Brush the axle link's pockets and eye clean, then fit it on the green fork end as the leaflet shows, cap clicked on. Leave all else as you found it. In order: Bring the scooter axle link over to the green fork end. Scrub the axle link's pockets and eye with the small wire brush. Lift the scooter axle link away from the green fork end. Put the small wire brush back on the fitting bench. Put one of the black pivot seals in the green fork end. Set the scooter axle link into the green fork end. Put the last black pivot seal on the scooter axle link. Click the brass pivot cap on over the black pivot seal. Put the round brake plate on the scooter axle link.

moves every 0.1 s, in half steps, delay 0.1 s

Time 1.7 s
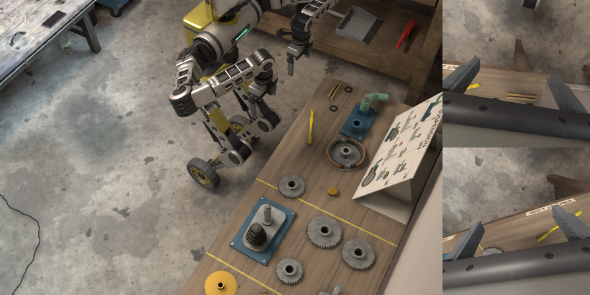C554 R510838539500600500561500579110e445796509 L548850596500600500561500579110e586805657

hold
B500500498
B500500492
B500500483
B500500474
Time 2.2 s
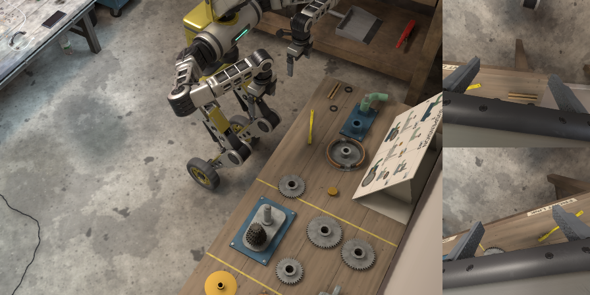C554 R508838538500600500563500578110e444796510 L547850595500600500563500578110e586805656

B500500465
R498500500 B500500458
B500500451
L498500498 B500500444
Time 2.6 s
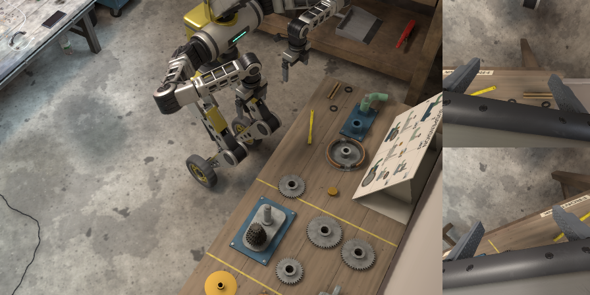C554 R498839534500600500571500570110e432796513 L543850587500600500571500571110e588805644

B500500438
B501500433
B501500428
B500500424
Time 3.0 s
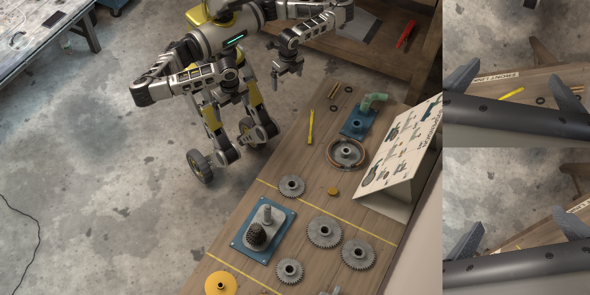C554 R479838531500600500583500556110e411796521 L533850573500600500583500556110e588805622

R498500500 B500500421
B500500419
B500500418
B500500418
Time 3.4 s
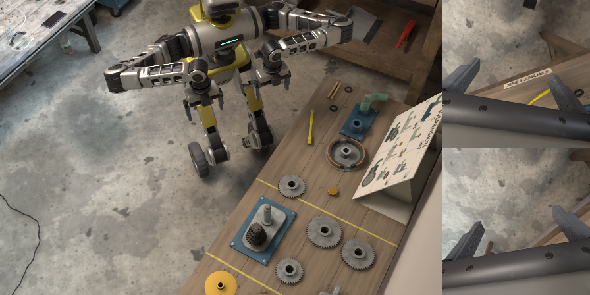C554 R454839531500600500594500534110e387796538 L517850560500600500594500534110e583805594

B500500418
B501500420
B501500423
B500500426
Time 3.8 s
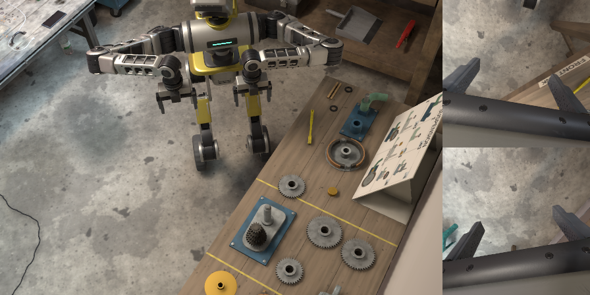C554 R430838538500600500599500510110e366796562 L498850550500600500599500510110e570805567

B500500430
B500500435
B500500441
B500500447
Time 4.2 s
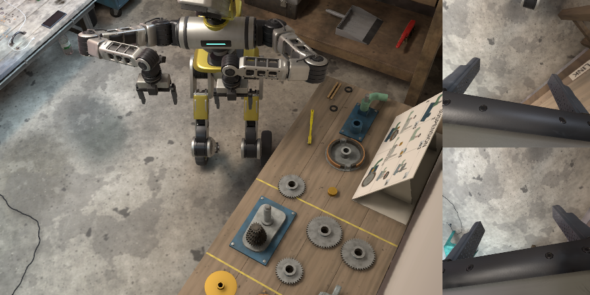C554 R412839548500600500599500489110e354796585 L481850546500600500599500489110e554805547

B500500454
B500500462
R502500498 L502500500 B500500470
B500500479
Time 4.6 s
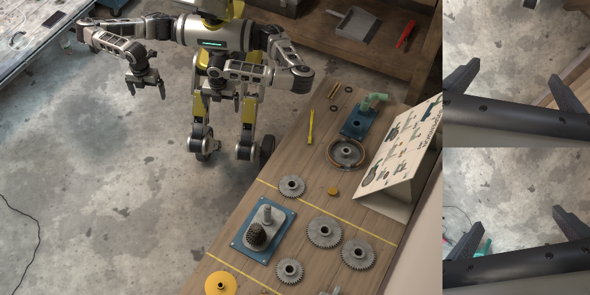C554 R402839556500600500597500476110e349796602 L470850545500600500597500476110e541805536

B500500487
B501500495
B505500499
B513500500
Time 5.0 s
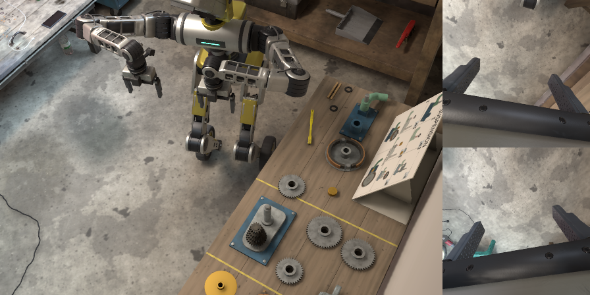C554 R399838558500600500596500473110e348796607 L467850545500600500596500473110e537805533

B521500500
B530500500
B537500500
B544500499
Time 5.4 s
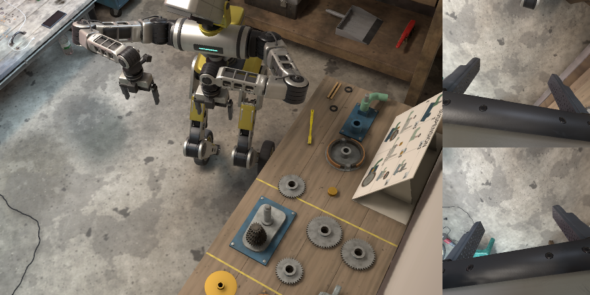C554 R397838549500600500596500473110e345796599 L464850535500600500596500473110e535805525

B550500499
B556500499
B561500499
B565500499
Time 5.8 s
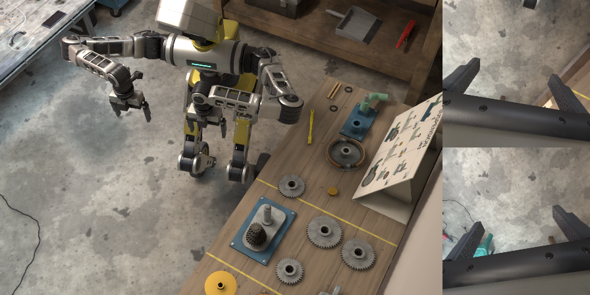C554 R390838527500600500596500473110e340796579 L458850514500600500596500473110e529805504

B568500500
B570500500
B570500499
B570500499
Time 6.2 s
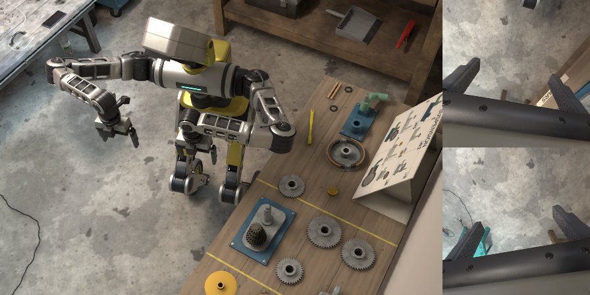C554 R382839498500600500596500473110e332796550 L450850485500600500596500473110e521805476

B569500499
B567500499
B564500499
B560500499
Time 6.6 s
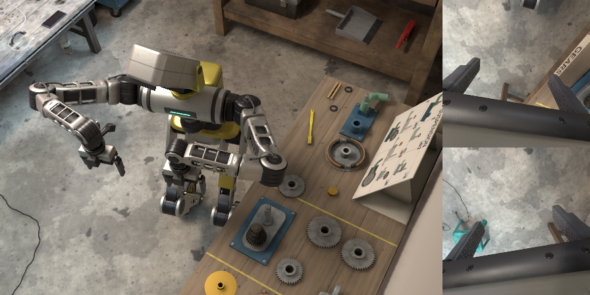C554 R374839470500600500596500472110e323796522 L441850456500600500596500473110e512805447

B555500500
B549500500
B542500500
B535500499
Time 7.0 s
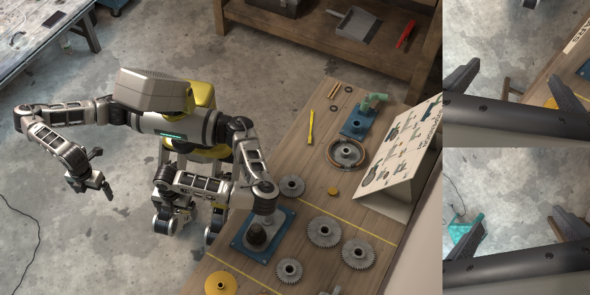C554 R367839447500600500596500472110e316796499 L435850434500600500596500472110e506805423

B527500499
B519500500
B511500500
hold
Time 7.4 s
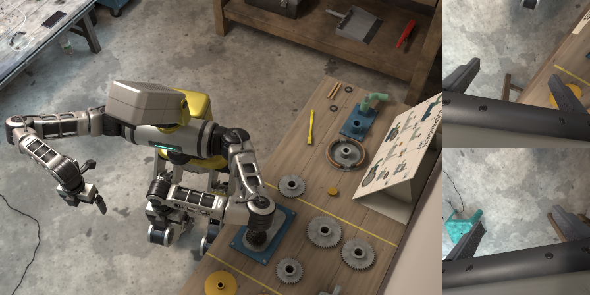C554 R364839437500600500596500472110e313796487 L432850423500600500596500472110e502805411

hold
hold
hold
hold
L522488490500480500468
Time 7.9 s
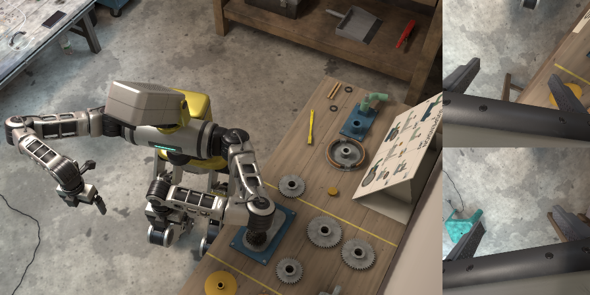C554 R364839437500600500596500472110e313796486 L431850423500600500596500472110e502805410

L544476478500456500500
L564468466500432500500
L574468461500414500500
L580472459500400500500e578492537
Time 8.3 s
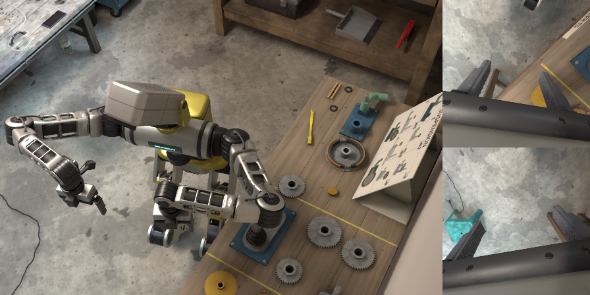C554 R364839437500600500596500472110e313796486 L440846419500600500600500502078e510804413

L580480459500392500500e572492541
L578488459500388498500
L574494461500388498500
L568498463500390500500
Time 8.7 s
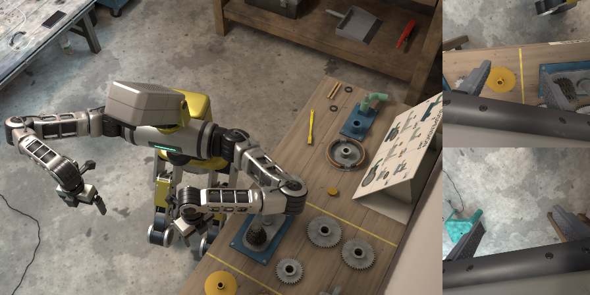C554 R364839437500600500596500472110e313796486 L457841410500600500569500573078e526803422

L566500465500390500500
L564500466500388500500e538504534
L564500466500388498500
L562500468500388498500
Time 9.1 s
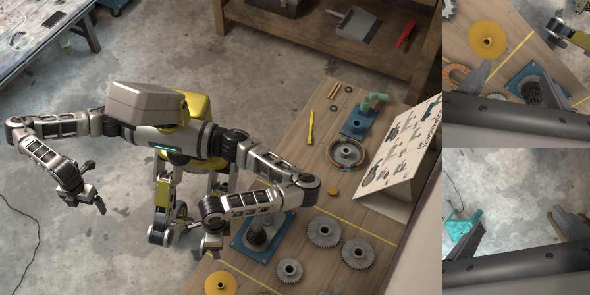C554 R364838437500600500596500472110e313796486 L472841403499600500492500600078e536805429

L562500468500388498500
L560500470500390500500
L560500470498390500500
L560500470500388498500e518504522
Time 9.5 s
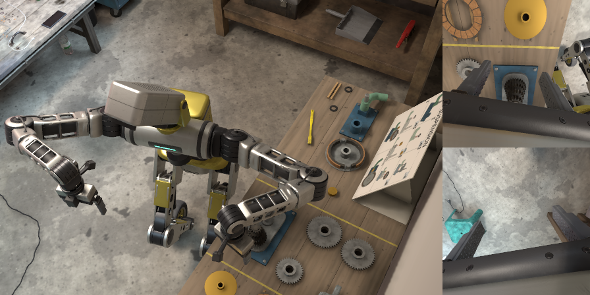C554 R364839437500600500596500472110e313796486 L485841396499600501420499561078e542808435

L560500468500388498500
L560500468500388498500
L562500470500388500500
L562500470500390500500
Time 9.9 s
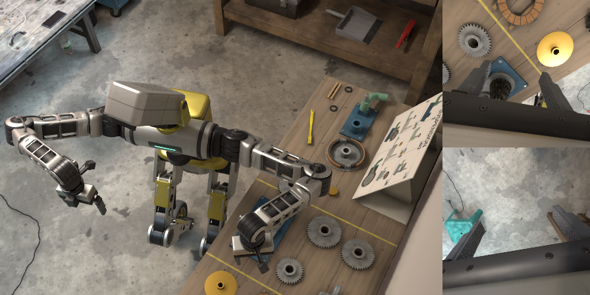C554 R364839437500600500596500472110e313796486 L498841389500600500402500481078e545809439

L562500468500390498500
L564502466500388498500
L568502465500388498500e504496508
L570504463500388498500
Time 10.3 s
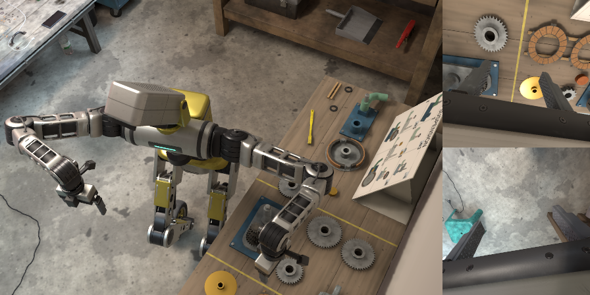C554 R364839437500600500596500472110e313796486 L512841382500600500449500414078e546811440

L572504461498390500500
L576512459500390500500
L580514459500390498500
L582518457500398498500
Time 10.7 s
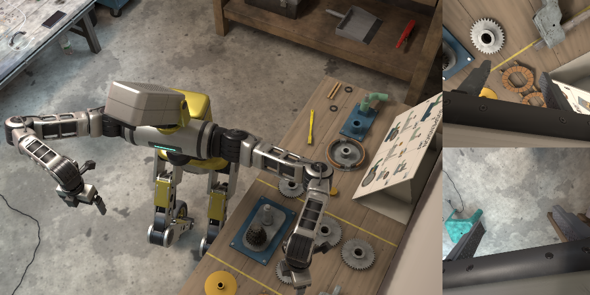C554 R364838437500600500596500472110e313796486 L528842374499600500530501405078e546810440

L580522457500410498500
L568522463500432498500
L552518472498456498500
L530510484498478498500
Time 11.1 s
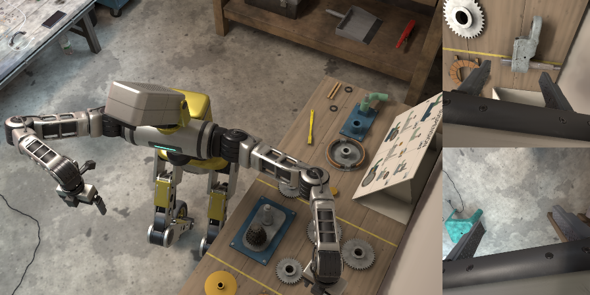C554 R364839437500600500596500472110e313796486 L545847366499600501583501444078e542810435

hold
hold
hold
L490520490500502500497
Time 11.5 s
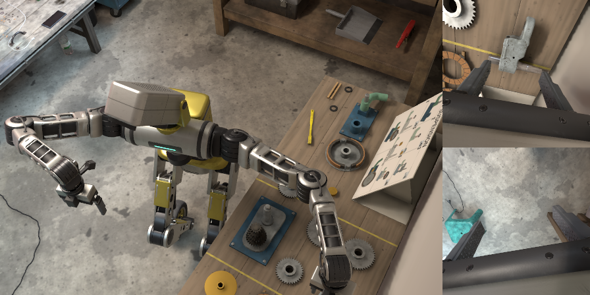C554 R364839437500600500596500472110e313796486 L549848364500600500588500452078e541810433

L480540482500504500500
L474558476500506500500e490508486
L474562476500506500500
L484556484
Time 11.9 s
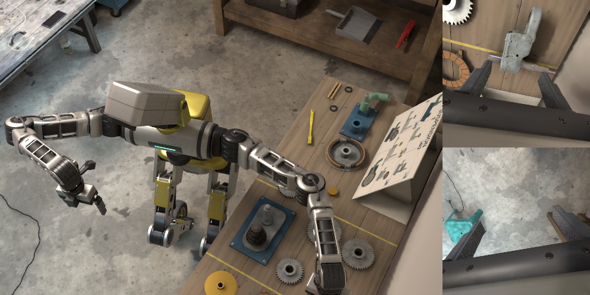C554 R364839437500600500596500472110e313796486 L545855361500600500587500450075e540811431

L492544494
L498536500
L500530502
L500518500
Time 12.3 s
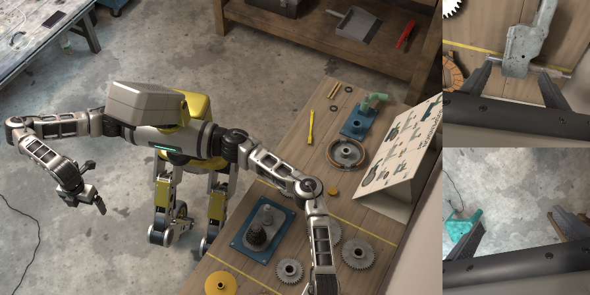C554 R364838437500600500596500472110e313796486 L543866359500600501586500449075e539814430

hold
hold
L500500500500502500460
L500500500500502500460
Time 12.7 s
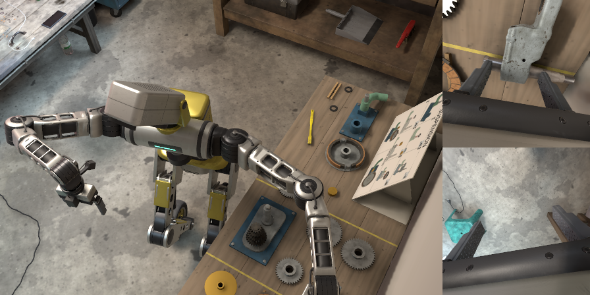C554 R364839437500600500596500472110e313796486 L543868359500600500586500449074e539815430

L502502500500500500460
L500502500500500500490
L500502500500500500490
L500502500500500500490
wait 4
L502482500
R502498498500502500465 L500458500
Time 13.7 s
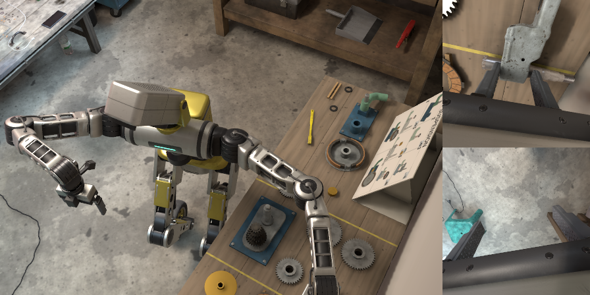C554 R364839437500600500596500472110e313796486 L543868359500600501585500448049e539815430

R506492492500518496500 L490424504
R512484482498534490500 L476398512498502500500
R516480476498548486500 L458392524500514504500
R516480476500558484500 L444398534502528508500
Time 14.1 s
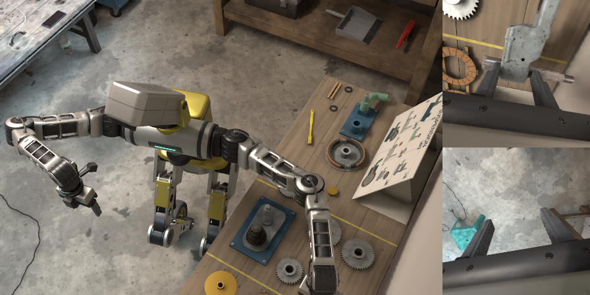C554 R366836434504600499590496456075e313795485 L540851360499600500585500447049e539811431

R516480476504562482500e506488498 L426416545502544512500
R516482476504562482500 L412434553500554516500
R516482480506562482500 L404454557498560518500
R514484482508562480500 L402470559496562518500
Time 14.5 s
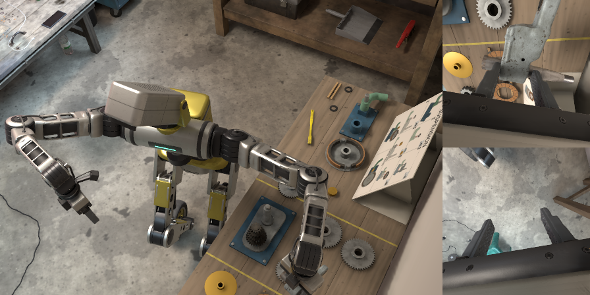C554 R370832429516599497559488420075e315793484 L523836370490599502562508422048e541807435

R514484480510560480500 L404478555494564520500e512500516
R512484482512560482500 L408482551492564520500
R514484482514560480500e502490504 L410486547490564520500
R514484482514558480500 L410490545488562522500
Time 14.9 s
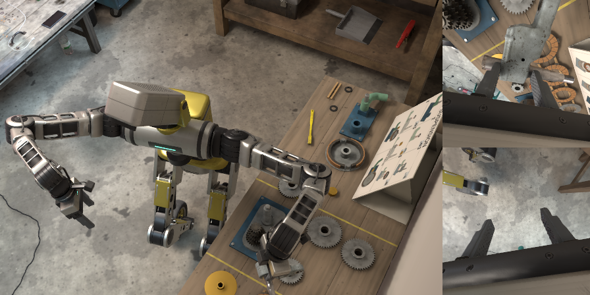C554 R373828425529596495516490402075e315793484 L503832381477597504518508402048e544808438

R512484482516558480500 L410490541486562522500
R512486484520558480500 L412492539484562522500
R512484482522558478500 L410496535482560522500
R514484482522556478500 L410496533480560524500
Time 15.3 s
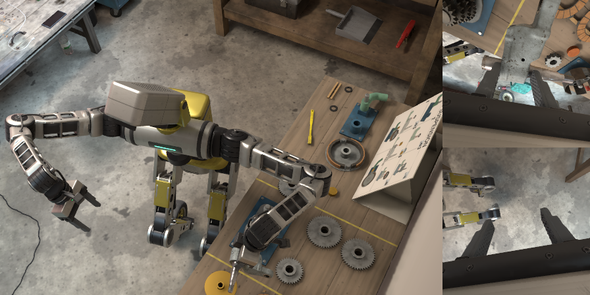C554 R376825421540591493472505404075e315791484 L484831390465593507472496404048e544809438

R514484482524554478500 L410496533478558524500
R514482482526554478500e504490500 L410498533474558524500
R514482482528554478500e506488500 L408498533472556524500
R514482482528552476500e504492498 L406496535472556526500e482496484
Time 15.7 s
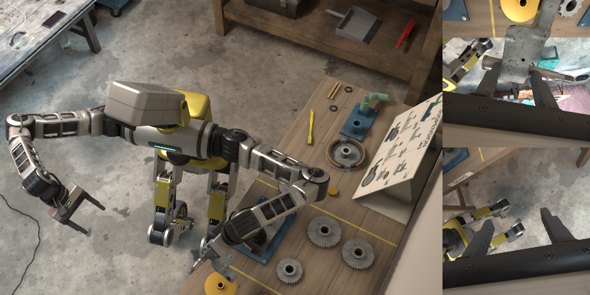C554 R379821417551585490438529427075e316790484 L465831396453588509436474427048e542810435

R514482480530550476500 L402496535470554526500
R514480480534550476500 L398496535468552526500
R518480476536550476500 L394498539466552528500
R522482474534548476500 L390498541464550528500
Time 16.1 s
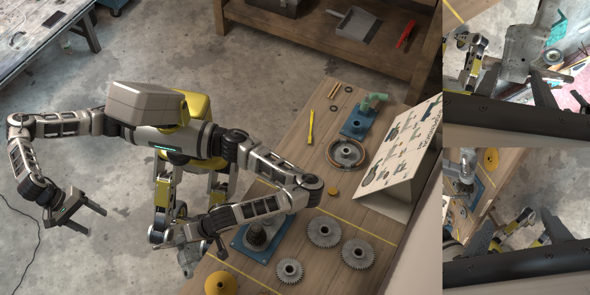C554 R382817412562578489424555464075e317789483 L444831404442581512422448465048e538809430

R534490470532540478500 L386496541466546526500
R542502468528532482500 L388496541468540524500e440494456
R548520474516520490500 L404496533476530520500e448494464
R546530484 L428496527482520514500e458492474
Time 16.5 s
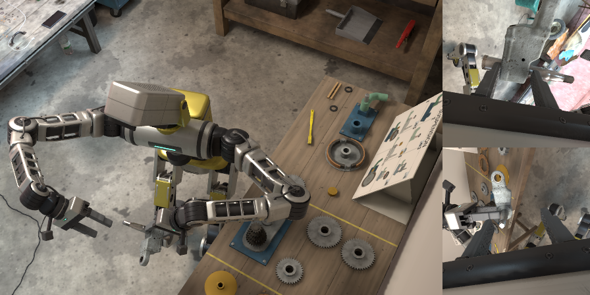C554 R390816405569571487428570499075e320788478 L420832412433573514427432505048e527809421

R528522494 L460496514e478498486
R508508498500500500500 L486496504496502506500e494504496
Le500506500
R500500500
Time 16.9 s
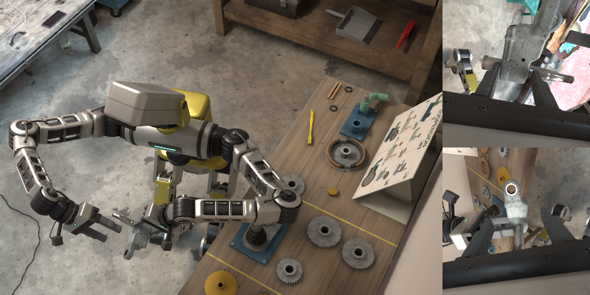C554 R395820404569571486429570501075e322788475 L413832415431571514430430514048e521808417

B499500500
L500494500 B494500500
B486500500
B476500500
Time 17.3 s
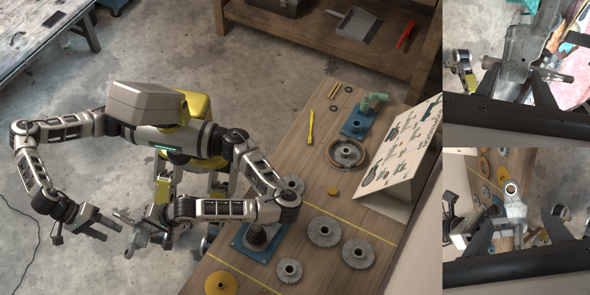C554 R395820405569571487429570501075e323788475 L414832416431571514430430513048e521809418

B466500500
B458500500
B450500500
B444500499
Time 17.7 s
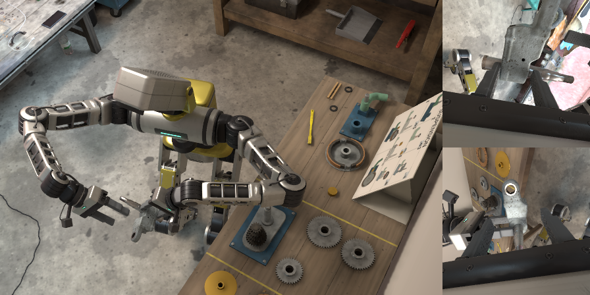C554 R399820420569571487429570501075e326788488 L418832431431571514430430513048e525809431

B438500499
B435500500
B433500500
B432500500
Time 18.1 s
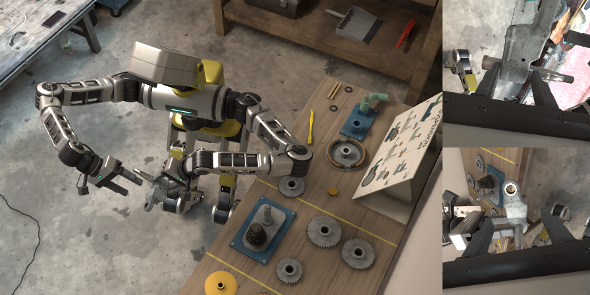C554 R407820447569571486429570501075e334788514 L425832458431571514430430514048e532809456

B432500500
B435500500
B439500499
B444500499
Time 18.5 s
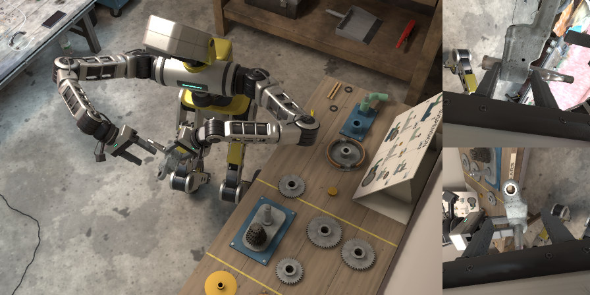C554 R415820475569571486429570501075e342788542 L434832486431571514430429514048e540809484

B450500500
B457500500
B466500500
B475500500
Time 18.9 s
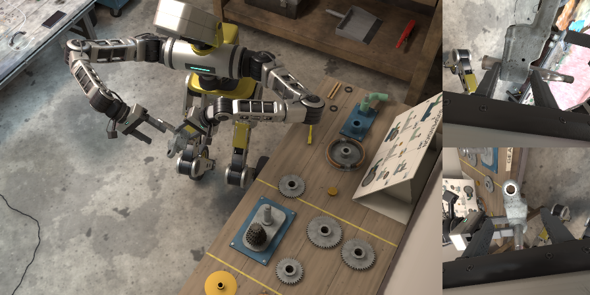C554 R421820495569571486429570501075e348788564 L439832506431571514430429514048e547809505

B485500500
hold
B500500504
B502500510
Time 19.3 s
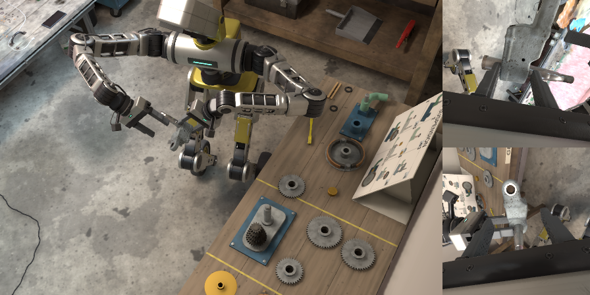C554 R422820500569571486429570501075e350788571 L441832511431571514430430514048e549809512

B503500517
B504500523
R502500500 B504500529
B505500536
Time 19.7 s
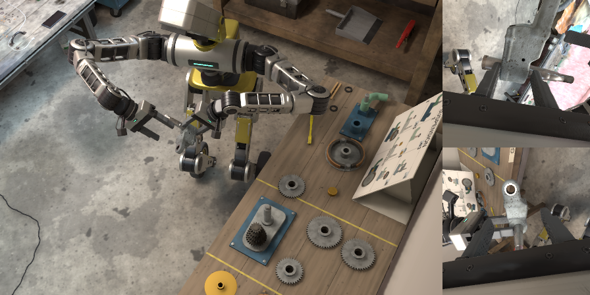C554 R428820496570571490429570497075e352788564 L446832508430571510430430510048e552809515

L502496500 B506501542
B508501548
B509500553
L502496500 B509500558
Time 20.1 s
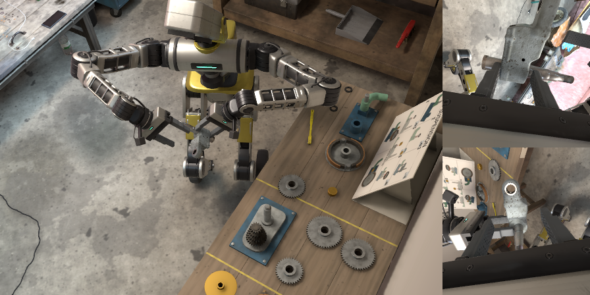C554 R442820490570571500430570487075e357788548 L458832504429571500429429500048e562809524

R500500500 B510501562
B511501567
R502500500 L502498500 B512501571
B512501574
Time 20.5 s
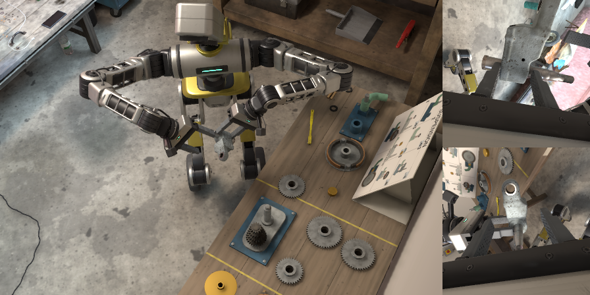C554 R464820483569571513433570474075e369788525 L477832500431571487430429486048e575809540

L500496502498500502500 B512501577
B513501580
B513501582
B514501583
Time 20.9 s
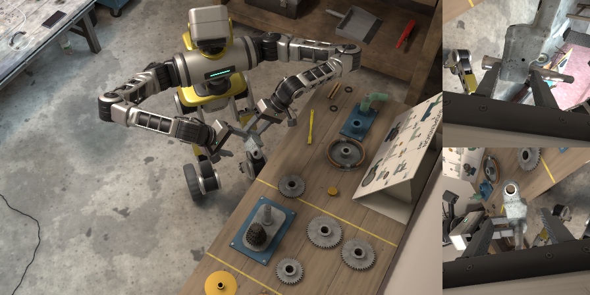C554 R492820482564571529441570459075e389788500 L500832501436571471436429471048e586809563

B514501584
B514501585
B513501585
R500500502 B513501584
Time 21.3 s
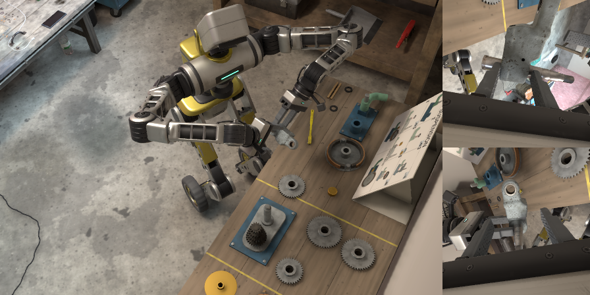C554 R521820487555571545454570446075e417788479 L524832508445571455445429455048e591809589

B514501583
B514501582
B513501580
B512501576
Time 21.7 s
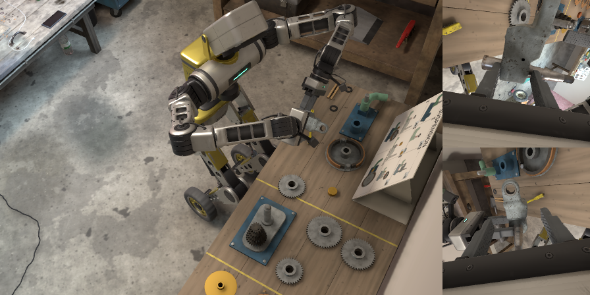C554 R548820499542571557469570436075e449788465 L545832521458571443458429443048e590809616

B512501573
B511500570
B510500566
R498498500 B510501561
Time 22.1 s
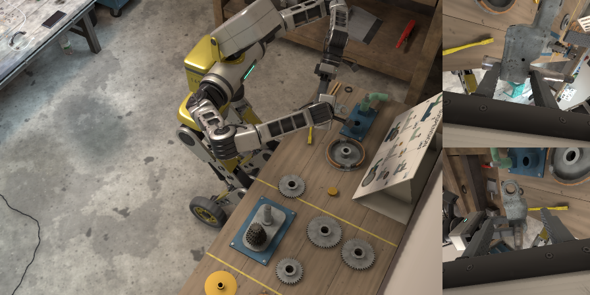C554 R567820515528571565483570430075e479788460 L561832536472571435472429435048e583809639

B510501556
B509500551
B507500546
B506500540
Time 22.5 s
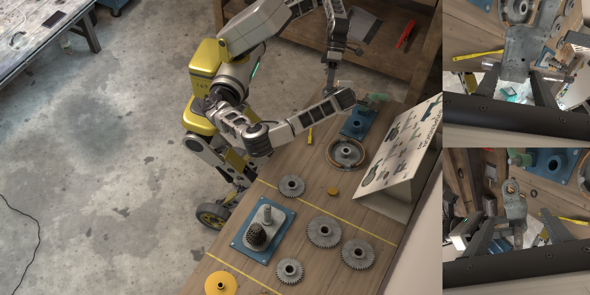C554 R580820530517571568495570429075e503788461 L570832549483571431483429432049e575809655

B505500534
R498500498 B505500528
R498500498 B504500522
B502500515
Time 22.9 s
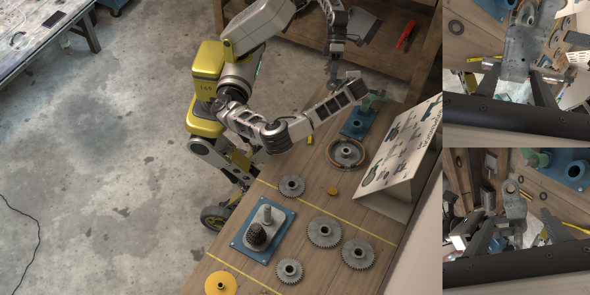C554 R586820539511571570502570429075e517788464 L574832557489571430489429430049e568809664

R500500498 L500496498 B501500508
hold
hold
hold
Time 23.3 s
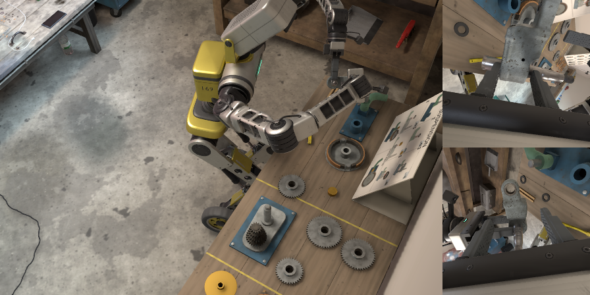C554 R587820541509571570504570429075e521788465 L575832559491571430491429430049e566809667

hold
hold
R502518518
R506536538
R508548552
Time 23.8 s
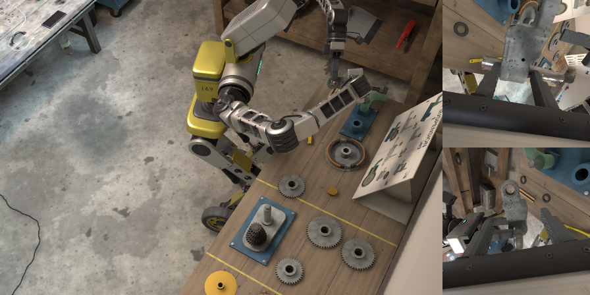C554 R587823544509571570504570429075e522789465 L575832559491571430491429430049e566809666

R508550552
R506546546
R506536536
R504528530
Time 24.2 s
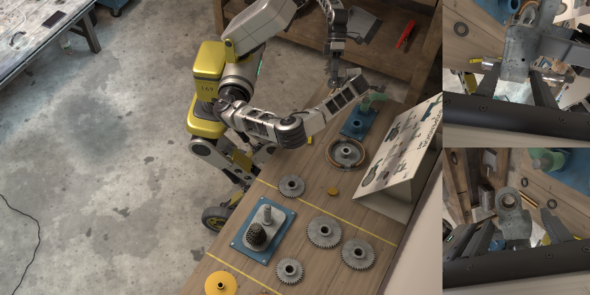C554 R589833554509571570504570429075e528791469 L575832559491571430491429430049e566809666

R504524524
R502514514
hold
hold
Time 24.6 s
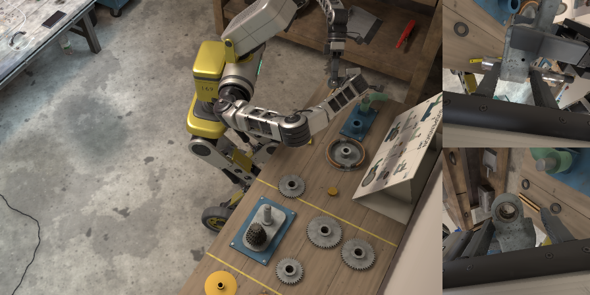C554 R590837558509571570504570429075e531792472 L575832559491571430491429430049e566809666

R498498500500500500460
R500498500500500500460
R500500500500500500460
R500500500500500500490
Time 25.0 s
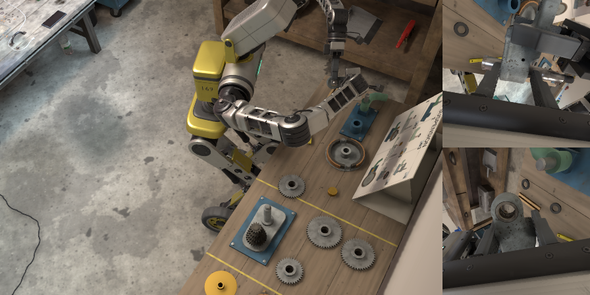C554 R590837558509571570504570429047e531792472 L575832559491571430491429430049e566809666

R500500500500500500490
R500500500500500500490
hold
hold
L498500500500500500520
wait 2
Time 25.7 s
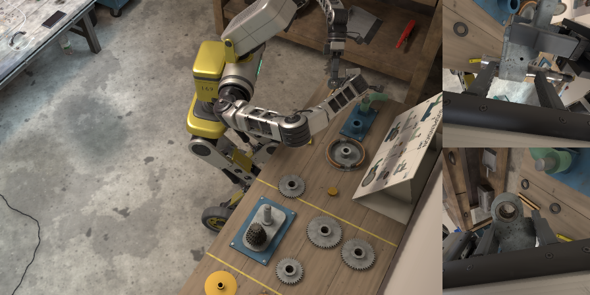C554 R590838558509571570504570428048e531792472 L575831559491571430491429430069e566809666

hold
L502490512
L504470530
L506454548
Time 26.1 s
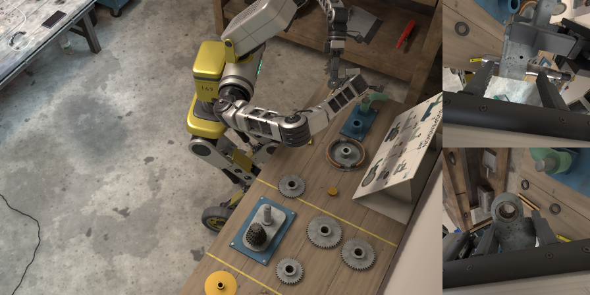C554 R590838558509571570504570428048e531792472 L575830561491571430491429430068e566809667

L506446558
R492492486500496498500 L502470546500506494462
R482484464502492494500 L494522520500516484500
R476478446506480484500 L488562496500528476500
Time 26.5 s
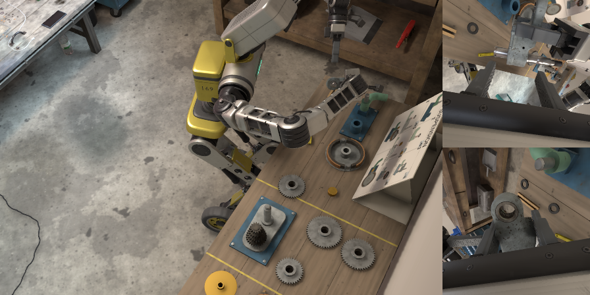C554 R589837556509571570507569428048e531792471 L576822571491571430486429431049e561808673

R472474444510462468500 L486576482498536468500
R472474446514450454500e464544452 L484576472498540462500
R474474452516446448500 L480572464498544458500
R478478456516448444500 L476562458498546458500
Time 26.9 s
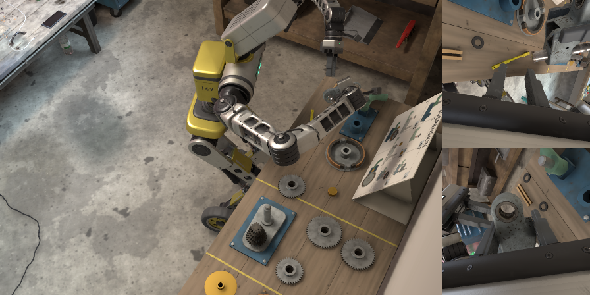C554 R583832544506563578545568442048e523799460 L573838566490572432451437440031e562814673

R480480460518450442500 L474552454496548458500e526512466
R478480464518452442500 L470542448496548458500
R480480464518454440500 L468532442496546458500
R480480464520456438500 L466528438496546458500
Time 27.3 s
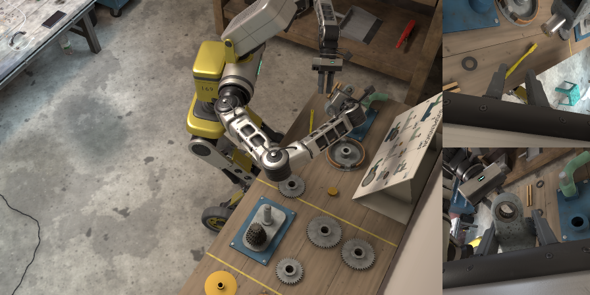C554 R579828536501551586587543474048e517810454 L567849555489574434416457466031e568817665

R480482464522460436500 L463526434496548460500
R480480464522462436500e480526488 L461524432498546462500
R480480462521464434500 L461524430498542464500
R480480460523468432500 L463522434496536470500
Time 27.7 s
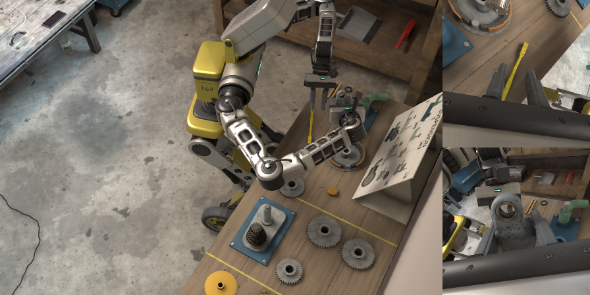C554 R575824528495536593600498506048e512818450 L559855541489576436401485499031e575818649

R478480460523470432500 L468520442496528478500
R476478458523474432500 L478514460498516486500
R476476454525478432500 L490506482500506492500
R478478454522482440500
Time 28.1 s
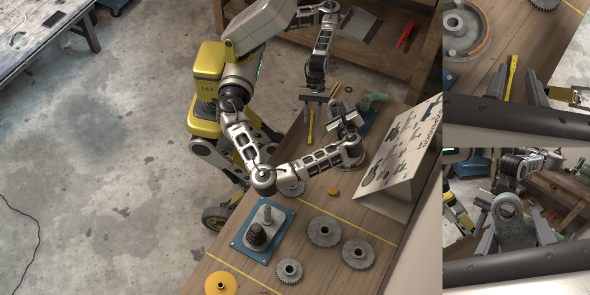C554 R570820519490522597582447520048e508824448 L553859530489577437401500517030e579819635

R480482460518486454500
R486488472512490470500
R494494488
R498496498
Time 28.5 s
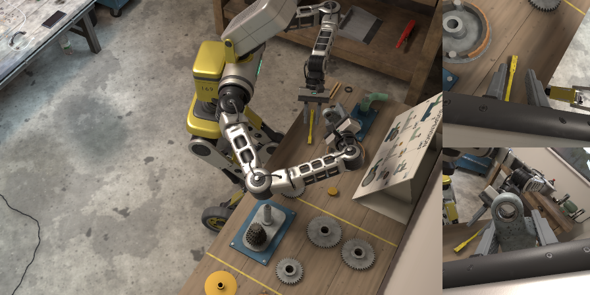C554 R566817511487514598561423519048e504827447 L553859530489577437401500517030e579819634

hold
R498498502500500498500
R500498500
hold
hold
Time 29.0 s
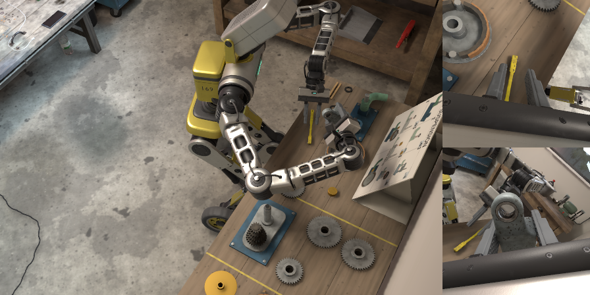C554 R566817511487514598561423519048e504827447 L553859530489577437401500517030e579819634

L500524502
L502550504
L502560504e500528508
L502556504498500500500e498528506
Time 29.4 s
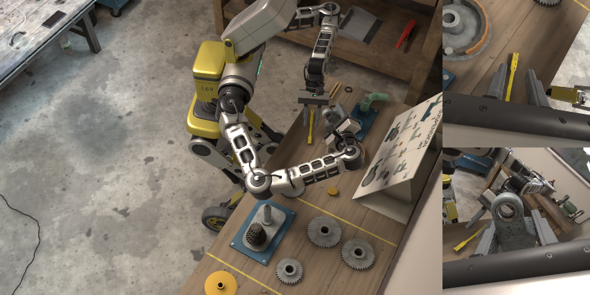C554 R566817511487514598561423519048e504827447 L554864530489577437401500517030e579822635

L500546502e498526504
L500534500e498522498
L500518500e500508500
Re496492498
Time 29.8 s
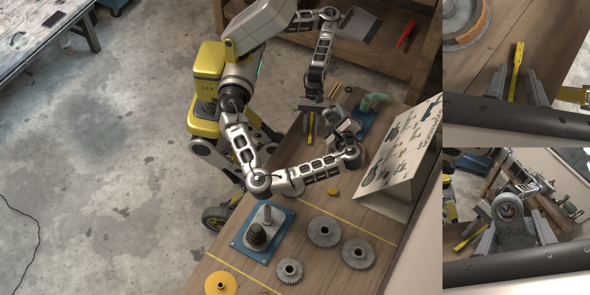C554 R566817511487514598561423519048e504827447 L554874531489576436401500517030e578827635

hold
L498500500500500500470
hold
hold
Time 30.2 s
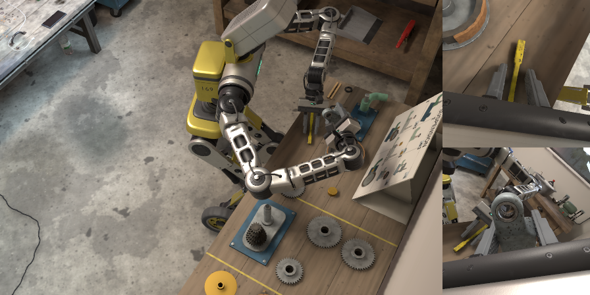C554 R566817511487514598561423519048e504826447 L554875531489576436401500517020e578827635

hold
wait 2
L506480510
L512458520
L518438528500498500500
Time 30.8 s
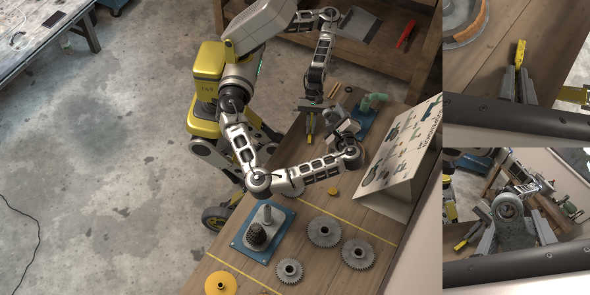C554 R566817511487514598561423519048e504826447 L554874531489576436401500517007e578826636

L520428534500496502500
L522420536498492502500
L524420536496490502500
L528422538496488504500
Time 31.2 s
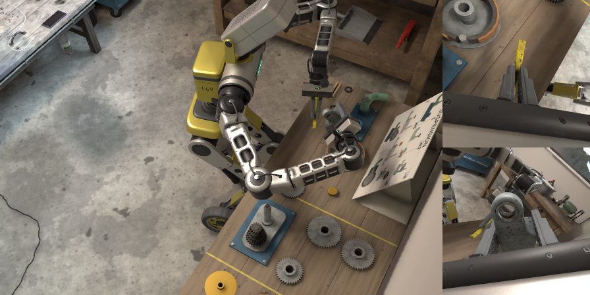C554 R566817511487514598561423519048e504826447 L559859538491576435401499513007e577819645

R502498506 L530424540494486504500
R510500526 L534428542494484504500
R522504550 L536430546494484504500e474474552
R529506566 L540434548494486504500
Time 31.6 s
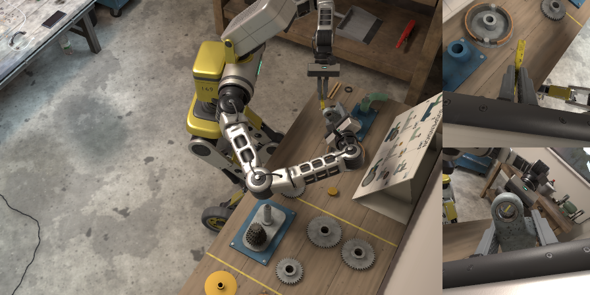C554 R567817513487514598561423519048e505826448 L565842547496573432400497503007e573814656

R531506570 L542436548494486504500
R533506570 L544436548494488504500
R533508568 L544438548494488504500
R530506564 L536448542496492502500
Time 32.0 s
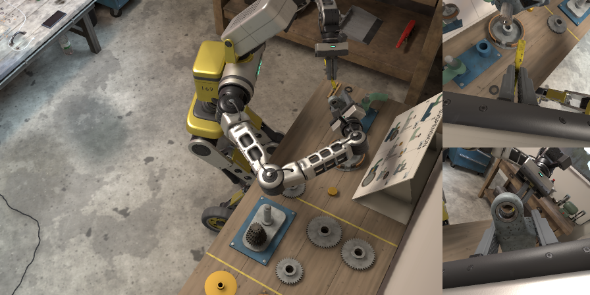C554 R574819528486514598561423519048e514828452 L574828558501570428400494493007e567810666

R524504554 L528458532498494502500
R514502530500502498500 L516476518
R504500510
R500498500
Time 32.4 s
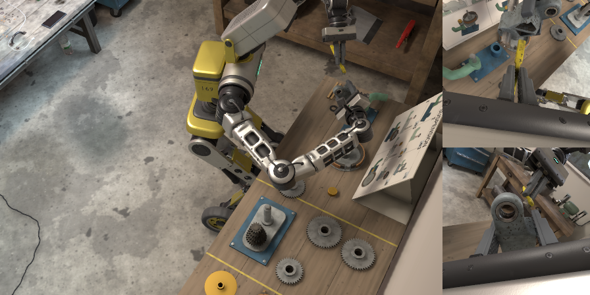C554 R579820539487514598561423519048e522829456 L580819565503568427401492488007e564809670

hold
hold
hold
L500508480506500500500
L500516460510502500500
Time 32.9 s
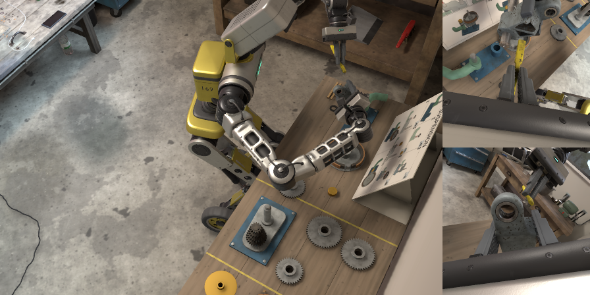C554 R579821539487514598561423519048e522829456 L580819565503568427401492488007e564809670

L500518452
L498514458
L500506464
L502500468
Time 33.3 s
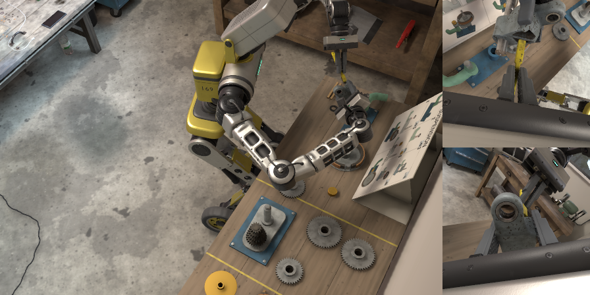C554 R579821539487514598561423519048e522829456 L580822556502571430401492489007e569808661

L500500474
L500502478
L504498464e510486470
L504498456
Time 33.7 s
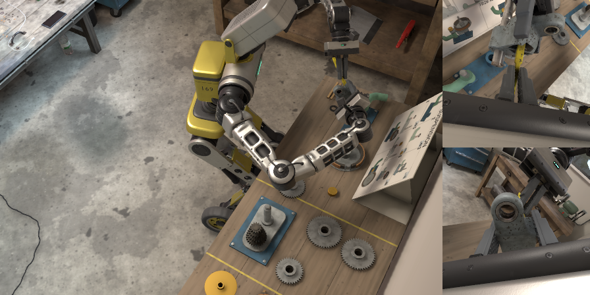C554 R579821539487514598561423519048e522829456 L581822550503571430401492489007e571807656

L498502500
L494508546
L498502514
L504496458502500502500
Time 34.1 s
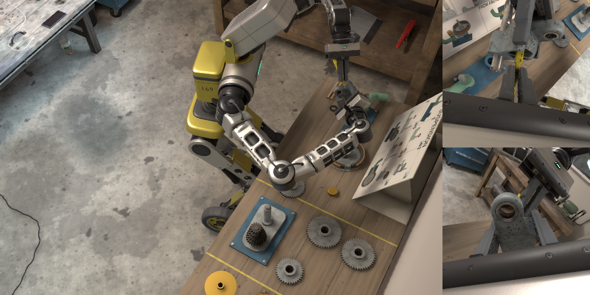C554 R579821539487514598561423519048e522829456 L581823549503571429401493489007e571806656

L500502484
L494508540
R498494504 L498502516
L504496460
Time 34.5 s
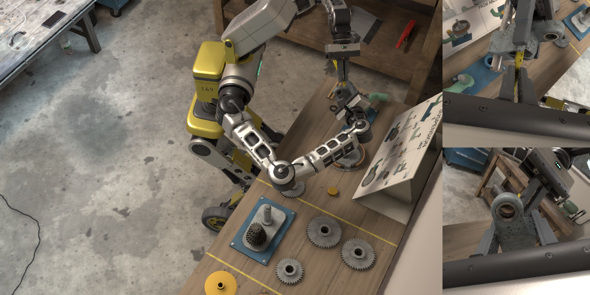C554 R579821539487514598561423519048e522829456 L581823549503571430401492488007e571806656

L500502484
L494508540
L498502514
L504496458
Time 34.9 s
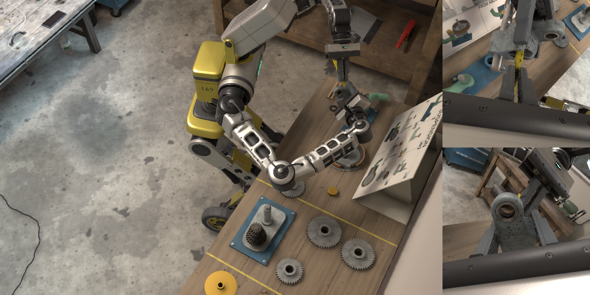C554 R579821539487514598561423519048e522829456 L581823549503571430401492488007e571807656

L500500484
L494508540e484500538
L498502514e496496506
L504496458e514486456
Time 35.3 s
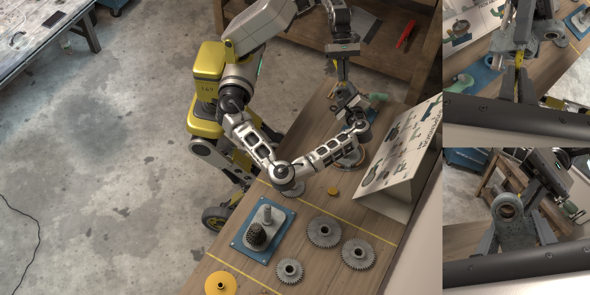C554 R579821539487514598561423519048e522829456 L581823549503571430401492488007e571806656

L500502482504500500500
L494506538
L498502514
L504496458
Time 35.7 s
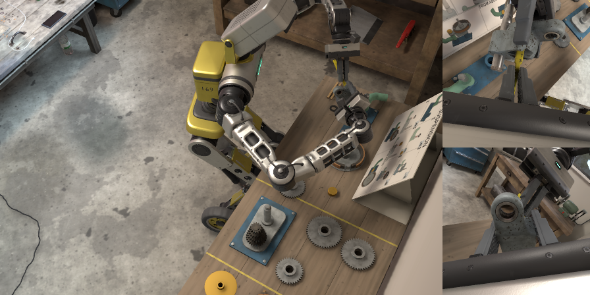C554 R579821539487514598561423519048e522829456 L581823549503571430401492488007e571806656

L500502482
L492508538
L498502514
L504496458
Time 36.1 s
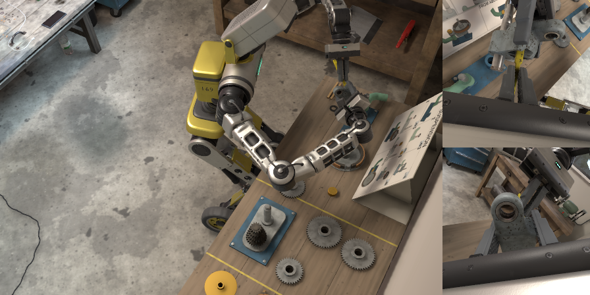C554 R579821539487514598561423519048e522829456 L581823549503571430401492488007e571806656

L500502482
L494508538
L498502514
L504496458
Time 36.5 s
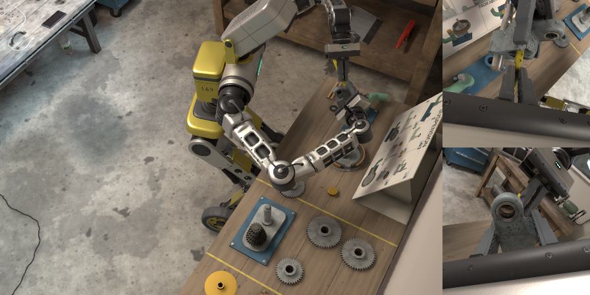C554 R579821539487514598561423519048e522829456 L581823549503571430401492488007e571806656

L500502482
L494508538
L498502514e496494506
L504496458
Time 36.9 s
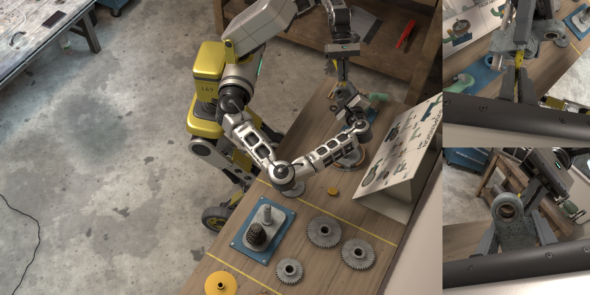C554 R579821539487514598561423519048e522829456 L581823549503571430401492488007e571807656

L500500482
L494508538
L498502512
L504496456
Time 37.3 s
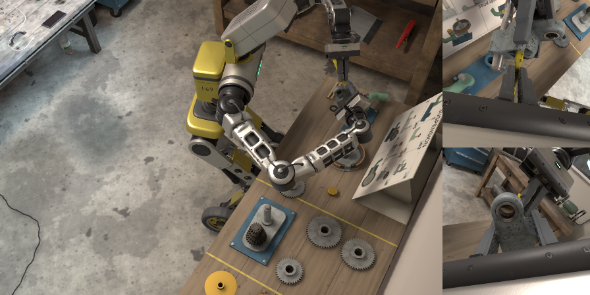C554 R579821539487514598561423519048e522829456 L581823549503571430401492488007e571806656

L500500476
L494508534
L494506542502500500500
L498504514
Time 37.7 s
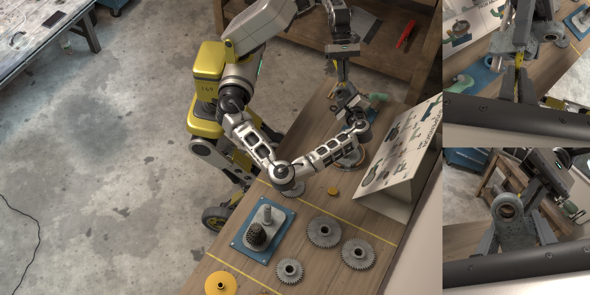C554 R579821539487514598561423519048e522829456 L581823549503571430401492488007e572806655

hold
hold
L504498468
L506494446
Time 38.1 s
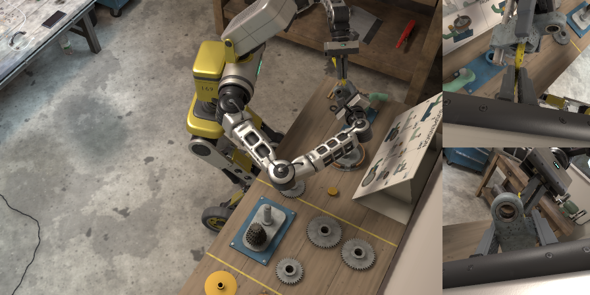C554 R579821539487514598561423519048e522829456 L580823551503572430401492488007e571806657

L498500488
L494508542
L498504512
L504496456e512482458
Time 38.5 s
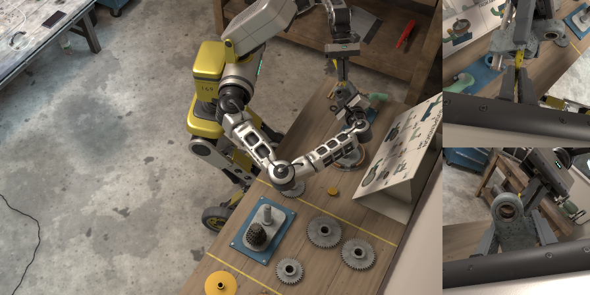C554 R579821539487514598561423519048e522829456 L581823549503572430401492488007e571806656

L500500480
R500496500500500504500 L494508536502500498500
R500494506496504534500e500482498 L496504536500500492500
R500496502493510568500 L500502498502498486500
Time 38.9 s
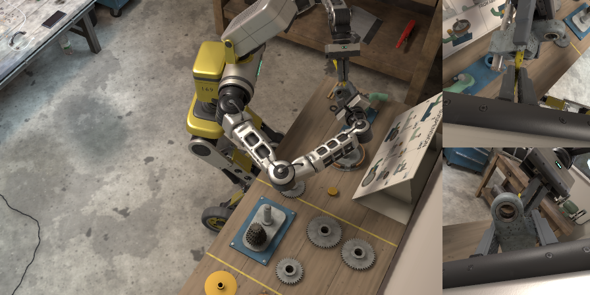C554 R579821539487514598562424519048e522829456 L581823549503572430401493488007e571806656

R500496496491514588500 L502506482502498488500
R498498498489514598500 L498510490
R500498502487514602500 L492510496
R500498500487516604500e496468496 L486506496e500498498
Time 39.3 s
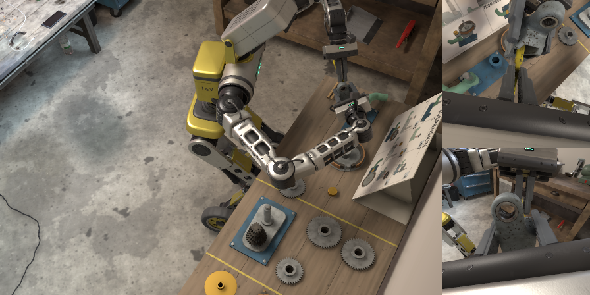C554 R579820539487514598596476516048e521824455 L581824548509572431401500487007e571805656

R500498498487516604500 L486502498
R500498500487516604500 L486498500
R500500500487516606500e498470500 L486502510502500500500
R498498500489514598500 L484504512
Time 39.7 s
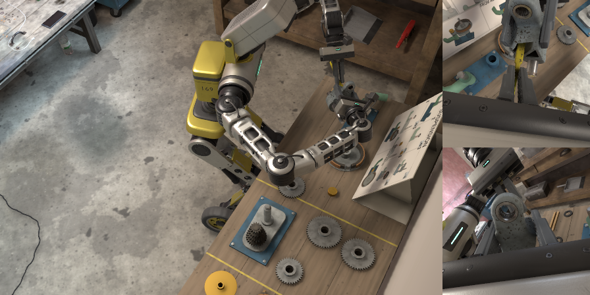C554 R579820539487514598585552504048e521818455 L578825548509572431401500487007e571804656

R498498500492508562500 L492500478502500502500
R500498500 L502496450
L502502490
L496508544
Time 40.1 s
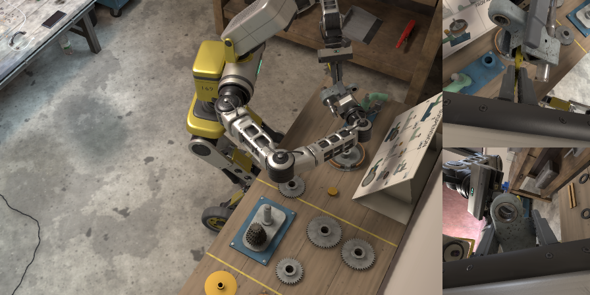C554 R579821539487514598553585495048e520815455 L576825544508573432401499487007e572803651

L498502516
L504496460
L502502484
L496510540
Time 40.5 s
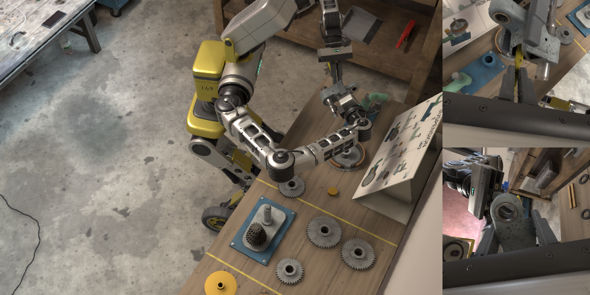C554 R579821539487514598553585495048e520815455 L576825544508572432401499487007e572803652

L498504514
L504496458
L502502484
L496508540
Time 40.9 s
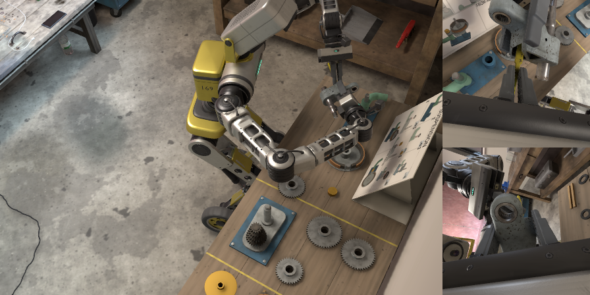C554 R579821539487514598553585495048e520815455 L576825544508572431401499487007e573804652

L498502516
L504496460e510478458
L502502484e502486486
L494508538
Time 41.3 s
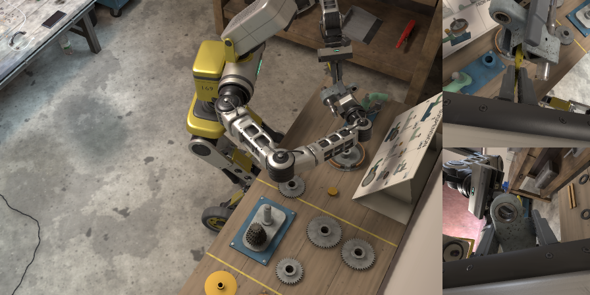C554 R579821539487514598553585495048e520815455 L576825545508572431401499487007e572803652

L498502514
L506496458504500500500
L502502484
L494508540
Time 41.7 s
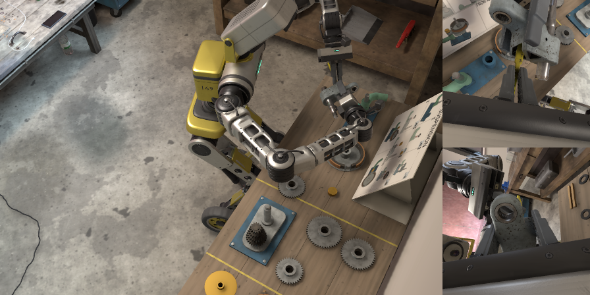C554 R579821539487514598553585495048e520815455 L576825544508573432401499487007e572803652

L498502514
L506496458
L502502482
L494508540
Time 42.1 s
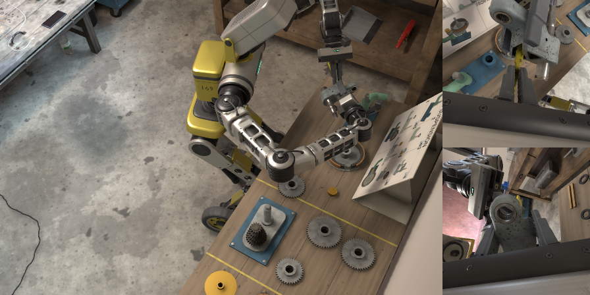C554 R579821539487514598553585495047e520815455 L576825545508573432401499487007e572803652

L498502514
L506496458
L502502482
L494508538
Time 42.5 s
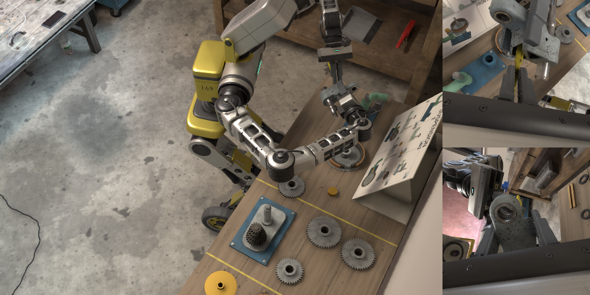C554 R579821539487514598553585495047e520815455 L576825545508573432401499487007e573804652

L498504518e494498512
L504496462e510482462
L504498454
L502500480
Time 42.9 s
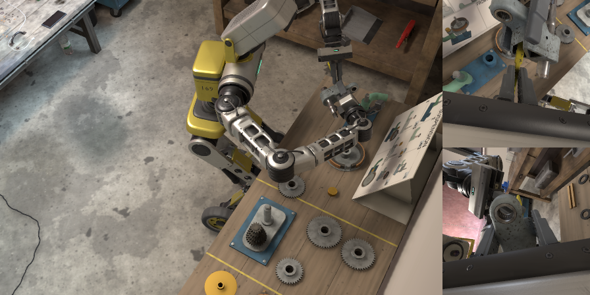C554 R579821539487515598553585495047e520815455 L576825545508573432401499487007e572803652

hold
hold
L496508528504498492500
L492510550504496484500
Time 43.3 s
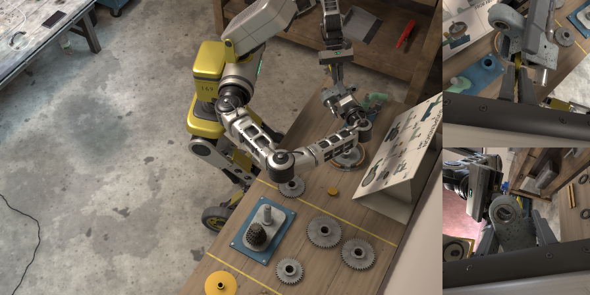C554 R579821539487514598553585495047e520815455 L576825543508573432401499487007e573803650

L498504508502498488500
L506496454
L502502484504500500500
L494508538
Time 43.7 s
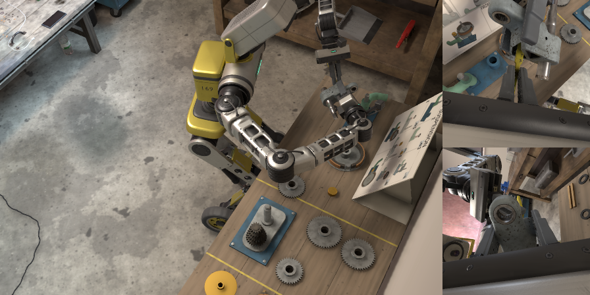C554 R579821539487514598553585495047e520815455 L576825545514572433401507486007e572802652

L498502514
L506496458
L502502482
L494510538
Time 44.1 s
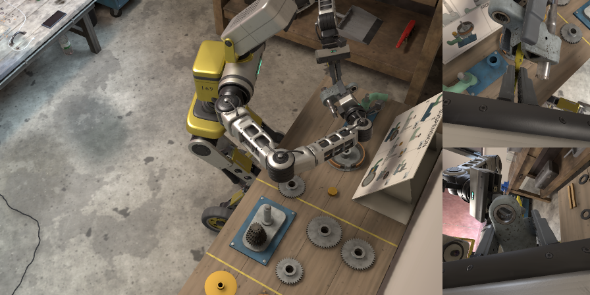C554 R579821539487514598553585495047e520815455 L576825545515573433401507486007e572802651

L498504514
L506496458e512482456
L502502482
L494508538
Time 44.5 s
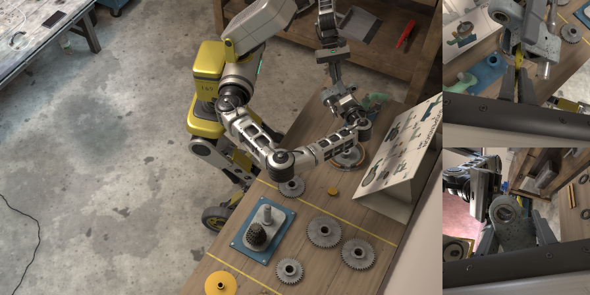C554 R579821539487515598553585495047e520815455 L576825545515573433401507486007e572802652

L498502514
L506496458
L502502482
L494510538
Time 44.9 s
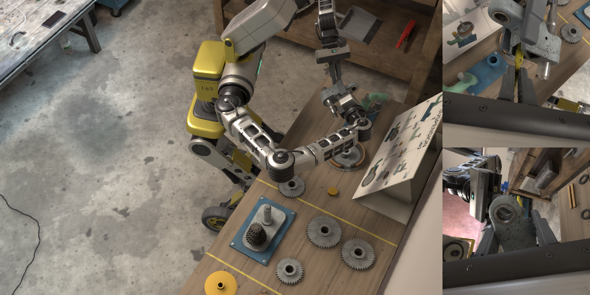C554 R579821539487514598553585495047e520815455 L576825545515573433401507486007e572802652

L498504518
L504496462
L506498454
L502500482
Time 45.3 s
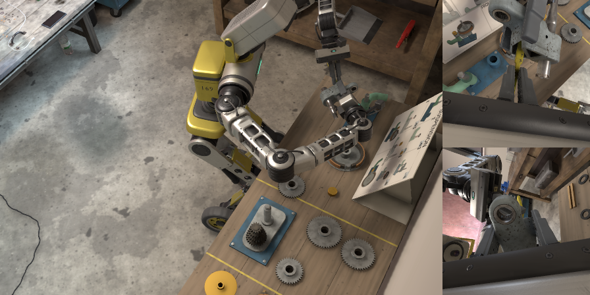C554 R579821539487515598553584495047e520815455 L576825545515573433401507486007e572802652

hold
hold
hold
hold
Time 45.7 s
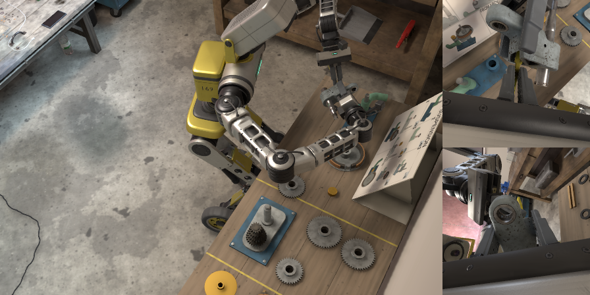C554 R579821539487514598553585495047e520815455 L576825543515573433401507486007e573802650

hold
L496508528
L494510548
L500502506e496490502
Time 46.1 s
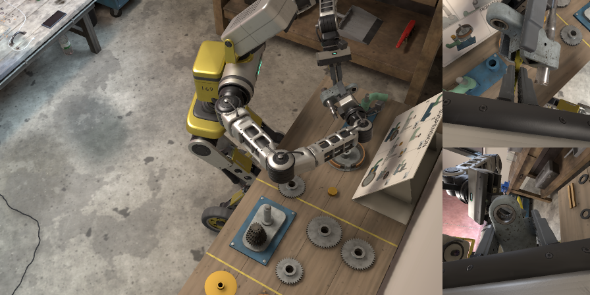C554 R579821539487514598553585495047e520815455 L576825545515573433401507486007e572802652

L506496456504500500500e512478452
L502502486
L494508538
L498502512
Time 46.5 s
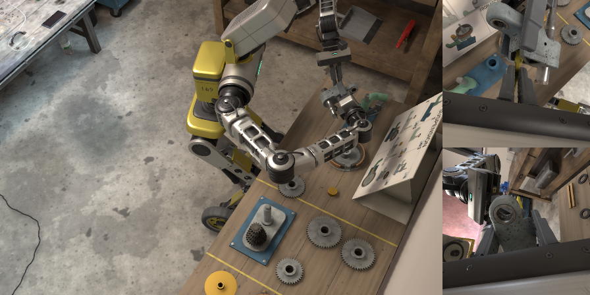C554 R579821538487514598553585495047e520815455 L576826545515573434401508486007e572801652

L506496458
L502502480
R498496500500502510500 L494508536
R498494506494508546500e500480502 L494498536
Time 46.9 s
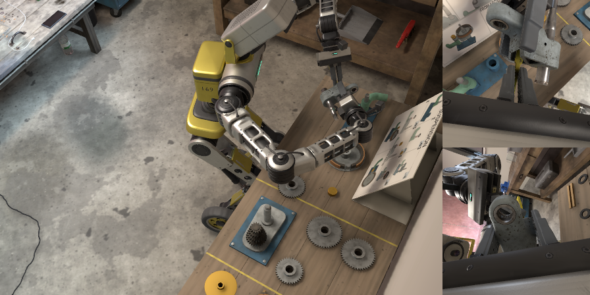C554 R579821538487514598553585495047e520815455 L576825544515573434401508486007e572802651

R500496502491512584500 L496486500500500500500
R500498496489514602500 L494482484
R500500498487514606500 L492484492
R500498502487514606500e498466506 L494484500
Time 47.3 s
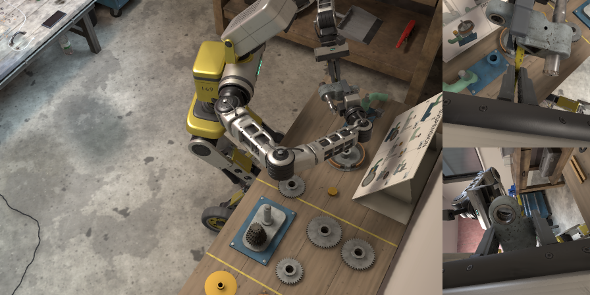C554 R579820539487514598504599487047e520811456 L575824548515573433401508486007e571802654

R500498500487516606500 L496484502
R498498500487514606500 L498484502
R498498500487514606500 L500486502
R500498500487514606500e502466512 L508494506502500500500
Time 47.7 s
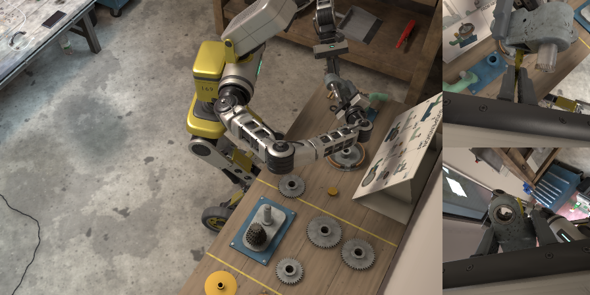C554 R579820539487514598431570481047e520804457 L574820548515573433401508486007e570800654

R500498500489514598500 L516498506504500500500
R500498500492508562500 L516498482504500500500
L510498460
L500502492
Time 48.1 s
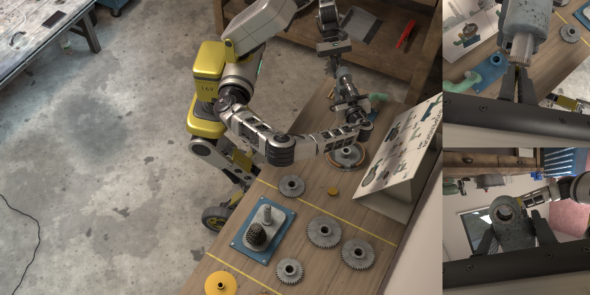C554 R579821539487514598402511486047e520799459 L577819547515574435401508486007e571799652

L496506536
L498502512e496496508
L504498466
L500502488
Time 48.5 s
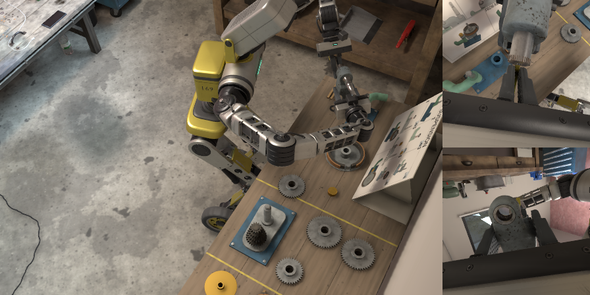C554 R579820539487515598402510485047e520799459 L577819548515574434401508486007e571799653

L496508534
L498502512
L504496466502500502500
L500502486
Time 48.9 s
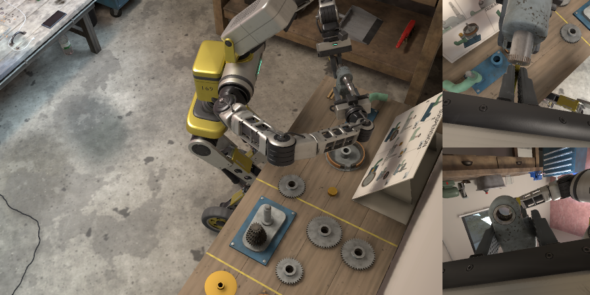C554 R579821540487515598402510485047e520798459 L577819548515574434401508486007e571799653

L496506532
L498502512
L504496466
L500502486
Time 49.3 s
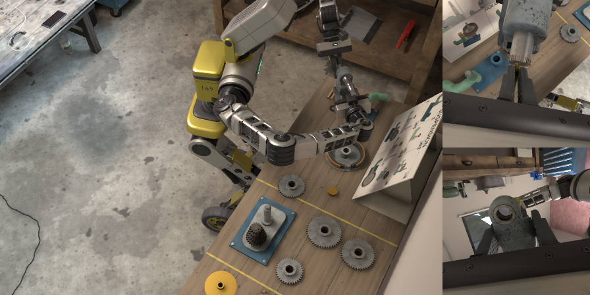C554 R579820540487515598402510485047e520798459 L577819548515574434401507486007e571800653

L496506532
L498502512
L504496466502500500500e506482464
L500502486
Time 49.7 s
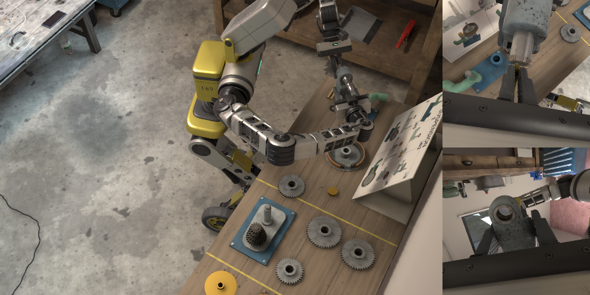C554 R579820540487515598402510485047e520798459 L577819548515574434401507486007e571800653

L496506532
L498502516
L504498470
L504498462
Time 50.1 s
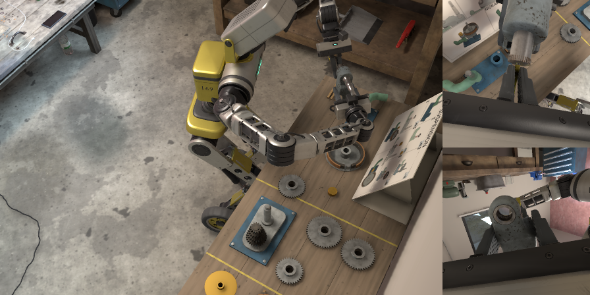C554 R579820540487515598402510485047e520799459 L577819549515574434401507486007e570799653

hold
hold
hold
R498496502 L496506522502500498500
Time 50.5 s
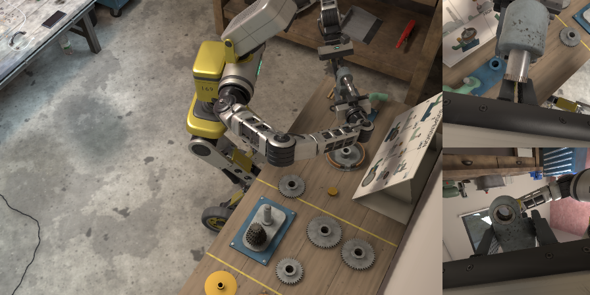C554 R579821539487514598402510486047e520799459 L577819544515574435401507486007e572798649

L494508540
L498502506
L504496464
L502502488
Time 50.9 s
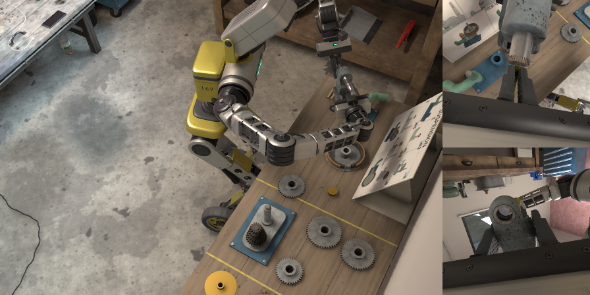C554 R579821539487515598402510485047e520799459 L577819548516574435401508486007e571799653

L496506532
L498502510
L502498464
L500502486
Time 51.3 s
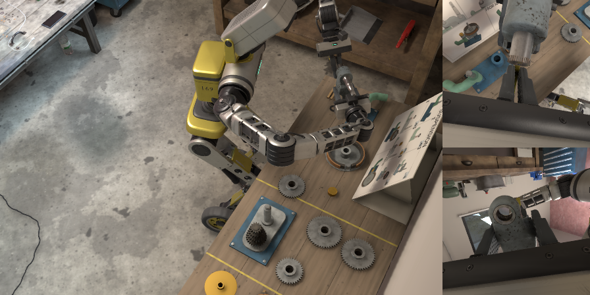C554 R579820540487515598402510485047e520799459 L577819548516574435401508486007e571799653

L496506532
L500502512
L504498466e508484464
L500502486
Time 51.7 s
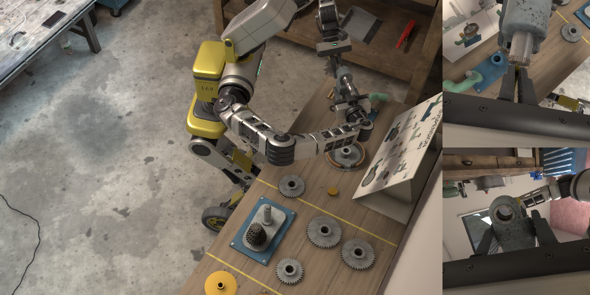C554 R579820540487515598402510485047e520799459 L577819548516574435401508486007e571800653

L494506530
L498502510
L504498466
L502502486504500500500
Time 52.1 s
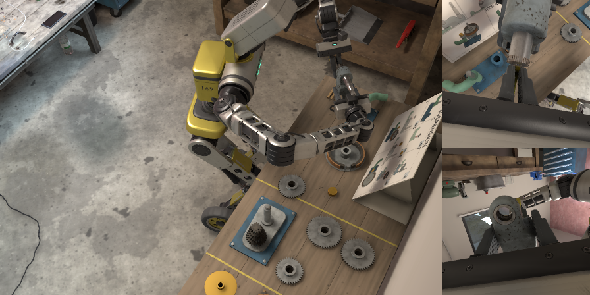C554 R579820540487515598402510485047e520798459 L577819548516574435401508486007e571799653

L496506532
L498502512
L504498466
L500502486
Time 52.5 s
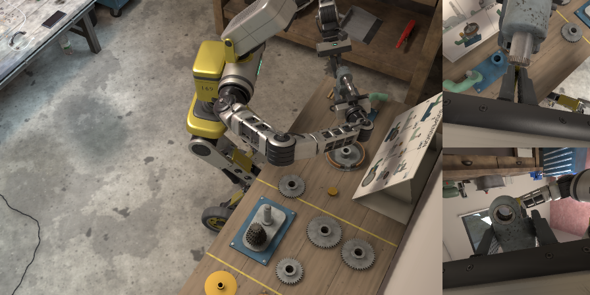C554 R579820540487515598402510485047e520798459 L577819548516574435401509486007e571799653

L496506530
L498502510
L504498466
L500502486
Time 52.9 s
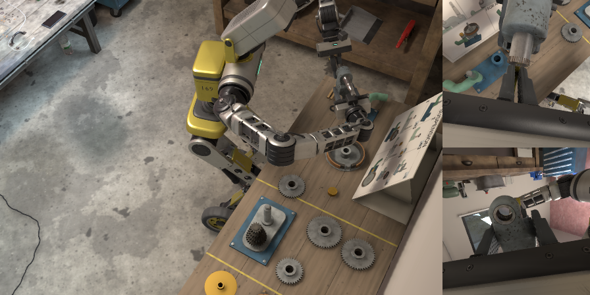C554 R579820540487515598402510485047e520798459 L577819548516574435401509486007e571799652

L496506532e488500530
L498502510
L504496466
L502502486
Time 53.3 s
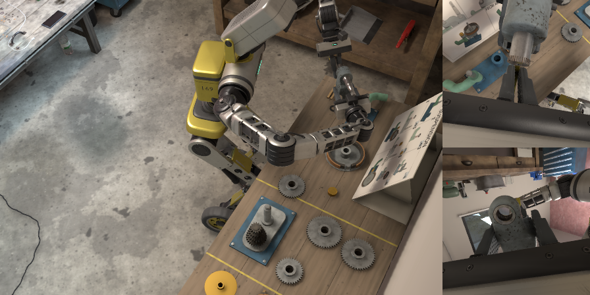C554 R579820540487515598402510485047e520799459 L577819548516574435401509486007e571798653

L496508532
L498502512
L504498466
L502502480
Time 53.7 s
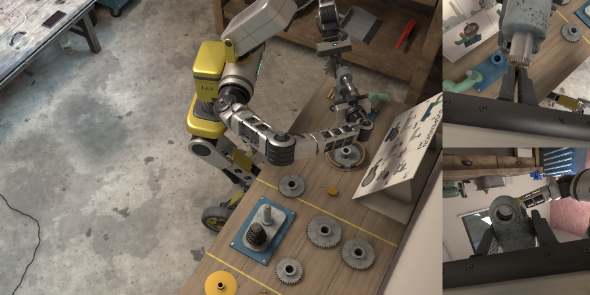C554 R579820540487515598402510485047e520799459 L577819548516574435401509486007e571799653

L494506528
L488502544496500500500
L486498530492500498500
L490504524494500498500
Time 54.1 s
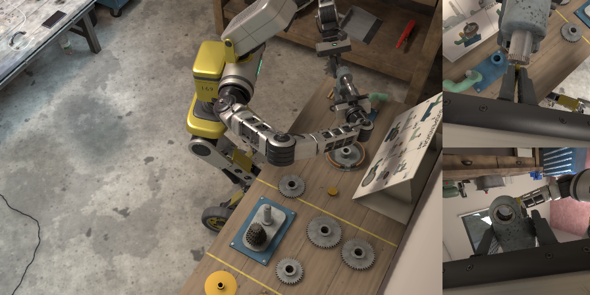C554 R579820539487514598402510485047e520799459 L576819550516574434401509486007e570800655

L500518532496500500500
L510540532
L518558526
L518554516
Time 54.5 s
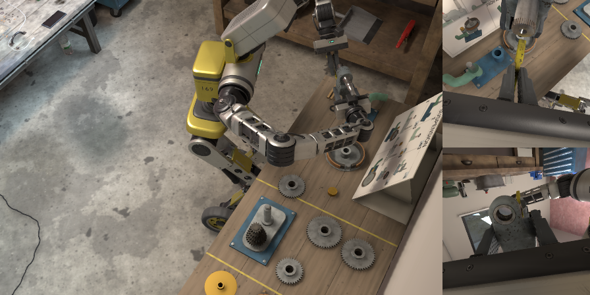C554 R579820539487514598402510485047e520799459 L576824556516571432401509486007e567805663

L514538510e494514514
L508520504
hold
hold
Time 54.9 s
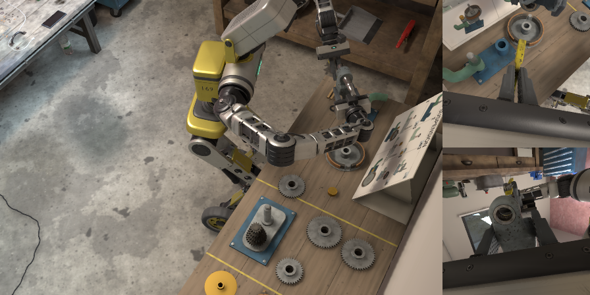C554 R579820539487514598402510485047e520798459 L579833559516571432401509486007e566809667

R500498500502500502500
hold
hold
L498500500
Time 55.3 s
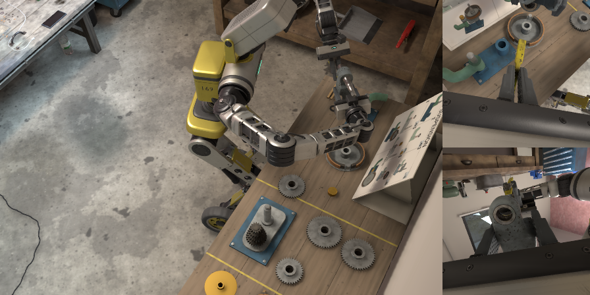C554 R579821539487513598401509486047e520799459 L579833559516572432401509486007e566809666

hold
L500496492
L502490476
L504488462
L506490456
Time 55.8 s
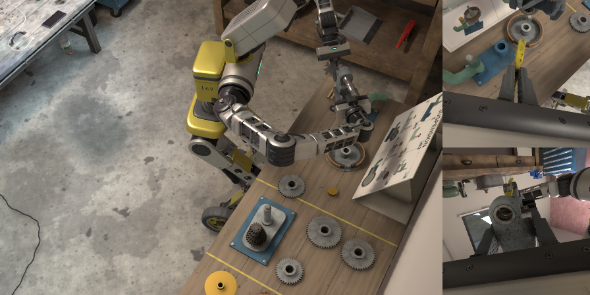C554 R579820539487514598401509485047e520799459 L579832556516572432401509486007e568808664

L506492458498500500500
L504492460
L502494466
L502496476
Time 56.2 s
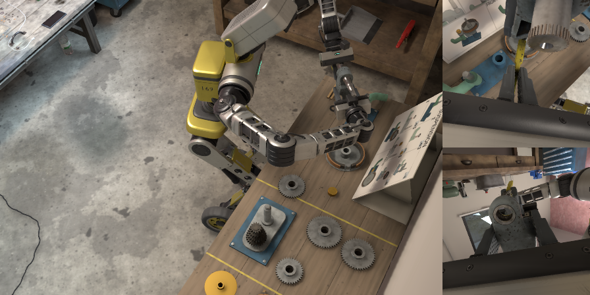C554 R579821539487514598401509485047e520799459 L580830547516571432401508486007e572806655

L502494486
L500492494
L500492492
L500496490
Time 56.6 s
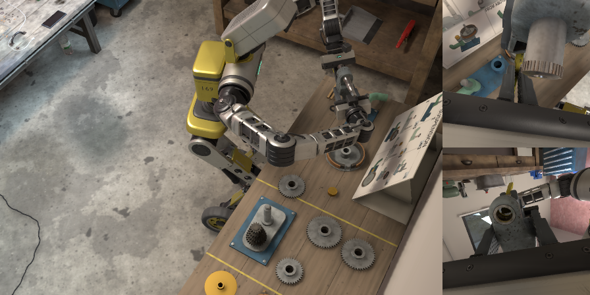C554 R579821539487514598401509486047e520799459 L581829544516571432401508486007e573805652

L502498486
L502498480
L500500488
L498504514
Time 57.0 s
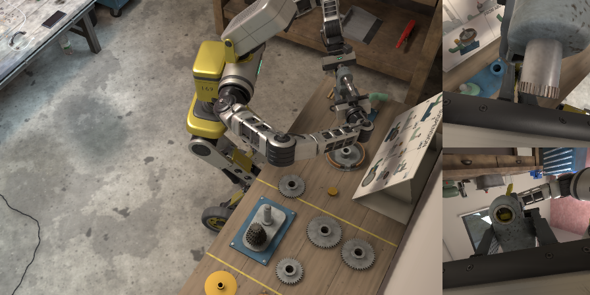C554 R579820539487514598401509485047e520799459 L581828540516571431401508486007e574805648

L498502516
L500498492
hold
L498502510
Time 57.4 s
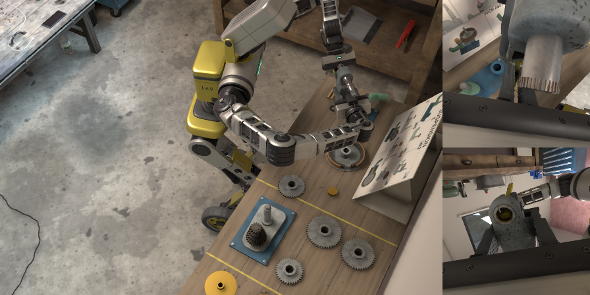C554 R579820539487514598401509485047e520799459 L581828541516571431401508486007e574805649

L498502516
L502498492
L502498484
L498502508
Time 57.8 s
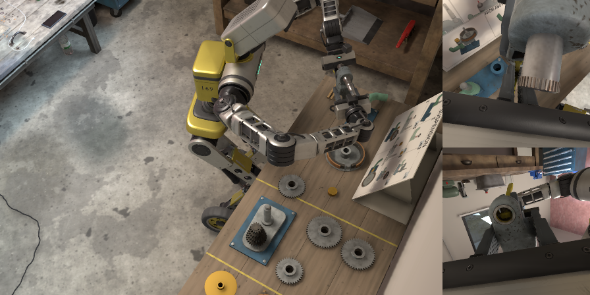C554 R579820539487514598401509486047e520799459 L581828541516571431401508486007e574805649

hold
L500500492
L502500484502500500500
L498502508
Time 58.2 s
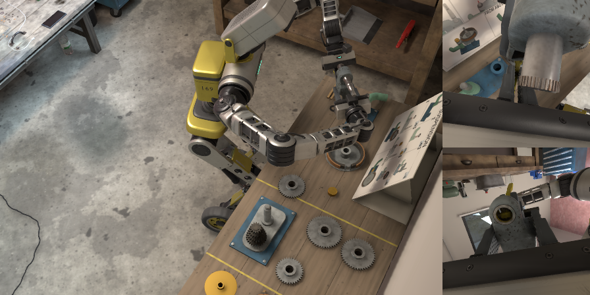C554 R579820539487514598401509485047e520799459 L581828541516571431401508486007e574805649

hold
L500498492e500490494
R500498498500500496500 L502498484
R498496498502500492500 L500502508
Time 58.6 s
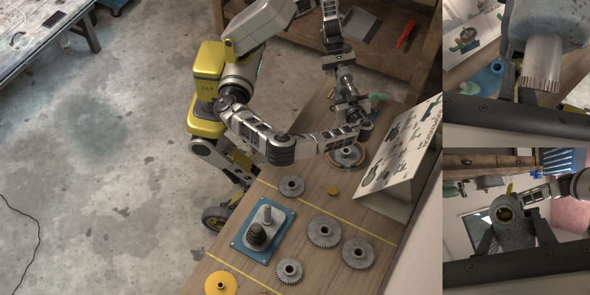C554 R579821539487514598401509485047e520799459 L581828541516571431401509486007e574804649

R498496502502498484500 L502500516
R500496502504496474500 L508496494
R500498498504496468500 L510496486
R500498498504496466500 L506500510
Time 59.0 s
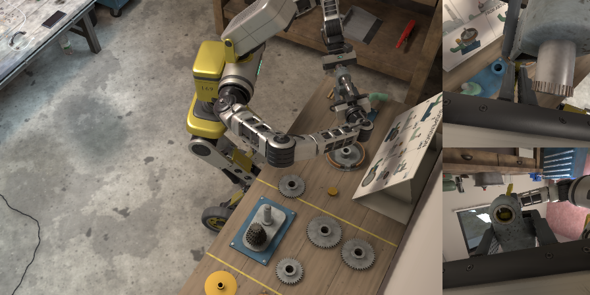C554 R579820539487514598404522484047e520800458 L582828541516571431401509486007e573804649

R498496502504496466500 L504498518
R500496502506494466500e498504498 L508494494
R500496498506494466500 L510494486
R500496500504496468500 L506496510
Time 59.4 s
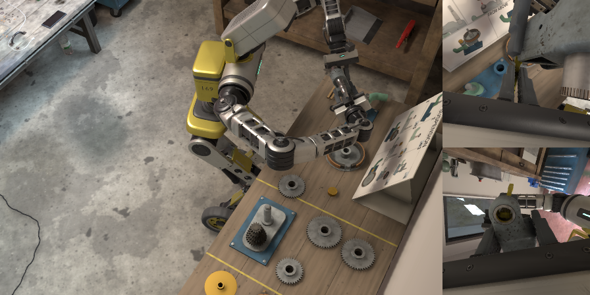C554 R579821539487514598413546482047e520802458 L584827541516571431401508486007e573804649

R500496502504496468500 L504496518
R498496500504496466500 L506494494
R500498498506496466500 L506492486
R498496500506494468500 L502496510
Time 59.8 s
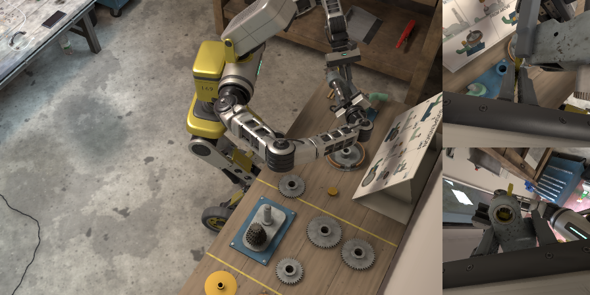C554 R579821539487514598429567481047e520804457 L585826542516571431401509486007e573804649

R500496502504494468500 L502494518
R500496502504496466500 L504492494
R500498498504496466500 L504492486
R500496498506496468500 L500494510
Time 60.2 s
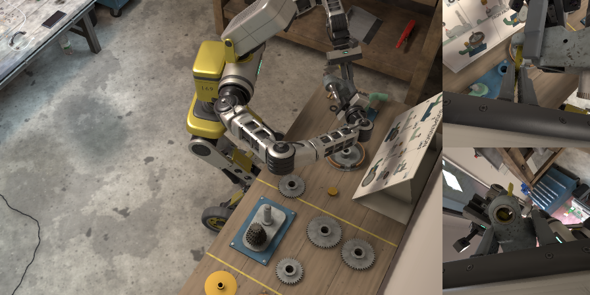C554 R579821539487514598449584481047e520806456 L586824542516571431401509486007e573804649

R500496502504496468500e502504500 L500494516
R500496502504496468500 L502490488
R498496500504494468500 L502490482
R498498498506494468500 L498496512
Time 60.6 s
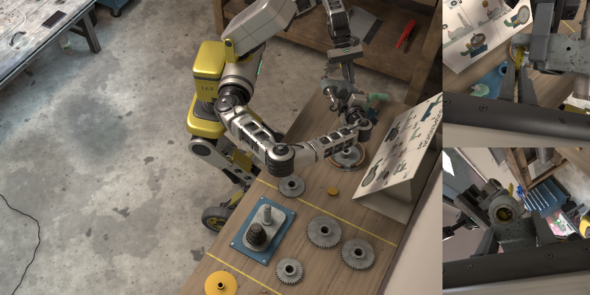C554 R579821539487514598473595483047e520808456 L587822542516571431401509486007e573803649

R500496502504496466500 L496494520
R502496500504496466500 L500490488
R500496498504496468500 L500490480
R500498500504496468500e500500500 L496496512
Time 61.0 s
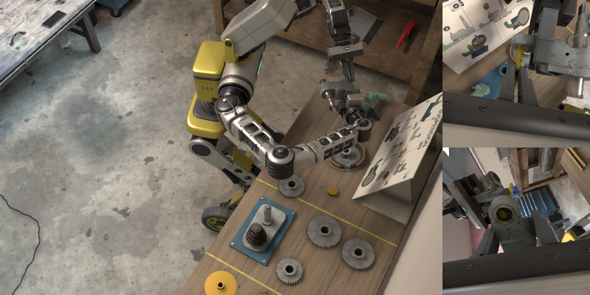C554 R579820539487514598499599486047e520811456 L586820542516571431401509486007e573802649

R498496504504494468500 L494496522500500500500
R498496502504494468500 L498490488
R500496498506496468500 L498490476
R500498498506496468500 L494496506
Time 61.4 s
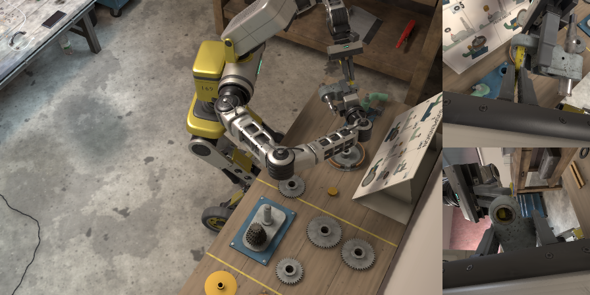C554 R579821539487514598525596489047e520812455 L586818543516571431401509486007e573801649

R498496504502496476500 L492498528
R498496502500498488500
L498502504
hold
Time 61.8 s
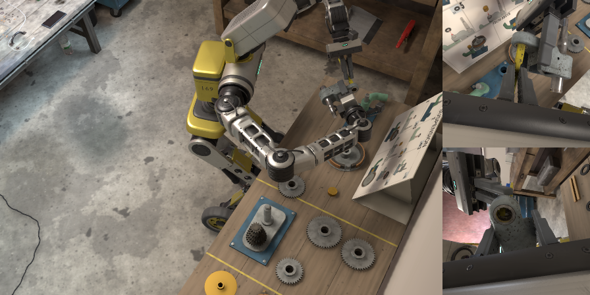C554 R579820539487514598542590493047e520814455 L585817545516571431401509486007e572801651

hold
R500496500
R500496500502498494500 L502498488
R500496500504496480500 L502494470
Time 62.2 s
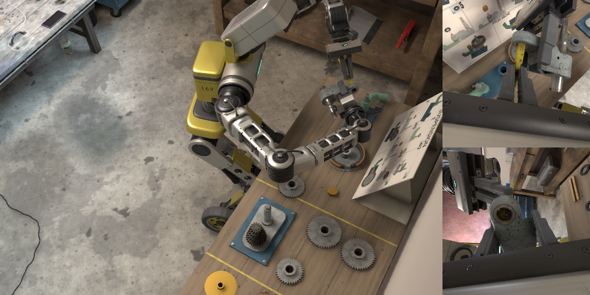C554 R579821539487514598542590493047e520814455 L585817545516571431401509486007e572801651

R500498500504496470500 L496494480
R498496500504496468500 L490498516
R498496502504496468500 L490498522
R500496502504496466500 L494494488
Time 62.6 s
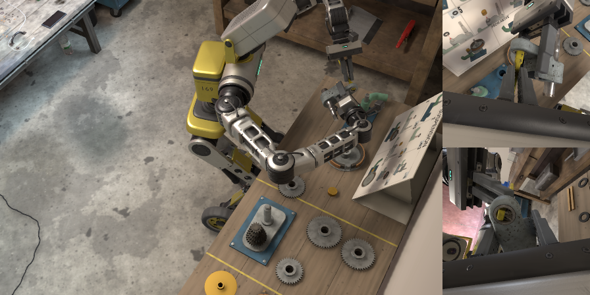C554 R579821539487514598559580497047e520816455 L584816543516571431401509485007e573800649

R500498498504494466500 L496494478
R500496498504494468500e502500502 L490498512e492490516
R498496502504496468500 L490500522e492496522
R498494502504496468500 L492496488e502492486
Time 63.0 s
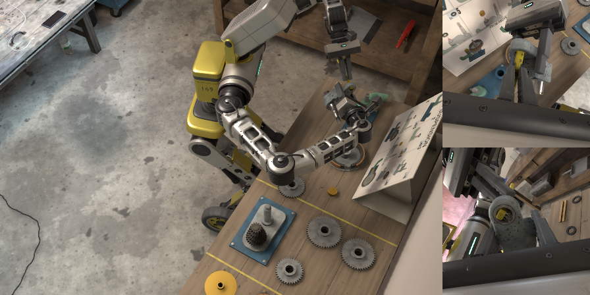C554 R579821539487514598578563502047e520817455 L582814543516571431401509486007e572799649

R500498498504494468500 L494496476
R500498498504494466500 L490502510
R498496504504496466500 L488502520500500500500
R498496502504496468500 L492498486
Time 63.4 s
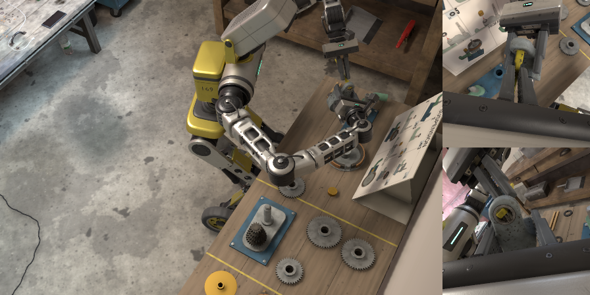C554 R579821539487514598591540506047e521819455 L581814543516571431401509486007e572798649

R500496498506494466500 L494498476
R500498498506494466500 L490504510
R498496504504496468500 L488504520
R498496502502496468500 L492500486
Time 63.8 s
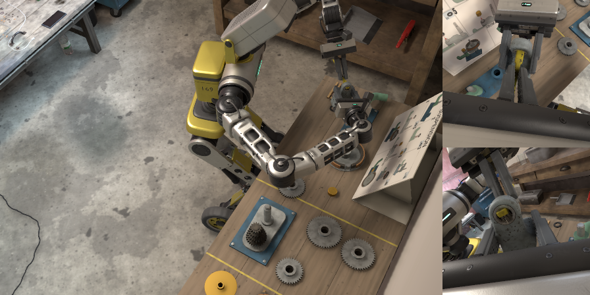C554 R579821539487513598598515511047e521822455 L579814542516571431401509485007e572798649

R498496498504496466500 L492500476
R500496498506496466500e500504500 L490506510
R500496502504496466500 L490508520
R500496502504494466500 L494502486
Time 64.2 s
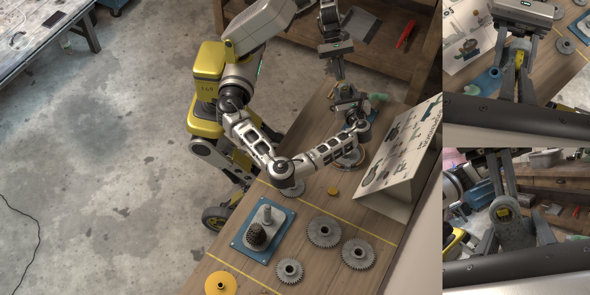C554 R579821539487513598599490514047e521823455 L577814542516571431401509486007e572797649

R498498498504494466500 L494504476
R498498498504496466500 L490508510
R498496502504496466500 L490508520
R500496502504496466500 L496504484
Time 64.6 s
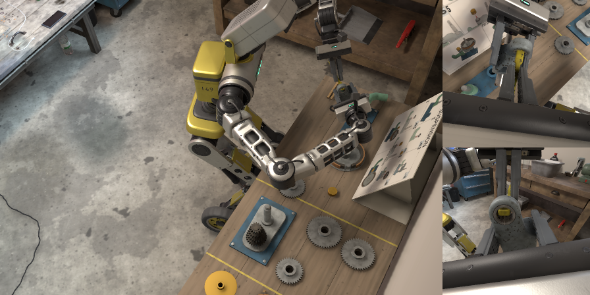C554 R579821539487514598592464517047e521825455 L575815542516571431401509486007e572797649

R500498498504494466500 L496506474
R498498498504494466500 L492510510
R498494502504496466500e500500500 L492510520
R498496502504496466500 L496506486
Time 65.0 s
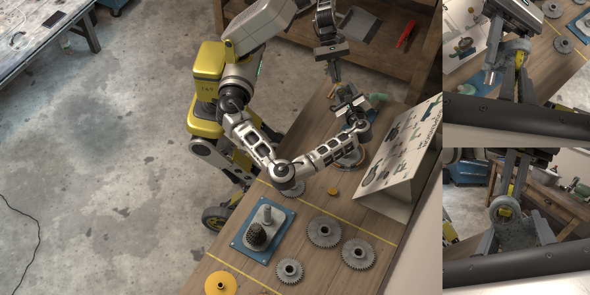C554 R579821539487514598579442519047e521828456 L573816541516570431401509486007e572798648

R500498498504496470500 L498506474502500504500
R498498500504496476500 L496510510500502510500
R498496504502498482500 L496508520498502516500
R498496502502498484500 L500502486498502518500
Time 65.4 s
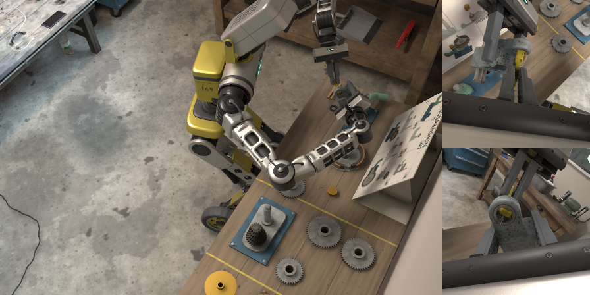C554 R579821539487513598564425518047e521829456 L572817541513571430401505487007e572799648

R500496498502498484500 L500502476500502520500
R500498498502498484500 L496508510500502518500e500514510
R500496504502498484500 L496508520500502518500e498514518
R498496502502498484500 L500502484500502520500e508510484
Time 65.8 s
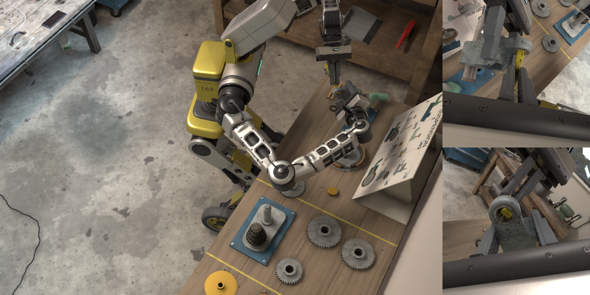C554 R579821539487514598554418518047e522830456 L572818541502570429401491489007e573802649

R500496498502498484500 L500502474500502520500e510510476
R498498498502498484500 L496508510500502518500e502520510
R498496502502498484500 L496508522498502518500e500524518
R500496502502498484500 L500502486498504520500e508514484
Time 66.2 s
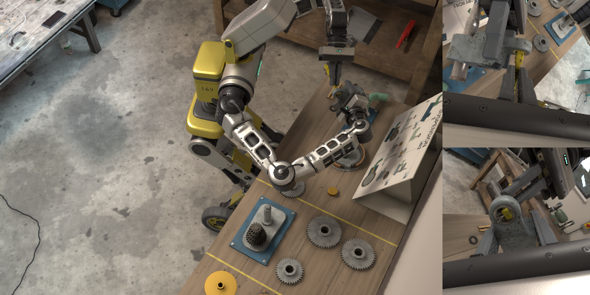C554 R579821539487513598544412518047e522831457 L571819541491569428403477491007e574806648

R500498498502498486500 L502502476500502516500
R500498498502498490500 L498506510500500510500
L496504520500500506500
L502498486
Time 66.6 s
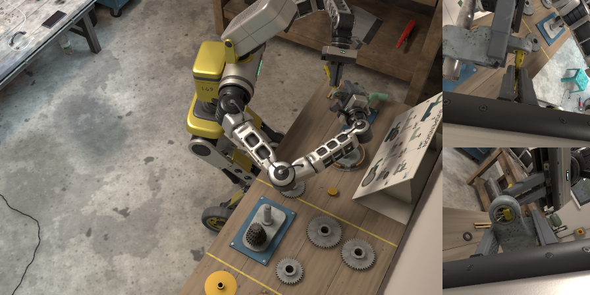C554 R579821539487513598535408517047e522832457 L571820541482566427406466493007e575809648

R500496498500500498500 L502498476
L498504512
hold
L502498488
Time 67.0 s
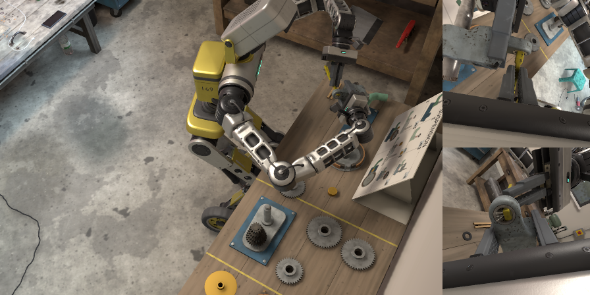C554 R579821539487513598535408517047e522831457 L571820540481566427407465493007e575809648

L502498476
L498502506
L496506536
L496506540
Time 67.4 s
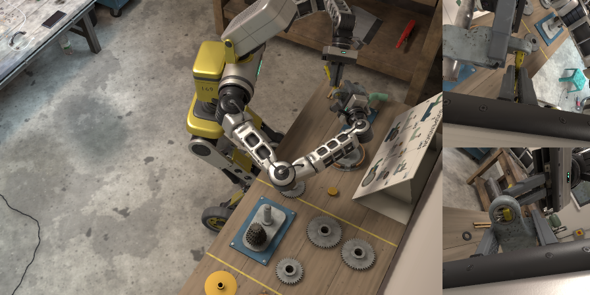C554 R579821539487513598535408517047e522831457 L571820540481566427407465493007e575809647

L496506542
L492506556
L490506564
L492508560
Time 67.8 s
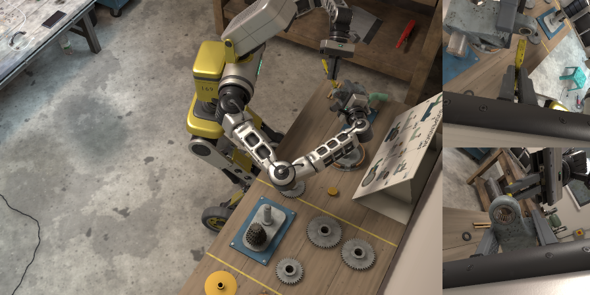C554 R579820539487514598535408517047e522831457 L570821550481566427407465493007e572811657

L494504542
L496502518
hold
hold
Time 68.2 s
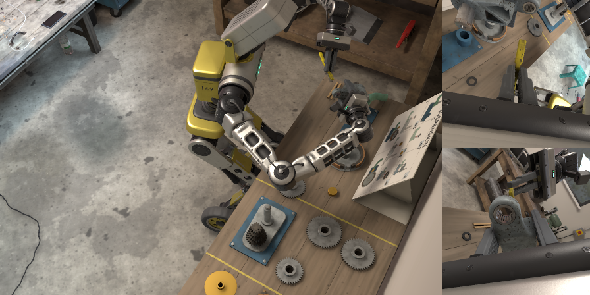C554 R579820539487514598535408517047e522831457 L569822559481566427407465493007e568814665

hold
L520510494
L542520486502500502500
R500498500500500498500 L554528484
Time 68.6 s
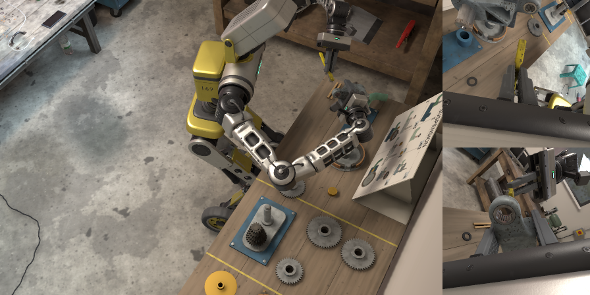C554 R579820539487514598535408517047e522831457 L571823559481566427407465493007e568814664

L554530484
L540520484
L522508482
L508502484
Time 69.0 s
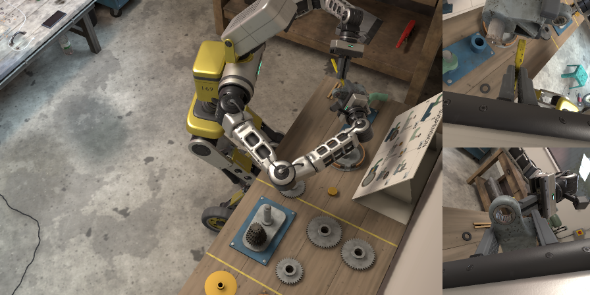C554 R579820539487514598535408518047e522831457 L581828555480567428407464493007e571817659

L504498486
L506492492
L508490494
L504494492
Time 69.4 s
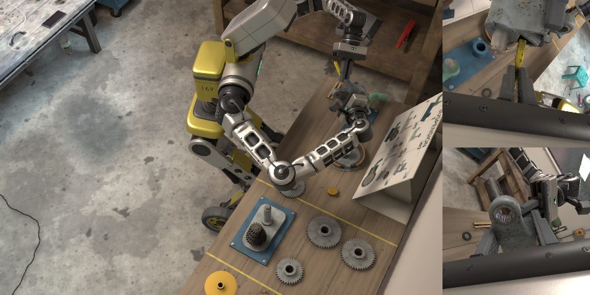C554 R579820539487514598535408518047e522831457 L583828552480567428407464492007e573817656

L502498486
L504494460504502500500e514478458
L506492446508502500500e518470440
L500500492
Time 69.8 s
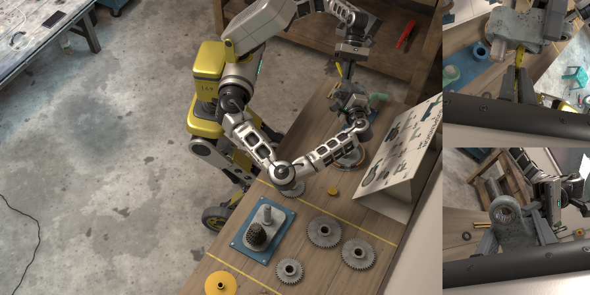C554 R579820539487514598535408518047e522831457 L584827548479567429407464493007e575815651

L494508544
L498502516
L504496460502502500500
L500500486
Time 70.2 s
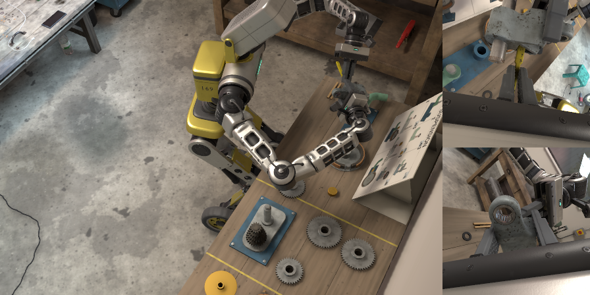C554 R579820540487514598535408518047e522831457 L584827549480568430407464492007e574814651

L494508540
L498502516
L504494460
L500500484
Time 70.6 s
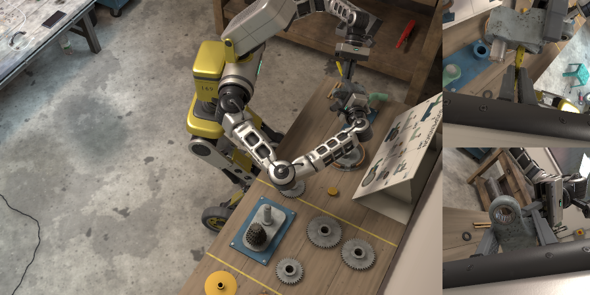C554 R579820540487514598535408518047e522831457 L584827549479568430407464493007e575814651

L494508540
L498502516
L504494460
L500500484
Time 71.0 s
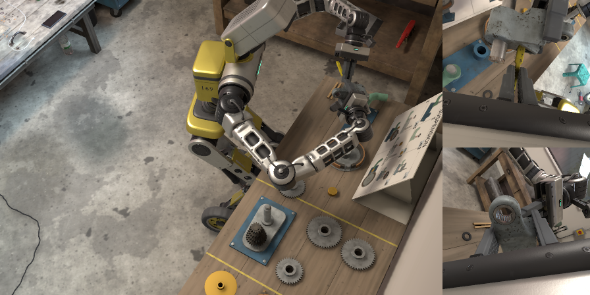C554 R579820540487514598535408518047e522831457 L584827549479569430407464493007e575814651

L494508540
R500496504 L498502516
L504494460
L500500484
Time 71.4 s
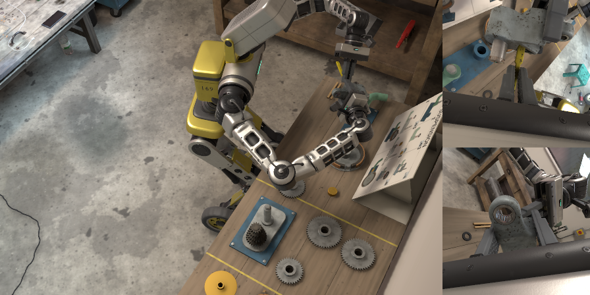C554 R579820540487514598535408518047e522831457 L584827549479569430407464493007e575815651

L494508540
L498502516
L504494460
L500500484e504490486
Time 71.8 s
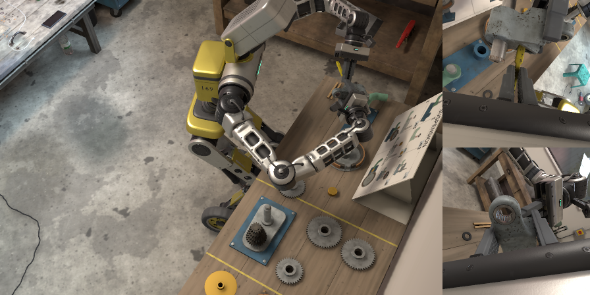C554 R579820540487514598535408518047e522831457 L584827549479569430407465493007e575815651

L492506540e488500536
L496502516e496498512
L504496460502500500500
L500500484
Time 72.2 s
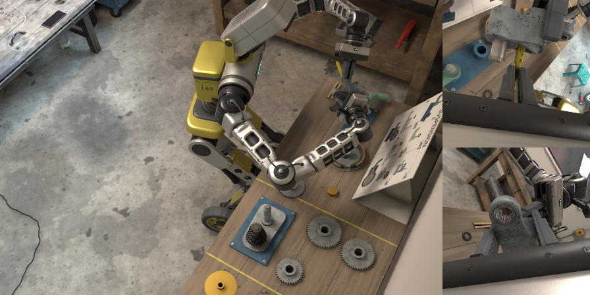C554 R579820540487514598535408518047e522831457 L584827549479569430407464493007e574814651

L494506538
L498502514
L504494458
L500500484
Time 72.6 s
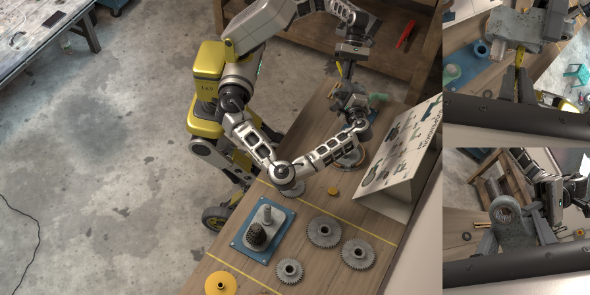C554 R579820540487514598535408518047e522831457 L584827549479569431407465492007e575814651

L494506540
L498502516
L504494458
L500500484
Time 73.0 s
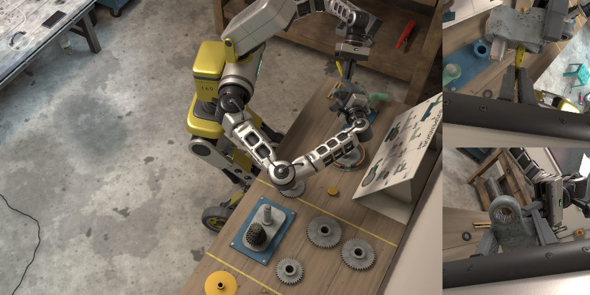C554 R579820540487514598535408518047e522831457 L584827549479569431407465492007e575814651

L494506540
L498502516
L504494458
L500500484
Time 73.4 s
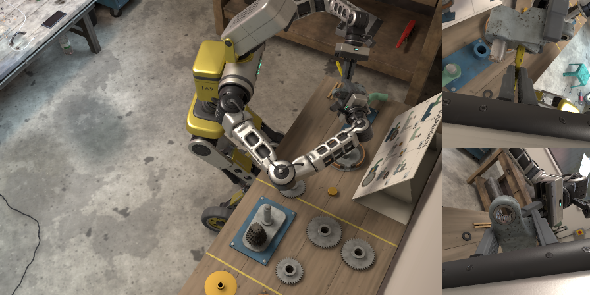C554 R579820540487514598535408518047e522831457 L584827549479569431407464493007e575814651

L494506540
L498502516
L504494460
L500500484
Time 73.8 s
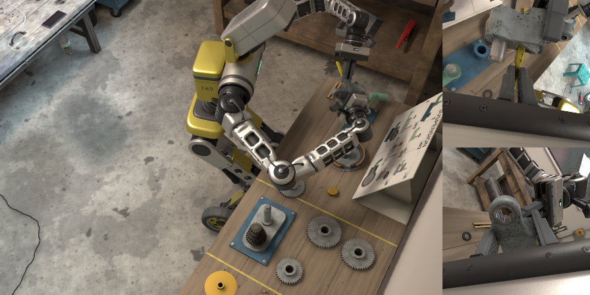C554 R579820540487514598535408518047e522831457 L584827549479569431407465492007e575815651

L494506540e488500536
L498502516500500500500
L504494460
L500500478
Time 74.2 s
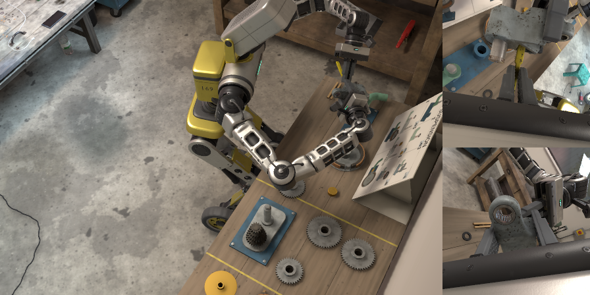C554 R579820540487514598535408518047e522831457 L584827549479569431407464493007e575814651

L494506534
L494506544
hold
L498502500
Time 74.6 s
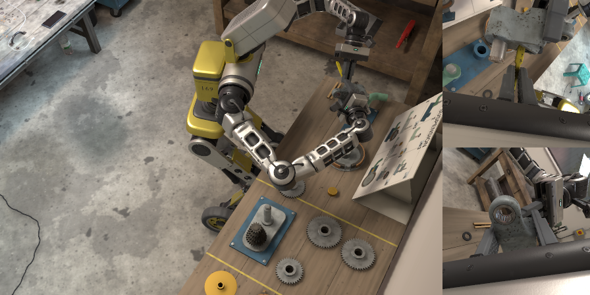C554 R579820539487514598535408518047e522831457 L584827550480569431407465492007e574814652

hold
hold
R500496500498504514500 L498502492502498480500
R500496500496506530500 L498502484502494460500
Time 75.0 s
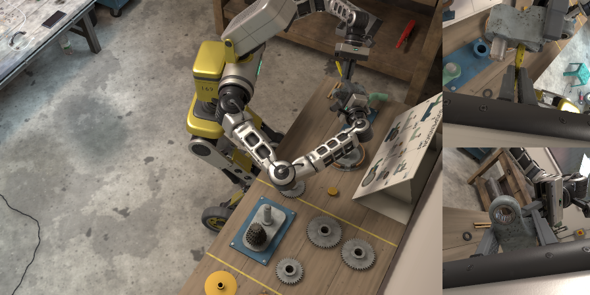C554 R579821539487514598535408518047e522831457 L584827550479570431407465492007e574814652

R498496500496506536500 L492500486504492452500
R500498500496506538500e498482496 L490502494504492454500
R498498500496506548500 L486506498504496464500
R498498500494508560500 L482506498502496476500
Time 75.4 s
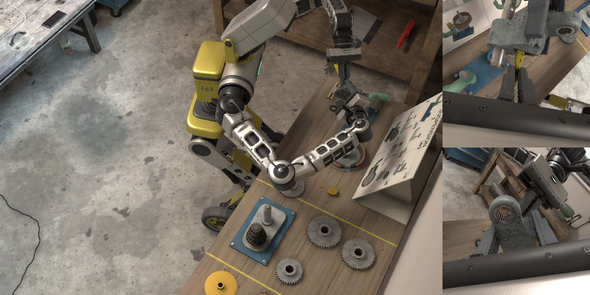C554 R579820539487514598559421519047e522829456 L582828548506574433401496487007e573808653

R498498500491510572500 L478506496502498488500
R498498500491512582500 L476502498
R500498500491512586500 L476500508504500500500
R500498500491512580500e500474498 L478500512504498500500
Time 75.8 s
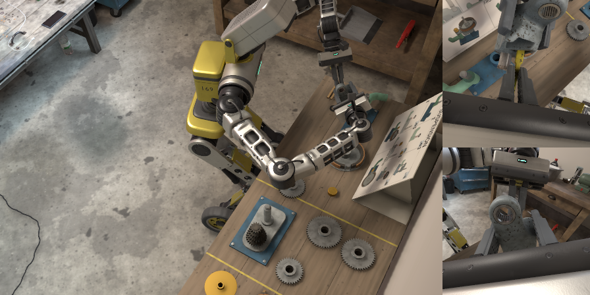C554 R579820539487514598592464517047e521825455 L578829547515574434401508486007e572806653

R500496500492508550500 L490496480
L502494450502500500500
L500502490
L494510542e486506542
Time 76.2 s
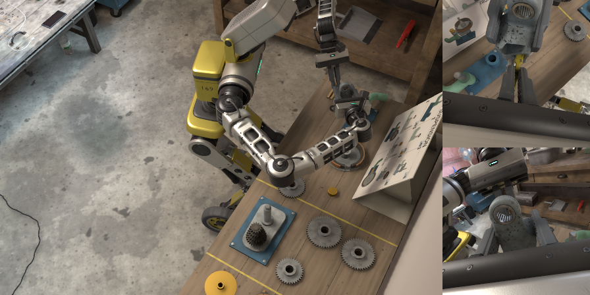C554 R579821539488514598599502512047e521822455 L576828543516575436401508485007e574803649

L498504516e494496512
L504496460
R500498496 L502502484
L494510540
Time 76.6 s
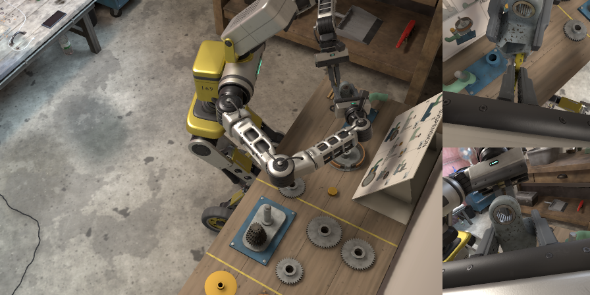C554 R579821539487514598599501512047e521822455 L576828544516575435401508485007e573803649

L498504516
L504496458
L502502482
L494508540
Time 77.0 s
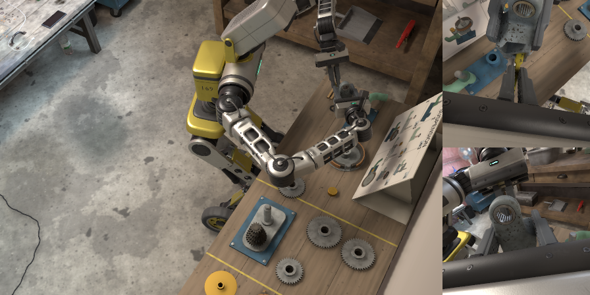C554 R579821539488514598599501512047e521822455 L576828544516575435401508485007e573803649

L498502514
L504496458
L502502484
L496508540
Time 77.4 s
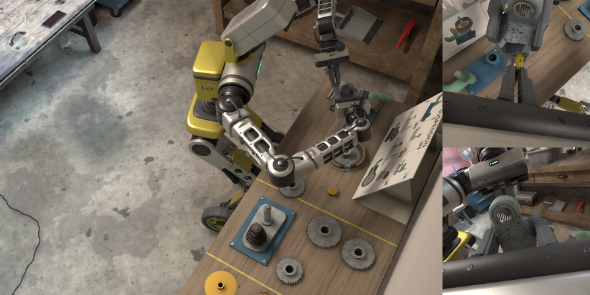C554 R579821539487514598599501512047e521822455 L576828544516575436401508485007e573804649

L498502514e496496508
L504496456
L500502482504500500500
L494508540
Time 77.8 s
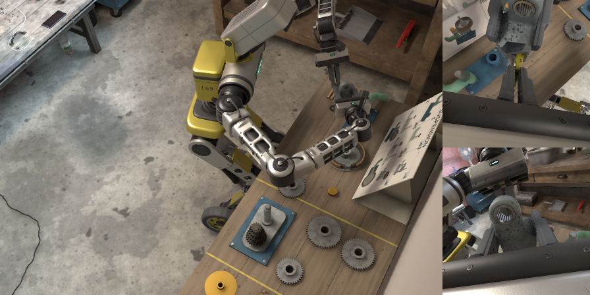C554 R579821539487514598599501512047e521822455 L576828544516575435401508485007e573803649

L500502514
L506496458
L502502482
L494508538
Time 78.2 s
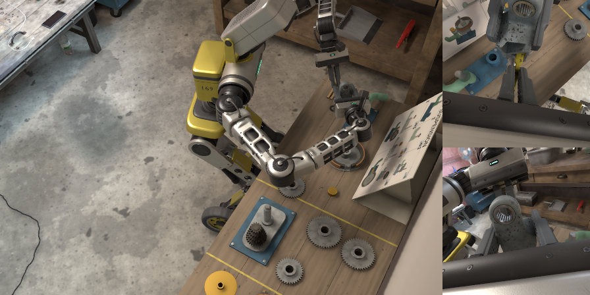C554 R579821539488514598599501512047e521822455 L576828544516575436401508485007e573803649

L498502514
L504496458
L502502482
L496508538e486500536
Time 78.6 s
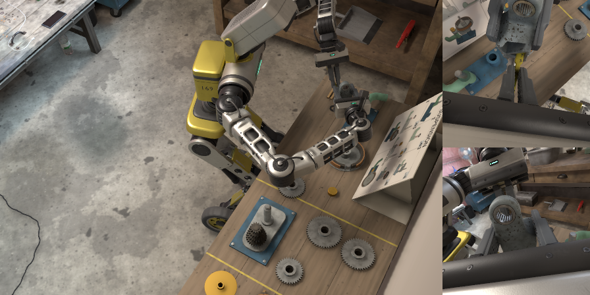C554 R579821539487514598599501512047e521822455 L576828544516575436401508485007e573804649

L498502514
L504496458
L502502482
L496508538
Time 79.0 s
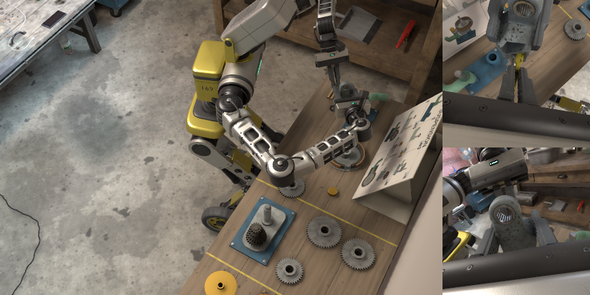C554 R579821539487514598599501512047e521822455 L576828544516575436401508485007e573803649

L498502514
L504496458
L502502482
L494508538
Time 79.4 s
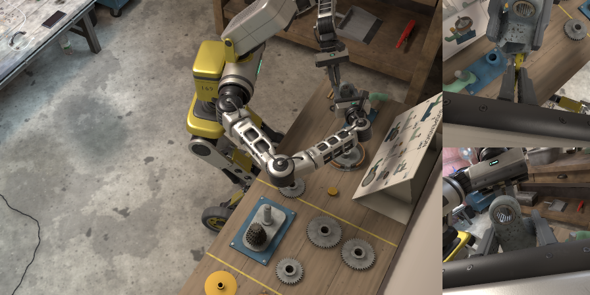C554 R579821539488514598599501512047e521822455 L576828544516575436401508485007e573803649

L498502514502500500500
L504496458
L502502482
L496508538
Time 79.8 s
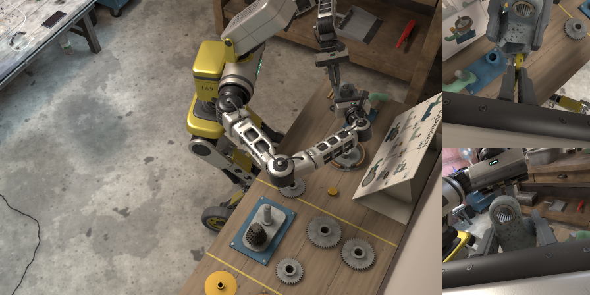C554 R579821539487514598599501512047e521822455 L576828544516575436401508486007e573803649

L498502514e496496508
L504496458e510482456
L502502482
L496508538
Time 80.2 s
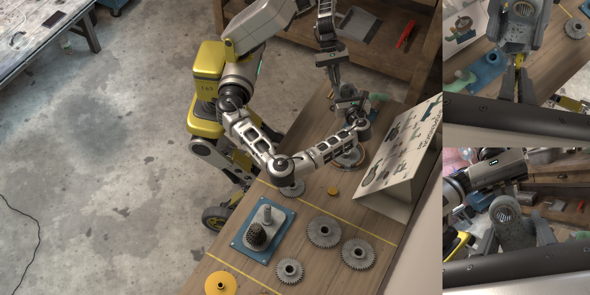C554 R579821539487514598599501513047e521822455 L575828544516575436401508485007e573803649

L498502514
L504496458
L502502480
R500496500500500508500 L494506536
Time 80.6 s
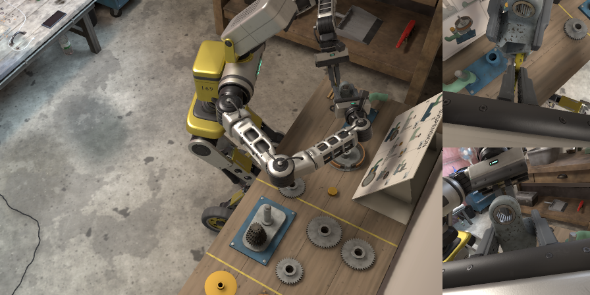C554 R579821539487514598599501512047e521822455 L575828544516575436401508486007e573803649

R498494506496504534500 L488500534498500500500
R498496500494508558500 L488490496498500500500
R500498496496506544500 L492492484
R500498500498502516500
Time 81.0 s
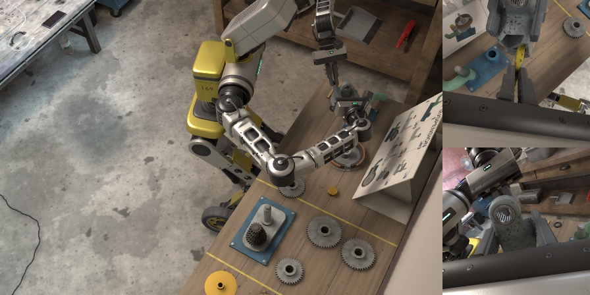C554 R579820539487514598596525509047e521821455 L574828548516574435401508485007e572804653

hold
L500500498
hold
hold
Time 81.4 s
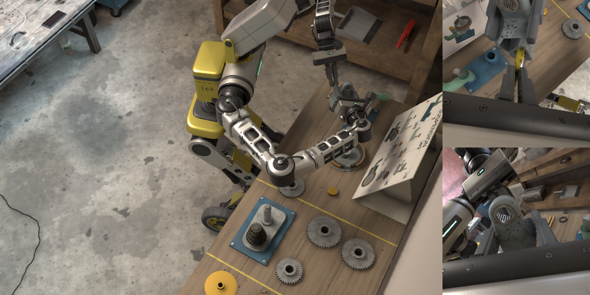C554 R579821539487514598595531508047e521820455 L573827547516575435401508485007e572803652

hold
hold
R500496500496506534500e498482500 L494494500
R500496500493510568500 L488486500
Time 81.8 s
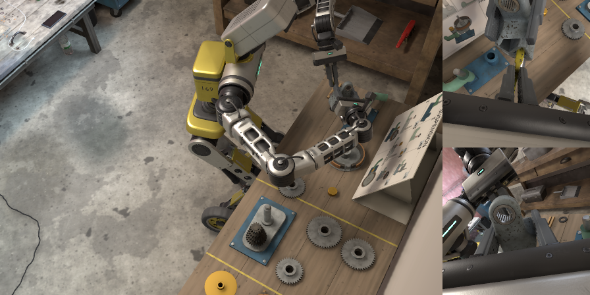C554 R579821539487514598594534508047e521820455 L573827547516575435401508485007e572803652

R498496500491512580500 L488482500
R500498500491512580500 L490482502
R500500500489510580500 L490480502
R500498500489510582500e502472504 L492478502
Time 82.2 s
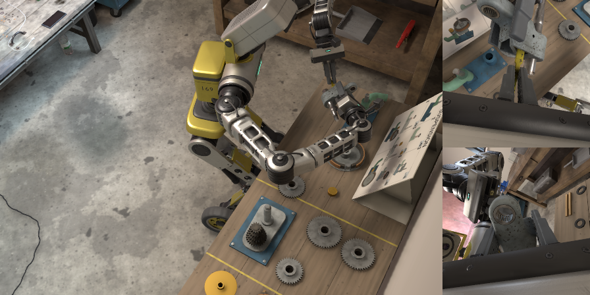C554 R579820539488513598559581496047e520816455 L571824547516575436401508485007e572801652

R500498500491512582500 L496478502
R500498500491512582500 L502476504
R498498500489512582500 L506478504
R500498500489510582500e498474504 L510482506
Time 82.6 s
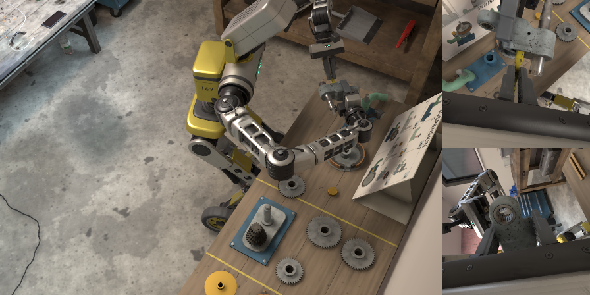C554 R579820539487514598502599486047e520811455 L571819548516575436401508485007e571799651

R500498500491510580500 L512486516502498500500
R500498500491510576500 L514488518506498500500
R500496498494508548500 L512490486
R500496494498502518500 L510492456
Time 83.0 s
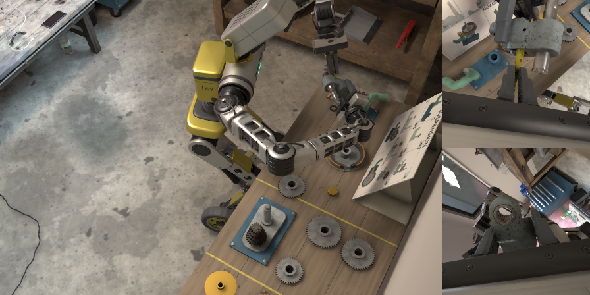C554 R579821540487514598448583481047e520807456 L573816550516576437401508485007e571798652

R498498500 L502500488
L494508538e488506538
L498502514e496498508
L504494462e508484460
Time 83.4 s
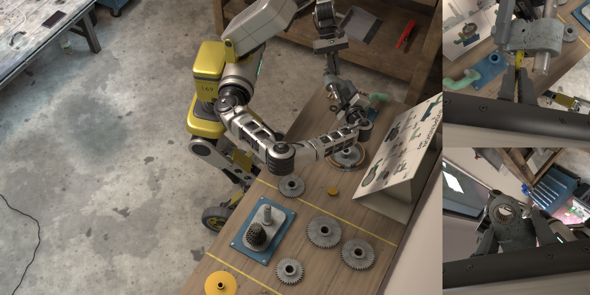C554 R579821540487514598445581481047e520806456 L573816550516576437401508485007e571798651

L502500484
L496506538500500500500
L498502516
L506496462
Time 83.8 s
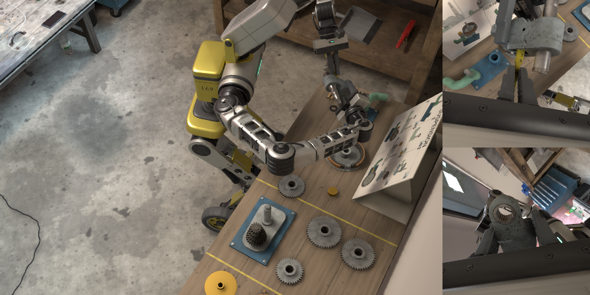C554 R579820539487514598445581481047e520806456 L573816550516576437402508485007e571797651

L502500484
L494506538
L498500516
L506494462
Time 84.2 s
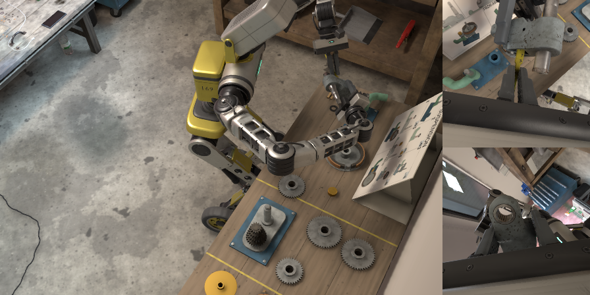C554 R579820539487514598445581481047e520806456 L573816550516576437402508485007e571797651

L502500484
L494506538
L498500516500500500500
L506494460e506482460
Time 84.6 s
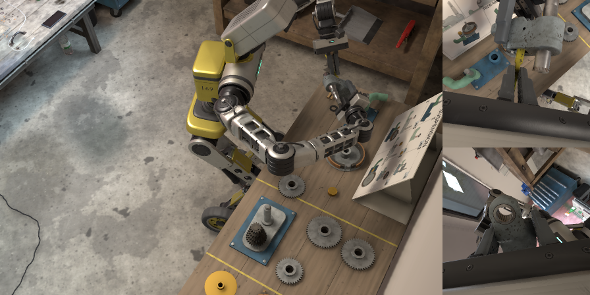C554 R579820539487514598445582481047e520806456 L573816550516576437401508485007e571798651

L502500484
R496498504 L494506538
L498500516
L506494460
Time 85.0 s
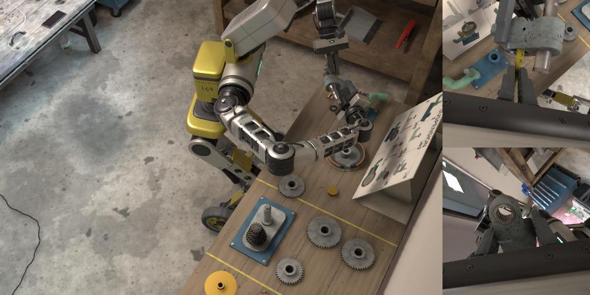C554 R579820540487514598445582481047e520806456 L573816550515576437401508485007e571797651

L502500484
L496506538
L500500518
L506494462
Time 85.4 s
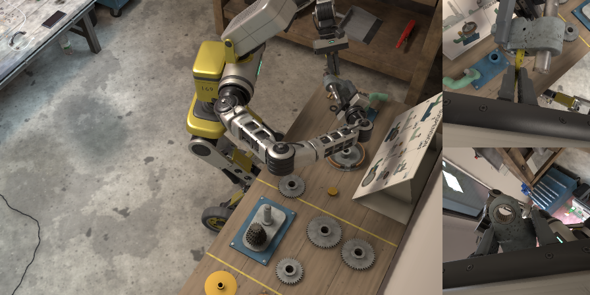C554 R579820540487514598445582481047e520806456 L573816550516576437401508485007e571797651

L502500484
L494506538
L498500516
L506494460
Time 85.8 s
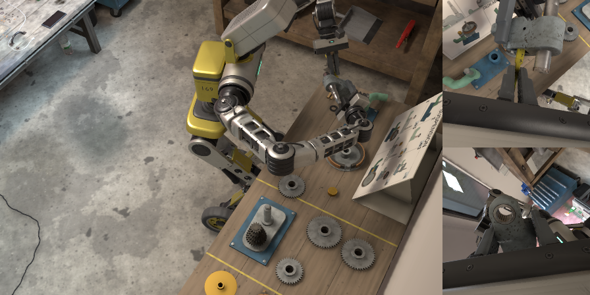C554 R579820540487514598445582481047e520806456 L573816550516576437401508485007e571798651

L502500482
L496506538e488504538
L500500516
L504494460
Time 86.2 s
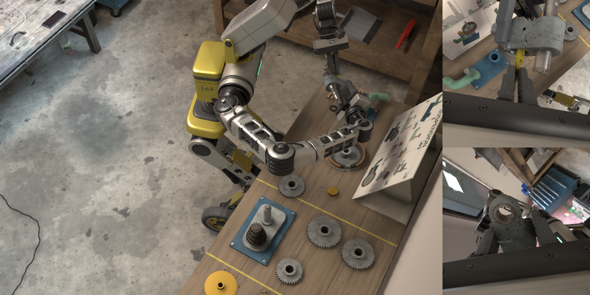C554 R579820540487514598445582481047e520806456 L573816550516576437401508485007e571797651

L502500484
L494506538
L498500518
L506494460502500500500
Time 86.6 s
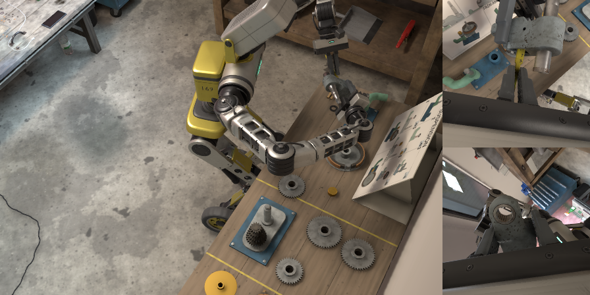C554 R579820539487514598445582481047e520806456 L573816550516576437401508485007e571797651

L502500484
L496506538
L500500518
L506494462
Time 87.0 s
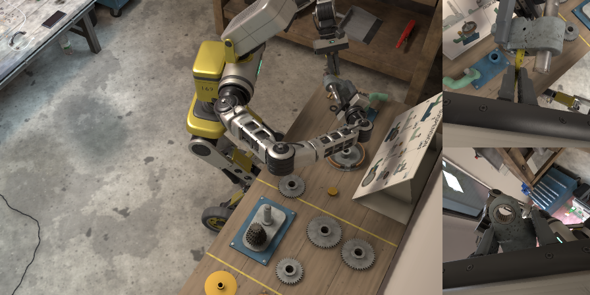C554 R579820540487514598445582481047e520806456 L573816550516577438401508485007e571797651

L502498484
L494504538
L498500516e494496512
L506494460
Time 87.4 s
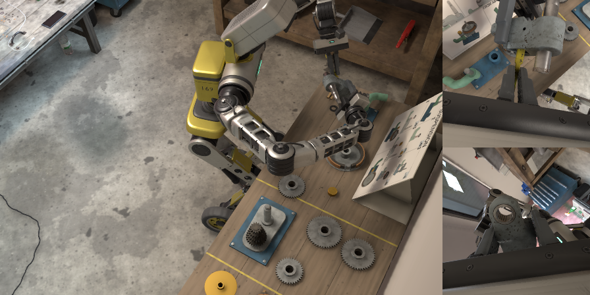C554 R579820539487514598445582481047e520806456 L573816550516577438401508485007e571798651

L502498478
L496504534
L494504546
L498502520
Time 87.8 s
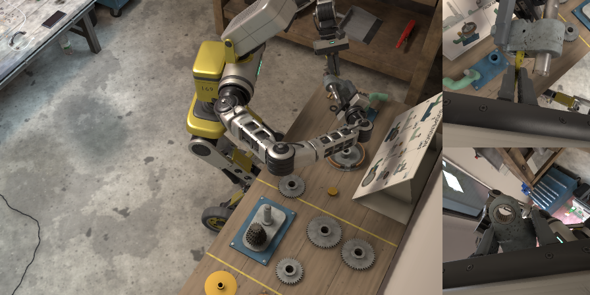C554 R579820539487514598445582481047e520806456 L573816550516577438401508485007e571797650

hold
hold
hold
L498500508498500500500
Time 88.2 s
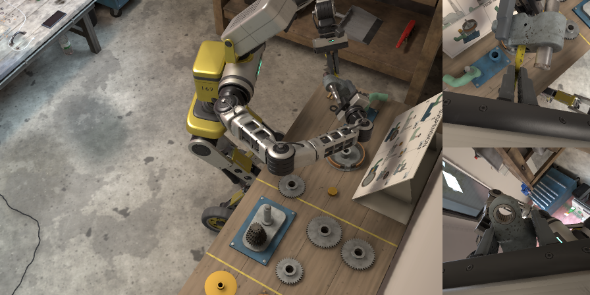C554 R579820539487514598445582481047e520806456 L573816550516577438401508485007e570797652

L498502516496500500500
L496504528
L494504536
L492506552
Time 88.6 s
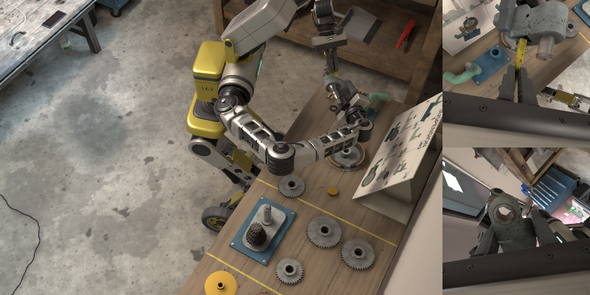C554 R579820539487514598445582481047e520806456 L573817555516576437401508485007e569799656

L490510564498502500500
L480512548484516500500
L472512518470532502500
L472508490462538502500
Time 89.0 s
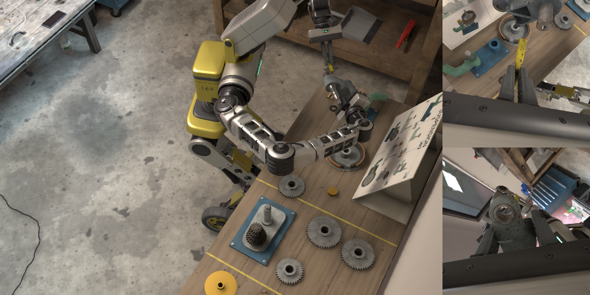C554 R579820539487514598446582481047e520806456 L569819565510570430401507493007e564806669

L474504472458538500500
L476502466456536498500
R500496500502500500500 L476500466456534498500
R500490500510498488500e500504498 L476500466456534498500e506564494
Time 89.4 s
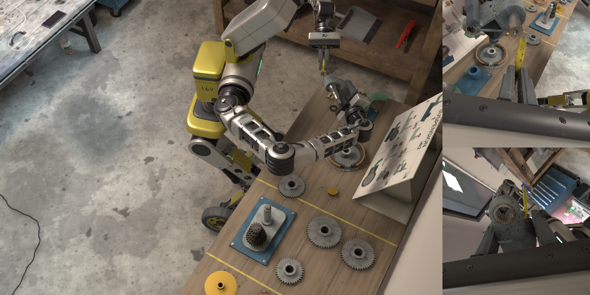C554 R579820539487514598446582481047e520806456 L564820559488545412402509518007e561820674

R500484500520498476500e500516496 L476500466454532498500
R500482500528498468500e500530494 L478502468458526496500
R498480500530500464500e500534494 L478504472466518496500
R498480500532502462500e502536496 L486502482480510498500
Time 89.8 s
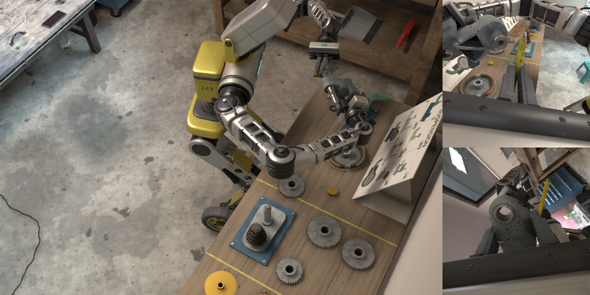C554 R579818539487501599463593494047e520810456 L559820552469517406408520534007e563835671

R498480500532504462500 L494500494492504500500
R500480500532506462500 L500500500
R500480500530506464500
R500480500526508470500
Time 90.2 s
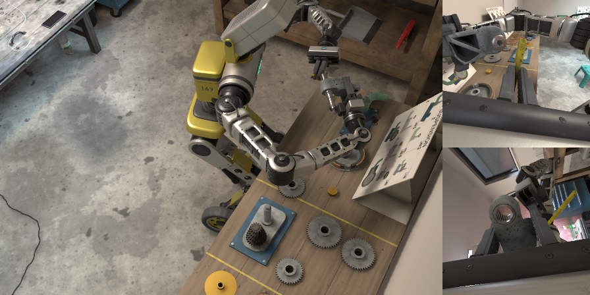C554 R579813539488481597493598518047e520818455 L558820551466511407409522535007e563840668

R500482500522508476500
R498488500512504486500
hold
hold
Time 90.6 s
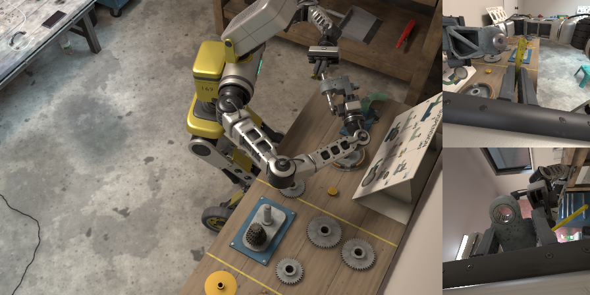C554 R579811539488471595509595531047e521823455 L558820551466511407409522535007e563840668

hold
R500506502490496514500 L498504524506498500500
R500512502480492526500 L496510546516492500500
R500514502474492536500 L502514546530484502500
R500514502470494540500e498462500 L510514534542476504500
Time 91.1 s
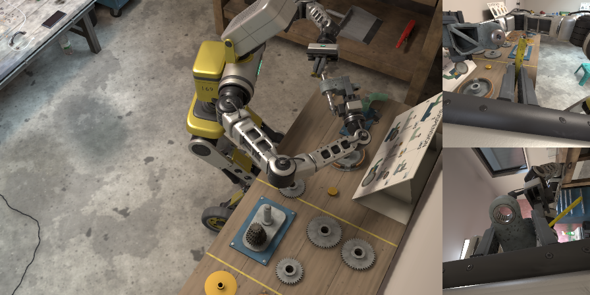C554 R579813539487477596500597524047e521821455 L558821556469516406408520534007e560838673

R500516500468494540500e498456502 L520512524546470504500
R498516502468496540500e500458504 L524512520546468504500
R500516502468498542500e498462504 L528510516544466504500
R500516500470500542500e500462506 L528508514542464502500
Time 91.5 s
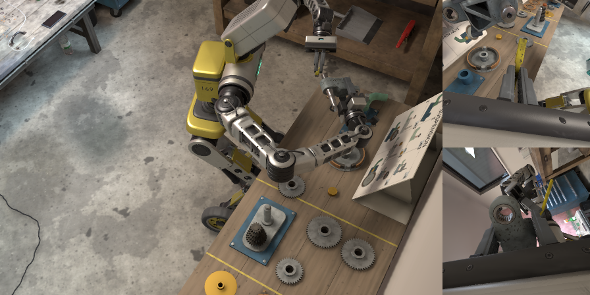C554 R579816539487495599471596501047e520813455 L561824562487545412402508519007e558823678

R500514498474502536500 L530508512542462500500
R500512498478502528500 L532506508538462500500
R500506500486502516500 L530500492530468500500
L522498480522476498500
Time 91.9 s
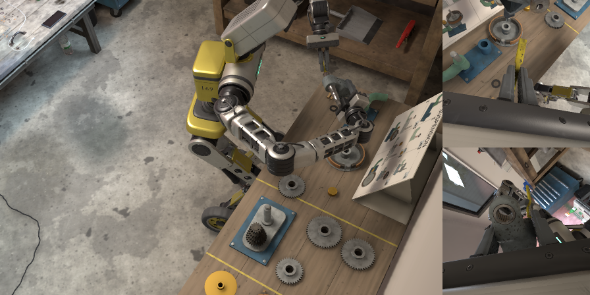C554 R579820539487512598447583483047e520806456 L568826564509570429400505493007e563811672

R498498500500500502500 L512498482512486498500
hold
hold
R500498500
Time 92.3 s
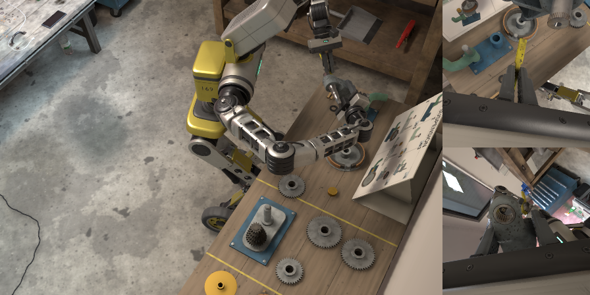C554 R579820539487514598445581481047e520805457 L571826561517577438402507482007e567805664

hold
hold
L500478494
L502458488498500500500
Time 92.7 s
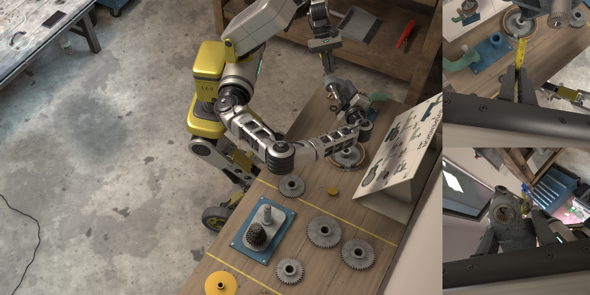C554 R579820539487514598445582481047e520805457 L571825561517577438402507482007e567805664

L504458480
L504472476
L504484476
L504492478
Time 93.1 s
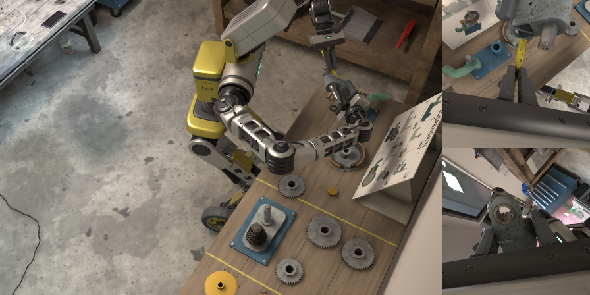C554 R579820539487514598445582481047e520805457 L572818557517576437402507482007e568801659

L502498482
L500498486
L500494490
L500490494
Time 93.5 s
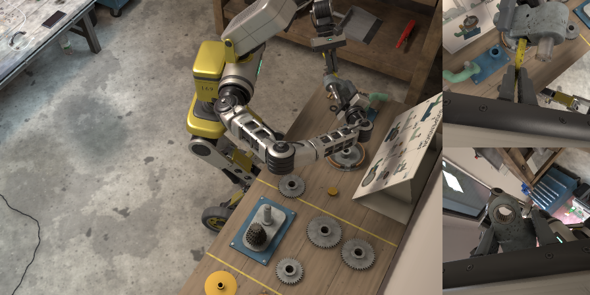C554 R579820539487514598445582481047e520805457 L572817553517576437402507482007e570800655

L500492492
L500496484
L506494460504500500500
L508492446510500502500
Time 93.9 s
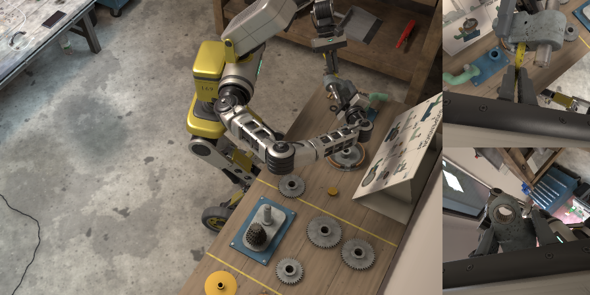C554 R579820539487514598445582481047e520805457 L573816550517577438402507482007e571798653

L500498492
R498498504 L492504542
L498500518
L506496462502500500500e506484458
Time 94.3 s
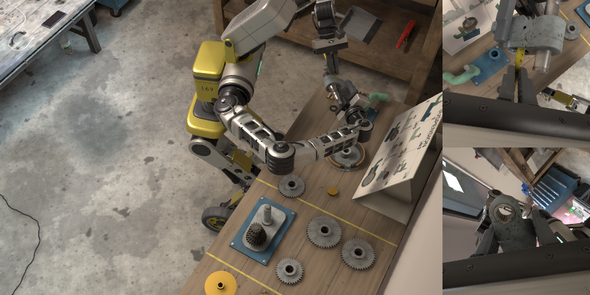C554 R579820539487514598445582481047e520805457 L573815550516579441402507482007e571797649

L502502484e500490488
L494504538e490506538
L498500516e496500514
L506494462e508490460
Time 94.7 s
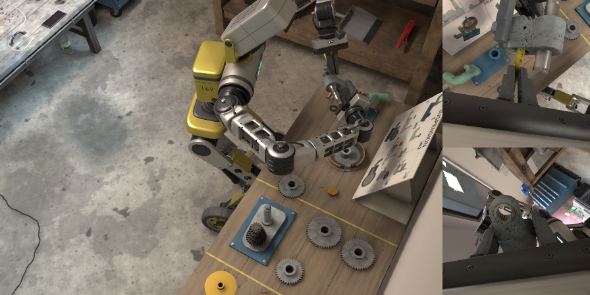C554 R579820539487514598445582481047e520806456 L573815550516579441402507483007e571796649

L502500484e502496488
L494506540
L498500518
L506494460
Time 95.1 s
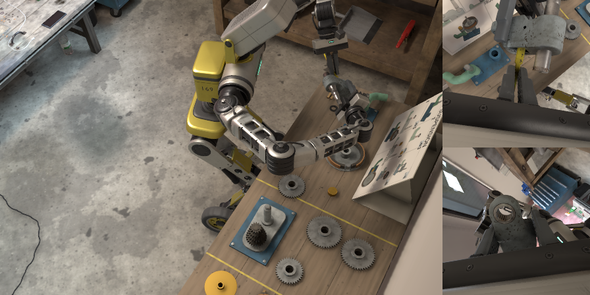C554 R579820540487514598445582481047e520806456 L573815550516579441402507483007e571796649

L502500484
L494506540
L498500518
L506494460
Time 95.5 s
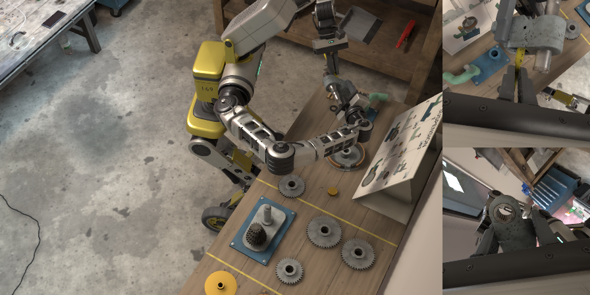C554 R579820540488514598445582481047e520806456 L573815550516579441402507483007e571796649

L502500484
L494506540
L498500518
L506494460
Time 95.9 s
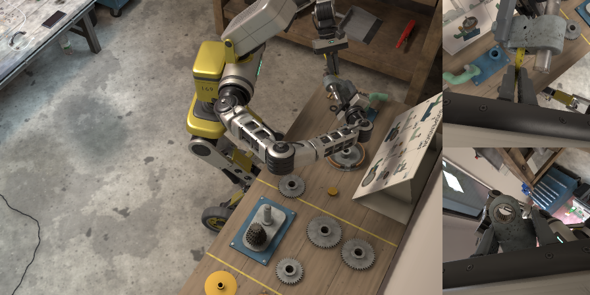C554 R579820540487514598445582481047e520806456 L573815550516579441402507483007e571796649

L502500484
L494504540
L498500518500500500500
L504494460
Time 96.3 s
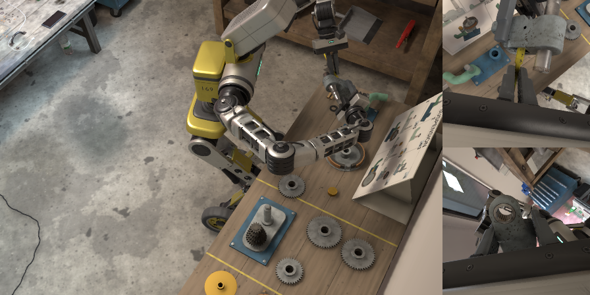C554 R579820540487514598445582481047e520806457 L573815550516579441402507482007e571797649

L502500484e500490488
L494506538e488502540
L498500516
L506494460
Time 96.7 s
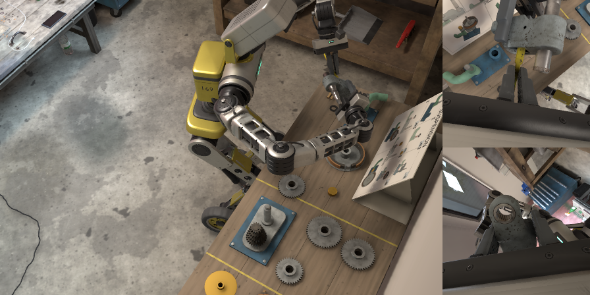C554 R579820540487514598445582481047e520806456 L573815550516579441402507482007e571796649

L502500484
L494506540
L498500516
L506494460
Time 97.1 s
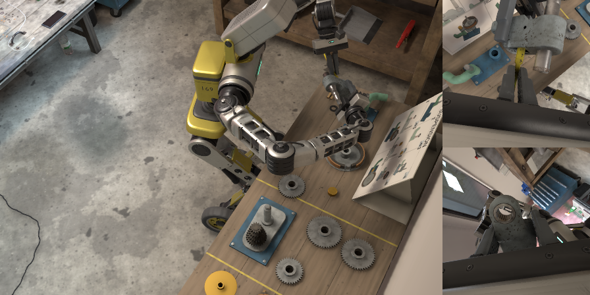C554 R579820540487514598445582481047e520806456 L573815550516579441402507483007e571796649

L502500484
L494506540
L498500518
L506494462
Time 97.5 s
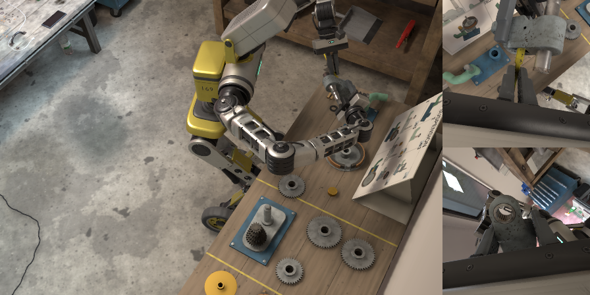C554 R579820540487514598445582481047e520806457 L573815550516579441402507483007e571796649

L500500484
L494506540
L498500516
L506494460
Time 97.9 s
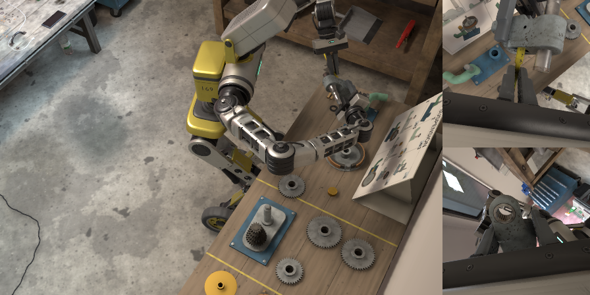C554 R579820539487514598445582481047e520806456 L573815550516579441402507483007e571796649

L502500484
L494504540
L498500516500500500500e496496512
L506494460
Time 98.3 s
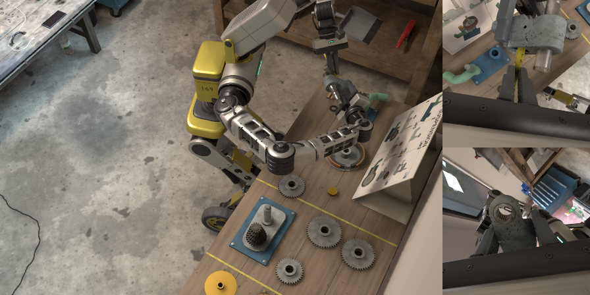C554 R579820540487514598445582481047e520806457 L573815550516579442402507482007e571797649

L502500478
L494506534
L494504546
hold
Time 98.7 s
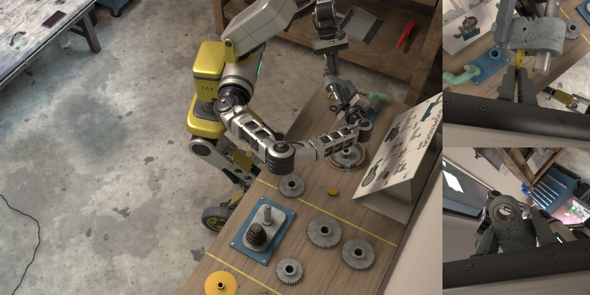C554 R579820539487514598445582481047e520805456 L573815550516580442402507483007e571796648

hold
hold
L498502510494500500500
L498502518490500500500
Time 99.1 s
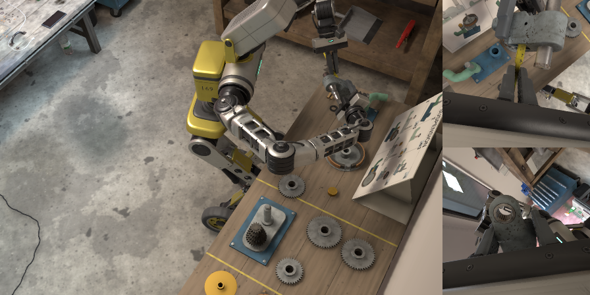C554 R579820539487514598445582481047e520805457 L573816551516580442402507483007e571796650

L496504526492500500500
L494504534
L492506552
R500496500502500500500 L490508564498504500500
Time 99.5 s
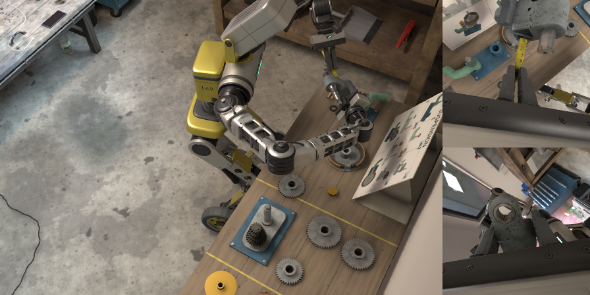C554 R579820539487514598445582481047e520805457 L572817557516577438402506482007e569800657

R500488502512498494500 L482510546484518500500
R500480500522498488500 L474510514470532500500
R500476500532500482500 L472506486462536500500
R498476500536502480500 L474500468458536500500
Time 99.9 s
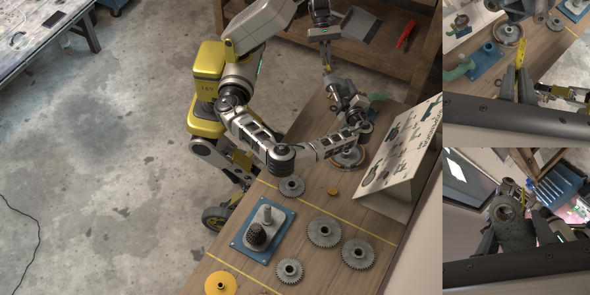C554 R579818539487504599451587490047e520808456 L568819565505566425400505497007e563809671

R498476500538502480500 L476498462456536498500
R500474498536504480500 L478498464456534496500
R500476500532504482500 L478498466454532496500
R500478500526504486500 L476498464454530496500e506570482
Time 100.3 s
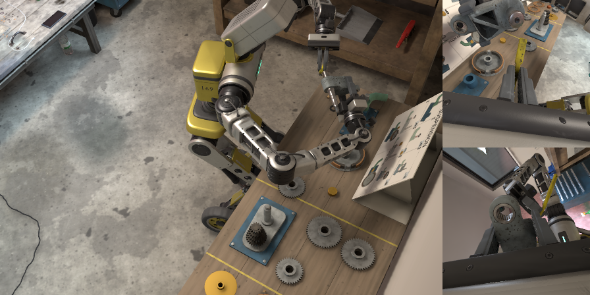C554 R579813539488479597466593516047e521817455 L562818557485539409403510521007e563823673

R500486500514502494500 L476498464458526494500
R498494500 L480498468464520494500
L488500480478510498500
hold
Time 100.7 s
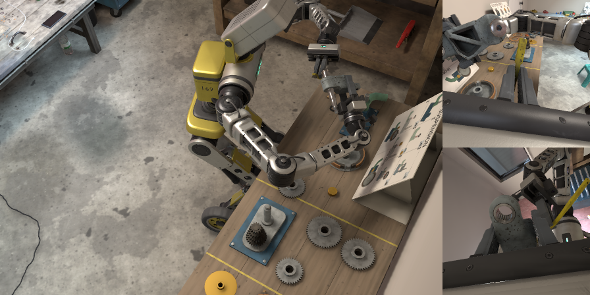C554 R579811539488470595471592525047e521821455 L558818550469513406408521533007e564838668

L498500500
hold
R500500500498500502500 L498500504502500500500
R500506502488498508500e498480500 L498506526508498500500
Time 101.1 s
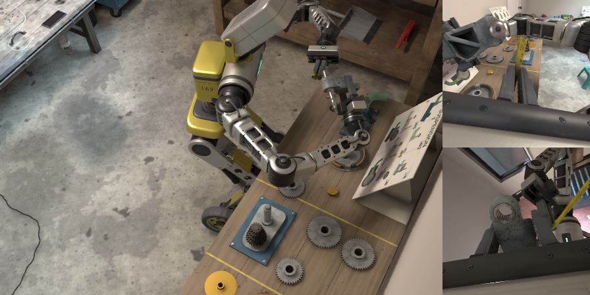C554 R579811539488471595471592525047e521821455 L558818549469512406408521533007e564840667

R500514502478496514500 L498510546516492500500
R500518504468496520500 L504514546530484502500
R500520502464496522500 L510516534542476504500
R500520500462498524500 L518516524546470506500
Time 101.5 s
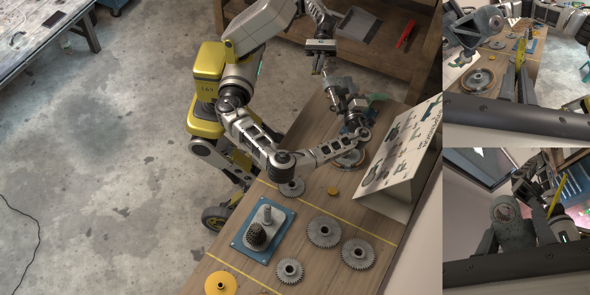C554 R579815539487487598461592507047e521816455 L558821557477527407405515528007e560834674

R498520500464498524500 L522514522546468504500
R498518500468500520500 L524514520546466504500
R500516498474502516500 L526514518544464502500
R500508500486502510500 L530512516542462502500
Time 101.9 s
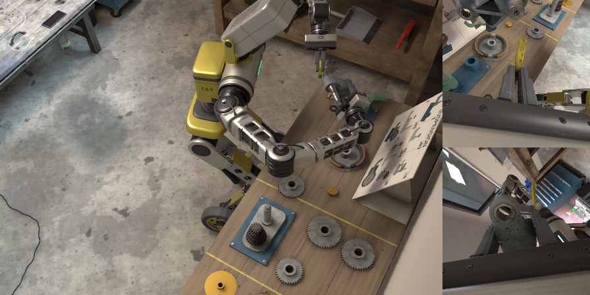C554 R579819539487511599448584484047e520808456 L563824562497557418400506507007e561820675

R500502500 L530510512540462500500
L528506496532468500500
L522502482524478498500
L512500484512488498500
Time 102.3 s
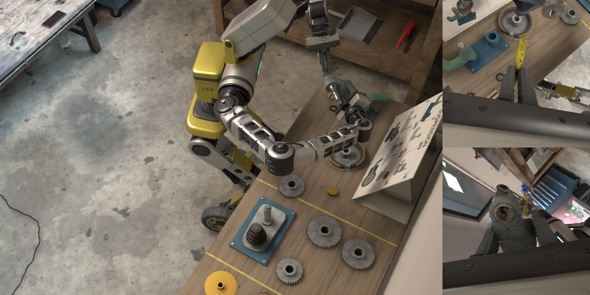C554 R579821539487514598445582481047e520806456 L569826563515577438402506484007e566808667

L504500494
hold
hold
hold
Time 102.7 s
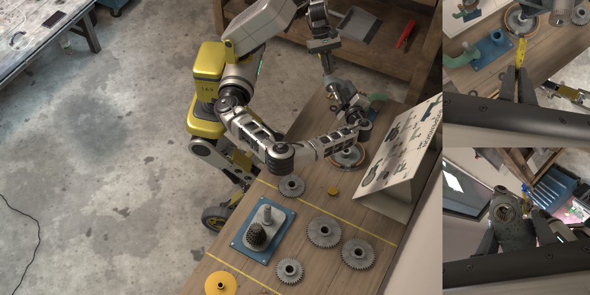C554 R579820539487514598445582481047e520806456 L571826561518579441402508480007e568805662

L500476492500500502500e502480488
L502454484502500502500
R498498500 L504456476
L506472474
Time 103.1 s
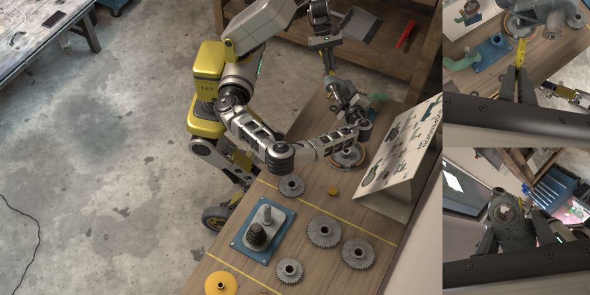C554 R579820539487514598445582481047e520806456 L571820559517579442402507481007e568801660

L504484476
L502492480
L502496482
L502498486
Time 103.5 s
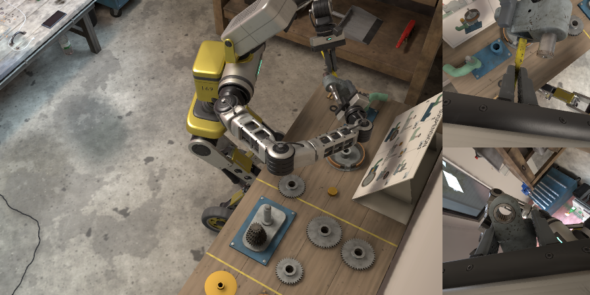C554 R579820539487514598445582481047e520806456 L572817554517579442402507481007e570798654

L500494490
L498492492
L500492492
L502496486
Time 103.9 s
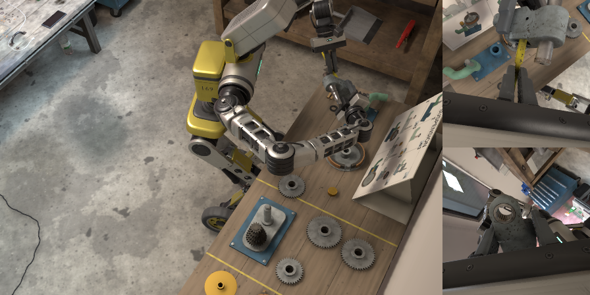C554 R579820539487514598445582481047e520806456 L572816552517579442402507481007e571797651

L506498460502500500500
L508498446
L502502492
L494506544
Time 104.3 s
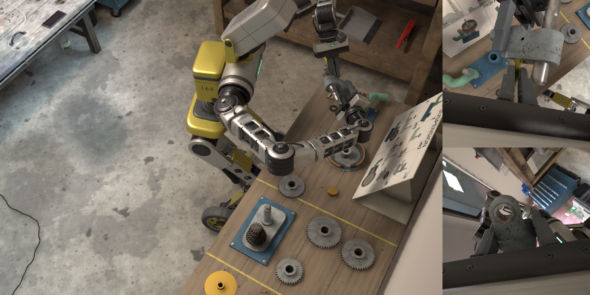C554 R579821538487514598445582482047e520806456 L573815544517580442402507481007e572795644

L498502516
L506498460
L502502484504498500500
L492506540
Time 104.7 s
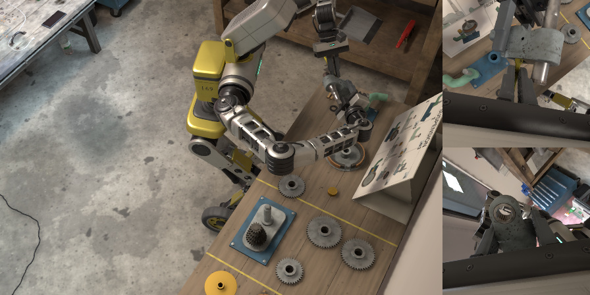C554 R579821539487514598445582481047e520806456 L573815544517580442402507481007e573796644

L498500518
L506496462e504484462
L502502484
L492506540
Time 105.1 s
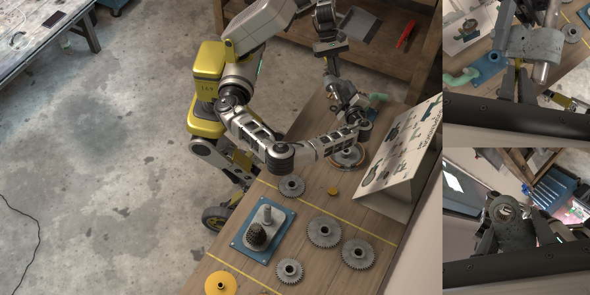C554 R579821539487514598445582482047e520806456 L573815544518580443402507480007e572795644

L498502516500500500500
L508496458
L502502482
L492506540
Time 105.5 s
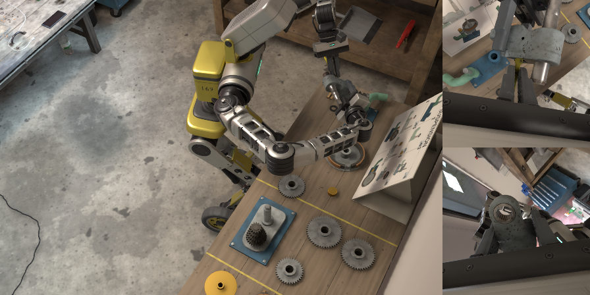C554 R579821539488514598445582482047e520806456 L573815544517580443402507480007e572795644

L498502516
L508496458
L502502482
L492506540502500500500
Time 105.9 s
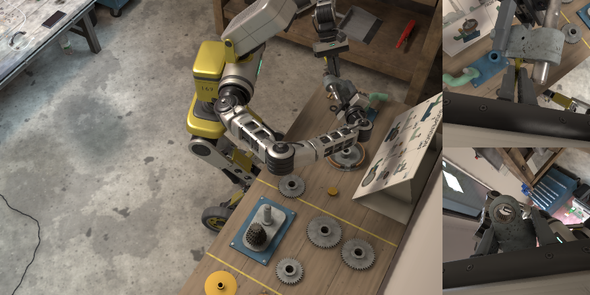C554 R579821539488514598445582482047e520806456 L573815544517580443402507480007e572796644

L496502518
L506498460
hold
L502500494
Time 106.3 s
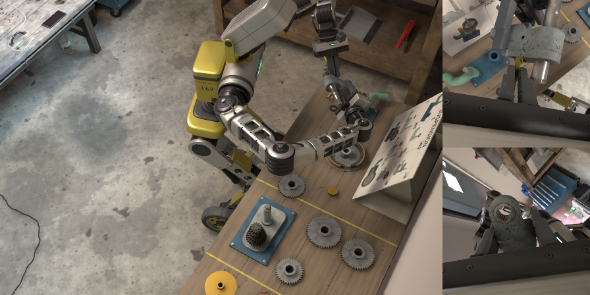C554 R579821539487514598446582481047e520806456 L573815544517580443402507480007e572796644

L498500510
hold
L500502498
hold
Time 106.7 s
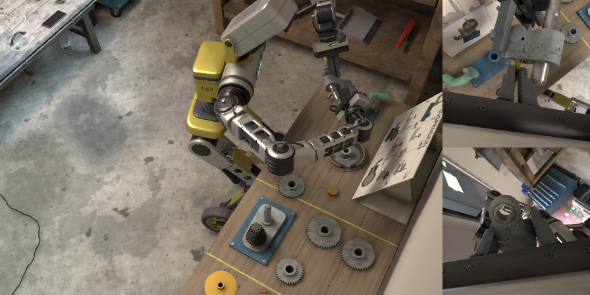C554 R579821539487514598446582481047e520806456 L573815545518580443402507480007e572796644

hold
L496504526502500500500e492498524
L492506542
L500500500
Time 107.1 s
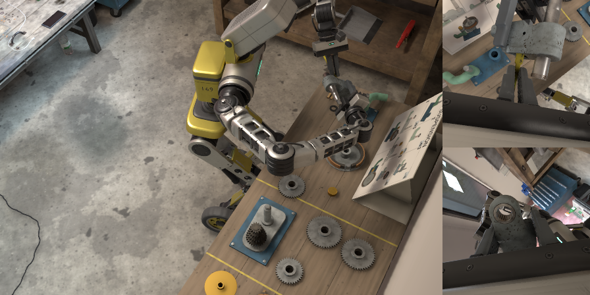C554 R579821539488514598445582481047e520806456 L573816548518580443402507480007e572796646

L508496454
L502502486
L492506540502500500500
L498500514
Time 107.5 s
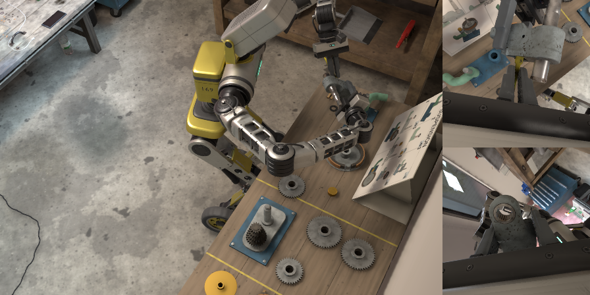C554 R579821539488514598445582482047e520806456 L573816547517581443402508480007e572795644

L506496458
L502502484
L494506540
L498500514
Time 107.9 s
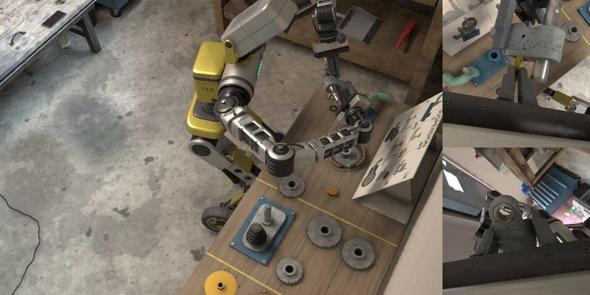C554 R579821538488514598445582482047e520806456 L573816547517581444402507481007e572795644

L506496458
L502502482
L494506538
L498500514
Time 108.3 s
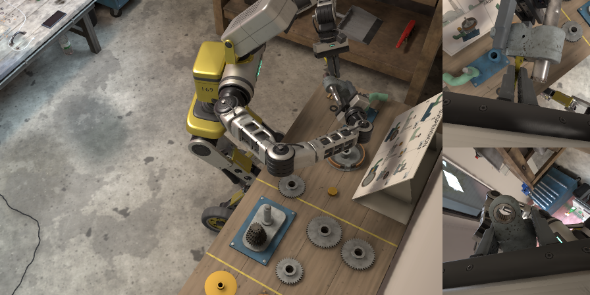C554 R579821538488514598445582482047e520806456 L573816547517581444402507481007e572796644

L506496458
L502502482e500488486
L492506540502498500500
L498500516
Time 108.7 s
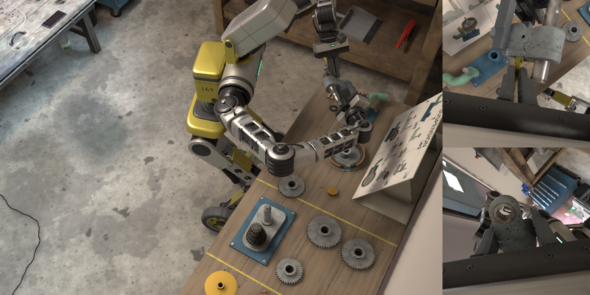C554 R579821539488514598445582482047e520806456 L573816547517581444402507481007e572795644

L506496458
L502502482
L494506538
L498500514
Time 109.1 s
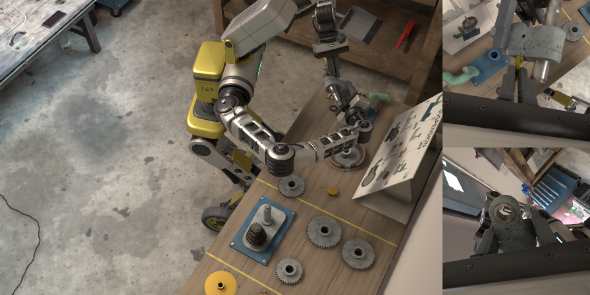C554 R579821538488514598445582482047e520806456 L573816547518581444402507480007e572795644

L506496458
L502502482504500500500
L494506540
L498500516
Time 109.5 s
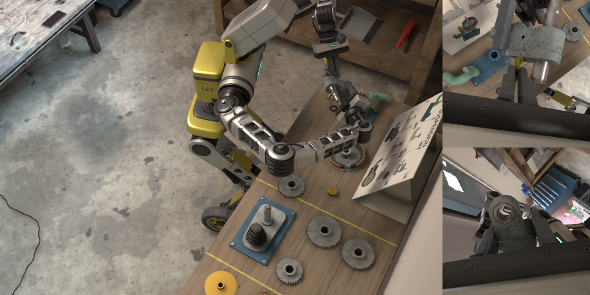C554 R579821539488514598445582482047e520806456 L573816547518581445402508480007e572795644

L506496458
L502502482
L494506538
L498500516
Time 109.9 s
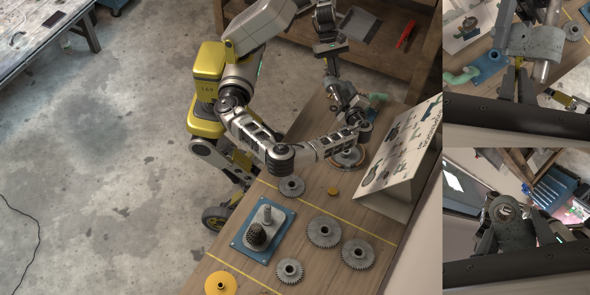C554 R579821539488514598445582482047e520806456 L573816547518581445402508480007e572795644

L506496458
L502502482
L494506538502500500500e490502536
L498500516
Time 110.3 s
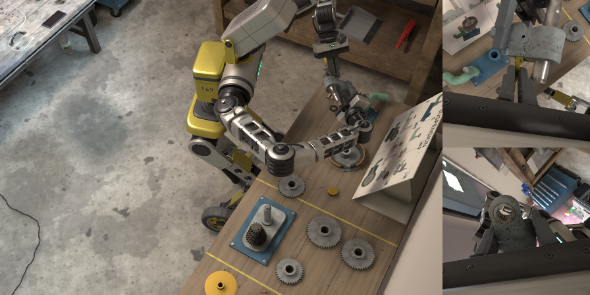C554 R579821538488514598445582482047e520806456 L573816547517581445402508480007e572795643

L506496460
L502502478
L494506532
L494504542
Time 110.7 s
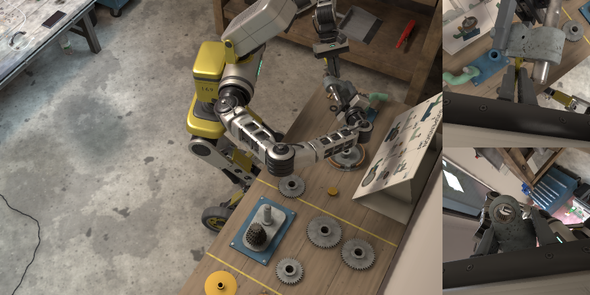C554 R579821539488514598445582482047e520806456 L573816546517582445402508480007e572794643

L496502516
hold
L500502500
hold
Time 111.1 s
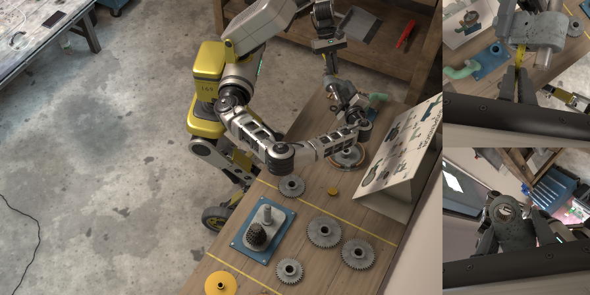C554 R579821539487514598446582481047e520806456 L572816550517582445402507480007e571796648

hold
L498500506500500500500
L496500516498500500500
L494500526
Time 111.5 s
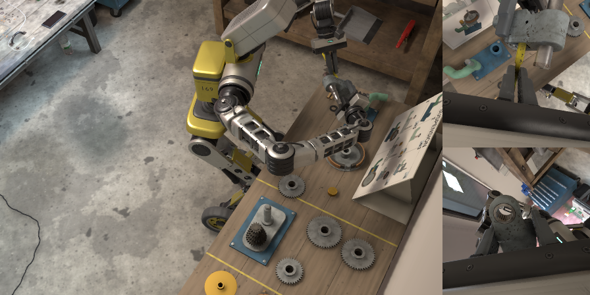C554 R579820539487514598445582481047e520806456 L572816551517581444402507480007e571796649

R500498500 L494502536
L492506554
R500498500502498500500 L489510566496504500500
R500490502512498494500 L482510544482518500500
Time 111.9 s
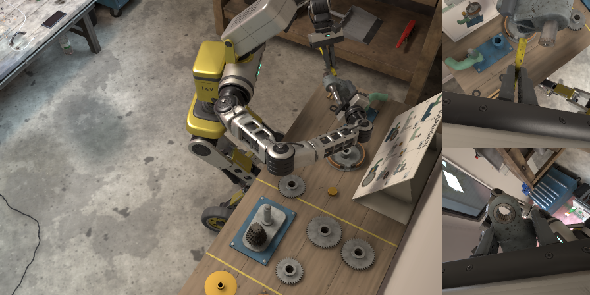C554 R579820539487514598445582482047e520806456 L571817561517581443402507480007e569799657

R500480502522500488500 L474508510466532502500
R500476500530500484500 L472506482458538502500
R500474500536500480500 L474502468456538500500e490564530
R500476498538502478500 L478500464454536498500e492558518
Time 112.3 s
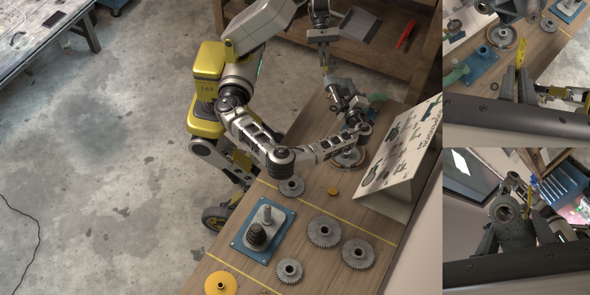C554 R579817539487497599455589496047e520811456 L565819562501564423400505502007e564811670

R498476498538504480500e500520498 L478498464452534496500e496566510
R498476500532504482500e504528500 L476496464450532494500
R500478500524504486500e504530500 L476498464450530494500
R500488498514504494500 L478500464456524496500
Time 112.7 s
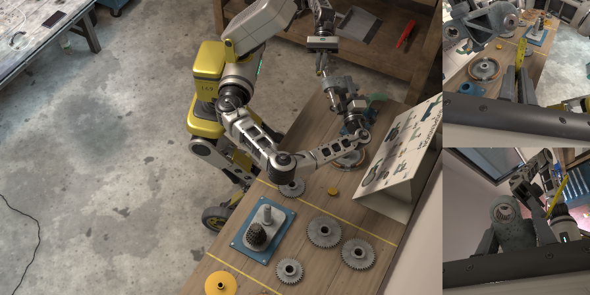C554 R579812539487474596470593521047e521818455 L560818554481533408404513524007e563825672

L480500468464518496500
R500496502 L486500482478512498500
L496500494492504498500
hold
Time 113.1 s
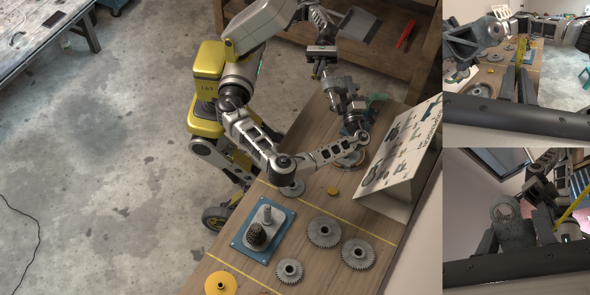C554 R579811539488470595472592525047e521820455 L557818549470513405407521532007e564839667

L500500500500500500500
hold
hold
R486500474
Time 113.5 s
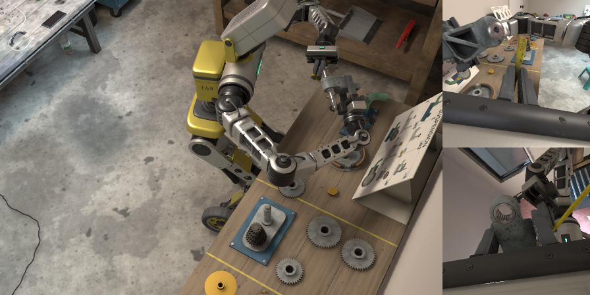C554 R579811539488470595471592525047e521820455 L557818549471513405407521531007e564839667

R476502450498500498500 L498502502
R472506440492506476500 L494512504506500500500
R474508446486510454500 L490528504514498500500
R476508454484512440500 L490556480530494500500
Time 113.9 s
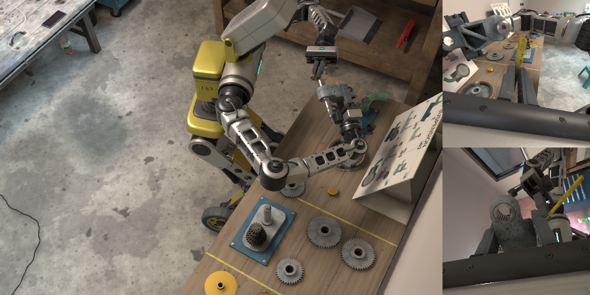C554 R574812529487476596485596522047e515820452 L557820549471515406407520532007e564839667

R480506460481510434500e470488488 L490578452548492500500
R484508462481508432500e474484490 L492586444556490500500
R486508464481504432500 L496584452560486498500
R484508466483500434500 L498582460560482496500
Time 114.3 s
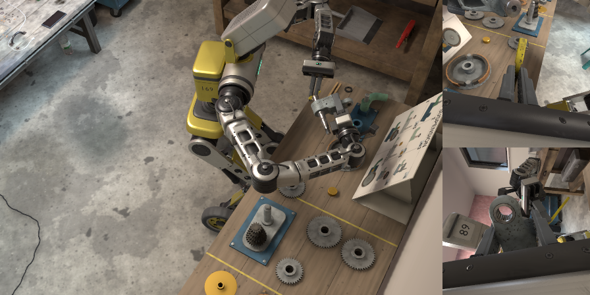C554 R570815520487496599536593509047e508818449 L555837540476547415405509531007e571829659

R484506464484498440500 L496584464560480496500
R484506466486498452500 L496594472556480494500
R486502472490496466500 L496602478552482494500
R492500486496498484500 L498598486536486496500
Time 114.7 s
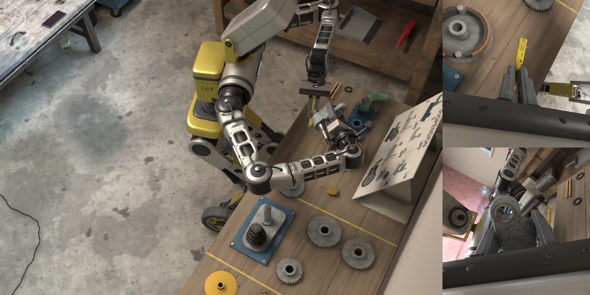C554 R567817512487512598571570500047e503817447 L554857533489580440402501520007e578817638

R498498496500500496500 L498586492518492498500
L498564496
L498542498500500500523
L498522500
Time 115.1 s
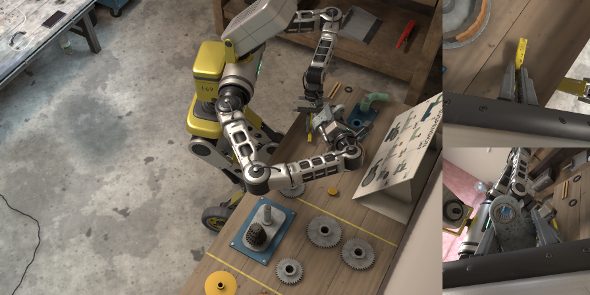C554 R566817511487514598574567500047e502817447 L554873531493587451401500514007e579821627

hold
hold
hold
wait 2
R500498500 L502470502
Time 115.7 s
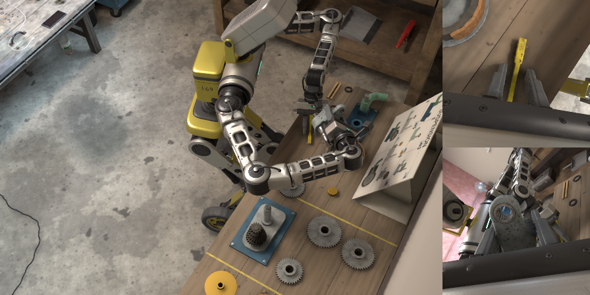C554 R566817511487514598574567500047e502817447 L554875531493587450401500515030e579822627

L506440506502500498514
L524430528512508494500
L542438552522516490500
L559468570534526484500
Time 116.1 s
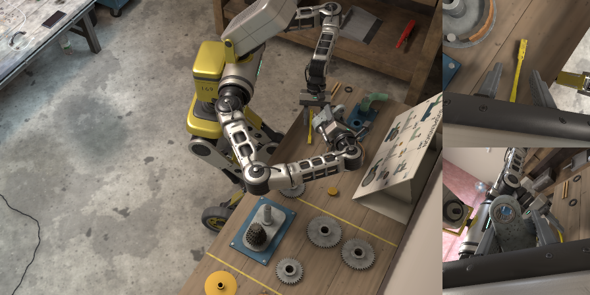C554 R566817511487514598574567500047e502817447 L557863535494589456402502518044e579816628

L569500581542534482500
L573516587546538484500
L573516585544536488500e496478506
L561514574534528492500
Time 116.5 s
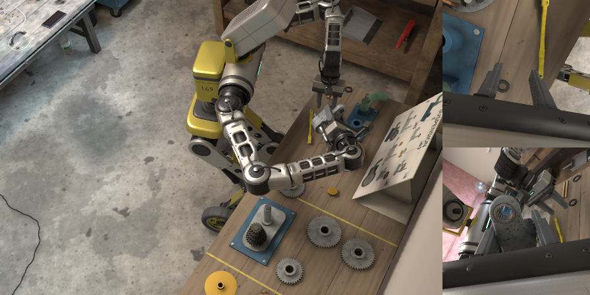C554 R566817511487514598574567500047e502817447 L572863552497599485410504543044e578809632

L546510556522518494500
L526506530512508496500
hold
L500500500502500500500
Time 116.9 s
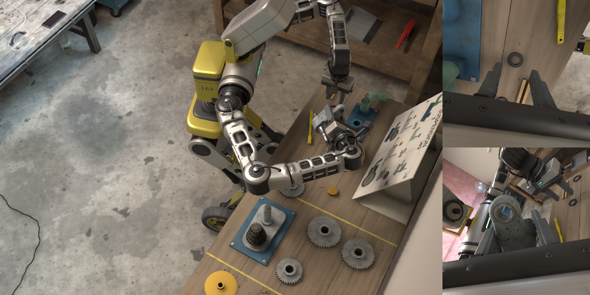C554 R566817511487514598574567500047e502817447 L580864562500600500415500553044e577807634

hold
L500504500
L500520500
L502538500
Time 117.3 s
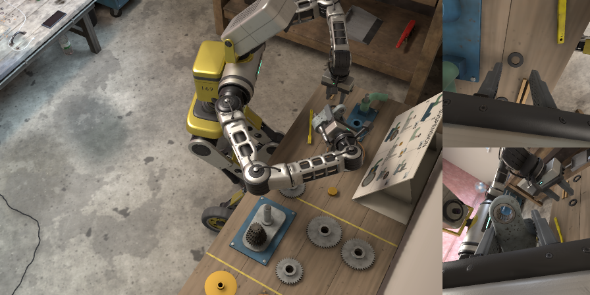C554 R566817511487514598574567500047e502817447 L580865562500600500415500553044e577807634

L502544500
L500540500
L498534500
L500528500
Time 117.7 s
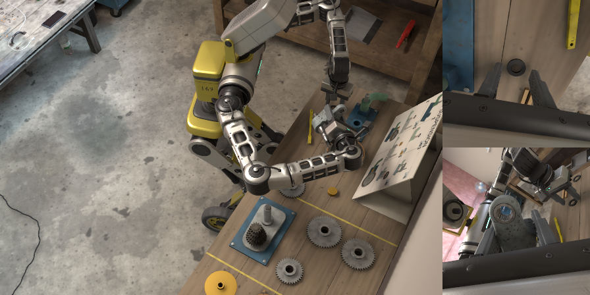C554 R566817511487514598574567500047e502817447 L580874562500600500415500553044e578811634

L500516500
hold
L500502500500500500460
L500502500500500500460
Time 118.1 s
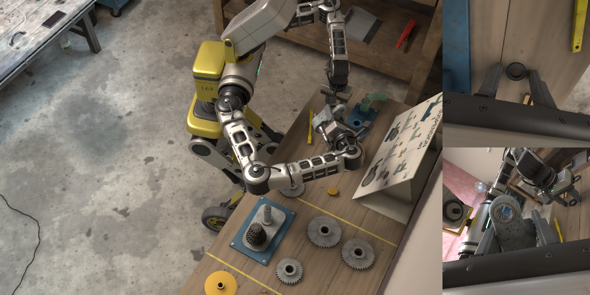C554 R566817511487514598574567500047e502817447 L580877562500600500415500553044e578813633

L498502500500500500460
L498502502500500500490
L498502502500500500490
L500502502500500500490
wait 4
L500480502
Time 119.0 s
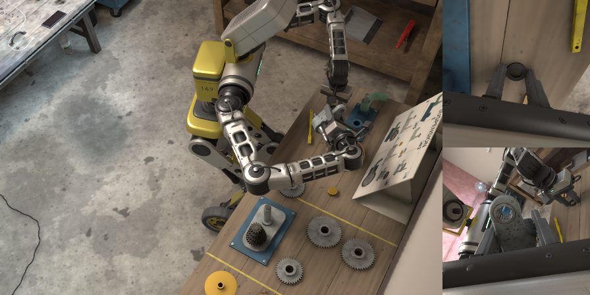C554 R566817511487514598574567500047e502817447 L580877562500600500415500553031e578813634

L502456500
L506428498
L512410498
L520398496
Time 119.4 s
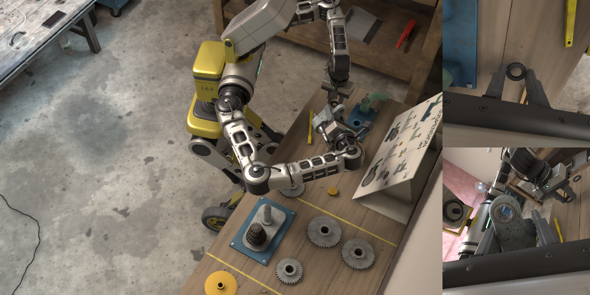C554 R566817511487514598574567500047e502817447 L581868562500600500415500553031e578809634

L530398492
L544406488e490454476
L560418486
L578442481
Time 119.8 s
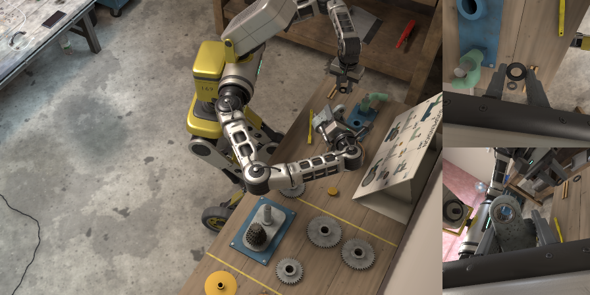C554 R566817511487514598574567500047e502817447 L587846560500600500415500553031e576800631

L588468479
L578488481
L560498486
L534502492
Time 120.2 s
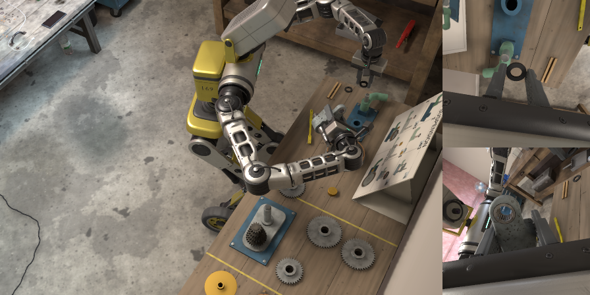C554 R566817511487514598574567500047e502817447 L604838556499600500415499553031e575797620

hold
hold
hold
L494526494
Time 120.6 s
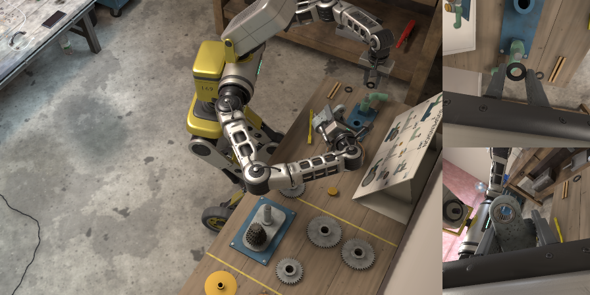C554 R566817511487514598574567500047e502817447 L609838555500600500415500553031e575798617

L490550490500500502500
L494554492
L498544496
L498540500
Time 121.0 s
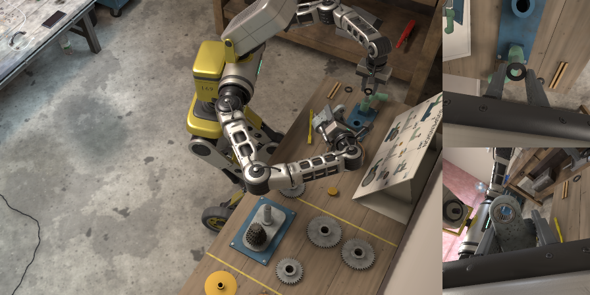C554 R566817511487514598574567500047e502817447 L607846554499600500415499553031e576801618

L500538502
L500536500
L500532500500500500515
L500518500
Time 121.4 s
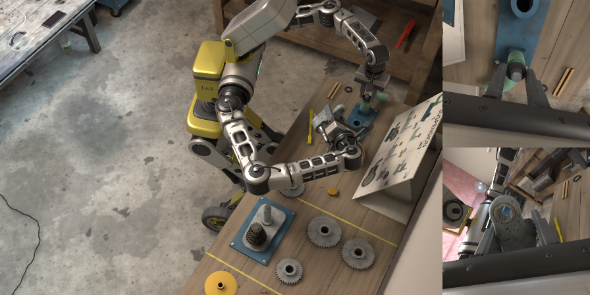C554 R566817511487514598574567500047e502817447 L607854553499600500415499553031e577806619

hold
hold
hold
hold
L498470502
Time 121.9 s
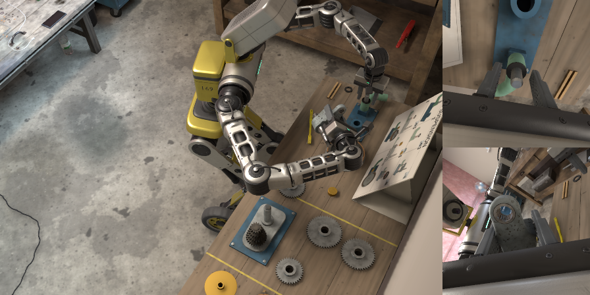C554 R566817511487514598574567500047e502817447 L607857553499600500415499553046e577807619

R502502504496500500500 L498438508500504500497
R518518520482500496500 L492428528500522500500
R536536540468500494500 L486440550500542500500
R548548550452500490500 L484466560498558500500
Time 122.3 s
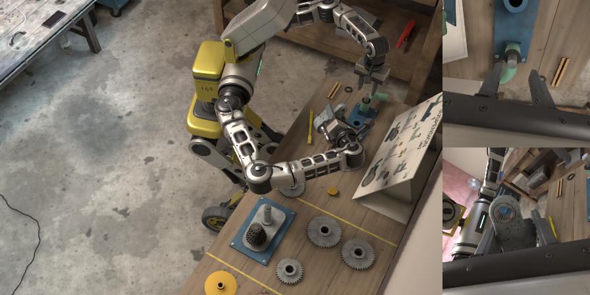C554 R569820514488523597576565495047e504816447 L606845557499600500422499563043e577802621

R548552546442500488500e556456530 L484492560500564500500
R548548540438500488500e554448536 L484510556500564500500
R546546536438498488500e554446542 L486518552500564500500e496510556
R544542534438498488500 L488524548500564500500
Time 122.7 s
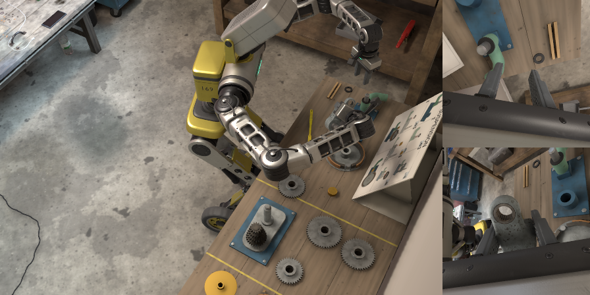C554 R579831524491562578582550471047e516809454 L603844570500600500459500591043e576802634

R542538534436498488500 L488528542500564500500
R544536534436496488500 L488534540500566500500
R548532536436496488500 L490540538502566500500
R556528544436496490500 L490550532502564500500
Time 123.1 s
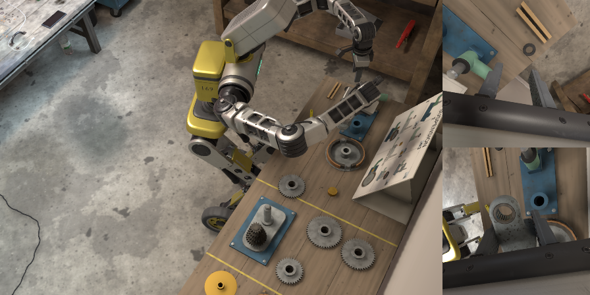C554 R589840531496591542586524456047e529797467 L600850579500600500507500600043e575806645

R562524550440496490500 L492554528500562500500
R558518552458498494500e553480618 L492554528500552502500
R546512546478500496500e537496590 L494550522500540500500
R526504526e518502546 L496530510500522500500
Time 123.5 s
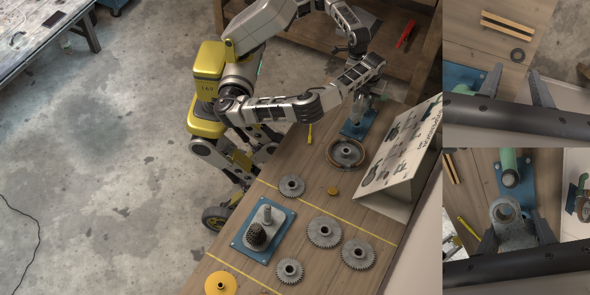C554 R602846542502600507588502453047e543790491 L598862585500600500547500588043e574813652

Re506502514 L498508504500508500500
hold
hold
hold
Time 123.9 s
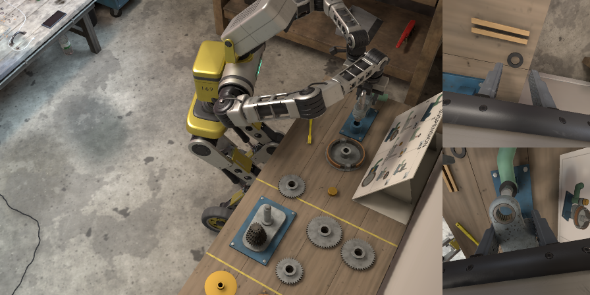C554 R604846544503600506588500453047e545790497 L598865586500600500553500584043e573815654

R498496500498500502500
R500504504 L500510498
R504518510 L500530498
R506526512 L498542498
R506528510496500500500 L498542498
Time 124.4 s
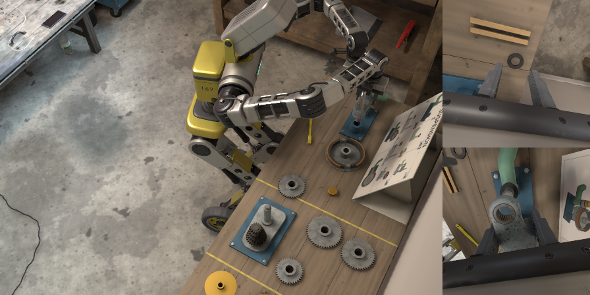C554 R604849545502600505588501453047e546792498 L598867586500600500553500585043e574816654

R502522506 L498538500
R500514502498500502500 L500532500
R498506500 L500522500500500500460
R498504498 L500508500500500500460
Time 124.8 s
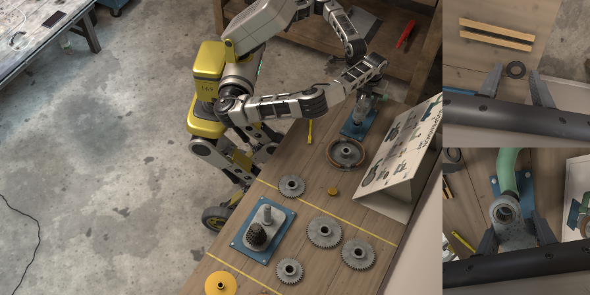C554 R605854547502600504588500453047e547794500 L598876586500600500553500585043e574820654

R498504498 L500502500500500500469
R500504500
R500504500
hold
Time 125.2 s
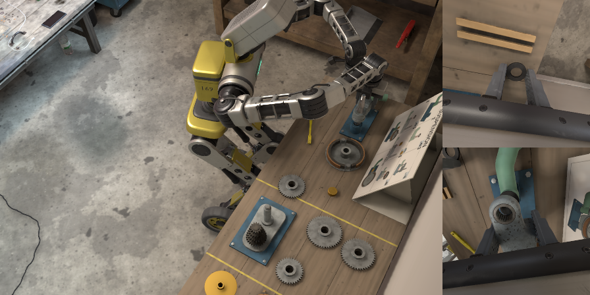C554 R605855547502600504588500453047e548795500 L598877586500600500553500585031e574820654

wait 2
R500502502
R502500504
R500500504
R498500504500500500500
R496500502
R494500502
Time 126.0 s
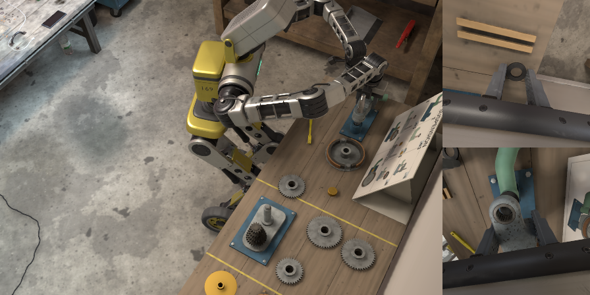C554 R605855547502600503588500453047e548795500 L598877586500600500553500585031e574820654

R496500500
R496500498
R498500496
R500498496
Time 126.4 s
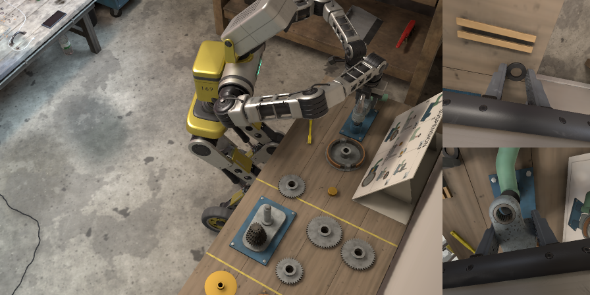C554 R604855546502600503588500453047e548794499 L598877586500600500553500585031e574820654

R502496498
R504494498
R504494500
R506494502
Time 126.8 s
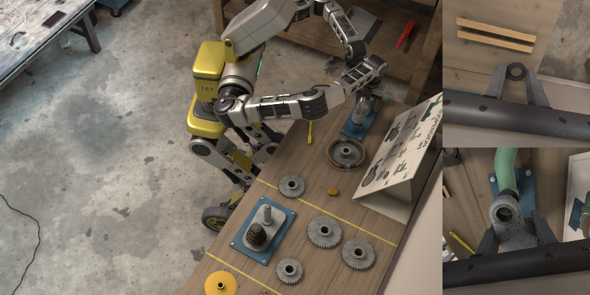C554 R605856546501600504588501453047e548795499 L598877586500600500553500585031e574820654

R506494504
R506494506
R504494506
R502494508
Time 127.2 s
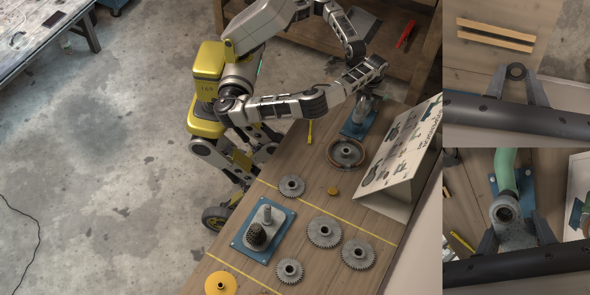C554 R605856546500600503588501453047e548795500 L598877586500600500553500585031e574820654

hold
R500494508
R500496506
R502496502
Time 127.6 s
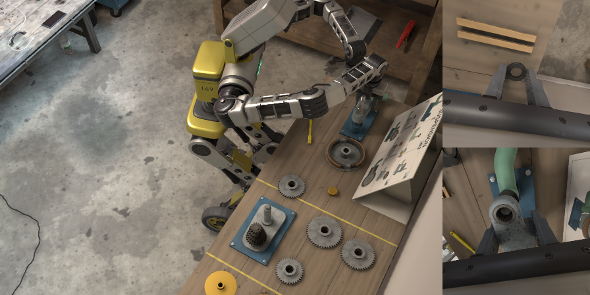C554 R605856546501600502588501453047e548795500 L598877586500600500553500585031e574820654

R502498502
hold
hold
hold
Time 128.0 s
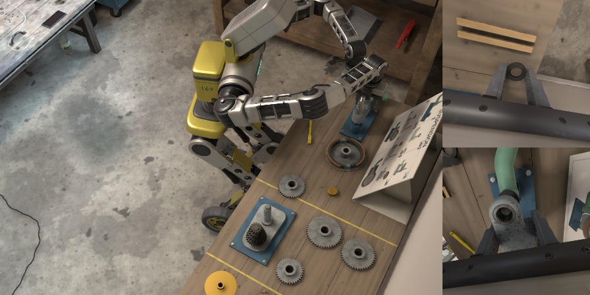C554 R605856546501600503588501453047e548795500 L598877586500600500553500585031e574820654

hold
R502498502
R500502502
R500506502
R500506502
R500506502
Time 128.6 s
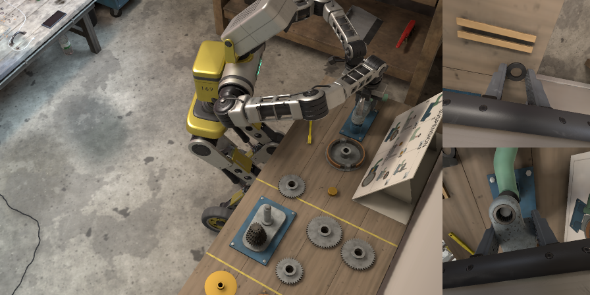C554 R604858546501600503588500453047e548796499 L598877586500600500553500585031e574820654

R500504502
R500506502
R500506502
R500506500
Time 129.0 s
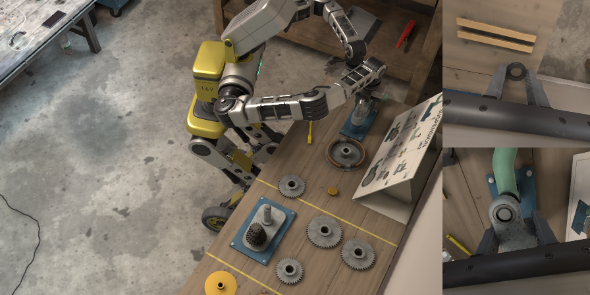C554 R605860546501600503588500453047e548796499 L598877586500600500553500585031e574820654

R500506500
R500506500
R500506502
R500504502
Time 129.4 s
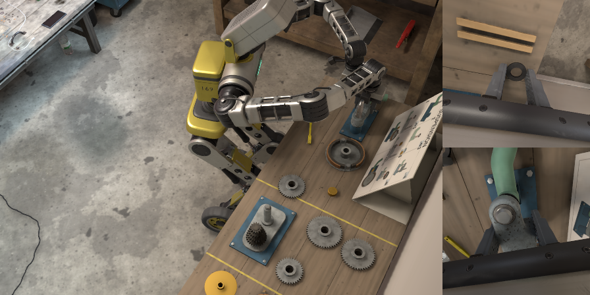C554 R605862546501600503588500453047e548797499 L598877586500600500553500585031e574820654

hold
hold
R500500500502500500519
hold
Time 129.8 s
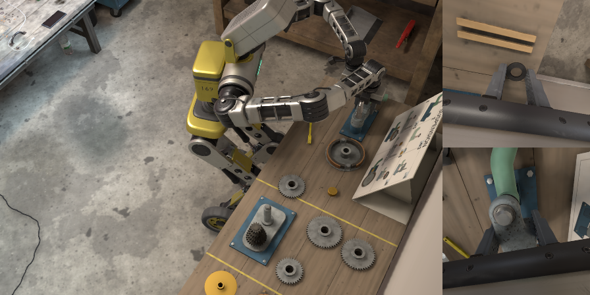C554 R605862546501600503588500453048e549798499 L598877586500600500553500585031e574820654

hold
R500502500 L500502500
R500498500
R500470500
R500436500500500500484
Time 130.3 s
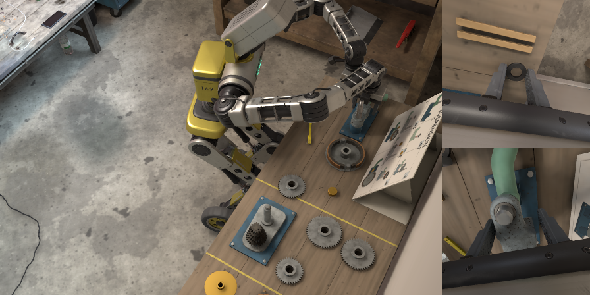C554 R604862546501600504588501453066e549798499 L598877586500600500553500585031e574820654

R500408500e486456512
R500392498500498500500
R494388488500492500500
R484402470498482500500 L500498500
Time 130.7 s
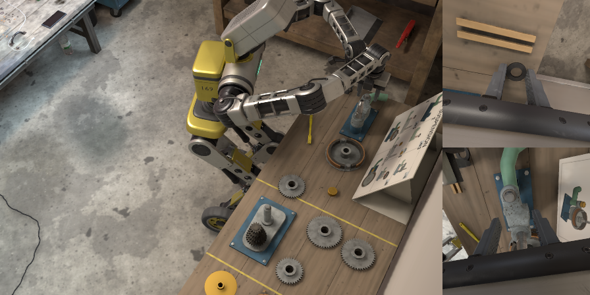C554 R604841546502600504589501454050e546790501 L598877586500600500553500585031e574820654

R470442436498470498500 L500476500
R457482408498458498500 L502448496500496500500
R451504394498446500500 L504416488500480500500e502458488
R449510394498440500500 L506396482500462500500e504446476
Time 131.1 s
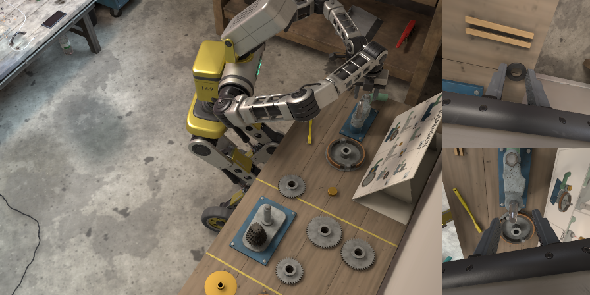C554 R597830531502600503598499479050e539784490 L598869585500600500551500586031e574818654

R449512396498438500500 L510394474500448500500e504442466
R451510400498436500500e443516424 L512402462500438500500
R455510404496434500500 L516416450500434500500
R455510406496434500500 L522430438500434500500
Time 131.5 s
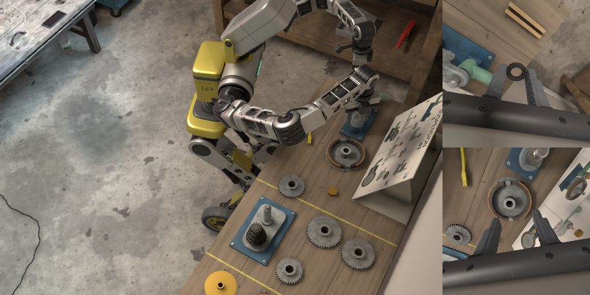C554 R587833508501600503597498526050e527788470 L601847579500600500512500599031e575806646

R455512406498434500500 L527452420500436500500
R455510406498434500500 L531472406500440498500
R453510404498434500500 L529490414500454498500
R453516404498436502500e436528458 L523498434500470498500
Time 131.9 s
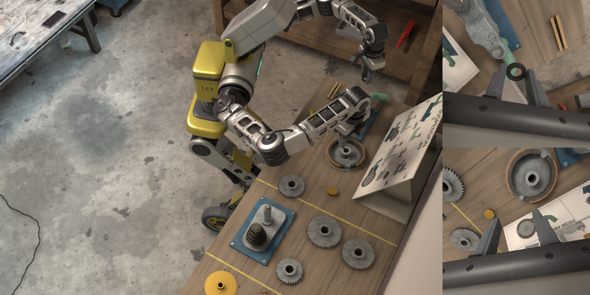C554 R577835488501600502573498569050e515794457 L606838561499600500467500594031e576799627

R455534408496436502500 L514502464500484498500
R459554416496438500500
R472582442498444500500 L502502500
R486598470498450500500
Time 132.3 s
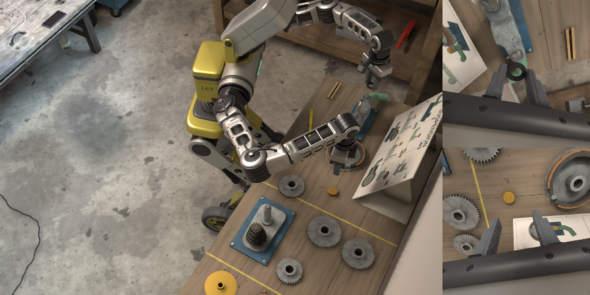C554 R568844469501600501534499594050e501802449 L609838554500600500457500590031e575798616

R496592488498462502500
R500570498498476500500
R500538500500488500500
hold
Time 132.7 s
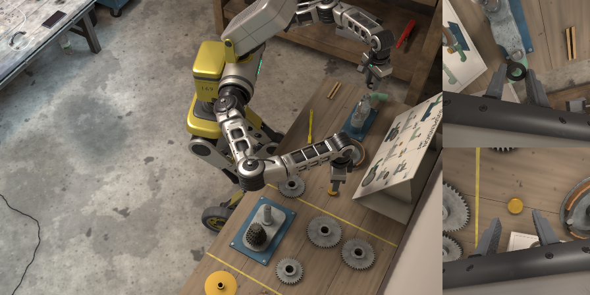C554 R567862467500600500510500600050e498810446 L609838554500600500457500590031e575799616

hold
hold
R500520500e498498500 L496522498
R500542498 L490544496
R500550498 L490552496500500502500
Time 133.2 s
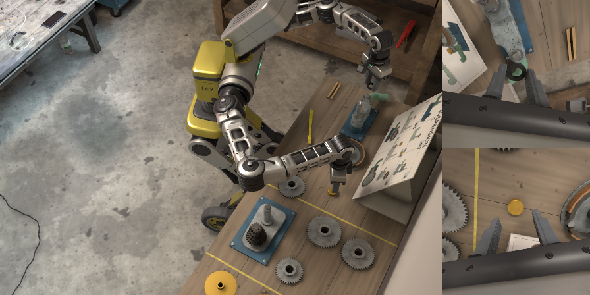C554 R567864467500600500509500600050e498810446 L609839554500600500457500590031e575799616

R500546498 L494544498
R500538500 L498538500
R500530500 L502532500
R500518500 L500520500
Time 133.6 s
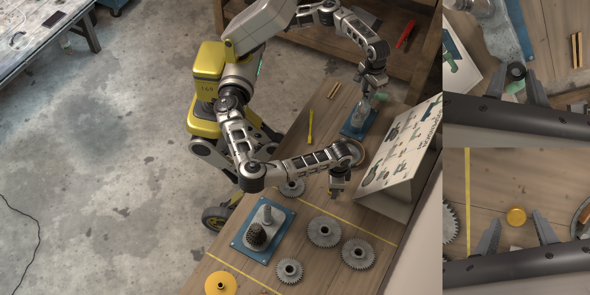C554 R567874466500600500509500600050e498813446 L607849554500600500457500590031e577804618

hold
hold
R500498500500500500460 L500500500500500500515
R500498500500500500460
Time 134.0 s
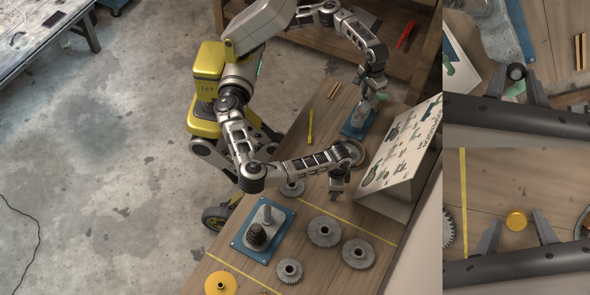C554 R567876466500600500509500600050e498813446 L607852554500600500457500590031e577805618

R500500500500500500460
R500500500500500500490
R500500500500500500490
R500500500500500500490
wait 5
R500474502 L500470500
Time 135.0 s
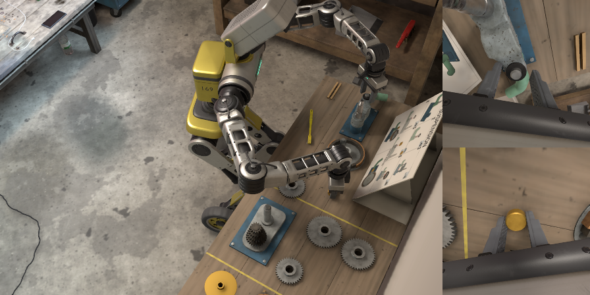C554 R567876466500600500509500600031e498813446 L607852554500600500457500590046e577805618

R500446502500502500500 L498442506
R500414502500506498500 L486430530
R500396504500512500500 L476436560
R504392528500522500500e512458510 L467460584
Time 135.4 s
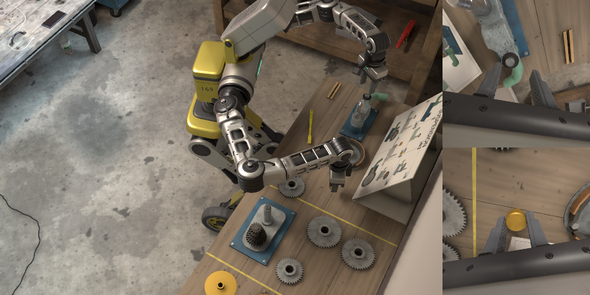C554 R567862466501600500512500599031e497811446 L605840558500600500457500590046e576801620

R508406556500534500500 L461486598
R513436586500540502500 L459500604
R517466606500544502500 L457502606
R519480616500550500500 L457502604e467506606
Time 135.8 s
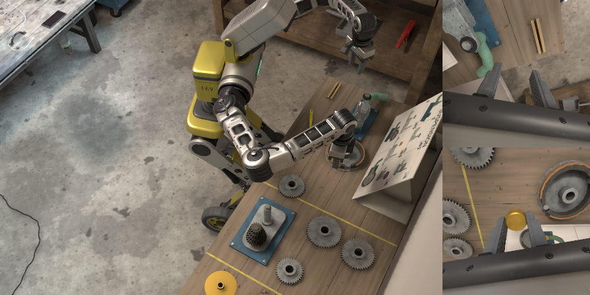C554 R569845481500600500537500593031e503802449 L597837579500600500457500590046e574799642

R519484618500554500500e560460542 L457500604
R517484618502554498500e560458548 L457500604
R517484618502556498500e560460554 L457502606
R517484618502558500500e560460564 L457502606
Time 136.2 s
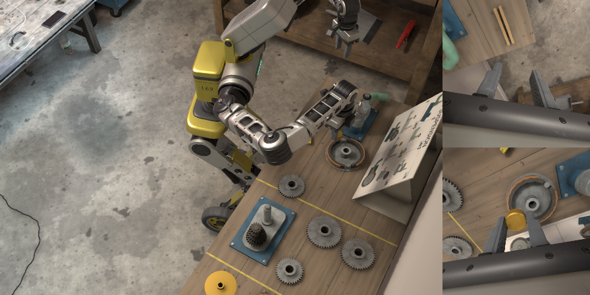C554 R572842506500600499570500571031e516794458 L587837601500600500457500590046e566801664

R519484616502558500500 L457500604
R525486614502556500500 L459500604
R533486612500554500500 L461500598
R553488602500552498500 L467500582
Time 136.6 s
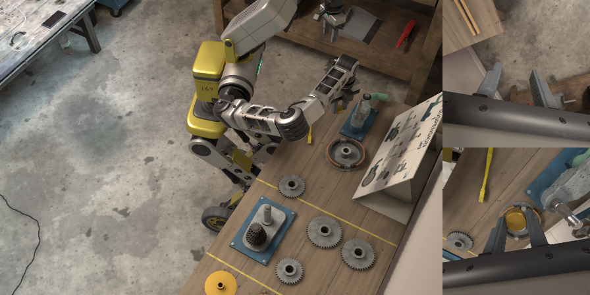C554 R577838531499600500593501536031e529786474 L578837624500600500457500590046e551807683

R575492587500548498500e553488602 L474502560
R594498561502542500500e551504600 L486502532
R604502539502536498500
R594504519500528498500
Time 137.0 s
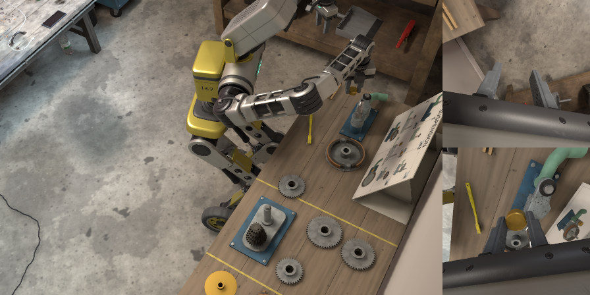C554 R594837549499600500600501503031e541784496 L573837634500600500457500590046e540811691

R572504509500520498500
R540502502
hold
hold
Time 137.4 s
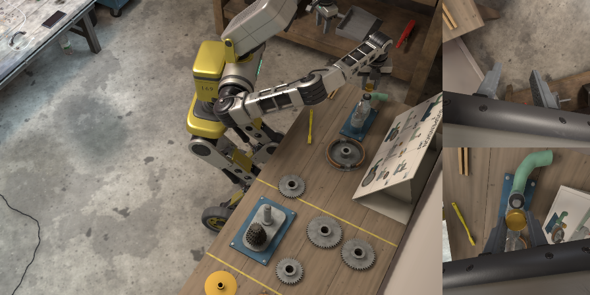C554 R606837551500600500600500491031e547790510 L573837634500600500457500590046e540811691

hold
hold
hold
R504528508
R506556518
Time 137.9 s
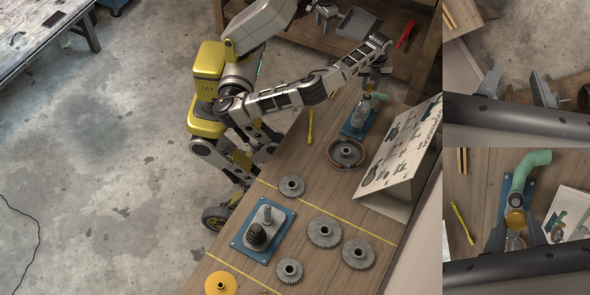C554 R606838551500600500600500491031e547790509 L573837634500600500457500590046e540811691

R504560516
R500544506
R498524500
R500508500
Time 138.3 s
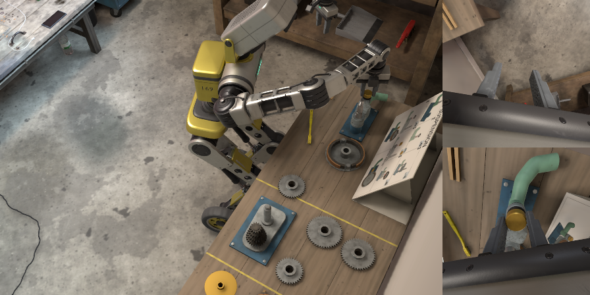C554 R607849553500600500600500491031e549794510 L573837634499600500457500590046e540811691

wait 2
R500500500
R500506500
R500512500
R500516500
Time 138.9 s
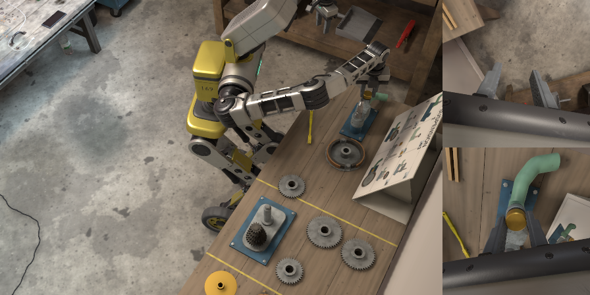C554 R607850553500600500600500491031e550795509 L573837634500600500457500590046e540811691

R500518500
R500520500
hold
R500520500 L502500500
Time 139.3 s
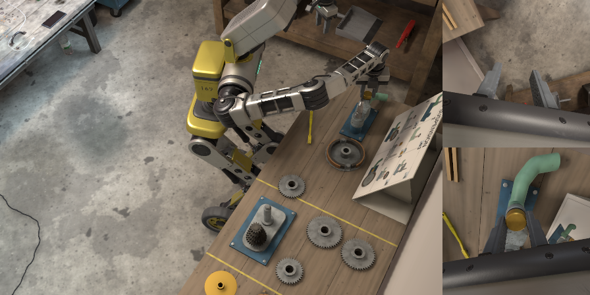C554 R607850553501600500600499491031e550795509 L573837634500600500457500590046e540811691

hold
R500520500
R500520500
hold
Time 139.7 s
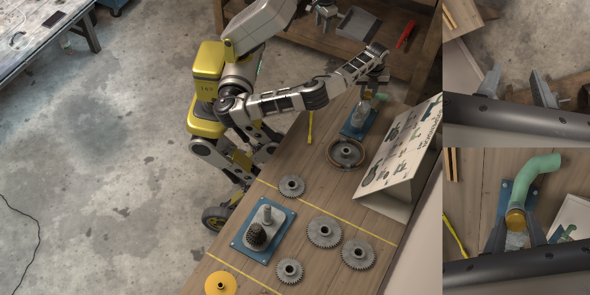C554 R607851553501600500600499491031e550795509 L573837634500600500457500590046e540811691

hold
R500500500
hold
R500496500
R500494500
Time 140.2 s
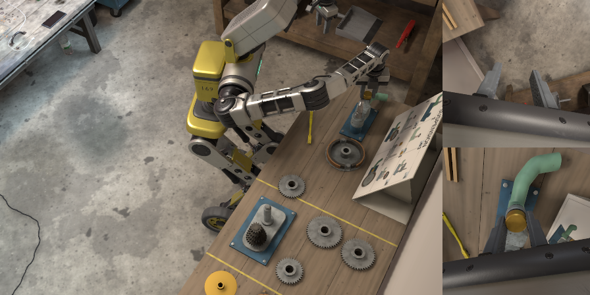C554 R607851553500600500600500491031e550795509 L573837634499600500457500590046e540811691

hold
hold
hold
R500500500
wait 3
R500500500500500500519
hold
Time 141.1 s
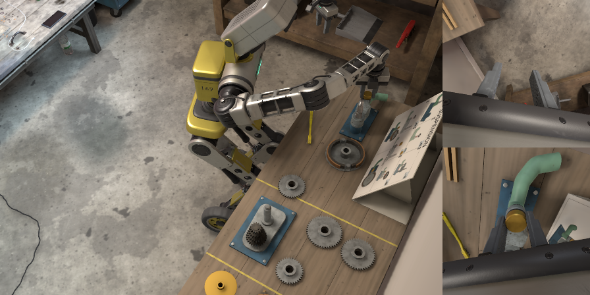C554 R607851553500600500600500491031e550795509 L573837634500600500457500590046e540811691

hold
hold
R498488500500500500508
R500458500
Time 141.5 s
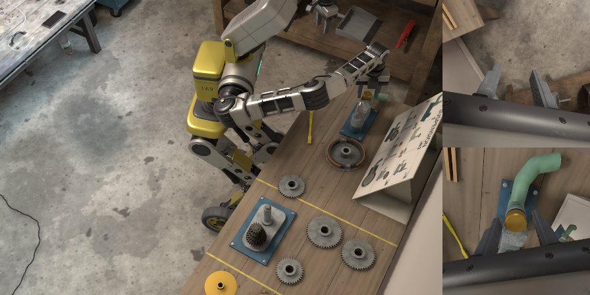C554 R607851553500600500600500491058e550795509 L573837634499600500457500590046e540811691

R500426498500504500500
R496404494500514500500
R488402476500524502500
R474426444500532502500
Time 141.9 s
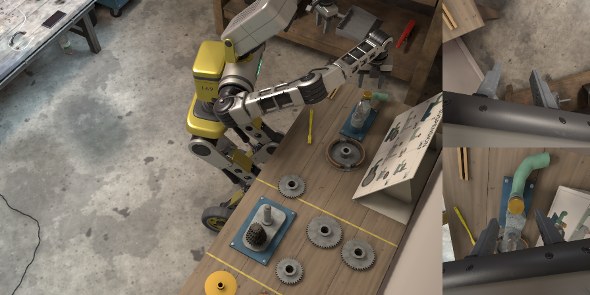C554 R606834552500600500599500484058e548790511 L573837634499600500457500590046e540811691

R459460418500540500500
R451492404500544500500
R449514402500548502500e449482398
R449532402500550502500
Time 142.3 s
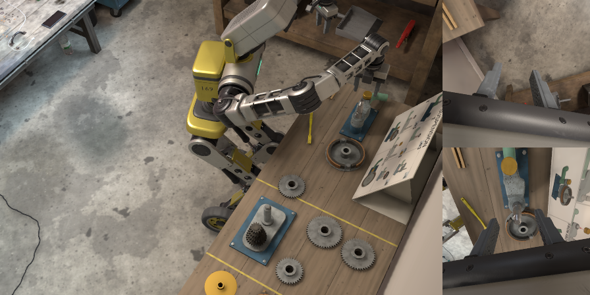C554 R598827534500600500589500455058e540783496 L573837634499600500457500590046e540811691

R451546408500550502500
R457564418498548502500
R465578430498546502500
R472590444500542500500
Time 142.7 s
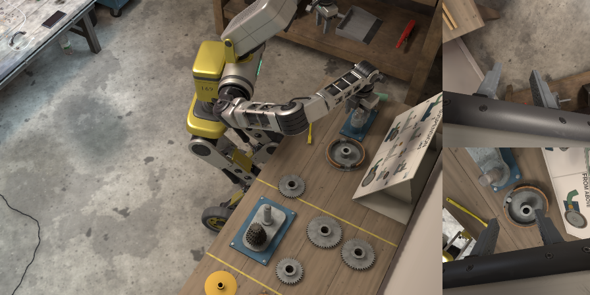C554 R588839515500600500567500426058e530783477 L573837634499600500457500590046e540811691

R476592454500534500500e478526460
R482576466500524500500
R488550478500514500500
R496524490
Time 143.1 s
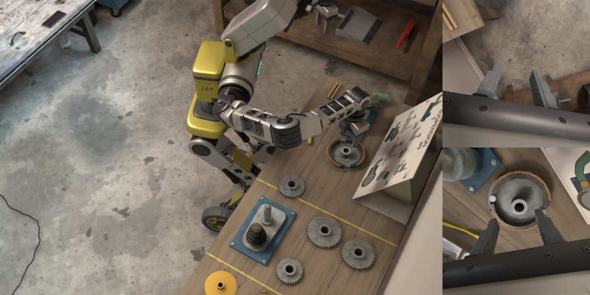C554 R583856506500600500548500412058e525789467 L573837634499600500457500590046e540811691

hold
R500500500
hold
R500508500
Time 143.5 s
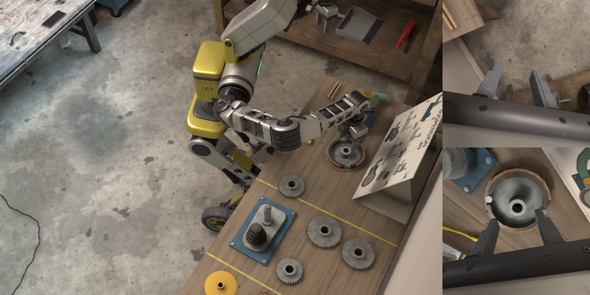C554 R583858506500600500547500412058e524790466 L573837634500600500457500590046e540811691

R500530500
R500548498
R500554496
R500548498
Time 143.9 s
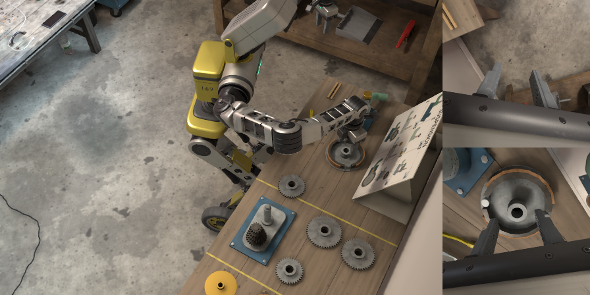C554 R583865505500600500547500412058e525793466 L573837634500600500457500590046e540811691

R498540500
R500528500
R500514500
R500504500
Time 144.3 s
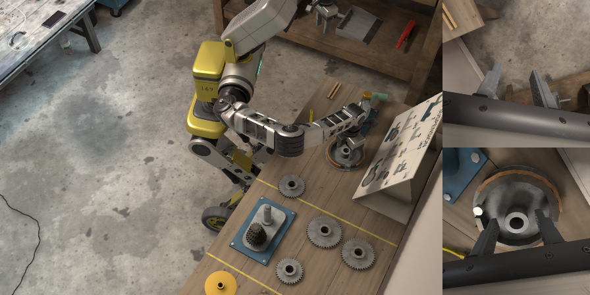C554 R583873505500600500547500412058e527796465 L573837634500600500457500590046e540811691

hold
R500500500500500500460
R500500500500500500460
R500500500500500500460
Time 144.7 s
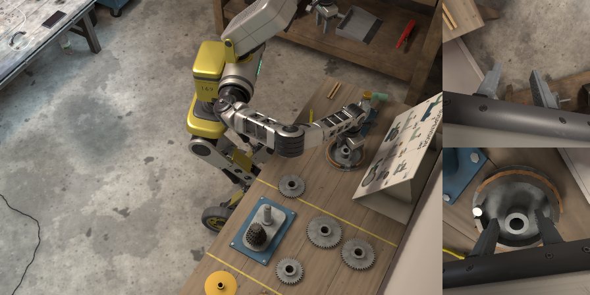C554 R583873505500600500547500412041e527797465 L573837634500600500457500590046e540811691

R500500500500500500490
R500500500500500500490
R500500500500500500490
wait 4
R500476500
R500452500
R502422498500506500500e484464504
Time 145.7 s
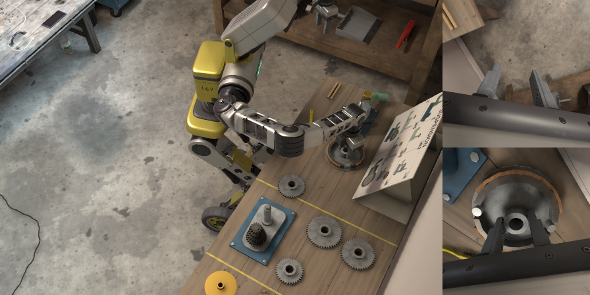C554 R583872505499600500547500412036e527796465 L573837634499600500457500590046e540811691

R500404498500512500500e482456508
R500394500500516500500e480458508
R500396500500520500500e482462510
R500398500500524500500e484460514
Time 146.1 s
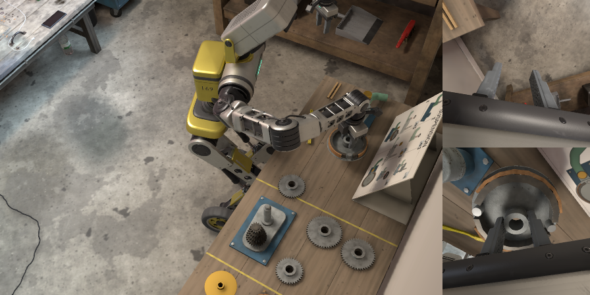C554 R583853505499600500541500409036e523788466 L573837634499600500457500590046e540811691

R500400502498528500500e488460520
R506404512498528500500e496462528
R514414526500528500500e508464540
R528442552500528498500
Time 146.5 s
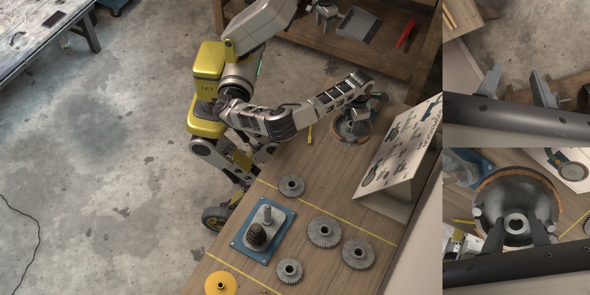C554 R583832506499600500522500402036e521780471 L573837634499600500457500590046e540811691

R539474576500526498500
R543496588500524500500
R543502588500520500500
R537502574500516500500
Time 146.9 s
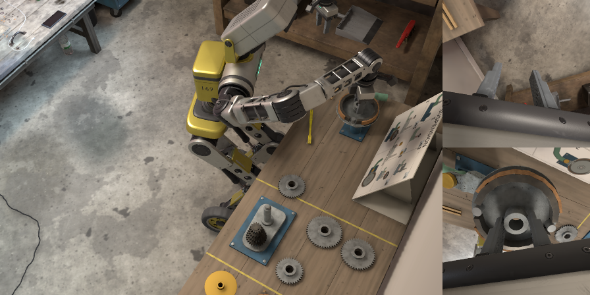C554 R590824520499600500502500400036e529776484 L573837634499600500457500590046e540811691

R528500556500510498500
R516498530
hold
R500496500500500500500
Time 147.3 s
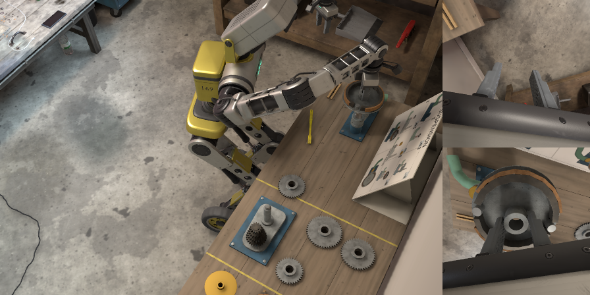C554 R597825533500600500494500400036e536777495 L574837634499600500457500590046e540811691

R498498498
R498500500
R498514500
R498528500
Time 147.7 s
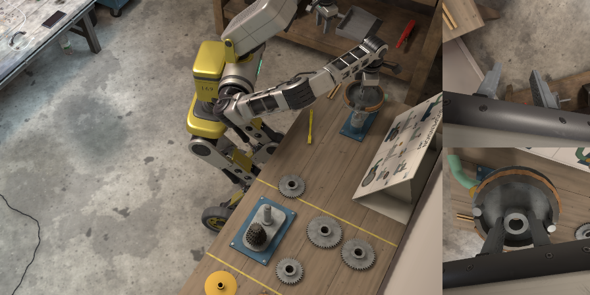C554 R597825533500600500494500400036e536777495 L573837634499600500457500590046e540811691

R498536498500500498500
R500534498e500504492
R500534500e502504496
R500534502
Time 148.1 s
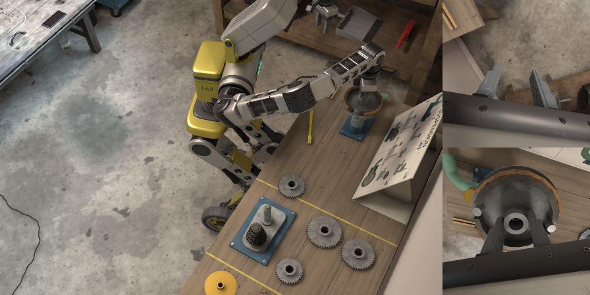C554 R596833532501600500493500400036e536778493 L573837634499600500457500590046e540811691

R498534500
R498530498
R498518500
R500504500
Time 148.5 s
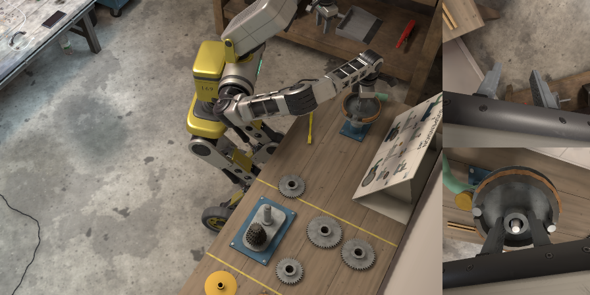C554 R596841533500600499494500400036e537780491 L573837634499600500457500590046e540811691

hold
R500496500
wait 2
R500506500
R500514500
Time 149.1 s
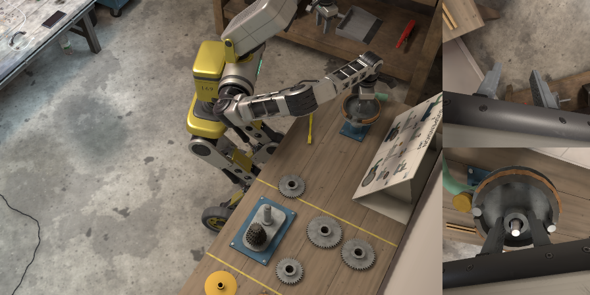C554 R596841533501600500493500400036e537781491 L573837634499600500457500590046e540811691

R498520500
R498518500
R500518500
R500516500
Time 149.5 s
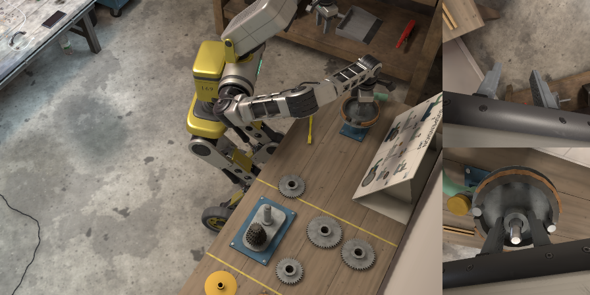C554 R596846533501600500494500400036e538782491 L573837634499600500457500590046e540811691

R500510500
hold
hold
R500500500500500500524
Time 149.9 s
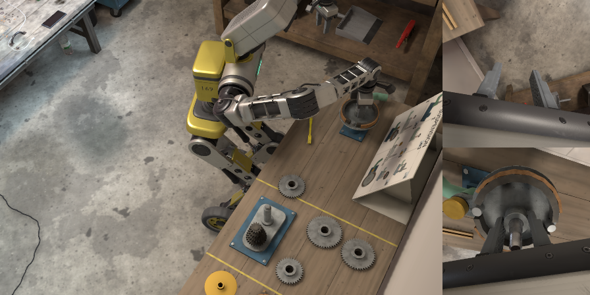C554 R596848533501600500493500400036e538783490 L573837634500600500457500590046e540811691

hold
hold
hold
R500486500
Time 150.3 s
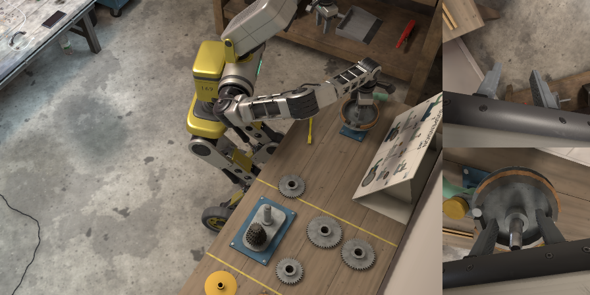C554 R596848533501600500493500400060e538783490 L573837634500600500457500590046e540811691

R500456500
R498424498
R494402496
R478412480
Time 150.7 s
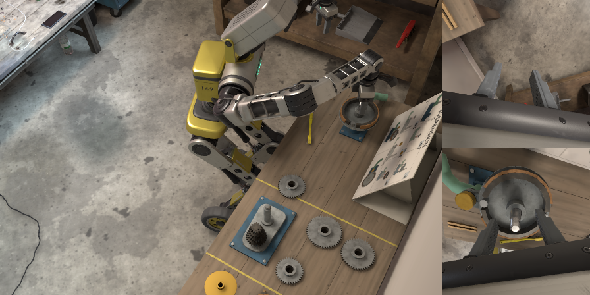C554 R596837532501600500493500400060e537780491 L573837634499600500457500590046e540811691

R448442456e448466460
R425476433
R417496425
R415508425
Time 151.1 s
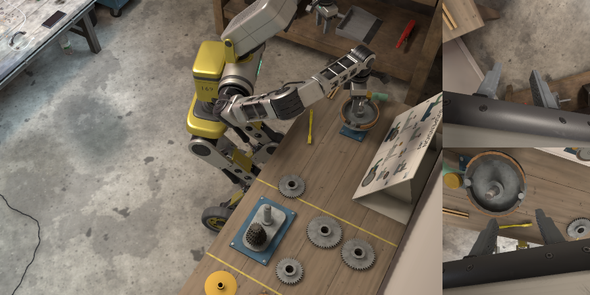C554 R584826522501600500494500400060e526774483 L573837634499600500457500590046e540811691

R413510425
R413510423
R415510425e413524435
R425510433
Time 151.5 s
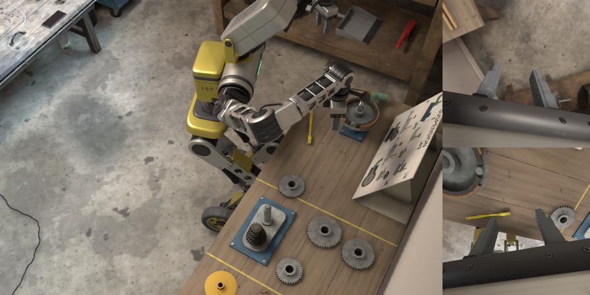C554 R566828505501600500494500400060e509777465 L573837634499600500457500590046e540811691

R440508446
R462506464
R484502484
R496500498
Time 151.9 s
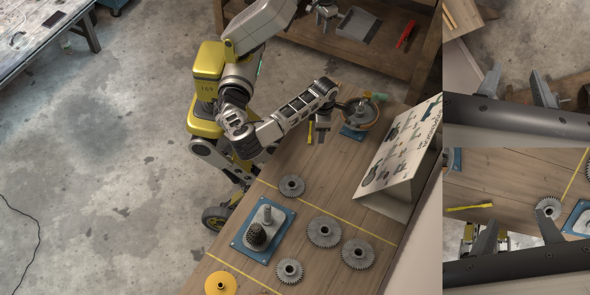C554 R555829495501600500494500400060e495783456 L573837634499600500457500590046e540811691

hold
hold
hold
hold
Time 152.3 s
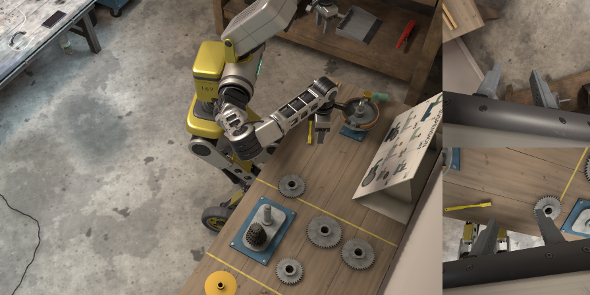C554 R555829495501600500494500400060e495783455 L573837634499600500457500590046e540811691

hold
hold
hold
hold
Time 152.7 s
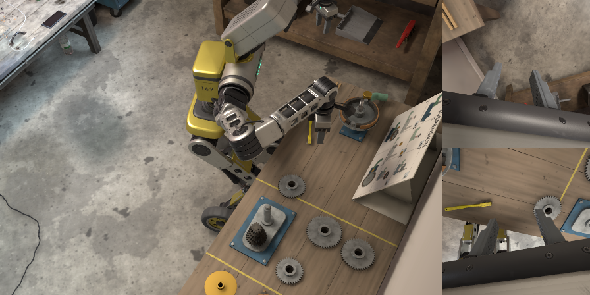C554 R555829495500600500494500400060e495783455 L573837634500600500457500590046e540811691

hold
hold
hold
hold
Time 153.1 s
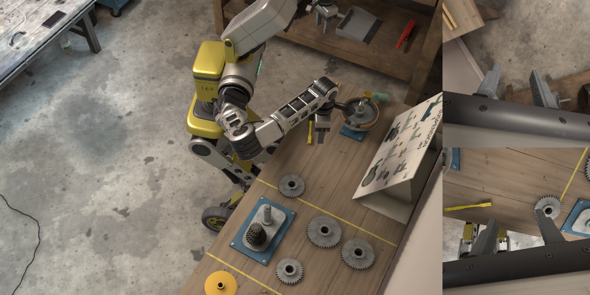C554 R555829495500600500494500400060e495783455 L573837634500600500457500590046e540811691

done
